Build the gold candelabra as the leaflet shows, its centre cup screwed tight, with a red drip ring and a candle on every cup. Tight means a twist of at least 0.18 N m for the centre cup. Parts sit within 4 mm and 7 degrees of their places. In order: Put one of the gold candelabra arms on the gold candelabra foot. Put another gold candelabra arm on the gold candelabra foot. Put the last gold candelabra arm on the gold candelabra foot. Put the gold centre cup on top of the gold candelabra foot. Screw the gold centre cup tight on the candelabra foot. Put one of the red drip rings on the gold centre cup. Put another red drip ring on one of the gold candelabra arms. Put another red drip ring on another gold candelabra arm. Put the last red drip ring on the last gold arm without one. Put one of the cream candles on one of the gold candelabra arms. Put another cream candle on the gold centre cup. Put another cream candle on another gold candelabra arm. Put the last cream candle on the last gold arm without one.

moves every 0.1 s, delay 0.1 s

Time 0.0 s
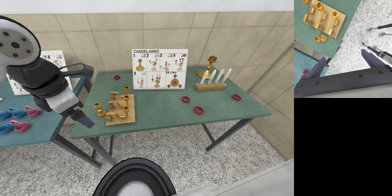C545 R445568300500599516572511431110e420545211

hold
R500498500
R500492500e500492500
R500485500e500484500
R500477500e500477500
R500473500e500475501
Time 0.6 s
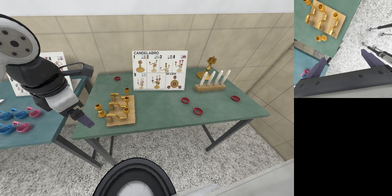C545 R445568300500599516572511431110e420546211

R500471500e501474501
R500475500e501476500
R500479500e500479500
R500479500e500479500
R500479500e500479500
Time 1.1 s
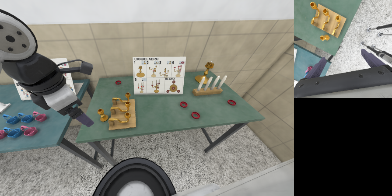C545 R445567300500599516572511431110e420545211

R500480500e500480500
R500481500e499481500
R500480500e499480500
R500482500e500479499
R500487500e500483498
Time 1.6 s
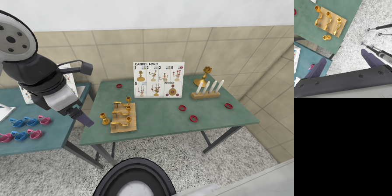C545 R445567300500599516572511431110e420545211

hold
hold
hold
hold
hold
hold
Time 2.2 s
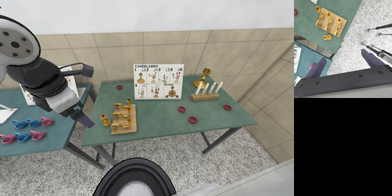C545 R445568300500599516572511431110e420545211

B500499500
B501496500
B503492500
B504487500
B505483500
B506479500
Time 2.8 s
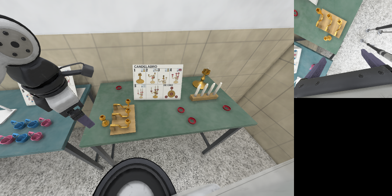C545 R445568300500599516572511431110e420545211

B508475500
B509472500
B510468500
B511465500
B512462500
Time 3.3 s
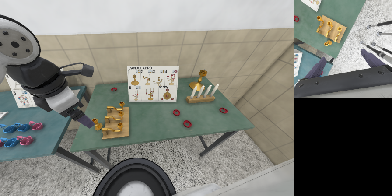C545 R445568300500599516572511431110e420545211

B513461500
B513458500
B513456501
B514454501
B515454500
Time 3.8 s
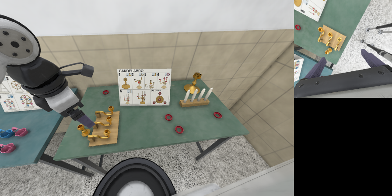C545 R445568300500599516572511431110e420545211

B515453500
B515452500
B515452500
B515452500
B514453500
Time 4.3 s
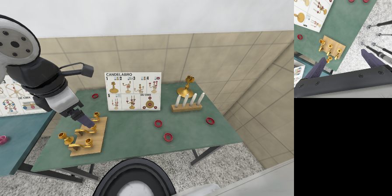C545 R445568300500599516572511431110e420545211

B514454500
B514456500
B514457500
B513459501
B512462500
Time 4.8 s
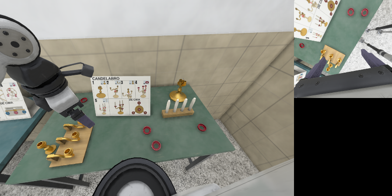C545 R445568300500599516572511431110e420545211

B511465500
B510468500
B509471501
B508474500
B506478500
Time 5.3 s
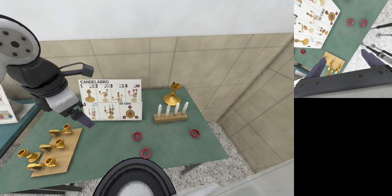C545 R445568300500599516572511431110e420545211

B505482500
B504487500
B503490500
B502495500
hold
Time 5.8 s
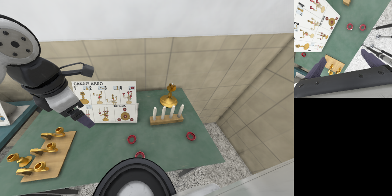C545 R445568300500599516572511431110e420545211

hold
hold
hold
hold
R491504502500496499460
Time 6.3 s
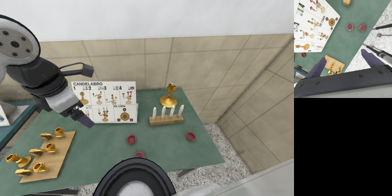C545 R445568300500599516572511431110e420545211

R480509505499491499460
R468516507499483498460
R459520507499477497460
R452524505499471497460
R448526502498467497460
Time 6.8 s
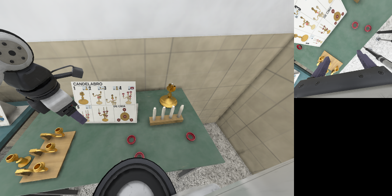C545 R434574302500599515585508448077e420546210

R448527500498464497471
R449527497498463497500
R450526494499462498500
R452526492499462498500
R453526490499461498500
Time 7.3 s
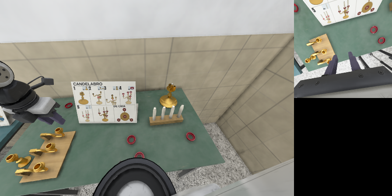C545 R408588302498599510600501506034e421546208

R454526488498462499500
R455526486499462499500e494514501
R457526484499462499500e493519499
R457528482499461499500
R457528479499462500500
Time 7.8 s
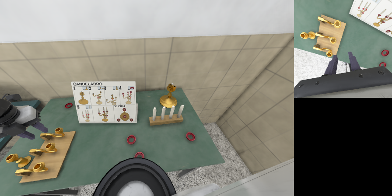C545 R386601295497600506575498567034e419551207

R457529477499462501500
R457530474499463501500
R459531472499465501500
R462531471500468501500
R468530474500473501500
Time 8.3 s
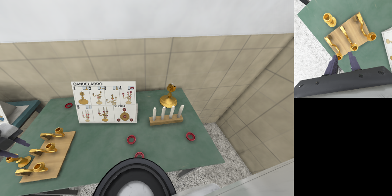C545 R364616283495600501519500598034e418556207

R474527477500479501500
R483523484500487501500
R490518490500494501500
R496511496
hold
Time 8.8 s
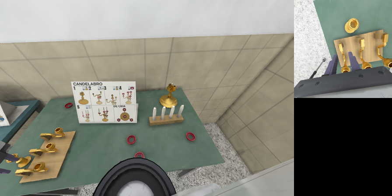C545 R353629273494600499487500599034e417562206

R500500500500500500500
hold
hold
R500508498
R499518496500501500500
R499527496
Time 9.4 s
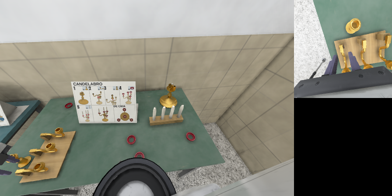C545 R352632272494600499487500599034e416563206

R498529498500502500500
R498525499
R499519500
R499510500
R500504500
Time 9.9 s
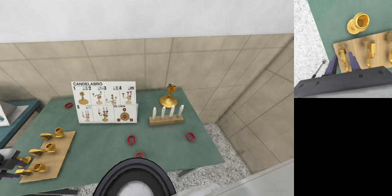C545 R352644271494600499489500599034e415569206

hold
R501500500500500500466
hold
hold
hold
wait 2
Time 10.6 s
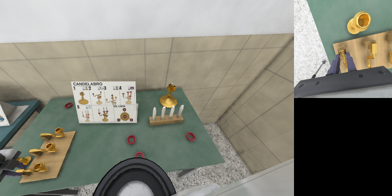C545 R352644271494600499489500599014e415569206

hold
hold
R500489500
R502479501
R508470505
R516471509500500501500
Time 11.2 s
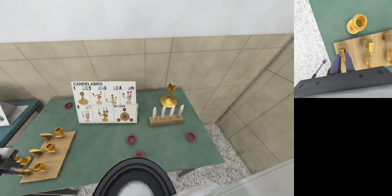C545 R352639272494600499489500599014e416567206

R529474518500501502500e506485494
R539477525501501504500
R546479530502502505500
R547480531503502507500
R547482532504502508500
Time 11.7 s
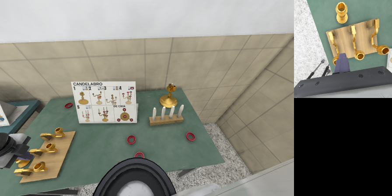C545 R369627283487599501491497600000e419559203

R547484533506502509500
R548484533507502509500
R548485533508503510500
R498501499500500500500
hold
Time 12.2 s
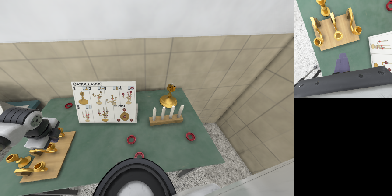C545 R392618299471595513496486599000e422550203

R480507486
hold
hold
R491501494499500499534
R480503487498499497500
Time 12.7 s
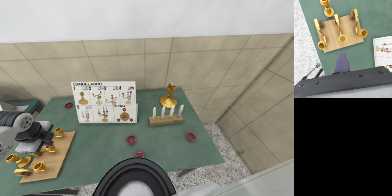C545 R385621294475597509494490599000e422551202

R469505479498499496500
R462506474497498495500
R455507470496498494500
R454508469495498493500
R457509472496498495500
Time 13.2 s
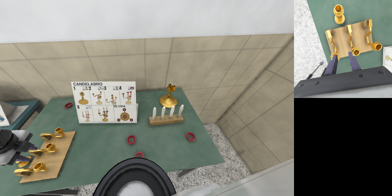C545 R367624282484599503491496599034e421555201

R464510475497498496500
R474511483498499498500
R483511489
R491507495
hold
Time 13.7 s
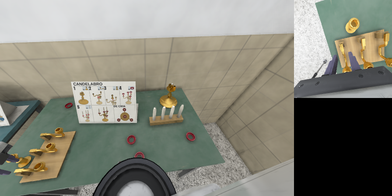C545 R353629272490599498488500599034e418560205

hold
hold
R498508500
R497517499
R496526499
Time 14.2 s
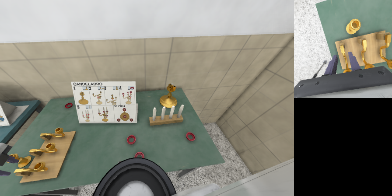C545 R352631272489599498488500599034e418561205

R497527500499501500500
R497524500
R498517499500500500500
R499509499
hold
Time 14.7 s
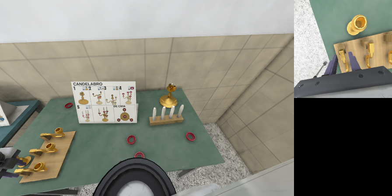C545 R351642271489599498489501599034e416567206

hold
R500500500500500500466
hold
hold
hold
hold
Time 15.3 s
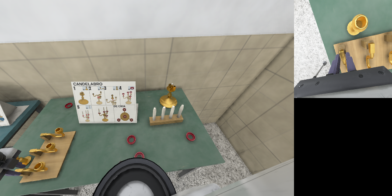C545 R351643271489599498489501599014e416567206

hold
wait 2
R500499500500500499500
R499498500500500497500
R499497500501500495500
R499495501501500495500
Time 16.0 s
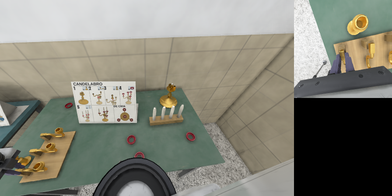C545 R351642271492600498489501599013e416567206

R499493500
R500493500500500498500
R500493500
R500494500
R500493500500500499500
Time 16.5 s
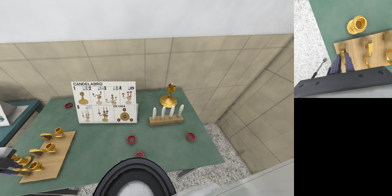C545 R351640271496600498489501599013e415567208

R500493500
R500495500
R500497500
hold
hold
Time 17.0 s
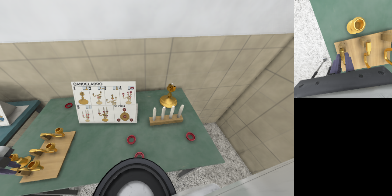C545 R351637271497600498489501599013e415566208

hold
R503491502
R508482505
R520475513501501501500e505488494
R532476520501502502500
R541478527501502504500
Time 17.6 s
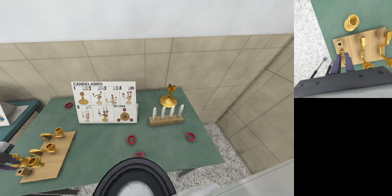C545 R356630275496600499490500599013e416563207

R544480530502501506500
R546482531504501508500
R547483531505502509500
R547484531506502509500
R546485533507502509500
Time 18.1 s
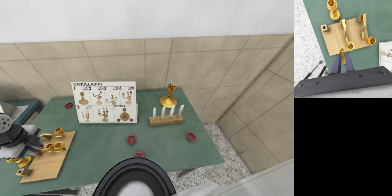C545 R378621290482598505493494600013e420554203

R546485533508503510500
R547486533509503509500e498503502
R547485533510503508500e493513504
R547486534511503507500e491511509
R547486534511504506500
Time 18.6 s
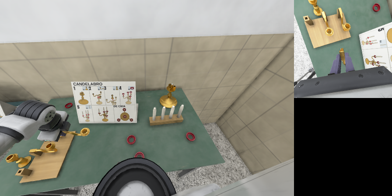C545 R402613307467592521499478597013e421551204

R548487534511504504500
R548487534511504501500
R549488533510504499500
R550489533508504497500
R551489533506505495500
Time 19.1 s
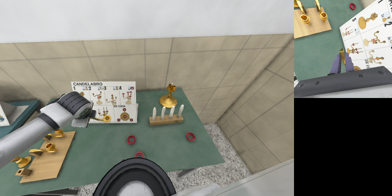C545 R426607324465585539506460591013e416550215

R551489533505505494500
R550489532505505493500
R550490532504505493500
R551490532504505492500e493510554
R551490532503504493500e494512557
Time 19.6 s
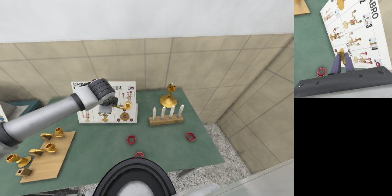C545 R452601341477584549509452587013e412548237

R551490532503504492500
R551490532501504493500
R552491531499505492500
R552492531497504493500
R551492530494504493500
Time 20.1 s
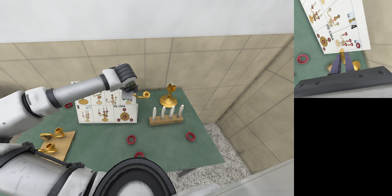C545 R478597357492586551509450586013e413549266

R551493529492504494500
R550493529490503494500e531498558
R550494529488503495500e534511562
R550494529487503496500e540513561
R550496528487503498500e547507556
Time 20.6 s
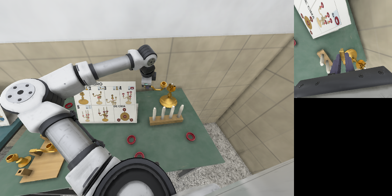C545 R504594372503594535510465593013e427548296

R550495528487502499500e553499550
R551496528487502500500e558499546
R550498529488502501500e562501541
R550500529489502501500e566503536
R549501529491501501500e568506531
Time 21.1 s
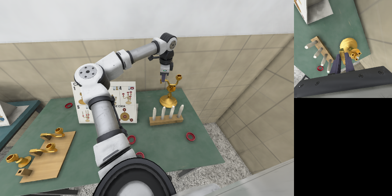C545 R529593386503599511514488598013e455549321

R547504528493501501500e568504524
R544508528494501501500e567505517
R537512524497501501500e557509512
R529516519499501501500
R517518513
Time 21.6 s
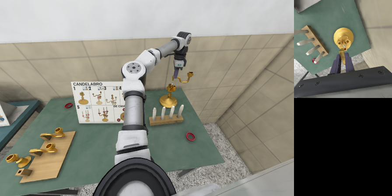C545 R551597398501600499516500599013e489553332

R509517508
R503511504500500499500
hold
hold
hold
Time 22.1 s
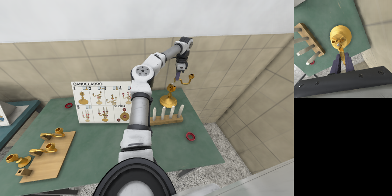C545 R555603401501600499516501599013e496557334

R501505495500501500500
R502511490
R502514491500502500500
R502512495
R501508498
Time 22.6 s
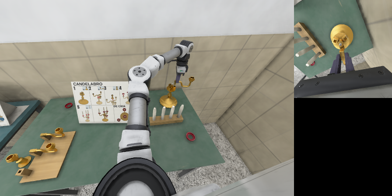C545 R556607399500600499518500598013e493558334

hold
hold
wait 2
R500501500
R501502500501501500500
R501504500
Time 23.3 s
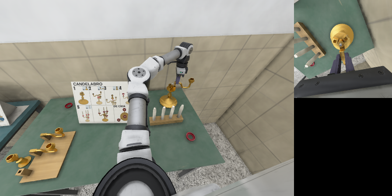C545 R556609398500600499519500598013e493559334

R500504500
R500505500
R500505500
R500505500
R500505500
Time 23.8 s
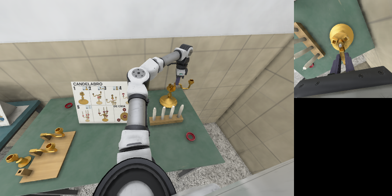C545 R556611398500600500519500598013e492560334

R500505500
R500505500
R500505500
R500505500
R500504500
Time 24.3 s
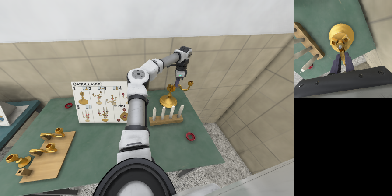C545 R556614398500600500519500598013e492561335

R500504500
R500504500
R500503500
hold
hold
R500500500
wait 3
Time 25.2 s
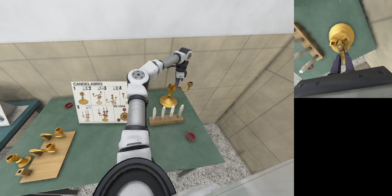C545 R556616398500600500519500598013e492562335

R500500500500500500521
hold
hold
hold
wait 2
R500497500
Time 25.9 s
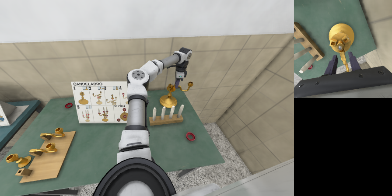C545 R556616398500600500519500598034e492562335

R500488500
R497480498
R490476495
R478477489501499500500
R464481483503498499500
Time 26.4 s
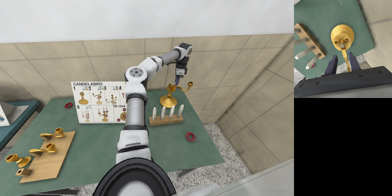C545 R554608397500600500519500598034e490559334

R454485478506498498500
R448489476508498498500
R447492475510498498500
R447495475511498498500
R446496475512497498500e436494459
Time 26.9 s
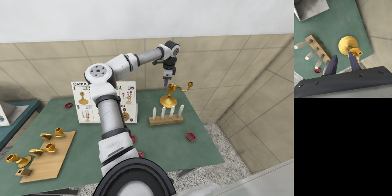C545 R530602386503599514516485598034e460551324

R446497476513497499500e440497455
R446498476514497501500e445497451
R446499476514497502500
R446500476514497503500
R445500476513497504500
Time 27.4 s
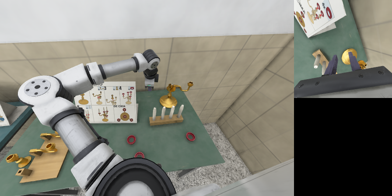C545 R503600374502592538511462592034e431549301

R445501475511497504500
R445502474508496505500
R445502474505496506500
R445503474502495507500
R445504473500495507500
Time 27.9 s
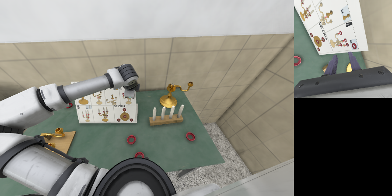C545 R475601361491585552509448585034e414550272

R445505473499495507500
R445506473498495507500
R445506472497495507500
R445507472496495506500
R445507472496495506500
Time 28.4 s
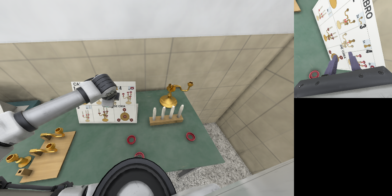C545 R447603347477584549508452587034e410552246

R445508472496495506500
R446509472494495505500
R446509471492495503500
R447510471490495500500
R447511470489495498500
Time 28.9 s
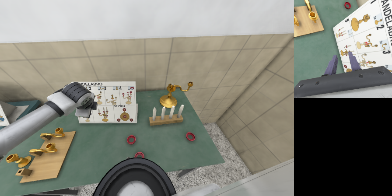C545 R419608333467587538504461592034e411554226

R448511471488496496500
R449512470488496494500
R449512471488496493500
R449514470489497492500
R450514472490497491500
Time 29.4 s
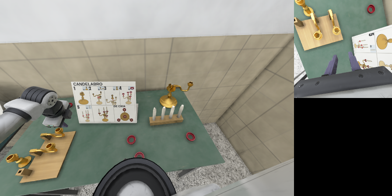C545 R393614318474595517495481598034e413556218

R450515471491497491500
R451515472492497491500
R451516473493498492500
R451518474495498493500
R453519475496498494500
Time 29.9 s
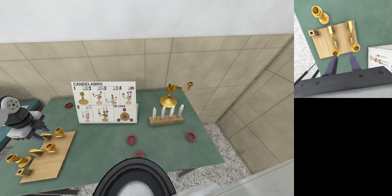C545 R368622303489599502489497599034e411561219

R458519478498498496500
R466518482
R476517488
R485513493
R493507498
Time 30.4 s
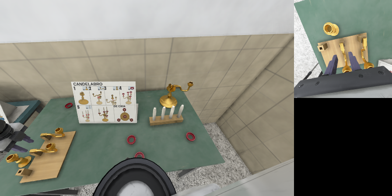C545 R351631294495600499487500599034e409568223

hold
hold
R500499500500499500500
hold
R500500500
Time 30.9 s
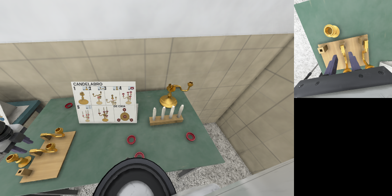C545 R350632294494600499486500599034e409569223

R500507500
R500516500499501500500
R499524500
R499527499
R498525499
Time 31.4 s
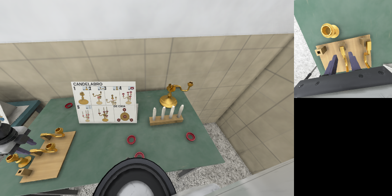C545 R349639294494600498487501599034e409571224

R499519499
R499510500
R500504500
hold
R500500500500500501466
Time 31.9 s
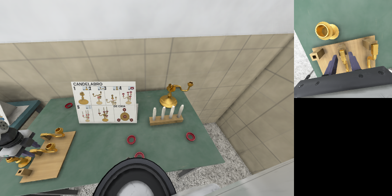C545 R349646293494600498487501599034e408575224

hold
hold
hold
hold
hold
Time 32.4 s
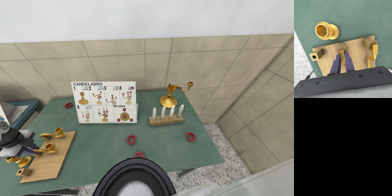C545 R349646293493600498487501599014e408575224

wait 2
R501492500
R501484500
R501477500
R501478500
R503477501500502499500
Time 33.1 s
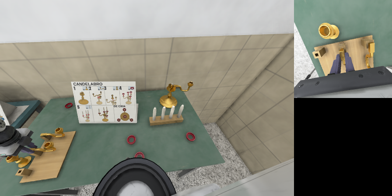C545 R349641294493600498487501599013e408573224

R508476504499503499500
R519475510499506499500
R531475516499509499500
R540476521500513499500
R546477524499514499500
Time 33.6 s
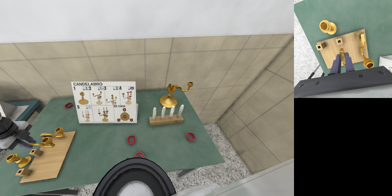C545 R356629297494600498495502600013e410566223

R550480525499515499500
R551481526499516498500
R551483526499518498500e499494509
R551484527499518498500e498495513
R551486527499518499500
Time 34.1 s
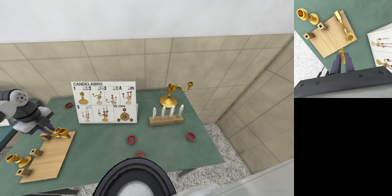C545 R380619310494600498522503597013e410559224

R551486526499519498500
R551487526499520498500
R551488527499520498500
R551489527500520499500
R550489526500520499500
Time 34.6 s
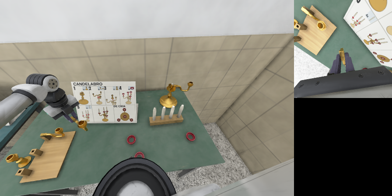C545 R406612323495600498553504585013e410555234

R549490525499520499500
R549491525499520499500
R549492526499520498500
R549492526499520498500
R548492525499520499500
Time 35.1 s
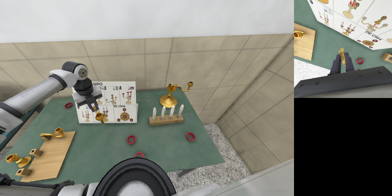C545 R431607336496600499579504561013e410552250

R548493525500520499500
R548494525500520499500
R549494526500520499500
R549494526499520499500
R549495526499520499500e516503546
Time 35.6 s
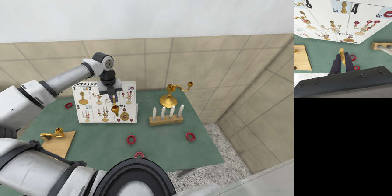C545 R456604349497600499595503530013e414550271

R550496526500520499500
R551497527500520498500
R551497527500520499500
R552498527500520499500
R552498527500520499500
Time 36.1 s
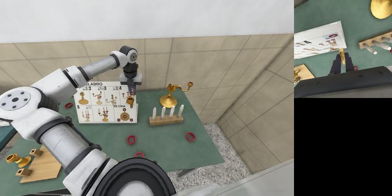C545 R481602363498600499600502495013e425551294

R552499527500519499500
R552499528500518499500
R552500528500518499500
R552502527500517499500
R552504527501516499500
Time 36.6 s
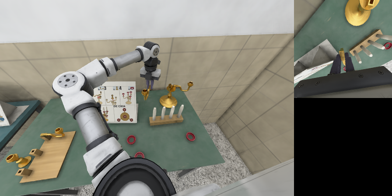C545 R508602377499600499593500462013e444553315

R552505527501515499500
R550507527501514500500
R545508524500513500500
R538510521500510500500
R527511515501506499500
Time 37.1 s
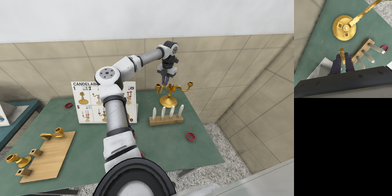C545 R533605390500600499580500440013e468556329

R517512510501503499500
R507508505
hold
hold
hold
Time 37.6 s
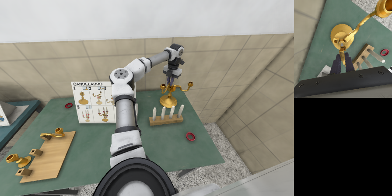C545 R542610394500600500576500435013e476559332

R500499499500500501500
R501500498
R502500497500500502500
hold
R501501498
R500503499
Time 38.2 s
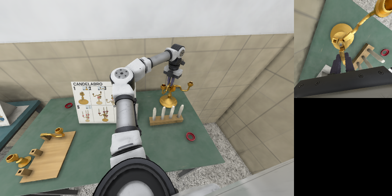C545 R542610393499600500576501435013e477559332

R500505499
R500505500
R500505500
R500505500
R500506500
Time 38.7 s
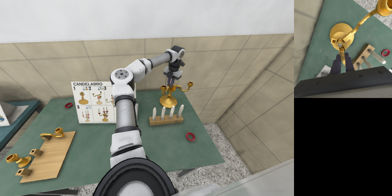C545 R542612393499600500576501435013e477560332

R500498500
hold
hold
hold
hold
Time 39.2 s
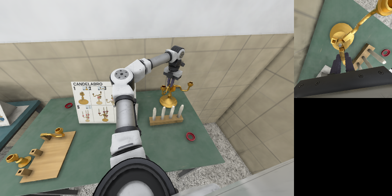C545 R542612393499600500576501435013e476560332

hold
R500499500
R500498500
R500497500
hold
R500499501
R500502501
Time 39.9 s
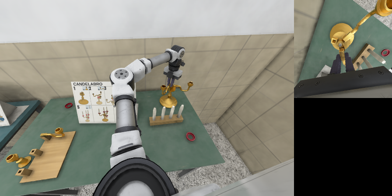C545 R542611393499600500576501435013e476559332

R500504500
R500506499
R500500500
hold
hold
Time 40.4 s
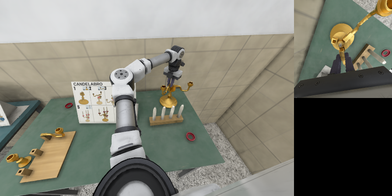C545 R542611393499600500576501435013e476560332

hold
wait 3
R500501499
R500502499
hold
R499503500500500501500
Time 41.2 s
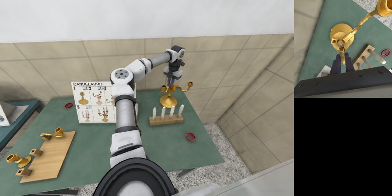C545 R543611393499600501576501435013e477560332

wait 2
R500504500
hold
R499503500
hold
R498504500
hold
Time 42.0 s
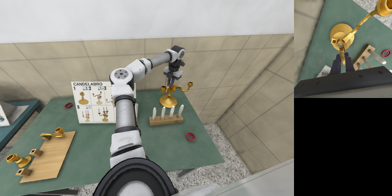C545 R542611393499600501576502435013e476560332

R499503501
R499503502
R499504502
hold
R501504501
R501504500
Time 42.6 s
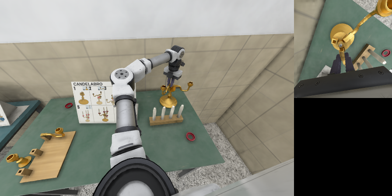C545 R542611394499600501576501435013e477560333

hold
R501503499
R501503498
R501504497
R499504498
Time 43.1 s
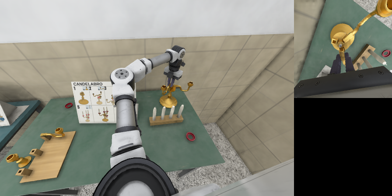C545 R543611393498600501576502435013e477559332

R498503498
hold
R497504499
R500502500
hold
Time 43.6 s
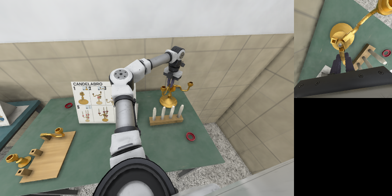C545 R542612393498600501576502435013e476560332

R500501500
R500502500
R500503500
R500503500
R500504500
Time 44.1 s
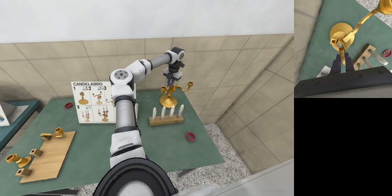C545 R542614393498600501576502435013e476560332

R500504500
R500503500
R500503500
R500503500
R500504500
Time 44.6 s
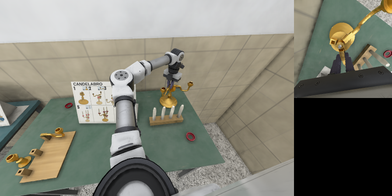C545 R542616393498600501576502435013e476561332

R500503500
R500503499
R500503499
R500505500
hold
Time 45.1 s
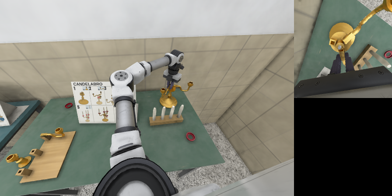C545 R542617393498600501576502435013e475562333

R500506500
hold
R500505500
R500504500499500500500
hold
R500500501
hold
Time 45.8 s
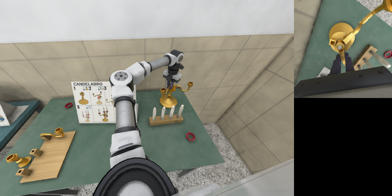C545 R542617393499600501576501435013e475562333

hold
hold
hold
R500501500501500500521
hold
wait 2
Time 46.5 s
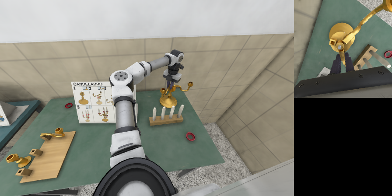C545 R542617393499600501576502435013e475562333

hold
hold
R500499500
R500492500
R500482500
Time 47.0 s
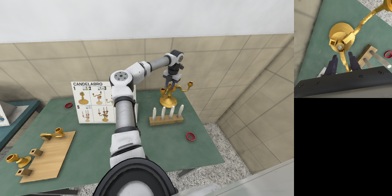C545 R542617393499600501576502435034e475562333

R498473499500498500500
R494469497501496500500
R485470494502493500500
R476472491503491499500
R464476488505489498500
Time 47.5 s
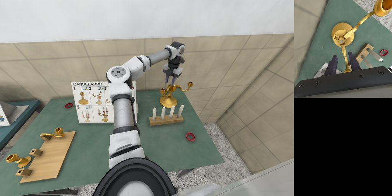C545 R540605392499600502579502439034e473556330

R457479485508487498500
R452484483510486497500
R452488483512485497500
R451492484512485497500
R453494484512485497500
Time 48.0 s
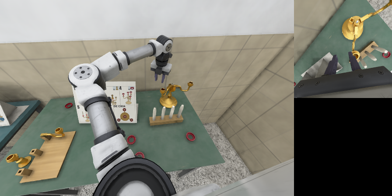C545 R519595385501598518591506459034e449548317

R454496485512485497500
R454497485513485497500e460501457
R454498485512485497500
R453499485512485497500
R452501485511484498500
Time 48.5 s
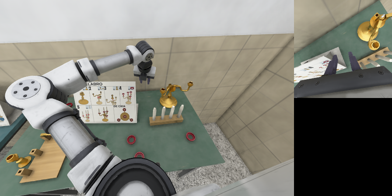C545 R495592377499592539599507486034e427547296

R451501484510483498500
R450502482508483497500
R448503481507482497500
R446505480505481497500
R446506480503480497500
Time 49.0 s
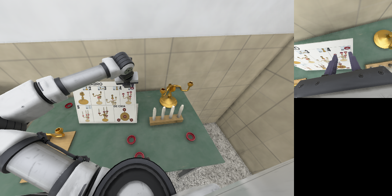C545 R470593369489584552599502516034e414549272

R446507480501480497500
R446508479501481497500
R446508479501481496500
R446509479502480496500
R446510479502480497500
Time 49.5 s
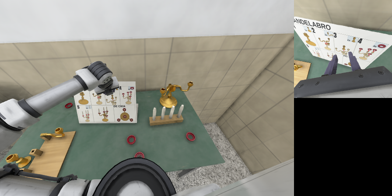C545 R442596358477584550588495548034e409554251

R447511479501480496500
R447511479500481495500
R448512478498481494500
R450513478496482493500
R452513479495482493500
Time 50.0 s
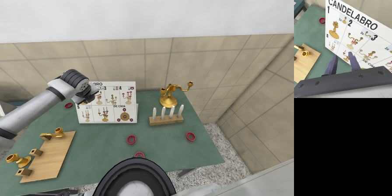C545 R415602347468585541566488574034e408559237

R454513480495483492500
R455514480494483491500
R456514480493484490500
R457515480493484490500
R456515480494484490500
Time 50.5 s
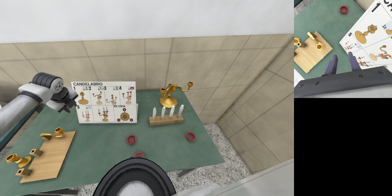C545 R392609337473593523539489591034e408562233

R455516480494484490500
R454518480494484490500
R453520479494484491500
R452521479495485492500
R452522480496486493500
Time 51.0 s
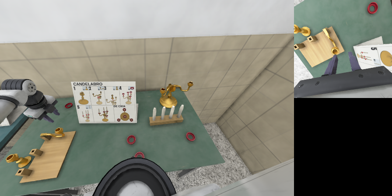C545 R369618326486599507510495599034e407566237

R456522482497487495500
R463523485498489497500
R473520490499493499500
R482517494500497501500
R491510498
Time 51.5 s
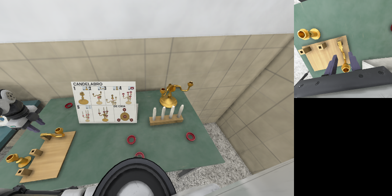C545 R349629318495600500489500599034e406572245

hold
R499500500500500500500
hold
R500500500
R500503499
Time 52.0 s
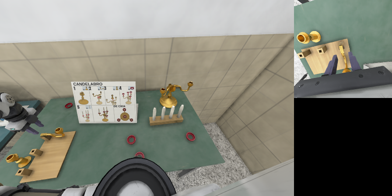C545 R347632317494600500489499599034e406573245

R500511498
R500519497499500501500
R499525497
R498525499
R498521500
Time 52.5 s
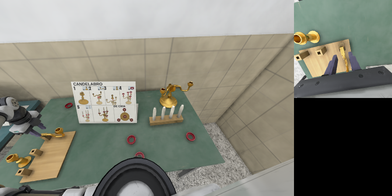C545 R347638316493600499489500599034e405576245

R499515500
hold
R500502500
R500500500500499500466
hold
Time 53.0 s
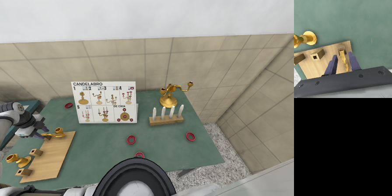C545 R346645316493600499489500599034e405579245

R500500500
hold
hold
hold
hold
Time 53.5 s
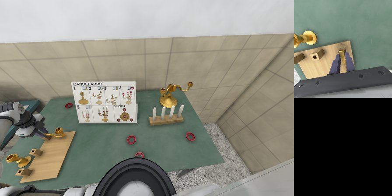C545 R346645316493600499488500599014e405579245

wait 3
R500492500
R501484500
R501476500
R502476500500501500500e500491499
R504475502499503500500e500491501
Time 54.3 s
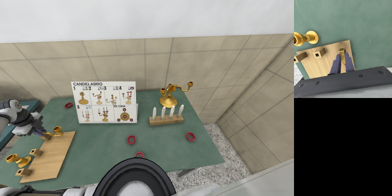C545 R346640316493600499488500599013e405577245

R508473504499506500500
R518467509500513501500
R529462513501519502500
R538460518501524504500
R542460521502526506500
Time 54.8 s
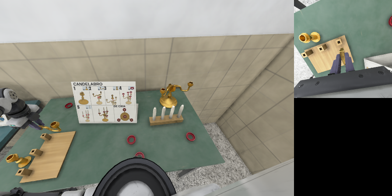C545 R353625319490600500505500600013e406570242

R545462523502528508500
R546464523503530510500
R547466525503531512500
R548468526503532513500
R549470527503533513500
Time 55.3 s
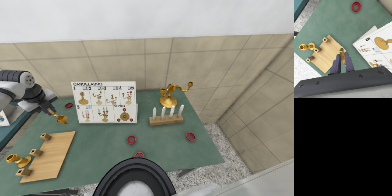C545 R375606331477597512552502586013e408560236

R550471526503533513500
R550472527502534514500
R552474527501534515500
R553477528500534514500
R554478528498534514500
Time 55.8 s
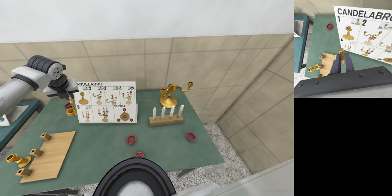C545 R400591344467588533589517543013e410553236

R555480528496535513500
R556481527495535512500
R556483527494535511500
R557485527493535512500e504493537
R558487527494535512500e501508545
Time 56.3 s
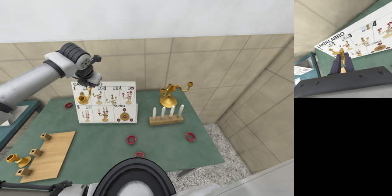C545 R428581358472584547591539485013e412546248

R558489527494535512500e503508546
R557492527495535512500
R558493527495535513500
R559495526495535513500
R559497526494535512500e519502551
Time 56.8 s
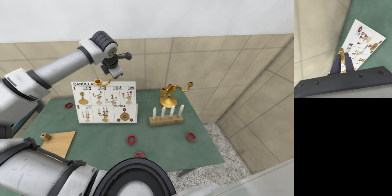C545 R458576372484584552554551433013e415546270

R558500526492534511500e522511557
R558502525489534511500e529508558
R558505524488534511500
R559506523487534510500
R557509523486533509500
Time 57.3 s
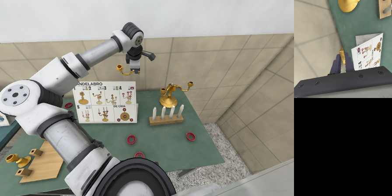C545 R487577385497590543495543410013e428547297

R556511523486533508500
R555515523486533507500
R555517522487532507500
R554521522487530506500
R552524522489529505500
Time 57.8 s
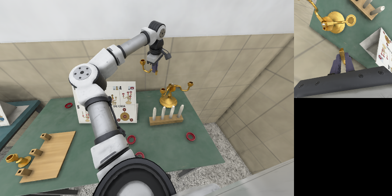C545 R516583397503598519441517421013e455549321

R549529521491528504500
R545532520493526503500
R537535517495522502500
R528535514498518502500
R517530509500512501500
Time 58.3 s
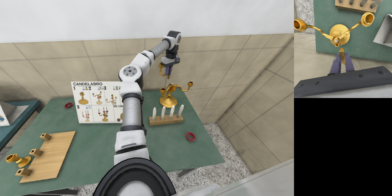C545 R540598406501600501410501456013e488558334

R508523505500507500500
R502512502
hold
hold
hold
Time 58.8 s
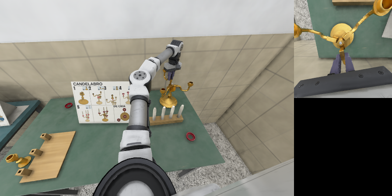C545 R545609409500600499406500467013e494563335

R500499500501500500500
hold
R500501499501500501500
R500503498
R500504498
R499505499
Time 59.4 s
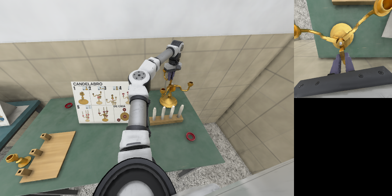C545 R545609408500600500406500467013e493563335

R500505500
R500505500
R500505500
R500506501
R500506501
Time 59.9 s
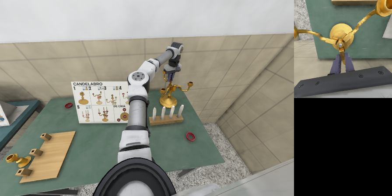C545 R545612408500600500406500467013e492564335

R500505501
R500505501
R500505501
R500505501
R500505501
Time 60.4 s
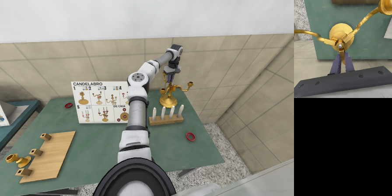C545 R545614408500600500406500467013e492566335

R500504501
R500503501
hold
hold
R500500500500500500500
hold
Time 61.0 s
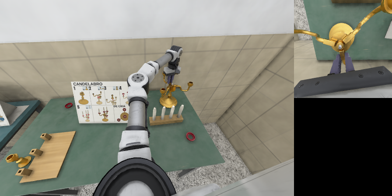C545 R545616408500600500406500467013e492567336

hold
hold
R500500500500500500521
hold
hold
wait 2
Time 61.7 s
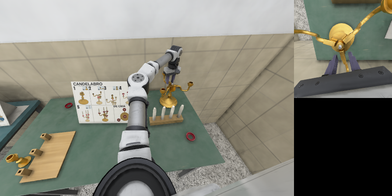C545 R545616408500600499406500467034e492567336

hold
R500497500
R500488500
R498480498501499500500
R492477493501498500500
R483479485501496500516
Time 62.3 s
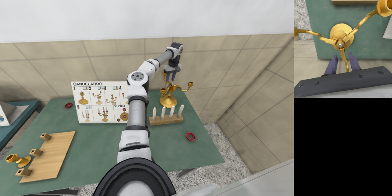C545 R544611407500600501406500466034e492564335

R472482475502494500500
R463486467504493499500
R457490464506491498500
R456492464508491497500
R455494464510490497500
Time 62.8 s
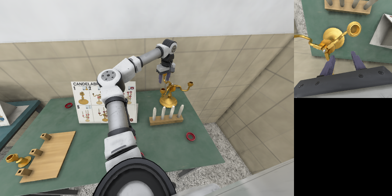C545 R528603394501600508411505455050e466559329

R454495465511490498500
R453496466512489498500
R453498466512489498500
R452499467513489498500e449504449
R452499468513489499500
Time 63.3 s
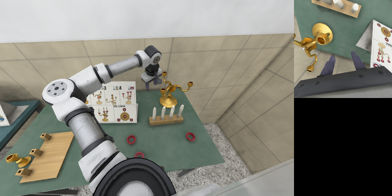C545 R505601377501596530420519443050e435556309

R451499468512488500500
R451500469511488500500
R450501469510487501500
R450501469509487501500
R449502468507487502500
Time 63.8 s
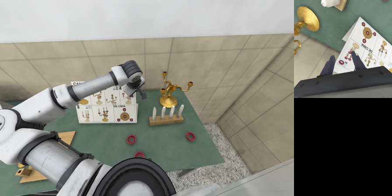C545 R480600361493587549434532432050e415559280

R449503469504487502500e484510443
R449503469502487502500e489510445
R448504469500486502500e493509447
R448505469499486502500
R448505469499486502500
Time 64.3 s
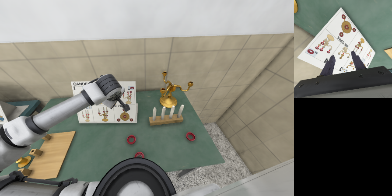C545 R454601345479584550450535421050e407563251

R448505469499486502500
R448506470499486502500
R447507471499486501500
R447507471498486501500
R447507471498486500500
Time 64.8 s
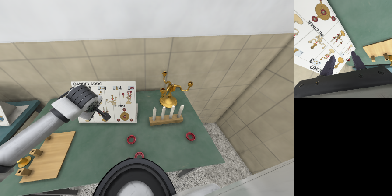C545 R427605329466584542469533411050e409567226

R448507471497487499500e510508469
R448509471496487496500e509510474
R448509471494487494500e507507481
R449510472494487493500
R449511473494487492500
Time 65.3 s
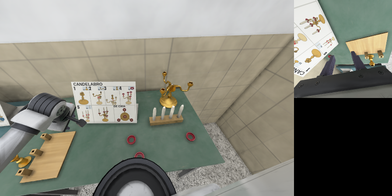C545 R401609315463589528492527404050e413572210

R449511473494488490500
R449511474494488489500
R450512475494488488500
R450512476494489488500
R449513477495489488500
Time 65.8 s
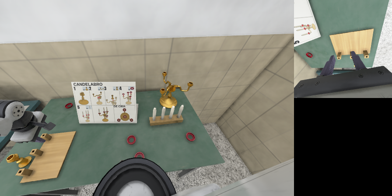C545 R375616301477597511517516403050e414573208

R449513477496489489500e492506518
R449514478496490490500
R449515479497491491500
R449517481497491492500
R451518483498491494500
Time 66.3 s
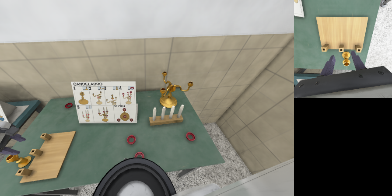C545 R350623290495600502536504407050e410574218

R456518486499492497500
R464517489500494499500
R474516493
R484513497
R493507500499500501500
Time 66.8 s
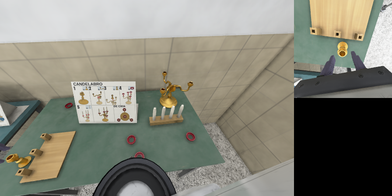C545 R332631284501600501545500411050e407577232

R498502500
hold
hold
R499509501
R499518502
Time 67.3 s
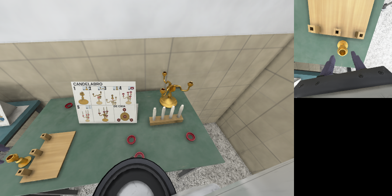C545 R331633283500600500545500411050e406578234

R499523502
R500519501
R500511500
hold
hold
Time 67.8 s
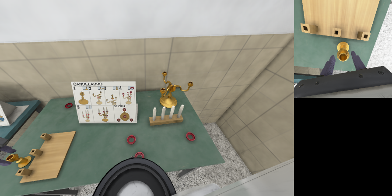C545 R330641284500600500545500411050e406582235

R500500500501500500460
R500500500501500500460
R500500499500500500460
R500500500500500500460
R500500500500500500468
hold
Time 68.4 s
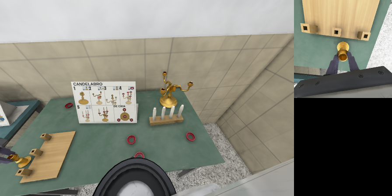C545 R330641284500600500545500411028e406582234

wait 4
R501489500500499500500
R502477501500498501500
R505466502500496501500
R509462504500495502500
R515460507501493503500
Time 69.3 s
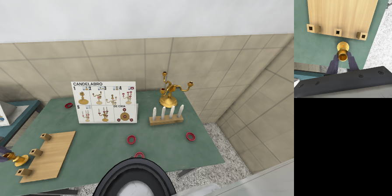C545 R331634284499600500548501412028e406578233

R521460510502492504500
R529462513502491505500
R536463516503490506500e507487476
R542466520505488508500
R545469522506488509500
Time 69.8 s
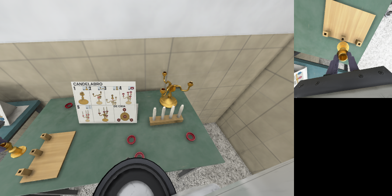C545 R343614290490600503560508420028e409569223

R547472523507487510500
R548474524509487509500
R550477525511487509500
R550479526512487508500e505496489
R551481526513487507500
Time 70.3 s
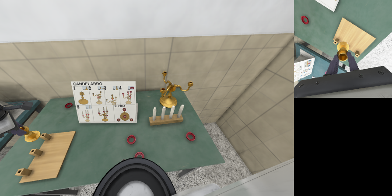C545 R366600302472595512573529438028e414564212

R551482527514487506500
R552483526515488504500
R553484527516488502500
R554486527516488498500
R554487527516488496500
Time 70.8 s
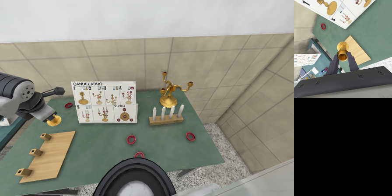C545 R392591315459587527580548465028e414561211

R554488527515488493500
R555489527514489491500e491498529
R556490527513489489500e491496533
R556491526512489488500
R555491526511489487500
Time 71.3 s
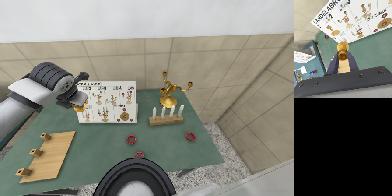C545 R420585328463584540590543494028e411559223

R555491526510489486500
R555492526510489485500
R556492526509489484500
R556493525508489484500
R556494526506489483500
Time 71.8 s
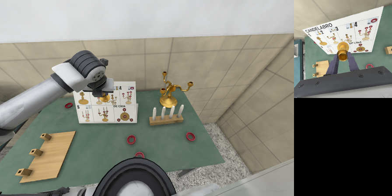C545 R448581342475584548597518518028e409553244

R555495525504489483500
R555495525501489483500
R556495524498489483500
R556495524495488484500e521490557
R556496524493488486500e525501565
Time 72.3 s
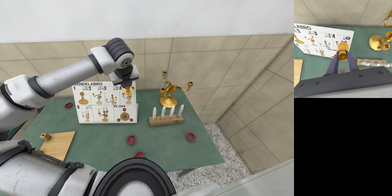C545 R477579354491587548592489537028e415546269

R556497524491488487500e530503565
R555499524489487489500e537496559
R555498524488487491500
R555498524488487493500
R554498524488487495500
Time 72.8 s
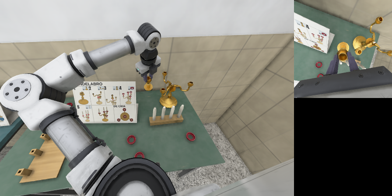C545 R505578367501595531578480560028e432544299

R553500525488487496500
R553501525488488498500
R553502527490488499500
R553503527491488501500
R550506529493489501500
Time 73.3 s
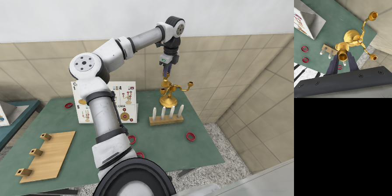C545 R532578379502600510561491578028e461540320

R547509529495490501500
R538513528497491501500
R528516525499493501500
R513517520500496500500
R502516514
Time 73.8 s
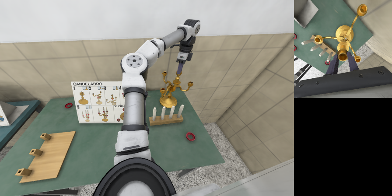C545 R554584393499600500547500588028e492545330

R496511507501499500500
R498504502
R500499500500500500500
hold
hold
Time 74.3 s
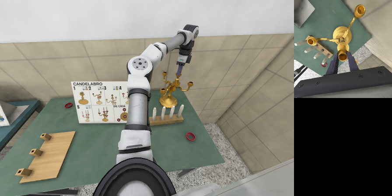C545 R554588396499600501545500589028e495548331

R498500500
R496500501
R495500503
R494500503
R494500503
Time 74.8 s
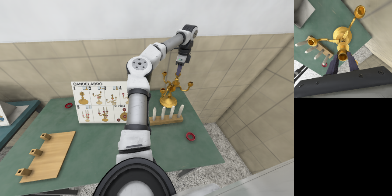C545 R553588397499600500546500589028e494548331

R494500503
R495500503
R495500503
R495500503
R495500503
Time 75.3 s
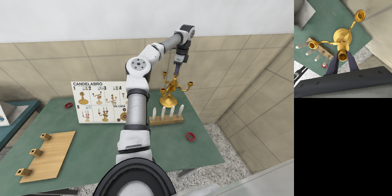C545 R551589398499600500546500589028e493548331

R496500502
R497500502
R498500501
R498501501
R499503500
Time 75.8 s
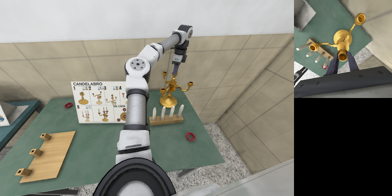C545 R549589400499600500545500589028e492549331

R500504500
R500504500
R500504500
R500506500
R500500500
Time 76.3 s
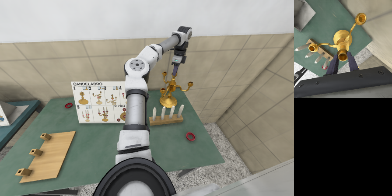C545 R548591400499600501546500589028e492549331

hold
hold
hold
hold
hold
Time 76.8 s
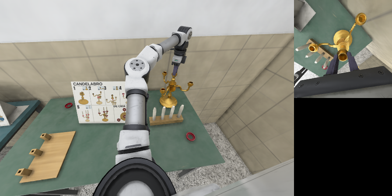C545 R548591400499600501546500589028e492549331

hold
hold
R500501500
R500502500
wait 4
R501502500
R500502499
hold
R498502500
R498502501
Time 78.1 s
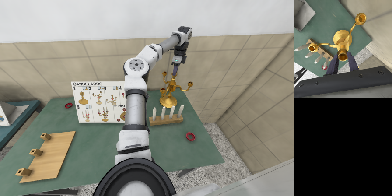C545 R548591400499600501546499589028e491549331

R499502501
R500502501
R500502502
R501502501
hold
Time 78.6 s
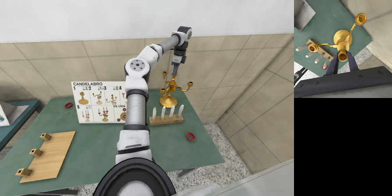C545 R548591400499600500546500589028e492549332

R502502500
R502502499
hold
R501502498
R499502498
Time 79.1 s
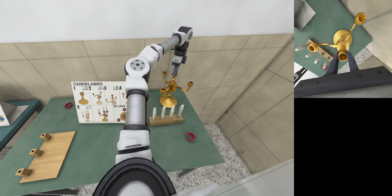C545 R549591400499600501546500589028e492549331

R498502499
R498502499
R497502499
R496502499
R496502500
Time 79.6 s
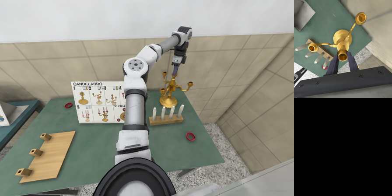C545 R548591399500600501546499589028e491549331

hold
R500501500
R501500500
R501501500
R500501500
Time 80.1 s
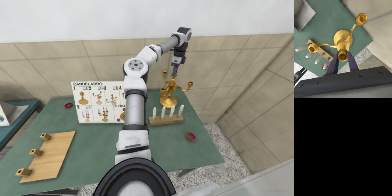C545 R548592399499600500546500589028e491549331

R500502500500500499500
R500502500
R500502499
R499502499
R499503499
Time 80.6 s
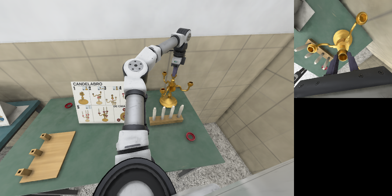C545 R548593399500600500546500589028e490550331

R500504500
hold
R500503500
R500502500499500501500
hold
R500500500500500500500
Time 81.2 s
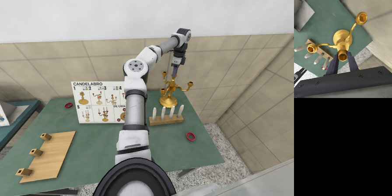C545 R548593400500600500546500589028e491550332

hold
hold
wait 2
R500500500500512500500
R500500500500525500500
R500500500500539500500
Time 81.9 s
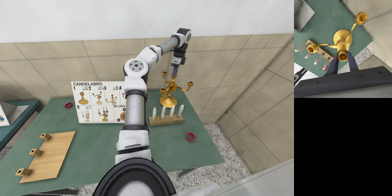C545 R548593400500600500550500587028e491550332

R500500501500548500500
R500500501500554500500
R501500501500555500500
R501500501500555500500
R501500501500555500500
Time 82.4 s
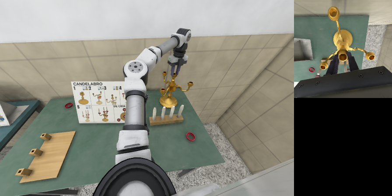C545 R548593400500600500597500523028e491552332

R501500501500555500500
R501499501501555500500
R501499501501555500500
R502499501501555500500
R502499501500554500500
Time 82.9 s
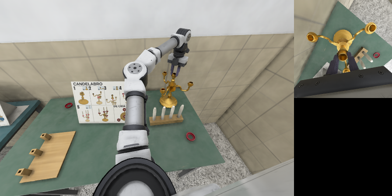C545 R548593399500600500575500434028e490553333

R502499501500555500500
R502499500500555500500
R502499500500555500500
R502499500500555500500
R502499500500555500500
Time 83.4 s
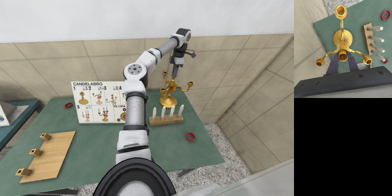C545 R548593400499600500489500401028e491555333

R502499500500555500500
R502499500500555500500
R502499499500555500500
R502499499500555500500
R502499499500555500500
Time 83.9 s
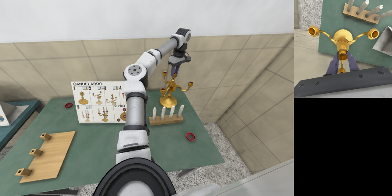C545 R548593400500600500413500451028e491556333

R502499499500554500500
R502499499500546500500
R501499499500535500500
R501499499500520500500
hold
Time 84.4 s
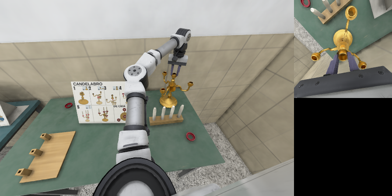C545 R548593400500600500405500531028e491556333

hold
hold
R501500499500500500522
hold
hold
R501500499500499500500
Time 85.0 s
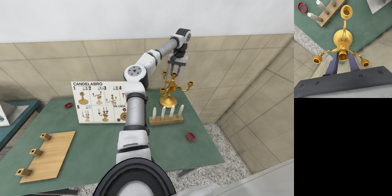C545 R548593400500600500408500538037e491557334

hold
hold
R500500500500494500500
R500499500500482500500
R500499500500468500500
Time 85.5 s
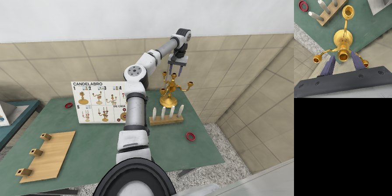C545 R548593400500600500405500532050e491557334

R500500500500455500500
R500501500500448500500
R500500500500445500500
R500500500500445499500
R500500500500444499500
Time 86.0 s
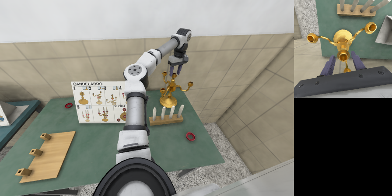C545 R548593400499600500412500453050e491556333

R499500500500444500500
R500500500500444500500
R500500500500445500500
R500500500500445499500
R500500500500445499500
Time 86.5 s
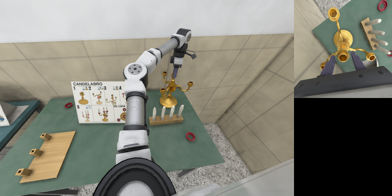C545 R548593400499600500489500401050e491554333

R500500500500444500500
R500500500500444500500
R500500500500445500500
R500500500500445499500
R500500500500445499500
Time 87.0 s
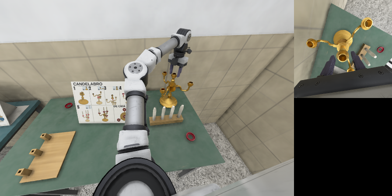C545 R548593400500600500575500434050e491553332

R500500500500444500500e500501500
R500500500500444500500
R500500500500444500500
R499500500500445500500
R500500500500445500500
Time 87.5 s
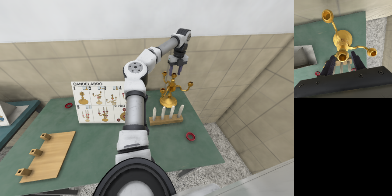C545 R548593400500600500597500525050e490552332

R500500500500445500500
R500500500500444500500
R500500500500444499500
R500500500500445499500
R500500500500445500500
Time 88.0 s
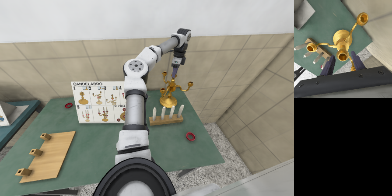C545 R548593400500600501534499594050e491550332

R500500500500453500500
R501500500500467500500
R500500500500479500500
R500500501500484500500
R500500501500489500500
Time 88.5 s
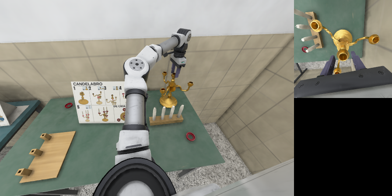C545 R548593400500600501472499596050e491549331

hold
R500500500500499500500
R500500500
R500500500500500500460
R500500500500500500460
R500500500500500500460
hold
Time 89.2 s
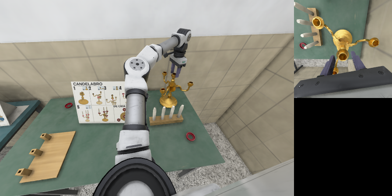C545 R548593400500600501465499594049e491548331

R500500500500500500460
R500500500500500500471
hold
hold
R500500500500506500500
R500500500500518500500
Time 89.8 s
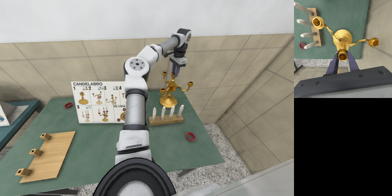C545 R548593400500600501465499594029e491548331

R500500500500532500500
R500500500500545500500
R500500501500552500500
R500500501500555500500
R500500501500555500500
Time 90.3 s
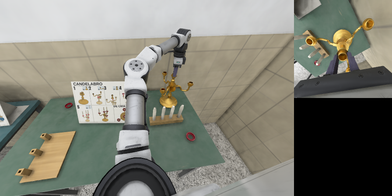C545 R548593400500600500532500595029e491550332

R500500501500555500500
R500500502500556500500
R500500502501556500500
R501500502501556500500
R501500502501555500500
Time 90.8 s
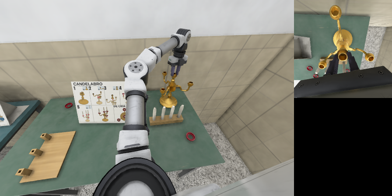C545 R548593400500600500596500528029e491552332

R501500503501555500500
R501500502501555500500
R502500502501556500500
R502500502501556500500
R502500502501556500500
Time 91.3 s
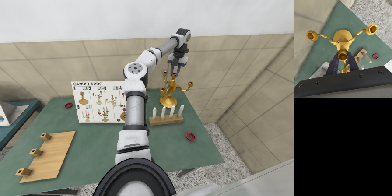C545 R548593400500600500577500437029e491553333

R502500502501556500500
R502500502501556500500
R503500501501555500500
R503500501500555499500
R503500501500556499500
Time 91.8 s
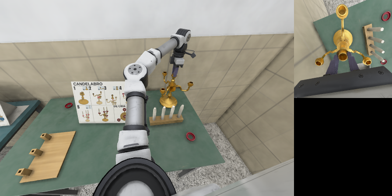C545 R548593400499600500492500400029e491555333

R503500501500556500500
R503500500500556500500
R503500500500556500500
R503500500500556500500
R503500500500556500500
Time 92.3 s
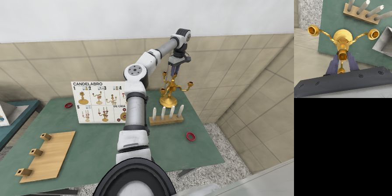C545 R548593400499600500413500450029e491556333

R503500499500556500500
R502499499500550500500
R502499499500541500500
R502499499500528500500
R502499499500514500500
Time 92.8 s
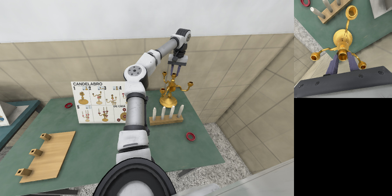C545 R548593400500600500405500531029e491556333

hold
hold
R501499499500500500522
hold
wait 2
R501500500
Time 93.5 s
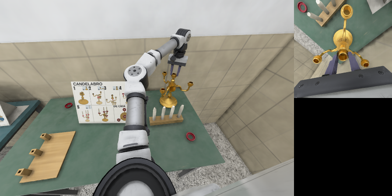C545 R548593400500600500407500538040e491557333

hold
R500500500500497500500
R500500500500488500500
R500500500500476500500
R500500500500461500500
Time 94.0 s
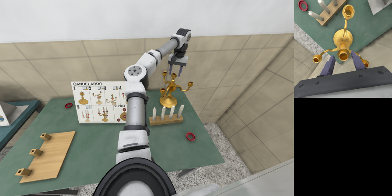C545 R548593400500600500405500532051e491556334

R500500500500451500500
R500500500500446499500
R500500500500445499500
R499500500500444499500
R500500500499444500500
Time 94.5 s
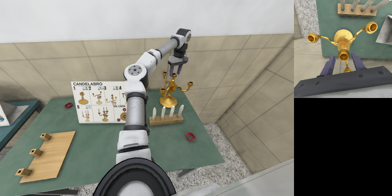C545 R549593400500600501412500453051e491556333

R500500500499444500500
R500500500500445500500
R500500500500445500500
R500500500500444500500
R500500500500444499500
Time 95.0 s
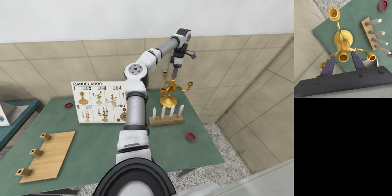C545 R548593400500600500489500401051e491554333

R500500500500445500500
R500500500500445500500
R500500500500445500500
R500500500501444500500e498501500
R500500500500444500500
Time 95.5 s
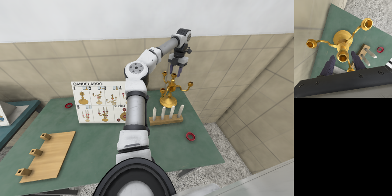C545 R549593400500600500576500434051e491553333

R500501500500444499500
R500500500500445499500
R499500500500445500500
R500500500500445500500
R500500500500444500500
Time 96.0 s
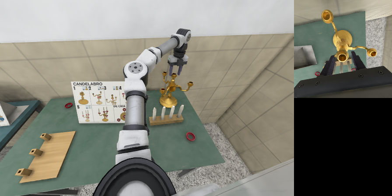C545 R548593400500600500597500525051e491552332

R500500500500444500500
R500500500500444500500
R501500500500445500500
R500500500500445500500
R500500500500447499500
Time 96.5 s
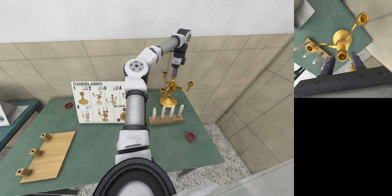C545 R549593400500600501534500594051e491550332

R500500500500460499500
R499500500500474500500
R499500500499483500500
R500500500500486500500
R500500500500491500500
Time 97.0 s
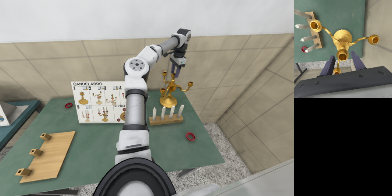C545 R548593400500600500472500596051e491549331

hold
hold
R500500500500501500460
R500500500500500500460
R500500500500500500460
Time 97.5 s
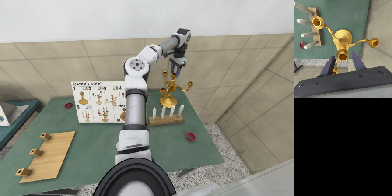C545 R548593400500600500464500593051e491549331

hold
hold
R500500500500500500464
hold
hold
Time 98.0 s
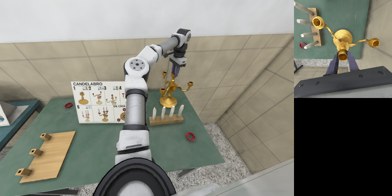C545 R548593400500600500464500593028e491549331

R500500500500502500500
R500500500500512500500
R500500500500524500500
R500500500500539500500
R500500501500549500500
R500500501500554500500
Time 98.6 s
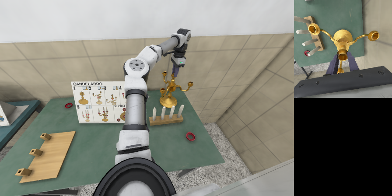C545 R548593400500600500494500600028e491549331

R500500501500555500500
R500500501501556500500
R500500501501556500500
R500500502501556500500
R501500502500555500500
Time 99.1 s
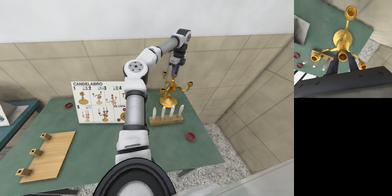C545 R548593400500600500578500562028e491551332

R501500502500555500500
R501500502501556500500
R501500502501556500500
R501500502501556500500
R502500502501555500500
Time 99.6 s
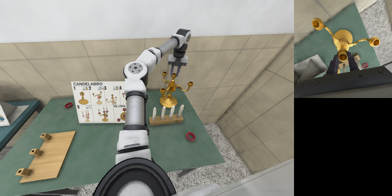C545 R548593400500600500596500471028e491553333

R502500502501556500500
R502500502500556500500
R502500501500556500500
R502500501501555500500
R502500501500556499500
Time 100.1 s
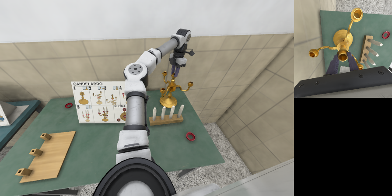C545 R548593400499600500530500405028e491554333

R502500501500556499500
R502500501500556499500
R502500501500555500500
R502500501501555500500
R502499501501556500500
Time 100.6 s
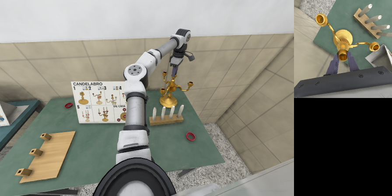C545 R548594400500600500439500421028e491556333

R502499501500556500500
R502499500500556500500
R502499500500554500500
R502499500500546500500
R501499500500535500500
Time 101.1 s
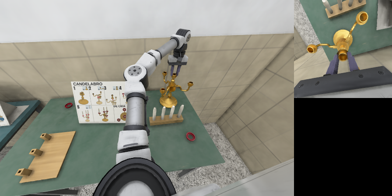C545 R548594400500600500400500505028e491557333

R501499500500520500500
R501499500500508500500
hold
hold
R501499500500500500522
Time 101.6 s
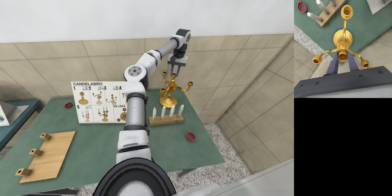C545 R548594400500600500407500538028e491557334

hold
hold
hold
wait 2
R500500500500498500500
R500500500500488500500
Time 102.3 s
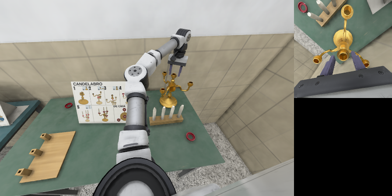C545 R548593400500600500407500538050e491557334

R500500500500475500500
R500500500500461500500
R500500500500451500500
R500500500500445500500
R500501500500444499500
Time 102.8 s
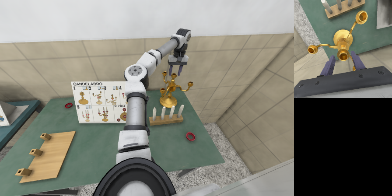C545 R548593400500600500401500489050e491556333

R500501500500444499500
R500500500500444500500
R500500500500444500500
R500500500500444500500
R499500500500444500500
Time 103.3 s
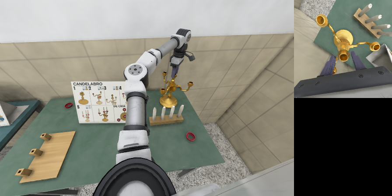C545 R548593400500600500453500412050e491555333

R500499500500444499500
R501500500500444499500
R500500500500444500500
R500500500500444500500
R500500500500444500500e500501500
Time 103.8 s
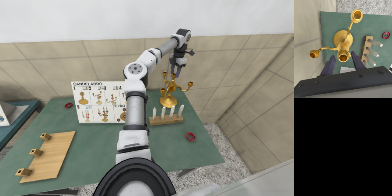C545 R548593400500600500547500412050e491554333

R500500500500444500500
R500501500500444500500
R500500500500444499500
R500500500500447499500
R499500500500460500500
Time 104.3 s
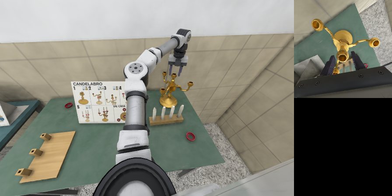C545 R548594400500600500599500490050e491553333

R500500500500474500500
R500500500500483500500
R500500500500486500500
R500500500500491500500
hold
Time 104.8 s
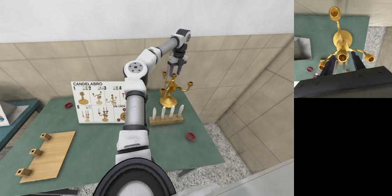C545 R548594400500600500593500537050e491552332

hold
R500500500500500500460
R500500500500500500460
R500500500500500500460
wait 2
R500500500500501500463
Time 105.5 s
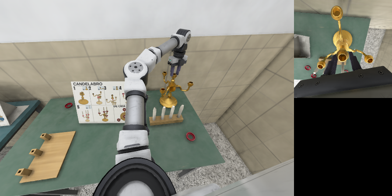C545 R548593400500600500591500541031e491552332

hold
R501500501500500500500
R501500501500502500500
R501500501500512500500
R501500501500525500500
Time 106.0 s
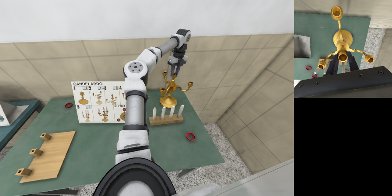C545 R548594400500600500592500538029e491552332

R501500501500540500500
R501500501500551500500
R501500501501556500500
R501500501501557500500
R501500501501558500500
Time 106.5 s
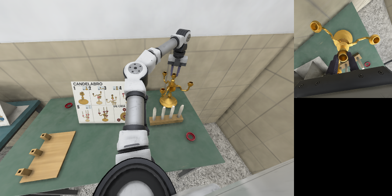C545 R548594400500600500593500463029e491553333

R501500501500558500500
R501500501500558500500
R501500501501558500500
R501500501501558500500
R501500501501558500500
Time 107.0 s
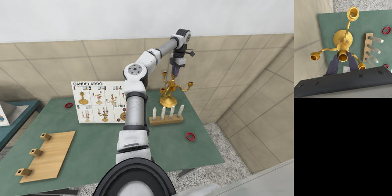C545 R548594400500600500519500402029e491555333

R501499501501557500500
R501499501501558500500
R501499501501558500500
R501499501501556500500
R501499501501548500500
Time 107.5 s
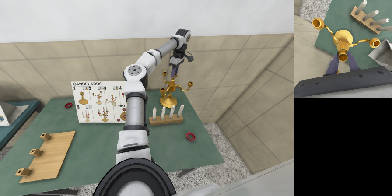C545 R548594400500600500429500430029e490556333

R501499501501538500500
R501499501500528500500
R501500500500521500500
R501500500500512500500
hold
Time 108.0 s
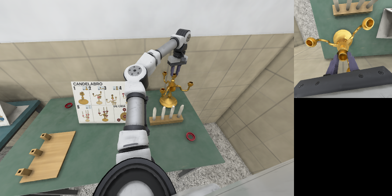C545 R548594400500600500403500476028e491556333

hold
R501500500500507500500
R501500500500511500500
R501500500500509500500
hold
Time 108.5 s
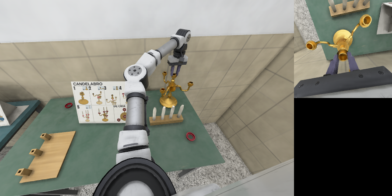C545 R548594400500600500401500486028e491556333

hold
R501500500500502500522
hold
hold
hold
hold
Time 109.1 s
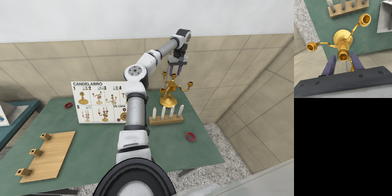C545 R548594400500600500401500488050e491556334

hold
R500499500500499499500
R500491500501496499500
R501484500501492497500
R502483500502482494500
R502487501502472491500
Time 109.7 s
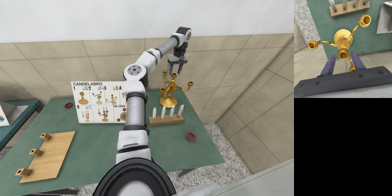C545 R548590400501600501401502483050e490555333

R502490501502465488500
R502490501501463487500
R503491501499463486500
R503491501497463485500
R503491502496463484500
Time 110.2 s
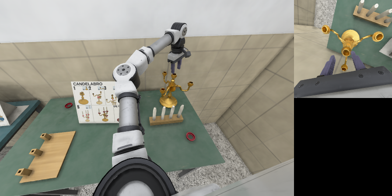C545 R550585401518598509428519433050e481554332

R503491501495463483500
R503490501493464483500
R502490501491465482500
R503490501490466482500
R502490501490467482500
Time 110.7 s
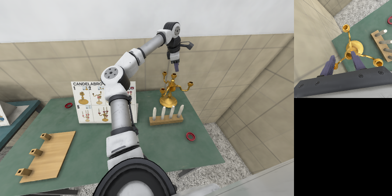C545 R551580401537591517489523403050e470556330

R502490501490470483500e483509496
R502489501490474484500
R502488500492483488500
R501487500495490493500
R500491500
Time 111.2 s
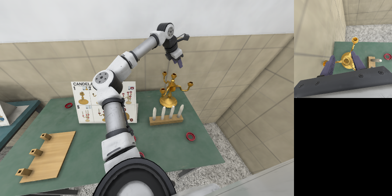C545 R552575402551582524539502408050e463559328

hold
hold
hold
B501500504
B502499515
B504498530
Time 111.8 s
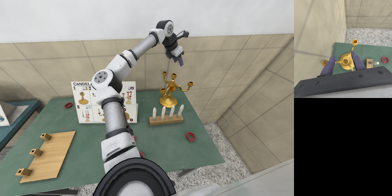C545 R552572402552582524542500409050e462558328

B507498546
B509498559
B511497568
B511497573
B511497573
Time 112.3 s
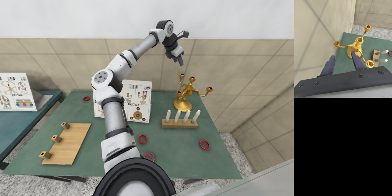C545 R552572402552582524542500409050e463558327

B510497568
B509497559
B507498547
B505498533
B503499517
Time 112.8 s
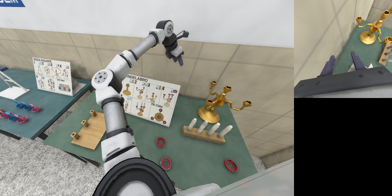C545 R552572402553582524542500409050e463558327

hold
hold
hold
hold
hold
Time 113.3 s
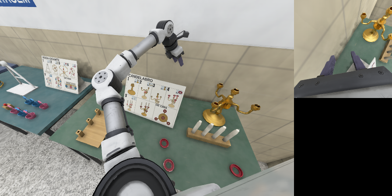C545 R552572402552582524542500409050e463558328

hold
R503500489500501500528
R508500477500502500500
R513501462500504501500
R516503452500505501500
R518506445499506501500
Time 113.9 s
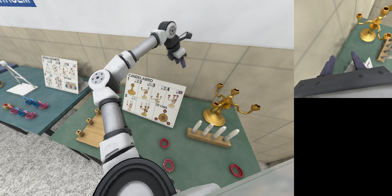C545 R555572394553582523540500408058e460558326

R519508443499506501500
R520510442499507501500
R520512442499508501500
R520513443499508501500
R520515444499508501500
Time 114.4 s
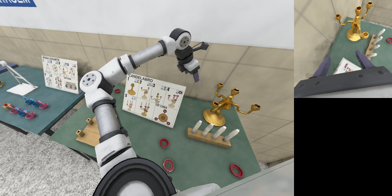C545 R565576365554583517530501404078e454558323

R520517444499508501500
R520519444499509500500e504506504
R520521445499509500500e508507506
R521523446499509500500e510505507
R521525448500509500500e515504508
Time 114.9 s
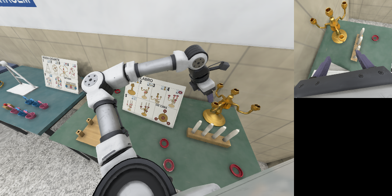C545 R575585337555583509516500401078e456559324

R521526449500509500500e518506510
R520528450499509500500e521505510
R520530451499509500500e524505511
R521533452499509499500
R522534454500509499500
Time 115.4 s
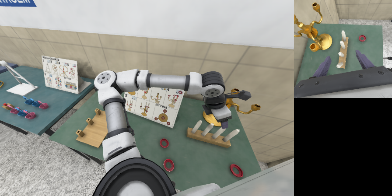C545 R585599311555583500500500400078e465561329

R522537457500508499500
R522539460500508499500
R522542463499507498500
R523543465499507498500
R523545469500507499500
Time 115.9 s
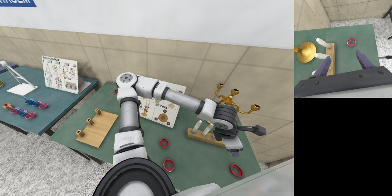C545 R597618290556582492486500401078e483567335

R523547474500506499500
R521545481500505499500
R519540486500504499500
R515531492500503499500
R510522495
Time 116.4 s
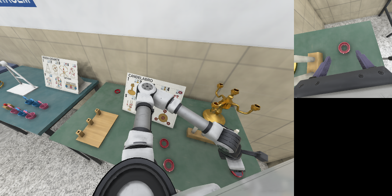C545 R608641278556582486476500403078e501581336

R505512499
hold
hold
hold
R507506498
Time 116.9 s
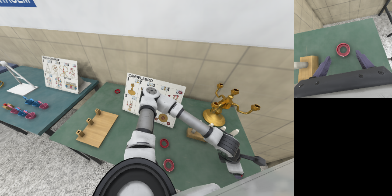C545 R611647276556581485475500403078e504585336

R514513497
R519520495
R519523496
R516521496
R511516498
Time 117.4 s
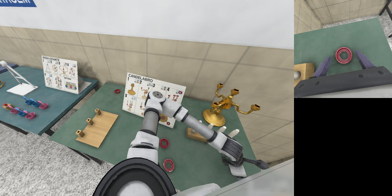C545 R618655275556581485475500403078e511591334

R506508499
hold
R500500500
R500500500500500499460
R500500500500500499460
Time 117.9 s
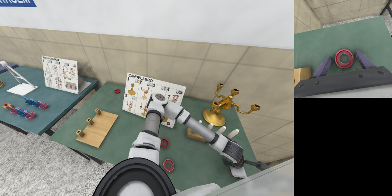C545 R620658274556581486475500403078e514594333

R500500500500500500460
hold
R500500500500500500460
R500500500500500500460
R500500500500500500490
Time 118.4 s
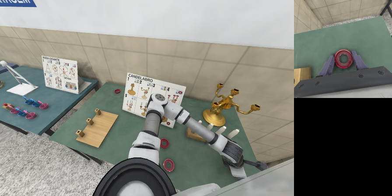C545 R620658274557581486475500403054e514594333

R500500500500500500490
R500500500500500500490
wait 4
R500489500500499500500
R500477501500498500500
R500463503500495500500e500478503
R501454506500492500500e501471503
R501447512500490500500
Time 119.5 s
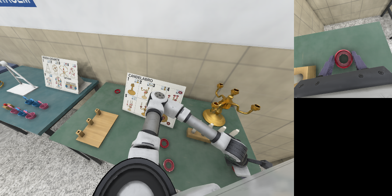C545 R620650275557581487478500402054e513590334

R502445517500488500500
R503446523500487500500
R503448527500486500500
R504451533500486500500
R504454538501485500500
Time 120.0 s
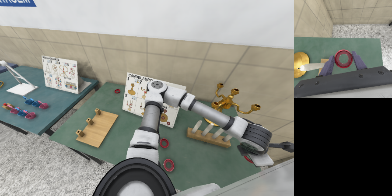C545 R621623284559581499499500400054e512574335

R505458543501485500500
R505461546500484500500
R505464548500484500500
R505467550500484500500
R506470552500485500500
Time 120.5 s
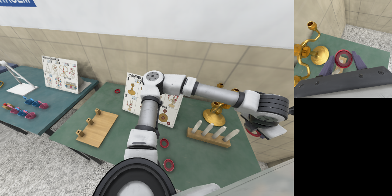C545 R623602305557581515526500403054e508563334

R506472554501485500500
R506474555501485500500
R505477556501486500500
R506481556500487500500
R505484556500488500500
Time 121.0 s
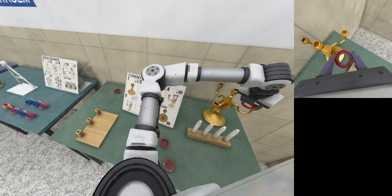C545 R626588333551581529549500413054e509556333

R505489552501490500500
R504495545501492499500
R504503532501495499500
R502509520
R501508509500499500500
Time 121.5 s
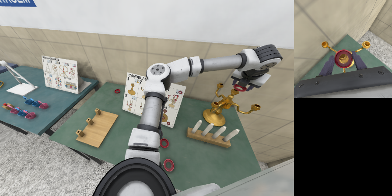C545 R628584356546581536563500422054e513555332

R500504503500499500500
hold
hold
hold
R501500499
R503501499
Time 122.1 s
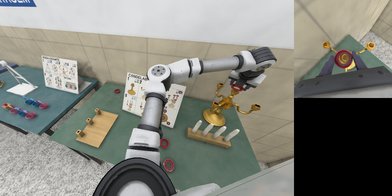C545 R628586359545581537564500423054e513556332

R504502499
R504503500
R503503500
R502503500
R501503500
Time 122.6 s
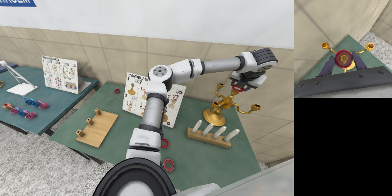C545 R630587358545581537564500423054e515556332

R501504500
R500505500
R500506500
R500506500
R500500500
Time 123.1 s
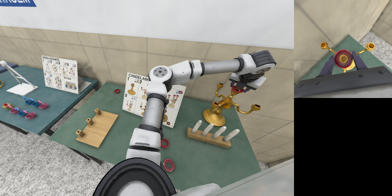C545 R630589358545581537564500423054e515557332

hold
hold
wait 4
R500499500
R500498500
R500497500
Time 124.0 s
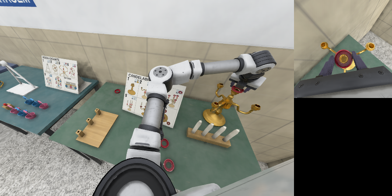C545 R630589358545581537564500423054e515557332

R500498501
R499501501
R499504501
R500506500
R500505500
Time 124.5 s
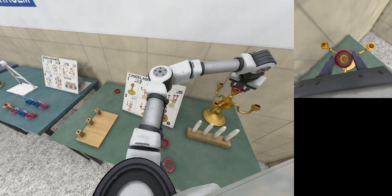C545 R630589359545581537564500423054e515557332

R500505500
R500505500
R500505500
R500504500
R500502500
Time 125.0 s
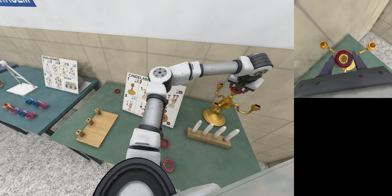C545 R630591359545581537564500423054e514558332

hold
hold
R500500500500500500524
hold
hold
hold
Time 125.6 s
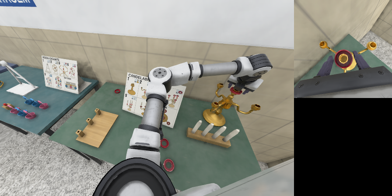C545 R630592359545581537564500423070e514558332

hold
hold
R499497499
R497488497
R491479495
R479473494500499500500
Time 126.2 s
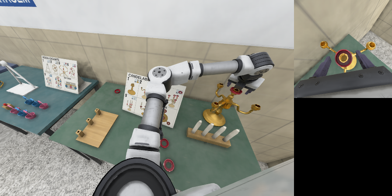C545 R629589358545581537564500423078e514557332

R466472494500497501500
R455474494499496501500
R449477494499495501500
R445480496499495501500
R443482497499494501500
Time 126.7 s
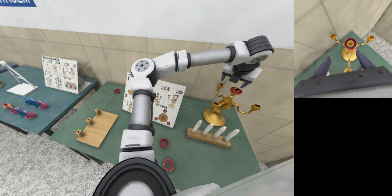C545 R610576355543581540568500427078e499550332

R442485499499494501500
R442487500499494502500e453497492
R441488501499494502500
R441490502498494501500
R440492504499494501500
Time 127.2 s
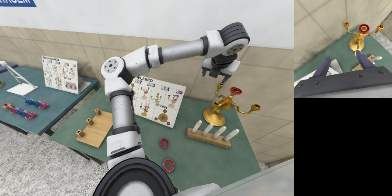C545 R580568355537582543575500434078e475547328

R441494505499494501500
R441496506499493501500
R441497507499493501500e457510480
R440498508499493501500e459513479
R440500508499493501500
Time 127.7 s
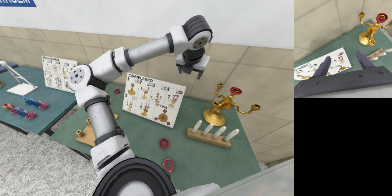C545 R551565358532583546582500443078e451549319

R441502510500492501500
R442504511500492501500
R442505512500493501500
R442507513500493501500
R443509515500492501500e473520475
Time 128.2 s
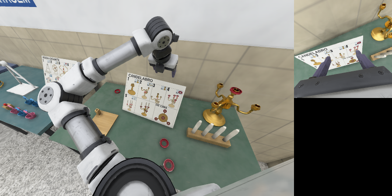C545 R521567363525584549588501453078e432557306

R444510516500492500500
R445512517501493500500
R445514518501493500500
R446516518501492500500
R447518519501492500500
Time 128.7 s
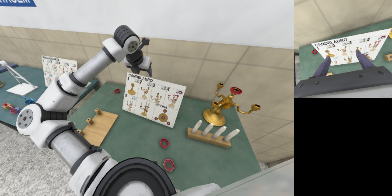C545 R493573371519583552594501465078e420567293

R448520521501493500500
R450522523501493500500
R451524523501493500500
R453526524501493500500
R455528525502493500500
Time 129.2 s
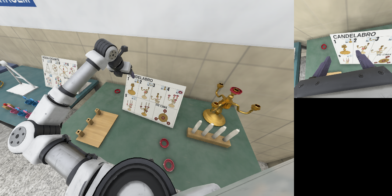C545 R467584382512582555597501477078e414576284

R456530526502493500500
R458533526502493500500
R461535527502493500500
R464536528502493500500
R467538529502494500500e506522508
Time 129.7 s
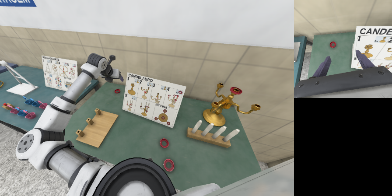C545 R446601395506581559599501489078e413586282

R469540529502494500500
R473543529502494500500
R475544529502494500500
R479545530502495499500
R483547530503495499500
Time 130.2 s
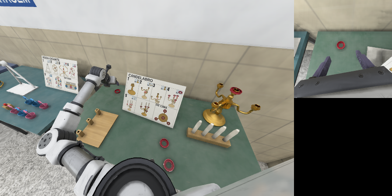C545 R431622409500580561600501499078e417596286

R487546528503495500500
R491543525502496500500
R495535521501497500500
R498527516501498500500
R500517510
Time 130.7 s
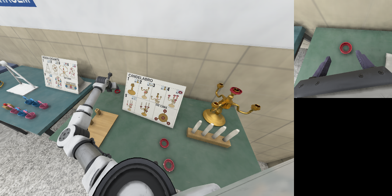C545 R425644421497578562600500505078e424604294

R500508505
hold
hold
hold
R506500503
R511501505
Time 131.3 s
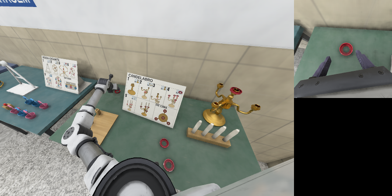C545 R425647423496578563600500506078e426606296

R511501504
hold
hold
hold
R499508506
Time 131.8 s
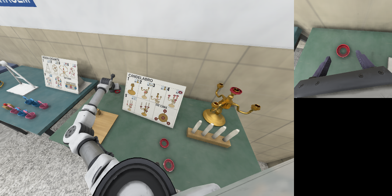C545 R428647425496578563600500506078e427606298

R499515513
R499522519
R498523520
R499521517
R499515512
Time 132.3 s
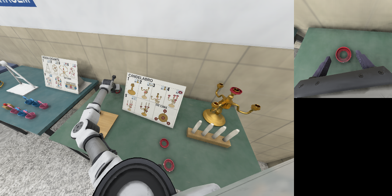C545 R428655431496578563600500506078e432607304

R499508506
hold
hold
R500500500500500500460
R500501500500500500460
R500500500500500500460
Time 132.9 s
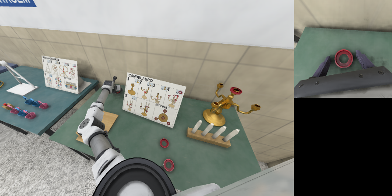C545 R428659434496578563600500506078e436607307

hold
R500500500
hold
hold
hold
R500500500500500500460
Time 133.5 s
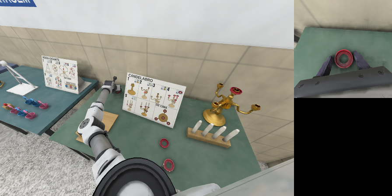C545 R428659434496578563600500506057e436607307

R500500500500500500490
R500500500500500500490
R500500500500500500490
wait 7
R501489500
R501477499500501500500
R502461498500502500500
R504451497500504500500
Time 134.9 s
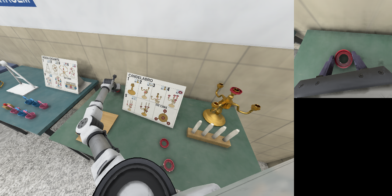C545 R428653434496578563600500505054e435606307

R509444496500505500500
R512442494500505500500
R515442492500505500500
R518443491500506500500
R521445490500506500500
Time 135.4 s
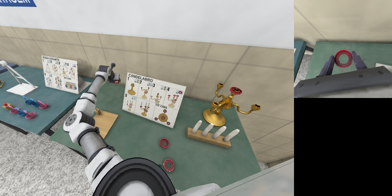C545 R433625431501577563600501497054e429595305

R523446489499506500500
R526447488499506499500
R529449487500507499500
R532451486500507500500e500481501
R534453486500507500500
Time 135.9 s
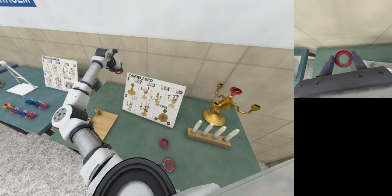C545 R446598425509577563599500486054e427582304

R537455485500507500500
R538456485500507500500
R541458484499507500500
R543460484499507500500
R545463484500507500500
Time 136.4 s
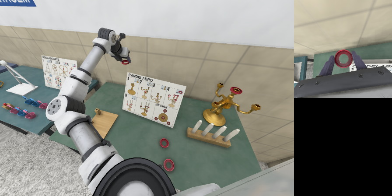C545 R465575418516578561597500475054e428571306

R547466484500508500500
R549469483500508500500
R552471483500508500500
R553474484500508500500
R554477484500508500500e519487514
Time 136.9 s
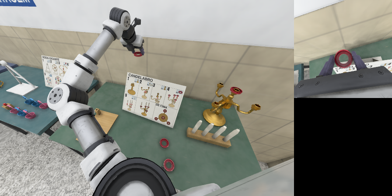C545 R490558409524578558592500462054e434561309

R555481485500507500500
R556485485500507500500
R558488485500508500500
R559490485500508500500
R559494487500508499500
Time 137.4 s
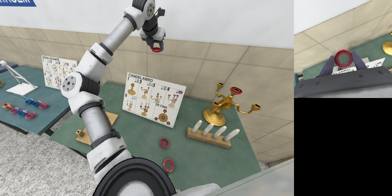C545 R518550402531578555587501450054e444554316

R559498488500508499500
R559502488500507500500
R560504488500507500500e533498517
R560507489500507500500
R559512491500508499500
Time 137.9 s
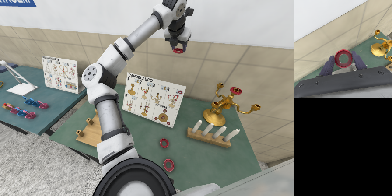C545 R549550395538578550579500439054e459551324

R557514492500507500500
R557516493500507500500
R557519493500507500500
R556522494500507499500
R555525495500507499500
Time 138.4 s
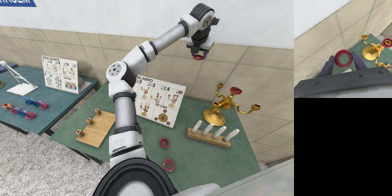C545 R578559392544578545571500430054e477552330

R554526496500506499500
R553529497500506500500
R551531498501506500500e538517506
R549534499501506500500
R548536499500505499500
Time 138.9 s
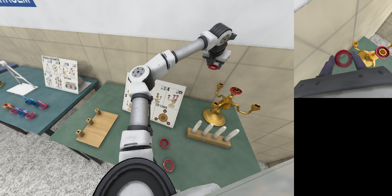C545 R605573390548578540563500422054e496558334

R546537500500505499500
R544538501500505499500
R538538502500504500500
R531534502501503500500
R521527502501502500500
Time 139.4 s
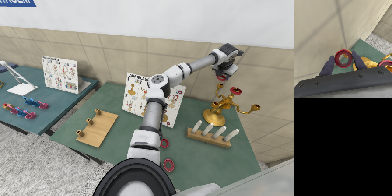C545 R626592390552578535557500418054e514567334

R513520501
R505511501
hold
R500500500
hold
hold
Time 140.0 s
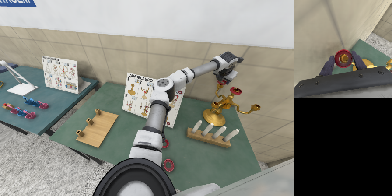C545 R631599390552578535555500417054e520571333

R502501500
R504502500
R504503500
hold
hold
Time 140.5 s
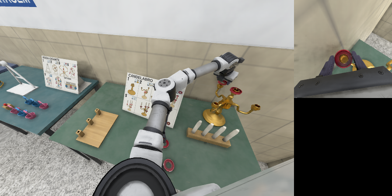C545 R633600390552578535555500417054e521572333

hold
hold
R499503501
R499505501
R500506501
R500505500
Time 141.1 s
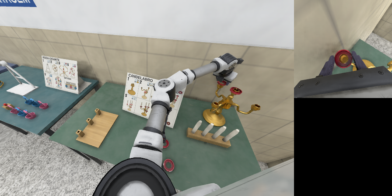C545 R632602390552578535555500417054e521572333

R500505500
R500505500
R500506500
R500506500
R500506500
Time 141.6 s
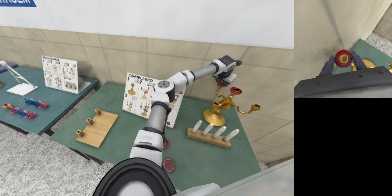C545 R632604390552578535555500417054e521574333

R500505500
R500504500
hold
hold
R500502500500501500524
hold
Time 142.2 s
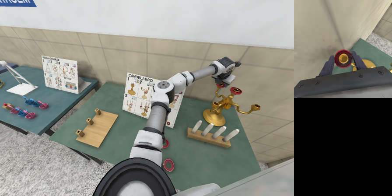C545 R632606391552578535555500417054e520575333

hold
hold
R500499500
hold
R499495499
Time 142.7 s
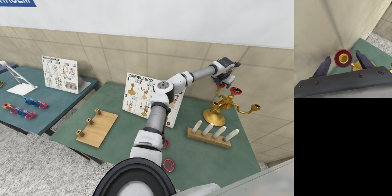C545 R632606391553578535555500416078e520575333

R496488498
R494477495
R492467493499500501500
R490462490499500502500
R487464487498500502500
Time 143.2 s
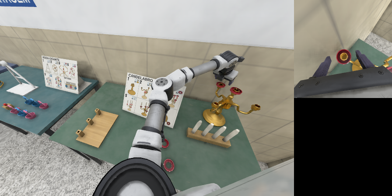C545 R630596388552578534555500416078e518571333

R482471480498500503500
R476477473498500503500
R474481471499500503500
R477480474499500502500
R483481480e484491500
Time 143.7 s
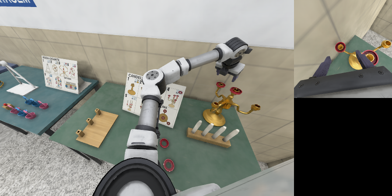C545 R620583377549581533555501416078e509562334

R488484486499500501500e492495500
R493490492e497498500
R497495497e499498500
Re500499500
hold
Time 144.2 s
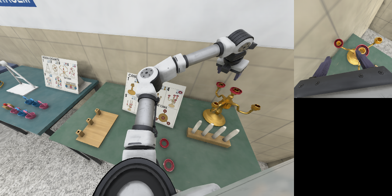C545 R615577372548582532555500416078e504559334

hold
B498499500
B494495500
B487488500
B480481500
B472475500
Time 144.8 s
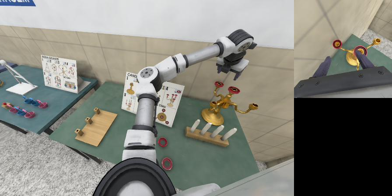C545 R615576372548582532555500416078e503559334

B466470500
B461466501
B457462501
B454459500
B451457500
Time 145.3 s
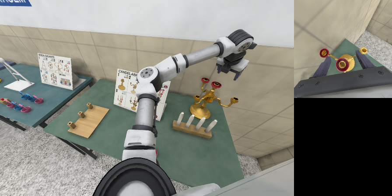C545 R615577372548582532555500416078e502559336

B450455500
B449455501
B450456500
B452458500
B456460500
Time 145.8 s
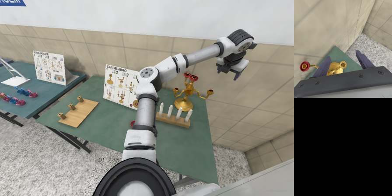C545 R615577372548582532555500416078e501559336

B460464501
B465468501
B470474500
B476479500
B483485500
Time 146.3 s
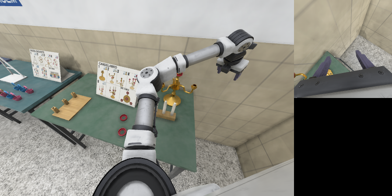C545 R615577372548582532555500416078e502559335

B490491500
hold
hold
hold
hold
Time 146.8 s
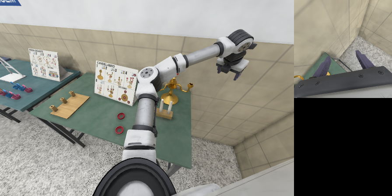C545 R615576372548582532555500416078e504559334

hold
hold
hold
R490502499500499500500
R478504497500498500500
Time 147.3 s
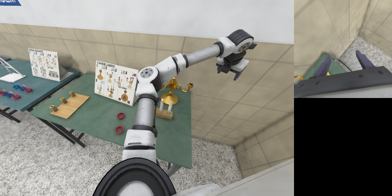C545 R615577372548582532555500416078e504559334

R463507495499496501500
R453509493499495501500
R447512492499494501500
R444513492498494501500
R443515492498493501500
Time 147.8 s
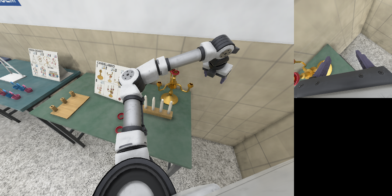C545 R594581369545582535562500421078e486561334

R443516492498493502500e449511489
R443517492499492502500e452513487
R443517493499492502500
R443517493499492501500
R444518492499491501500
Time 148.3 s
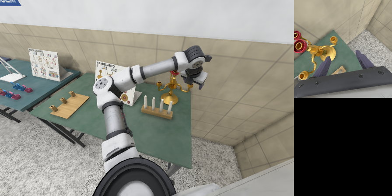C545 R565589365538584539571500430078e460566328

R444519492499491501500
R444520493499491502500
R444520493499491501500
R445520493499491501500
R445521493499491501500e463520464
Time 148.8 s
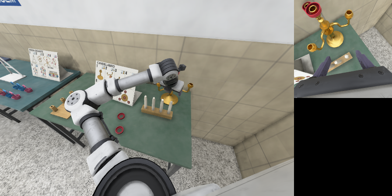C545 R537598362531584544581500442078e437573315

R446522493500490501500
R446523493500490501500
R446522493500491500500
R446523494500491500500
R447524494500491500500
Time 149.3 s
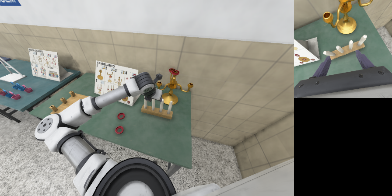C545 R509609358523584548590501456078e419583294

R448524494500491500500
R448525494500492500500
R448526494501492500500
R448527494501492499500
R448527495501492499500
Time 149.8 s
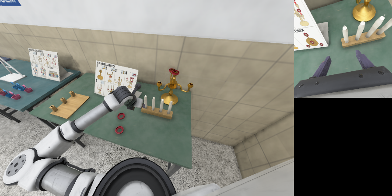C545 R483622355516584552595501470078e409594268

R449528495501492500500
R451530496501493500500
R453531496501494500500
R457530498501494500500
R465527499501495500500
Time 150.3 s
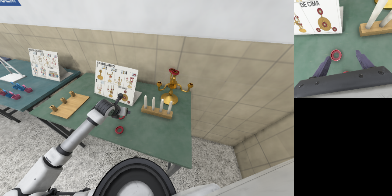C545 R458637353511583555598500481078e409605244

R476523501
R486518502
R494510502
R498504501
hold
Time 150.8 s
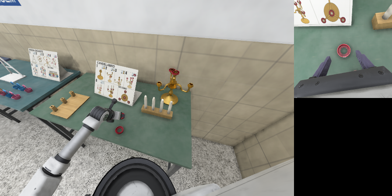C545 R448646353509582556599500484078e411610236

hold
hold
R502507505
R504515511
R504522516
R503524517
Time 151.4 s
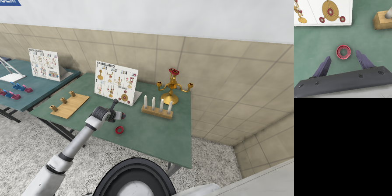C545 R450650356509583556599500484078e412611239

R502521515
R502516511501499500500
R501508506
hold
hold
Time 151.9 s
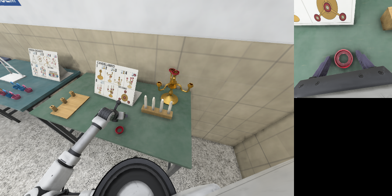C545 R451658362508582556599500485078e413616244

R500500500500500500460
R500500500500500500460
R500500500500500500460
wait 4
R500500500500500500460
R500500500500500500460
R500500500500500500490
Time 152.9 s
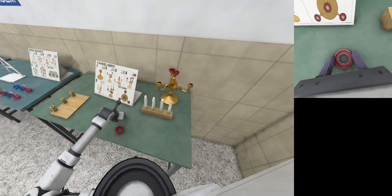C545 R451658362508582557599500485055e413616244

R500500500500500500490
R500500500500500500490
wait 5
R500490500
R501478500
R505463502
R511453505
R518448509
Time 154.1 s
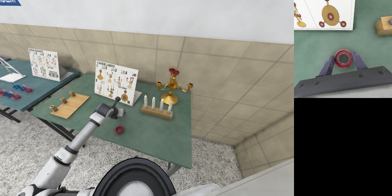C545 R452648362508582557599500485055e412612246

R523449512
R528451515
R531453516
R535456518500501500500
R537458519
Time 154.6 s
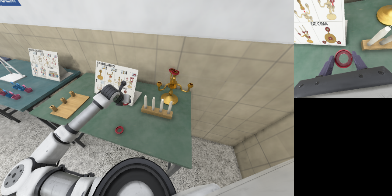C545 R465623369508582556599500485055e409599262

R540461520
R542464521500500500500
R544468522
R545471523
R547474524
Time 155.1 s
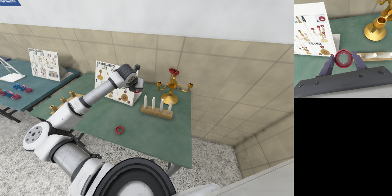C545 R486604379509582556599500485055e415584287

R549477525e532481547
R551482526
R550489526
R546497524
R539504520
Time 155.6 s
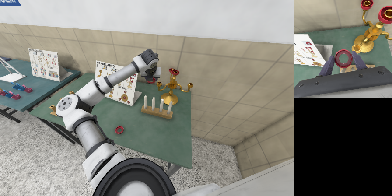C545 R511595392508583556599500485055e432574310

R527510514
R515513508
R506510503
hold
hold
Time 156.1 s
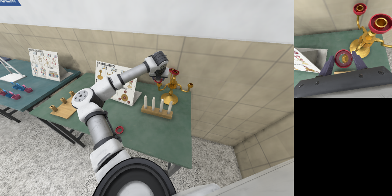C545 R521600397508582556599500485055e441574318

hold
R505500498
R508500496
R507500497
hold
R500500500
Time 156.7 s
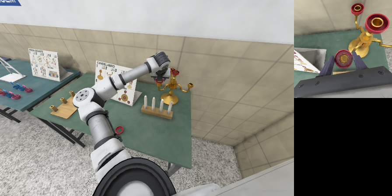C545 R523600396509582556599500485055e442574319

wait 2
R500501500
R500503500
R499505500
R499505500
R499505500
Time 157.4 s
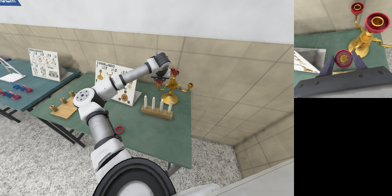C545 R523601396509582556599500485055e442574319

R500505500
R500505500
R500505500
R500506500
R500506500
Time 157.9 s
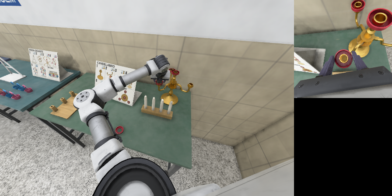C545 R523603396509582556599500485055e442576319

R500505500
R500503500
R500502500
hold
hold
R500501500500500500523
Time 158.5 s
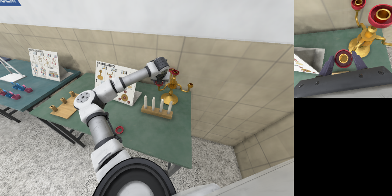C545 R523605396509582557599500485055e442577318

hold
hold
hold
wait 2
R500495498
R500486495
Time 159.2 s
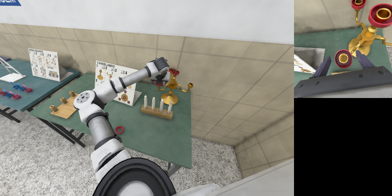C545 R523606396509582556599500485078e442577318

R495480489
R487482482499502500500
R477491474499504500500
R467502466499506501500
R461511462499507501500
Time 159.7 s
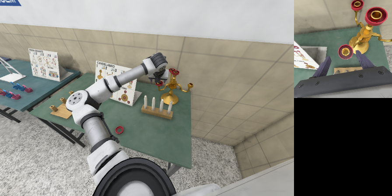C545 R518599389510582556598500482078e436574314

R459516461499507500500
R459520461498508500500e465527451
R459522462498508500500
R460523462499509500500
R460524463499509500500
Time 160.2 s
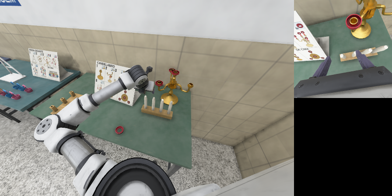C545 R498606370517583553595500470078e417585290

R460524463499509500500
R460525464499509500500
R461526464499509500500
R461526464500509500500
R462527465500509500500
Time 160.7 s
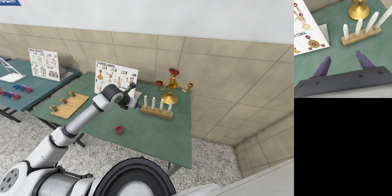C545 R478619352525584549589500455078e409600257

R462528465500508500500
R462529466500508500500
R462530467500508500500
R465531471500507500500
R470530475500505500500e520517463
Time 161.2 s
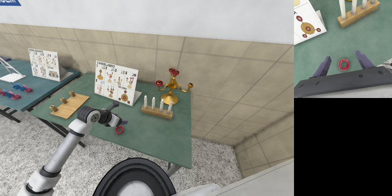C545 R458633334532583546582500442078e414612225

R478527482500504500500
R487523490
R494516496
R498508499
hold
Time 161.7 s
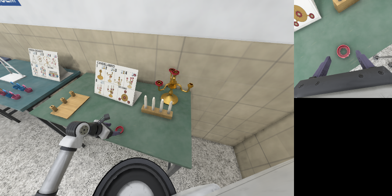C545 R449646326535583544578500438078e422618212

hold
hold
R503508504
R507516508
R510523512
R510525514
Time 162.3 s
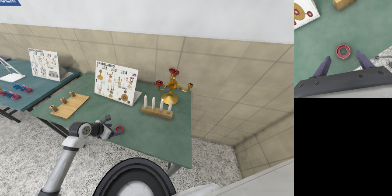C545 R450649327535583544578500438078e422619213

R509522512
R507516509
R503508504
hold
R500500500
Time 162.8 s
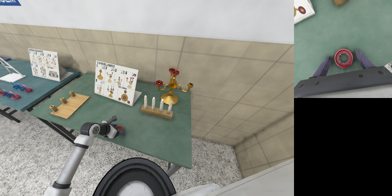C545 R454659332535583544578500437078e422623218

R500500500500500500460
R500500500500500500460
R500500500500500500460
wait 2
R500500500500500500460
R500500500500500500460
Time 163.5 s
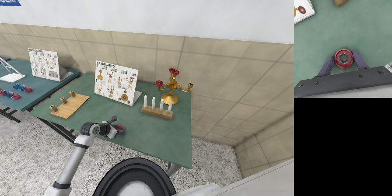C545 R454659332535583544578500438054e422623218

R500500500500500500490
R500500500500500500490
R500500500500500500490
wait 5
R501489500e499499503
R503477501
R509464504
R517457508
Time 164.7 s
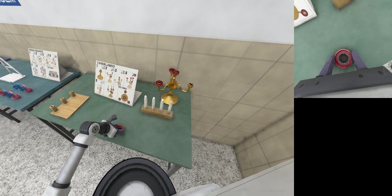C545 R454654333535583544578500438054e422623219

R526454512500499500500
R533455515
R539458518500499500500
R542462520500499500500e486481554
R544465521
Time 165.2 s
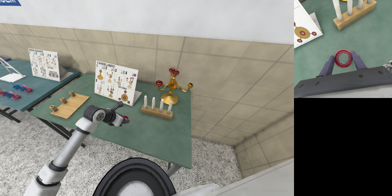C545 R467632339534583544579500439054e413612235

R545468521500499499500
R547470522
R548472523501499500500
R548473523501498500500
R549475523
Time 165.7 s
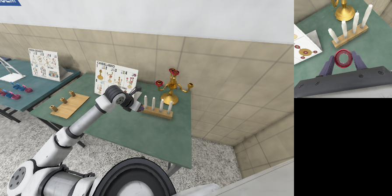C545 R491616350533583544580500440054e410600266

R550477524
R551479525500499500500
R551480525
R552482524501498500500
R552484524
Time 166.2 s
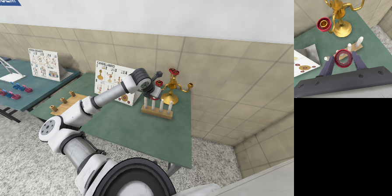C545 R516604362532583545582500442054e421585297

R553485525e542484547
R553487526500499499500e545486542
R553489526500498499500
R553491526
R554493525501499500500
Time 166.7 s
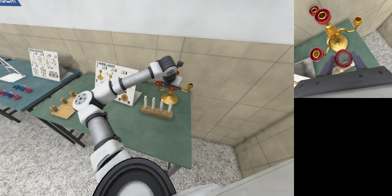C545 R543598375531583546583500444054e443576320

R554496526
R553500526501499500500
R548504524
R541507520
R528511515
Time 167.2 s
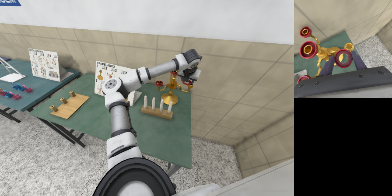C545 R570596387530583547584500446054e469570332

R517513509
R507510505
hold
hold
hold
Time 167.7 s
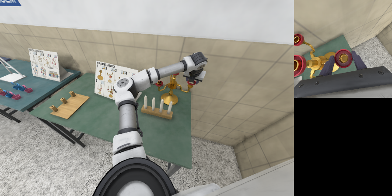C545 R579601391530583547584500446054e478571334

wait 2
R500501500
R500503499
R501504499
R501504500
R500505500
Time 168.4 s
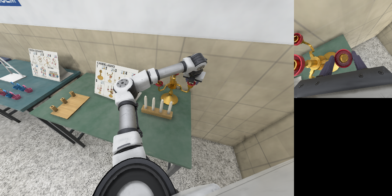C545 R579602391530583547584500446054e478572334

R500506500
R500506500
R500505500
R500500500
hold
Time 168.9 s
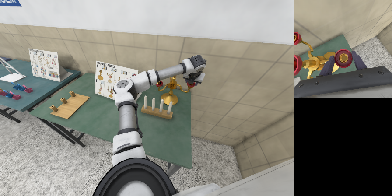C545 R579604391531582548584500446054e477573335

hold
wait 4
R500499500
R500498500
hold
hold
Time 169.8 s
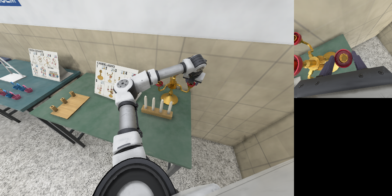C545 R579603391530583547584500446054e477573334

R501501500
R501503500
R500504500
R500505500
R500505500
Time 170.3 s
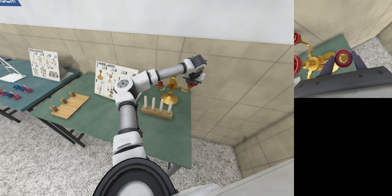C545 R579604391530583547584500446054e478573334

R500505500
R500504500
R500503500
R500502500
hold
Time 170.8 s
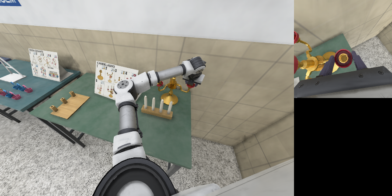C545 R579606391530583547584500446054e477574334

hold
R500501500500499500524
hold
hold
hold
hold
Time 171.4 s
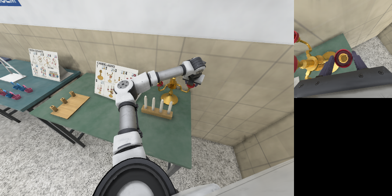C545 R579606391530583548584500446062e477574334

hold
R500497499
R498488497
R494482493
R487482486500497500500
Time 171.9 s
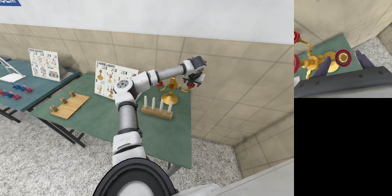C545 R579604390530583548584500446078e477573334

R479489479499493500467
R473498473500487500500
R469504471500483501500
R468508470501480501500
R468510471502480500500
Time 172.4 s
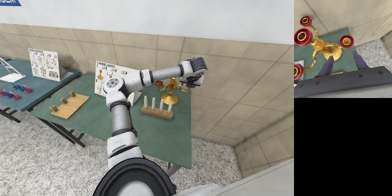C545 R567601378520583552593501463052e468569332

R467513471503480499500
R465515470503481499500
R463517466502485500500
R463520464501490500500e475512489
R466521467e473515487
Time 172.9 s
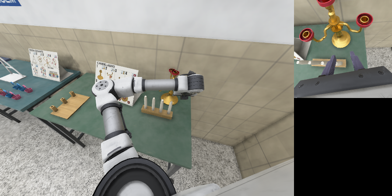C545 R550607363505580560600500492045e458569328

R472521474e474511486
R480519484e482510489
R488515491e488507493
R495508497e495504497
R498504499
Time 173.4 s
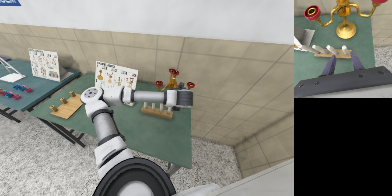C545 R539616353503579561600500495045e447575322

hold
hold
R505500497
R508500496
R507500496
R503500499500499500500
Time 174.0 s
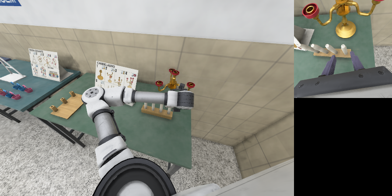C545 R540616352503580560600500495045e448575323

hold
hold
hold
R500508507
R501517514
R501526520
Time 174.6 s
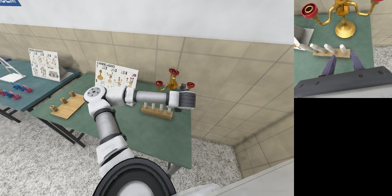C545 R541617353503580561600500496045e449575324

R502528521
R501524519
R501518514
R500509507
R500503502
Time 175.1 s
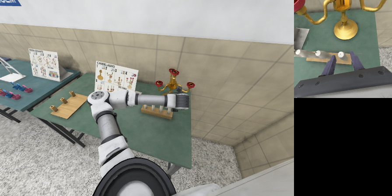C545 R542629362502580560600500496045e450581324

R500500500
R500500500500500500460
R500500500500500500460
R500500500500500500460
hold
R500500500500500500466
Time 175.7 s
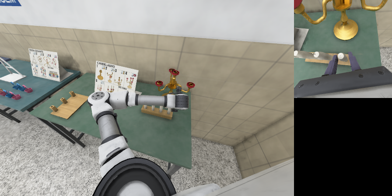C545 R542630362503580561600500496026e450582324

hold
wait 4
R500490500
R500480500
R500471500
R500468500
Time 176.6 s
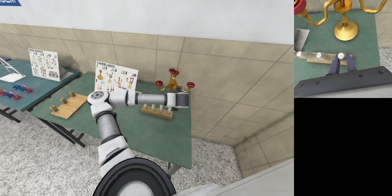C545 R542626362503580560600500496020e450580324

R499462501500501500500
R499456501
R496450503500502500500
R494446504
R490444508500502500500
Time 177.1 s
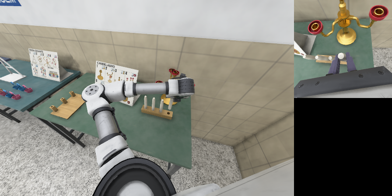C545 R541606363504580560600500494020e449570323

R487445510500503500500
R483446514501503500500
R480449517501503500500
R477453521500503500500
R475457525500503500500
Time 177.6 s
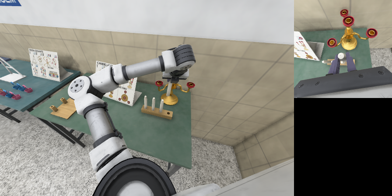C545 R534579369507580560599500489020e445559318

R474462530500503500500
R474467534501502500500
R478475539501502500500
R482483543501503500500e506501505
R491492547
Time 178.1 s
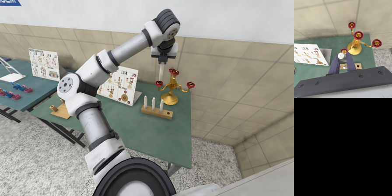C545 R521561384510580559599500485020e442554315

R500499548501503500500
R512505548
R522510546501503500500
R532515543
R539518540501503500500
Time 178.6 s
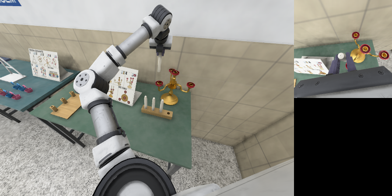C545 R523561408512580559598500480020e453555322

R544519535
R546519531501502500500
R544518525501502500500
R538516521
R528514516500501500500
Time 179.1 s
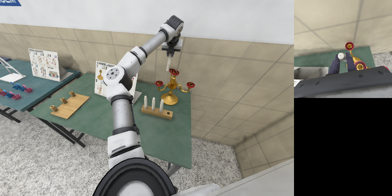C545 R543570425514580559597500476020e475557331

R519511511
R510507506
hold
hold
hold
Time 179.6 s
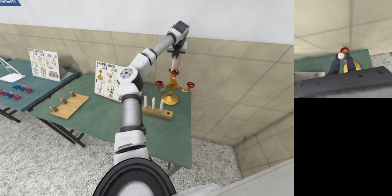C545 R551574430515580558597500475020e484558333

R502500508
R505500516
R507500523
R508499524501500500500
R506500521
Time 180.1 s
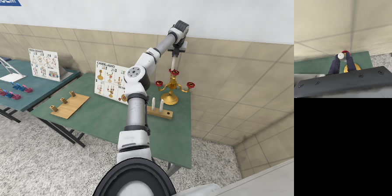C545 R553575436515580558597500475020e491558334

R504502514
R502502508
hold
hold
hold
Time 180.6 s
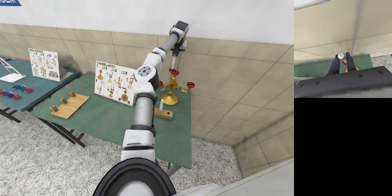C545 R555575441515580559597500475020e501557334

R500501499
R500503498
R500505498
R500505499
R500505500
R500505500
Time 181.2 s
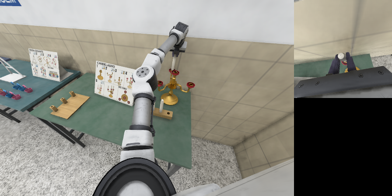C545 R555577441515580559597500475020e500558334

R500506500
R500506500
R500506500
R500506500
R500506500
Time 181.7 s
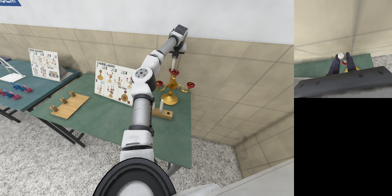C545 R555580441515580559597500475020e498560334

R500506500
R500506500
R500505500
R500504500
R500503500
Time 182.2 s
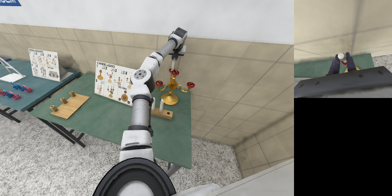C545 R555583441515580559597500475020e497561335

R500503500
hold
hold
hold
R500500500500500500525
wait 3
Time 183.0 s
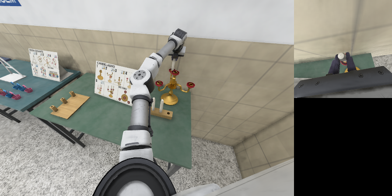C545 R555584441515580559597500475020e496562335

hold
hold
hold
hold
R499496497
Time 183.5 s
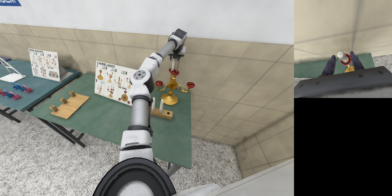C545 R555584441515580559597500475045e496562335

R498489492
R496481485
R494478480
R492483471500499500500e470497497
R489494461499497500500
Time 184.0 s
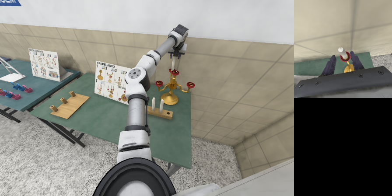C545 R553577436515579559597500475045e491559334

R486505452498496500500
R483513448498495500500
R483519447498494500500
R483522447498494500500
R484524448498494500500
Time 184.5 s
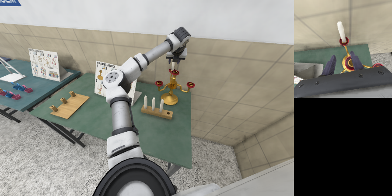C545 R546579413511580559598500482045e469561331

R484525448498494500500e469513489
R484527449498493501500
R484528450498493501500
R484529450499493500500
R484529450499494500500
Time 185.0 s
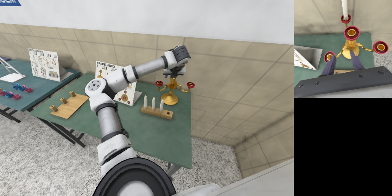C545 R538591387504581559600500493045e453567325

R484531452499494500500
R484533453498494501500
R485533457498495501500
R487531464499496500500
R491528475
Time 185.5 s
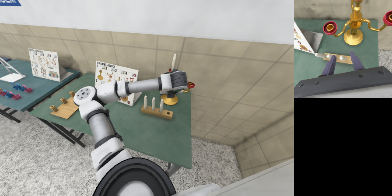C545 R530606363498581559600500503045e443573319

R494524486499498500500
R497516495
R499508499
hold
hold
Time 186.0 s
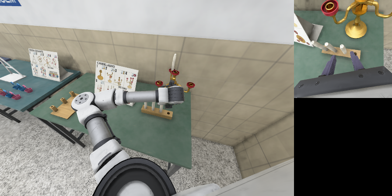C545 R527616356497581558600500506045e440578317

hold
R500509507
R500519514
R499527520
R499529521
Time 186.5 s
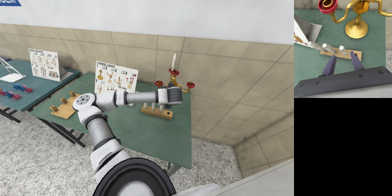C545 R527621360496581558600500506045e440580317

R499525518
R500519513
R500510507
hold
hold
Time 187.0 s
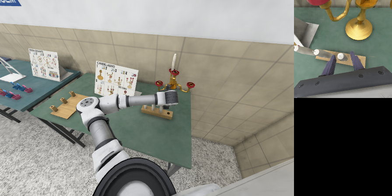C545 R527631367496581558600500506045e440585317

R500499500500500500460
R500500500500500500460
R500500500500500500460
hold
R500500500500500500464
hold
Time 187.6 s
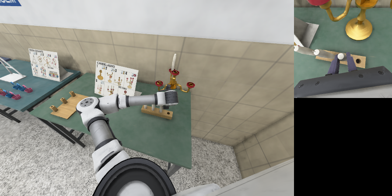C545 R527631367496581558600500506020e440585317

hold
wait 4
R500490500
R500479500
R500470500
R501466500
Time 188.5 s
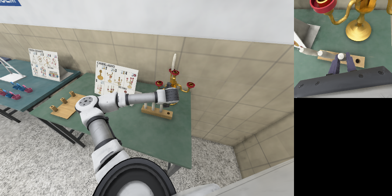C545 R527625367496581558600500506020e440583317

R504461504500503500500
R507456510500506500500
R511451516500508500500
R514448520501509500500
R516447522501511500500
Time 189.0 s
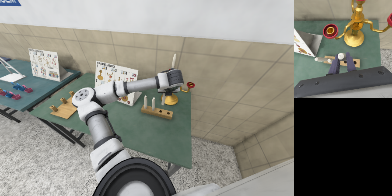C545 R530604371501582558600500498020e442573318

R517447524501512500500
R518447525500512500500e518482509
R519448526500512500500
R519450527500512499500
R519451528501511499500
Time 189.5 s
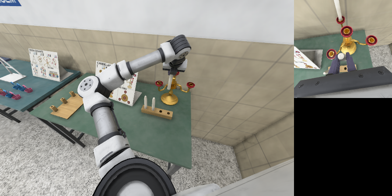C545 R539577383513582556597500477020e450562322

R517457527501509500500
R516465526501507500500
R513478522501504500500
R510490518501502500500
R506498510
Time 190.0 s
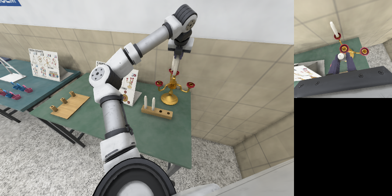C545 R547560396520582554594500465020e463553326

R502500504
hold
hold
R502500508
R505500517
R508500523
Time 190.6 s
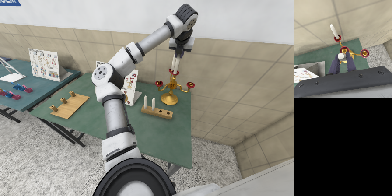C545 R548560399520581555594500465020e466553327

R509500524
R507501520
R505502514
R503502507
hold
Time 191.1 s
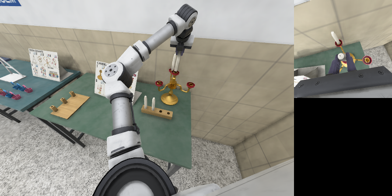C545 R552561409520581554594500465020e474552330

hold
hold
hold
R499501499
R499503498
R499504498
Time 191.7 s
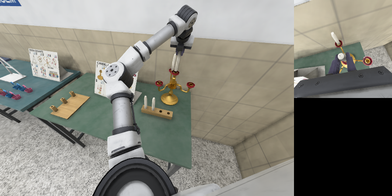C545 R552561409520581555594500465020e474552330

R499504499
R499504500
R500505500
R500506500
R500506500
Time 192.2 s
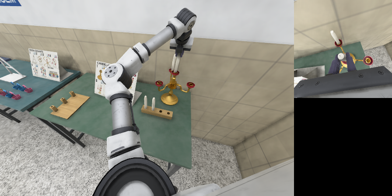C545 R552563409520581555594500465020e473554330

R500506500
R500506500500500500500
R500506500
R499505500
R499505500
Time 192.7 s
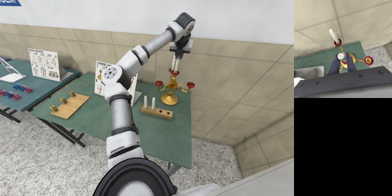C545 R552567409521581555594500465020e472555330

R500506500
R500507500
R500506500
hold
R499502500
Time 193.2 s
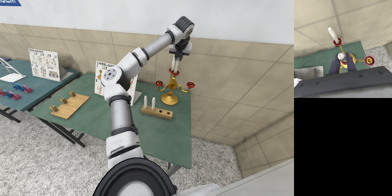C545 R552569409521581555594500465020e471557330

hold
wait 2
R500500500500500500526
hold
hold
R500500500500500501500
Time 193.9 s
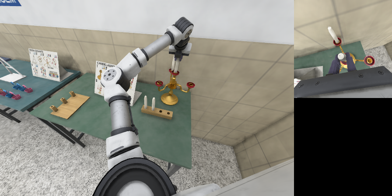C545 R552570409521581555594499465020e470557330

hold
hold
R500498499
R498492494
R496485489
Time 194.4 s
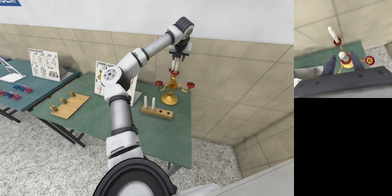C545 R552569409521581555594500465046e471557330

R493480484500499500500
R492481481e491493495
R486493476499496500500e484499494
R481509470499494500500
R476523466498492500500
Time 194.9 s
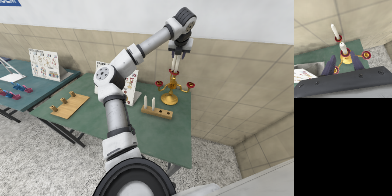C545 R547563399519581555595500468046e466554328

R473532464498490501500
R472538465498489501500
R473540466499488500500
R473541467499487500500
R473541467499487500500
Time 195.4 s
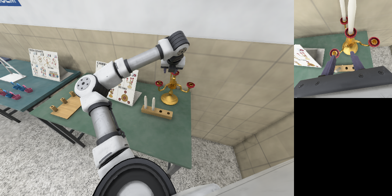C545 R534579382509582557599500486046e449560321

R474543468499487501500e478519488
R474543470500487501500
R475544472500488500500
R476543473500489500500
R479540477500491500500
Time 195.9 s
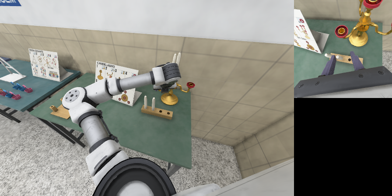C545 R521601366496582557600500508046e438569314

R483536483500493500500
R488529491500496500500
R493521496
R497511499
R499504500
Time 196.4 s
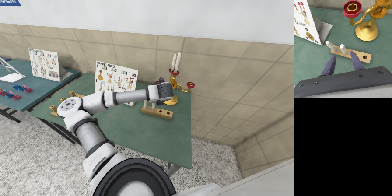C545 R514615360491581557599500516046e431577309

R500501500
hold
hold
R500508507
R499518515
R498526521
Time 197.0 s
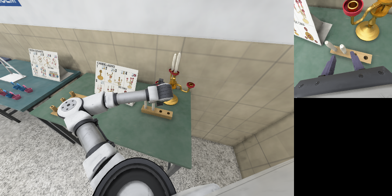C545 R514618362491582557599500516046e431578309

R496529522
R497525518
R498519513
R499510507
hold
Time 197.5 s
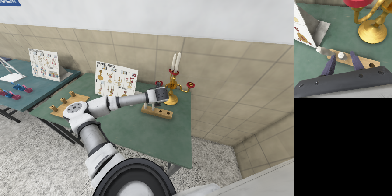C545 R513630371491582557599500516046e432584310

hold
R500500500500500500460
R500500500500500500460
R500500500500500500460
R500500500500500500460
hold
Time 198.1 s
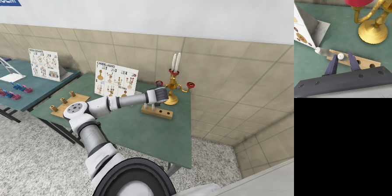C545 R512630371491581557599500516026e432585310

hold
hold
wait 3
R500490500
R500480500
R500472500
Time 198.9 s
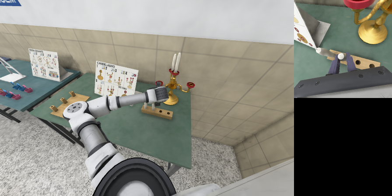C545 R512628371491581557599500516020e432584310

R501470500
R507466501500502500500
R515463501500505500500
R527460502500510500500
R536460503500512500500
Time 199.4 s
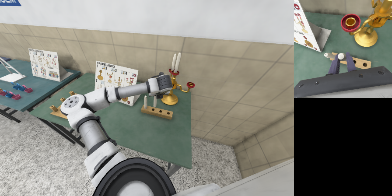C545 R516611371494582557599500511020e434576312

R542461505500514500500
R545463505500515500500
R546464504501516500500
R547465504501516500500
R548466505501516500500
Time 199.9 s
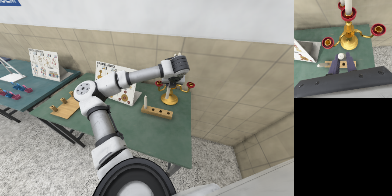C545 R538592374508581557599500486020e446566320

R548468505500516499500
R549469506500515499500
R548471507500513499500
R544476507501511500500
R538482508501509500500e533494510
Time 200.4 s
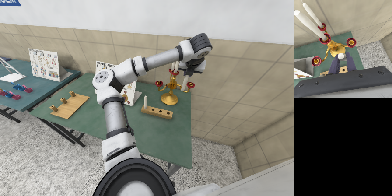C545 R562577377522582553592500462020e463558328

R528491509
R519498508500502499500
R509501505
R503501502500501500500
hold
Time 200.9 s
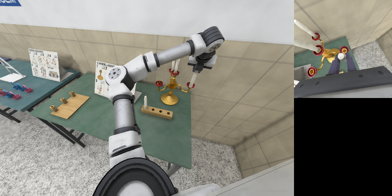C545 R573574380526581552590500455020e475557331

hold
hold
R503500507
R507500515
R511500522
R511500523
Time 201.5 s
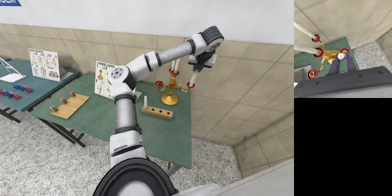C545 R575574384526582552589500455020e477557332

R509500519
R506501513
R504501507
hold
hold
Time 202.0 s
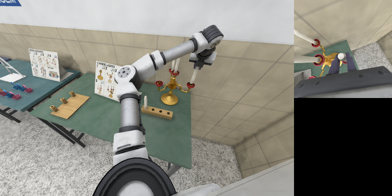C545 R579575391526582552589500455020e483557333

hold
R500501500
R500504500
R500506500
R500506500
R500505500
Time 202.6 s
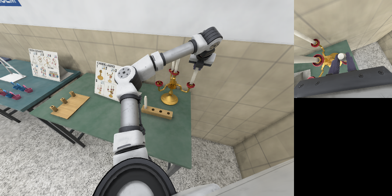C545 R579576391526581552589500455020e483558333

R500505500
R500506500
R500506500
R500506500
R499506500
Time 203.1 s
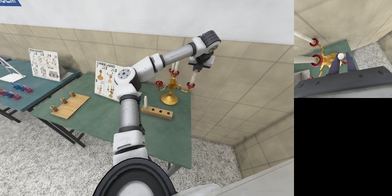C545 R579579391526582552589500455020e482559333

R499506500
R500506500
R500506500
R500506500
R500504500
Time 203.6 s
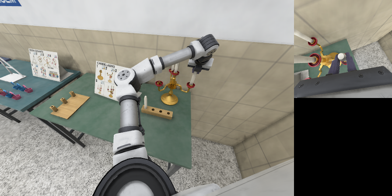C545 R579582391526582552589500455020e481561333

R500503500
hold
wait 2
R500500500500500500525
hold
hold
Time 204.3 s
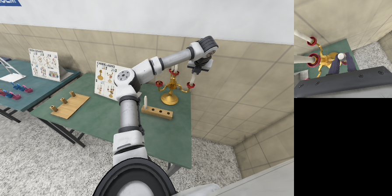C545 R579583391526582552589500455020e481561334

hold
hold
hold
R499498498
R497490494
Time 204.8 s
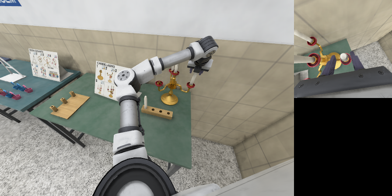C545 R579583391526582552589500455045e481561334

R494482489
R490478485
R483481482
R471490481
R460500481e460507490
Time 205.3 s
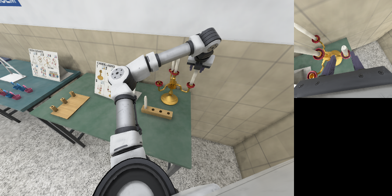C545 R573575384526581552589500455045e477557332

R450511482e452515487
R446517483e449519483
R446521484
R447523485
R447525487
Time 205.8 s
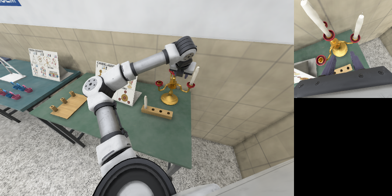C545 R548581375526581552589500455045e453564324

R447526487
R447527488
R448527488499500501500
R448529489
R449530489e466533457
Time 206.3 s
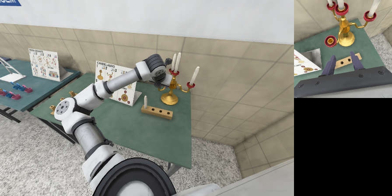C545 R522594369526581552589500455045e430576308

R450531490499500500500e472533456
R454531492e476532456
R459531494
R468529496
R479524500
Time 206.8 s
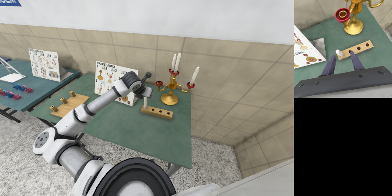C545 R498610365526582551589500455045e416593286

R489518502
R496510502
hold
hold
R503508507
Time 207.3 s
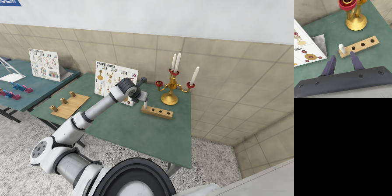C545 R494616365526582551589500455045e414598280

R505517515
R508527520
R509529520
R508526516
R505519512
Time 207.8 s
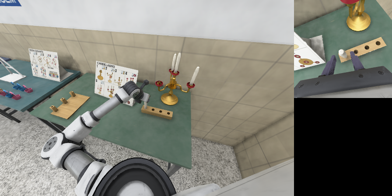C545 R497627373526582551589500455045e417602284

R503511507
hold
hold
R500499499500499500460
R500499499500499500460
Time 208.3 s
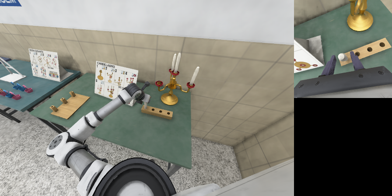C545 R498631376526582551589500455045e419605286

R500500500500500500460
hold
R500500500500500500466
hold
hold
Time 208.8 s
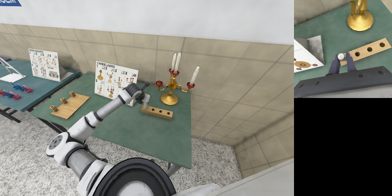C545 R498631376525582551589500455020e419605286

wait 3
R500491500
R500481500
R500473500
R501470500
R503466501500499500500
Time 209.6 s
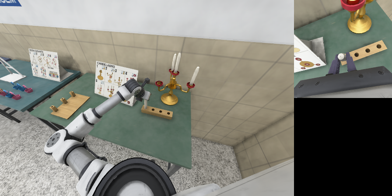C545 R498623376525582551590500455020e419601288

R507462502500498500500
R513456504500495500500
R518452505500494500500
R521450506500493500500
R522451506500492500500
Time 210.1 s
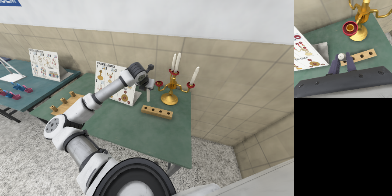C545 R504602377522582553592500461020e421588296

R523451507500492500500
R524453508501493500500e526465527
R523458509501494500500
R520466509500496500500
R515478509500497500500
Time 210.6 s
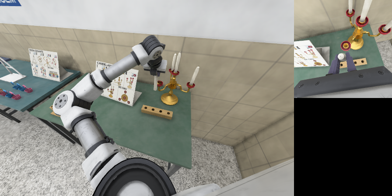C545 R516578381515582555596500473020e432569310

R511488509
R506496506
hold
hold
hold
hold
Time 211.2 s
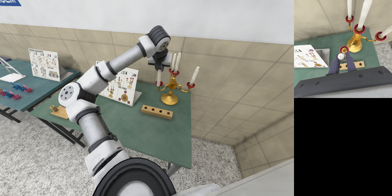C545 R520574384514582555597500475020e438563314

R502500509
R504500517
R506500524
R507500525
R505501521
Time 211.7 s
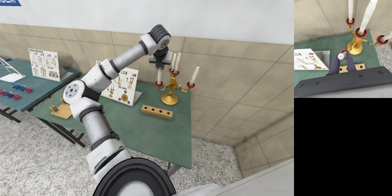C545 R521574391514582555597500475020e441563316

R504502515
hold
hold
R500500500
hold
hold
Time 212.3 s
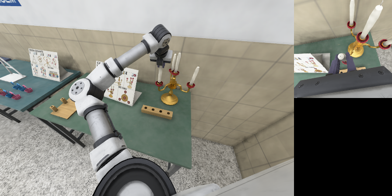C545 R523575396514582555597500475020e445563319

R500501500
R500503499
R500504499
R500505499
R500506500
R500506500
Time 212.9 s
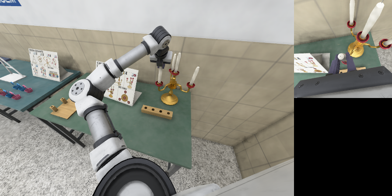C545 R523576396514582555597500475020e444563319

R500506500
R500506499
R500506499
R500505500
R500505501
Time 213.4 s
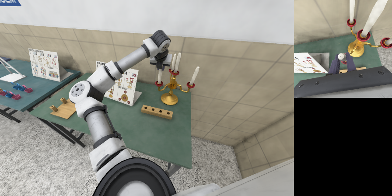C545 R523579396514582555597500475020e444565319

R500505500
R500506500
R500506500
R500505500
R500504500
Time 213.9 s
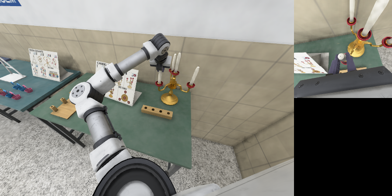C545 R523582396514582555597500475020e443567319

hold
hold
hold
R500500500500500500525
hold
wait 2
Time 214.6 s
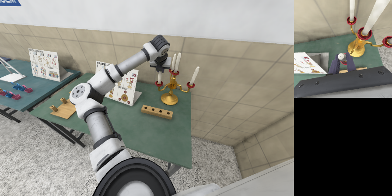C545 R523583396514582555597500475020e443567318

hold
hold
hold
hold
R499496497
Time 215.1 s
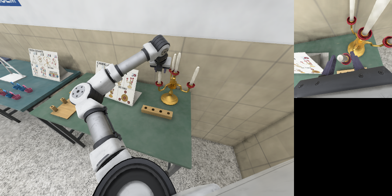C545 R523583396514582555597500475045e443567318

R498488491
R496480485
R495475480
R494473473
R494472464e490489489
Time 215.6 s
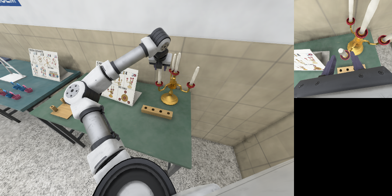C545 R521575389514582556597500475045e441564316

R493473459
R494475460
R495480468
R497485476
R498491486
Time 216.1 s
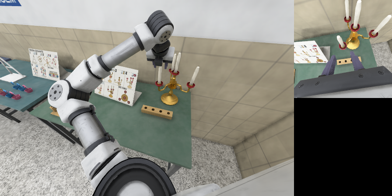C545 R518562371514582556597500475045e436558310

R499496494
hold
R500500500
hold
hold
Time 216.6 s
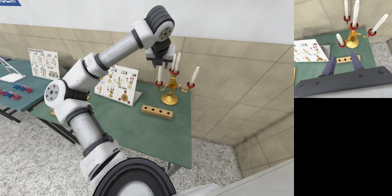C545 R518561369515582555597500475045e435556309

hold
hold
hold
hold
hold
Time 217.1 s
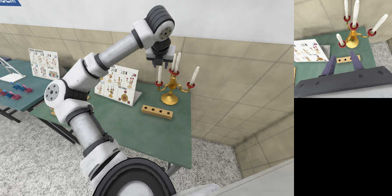C545 R518561369515582555597500475045e435556309

done
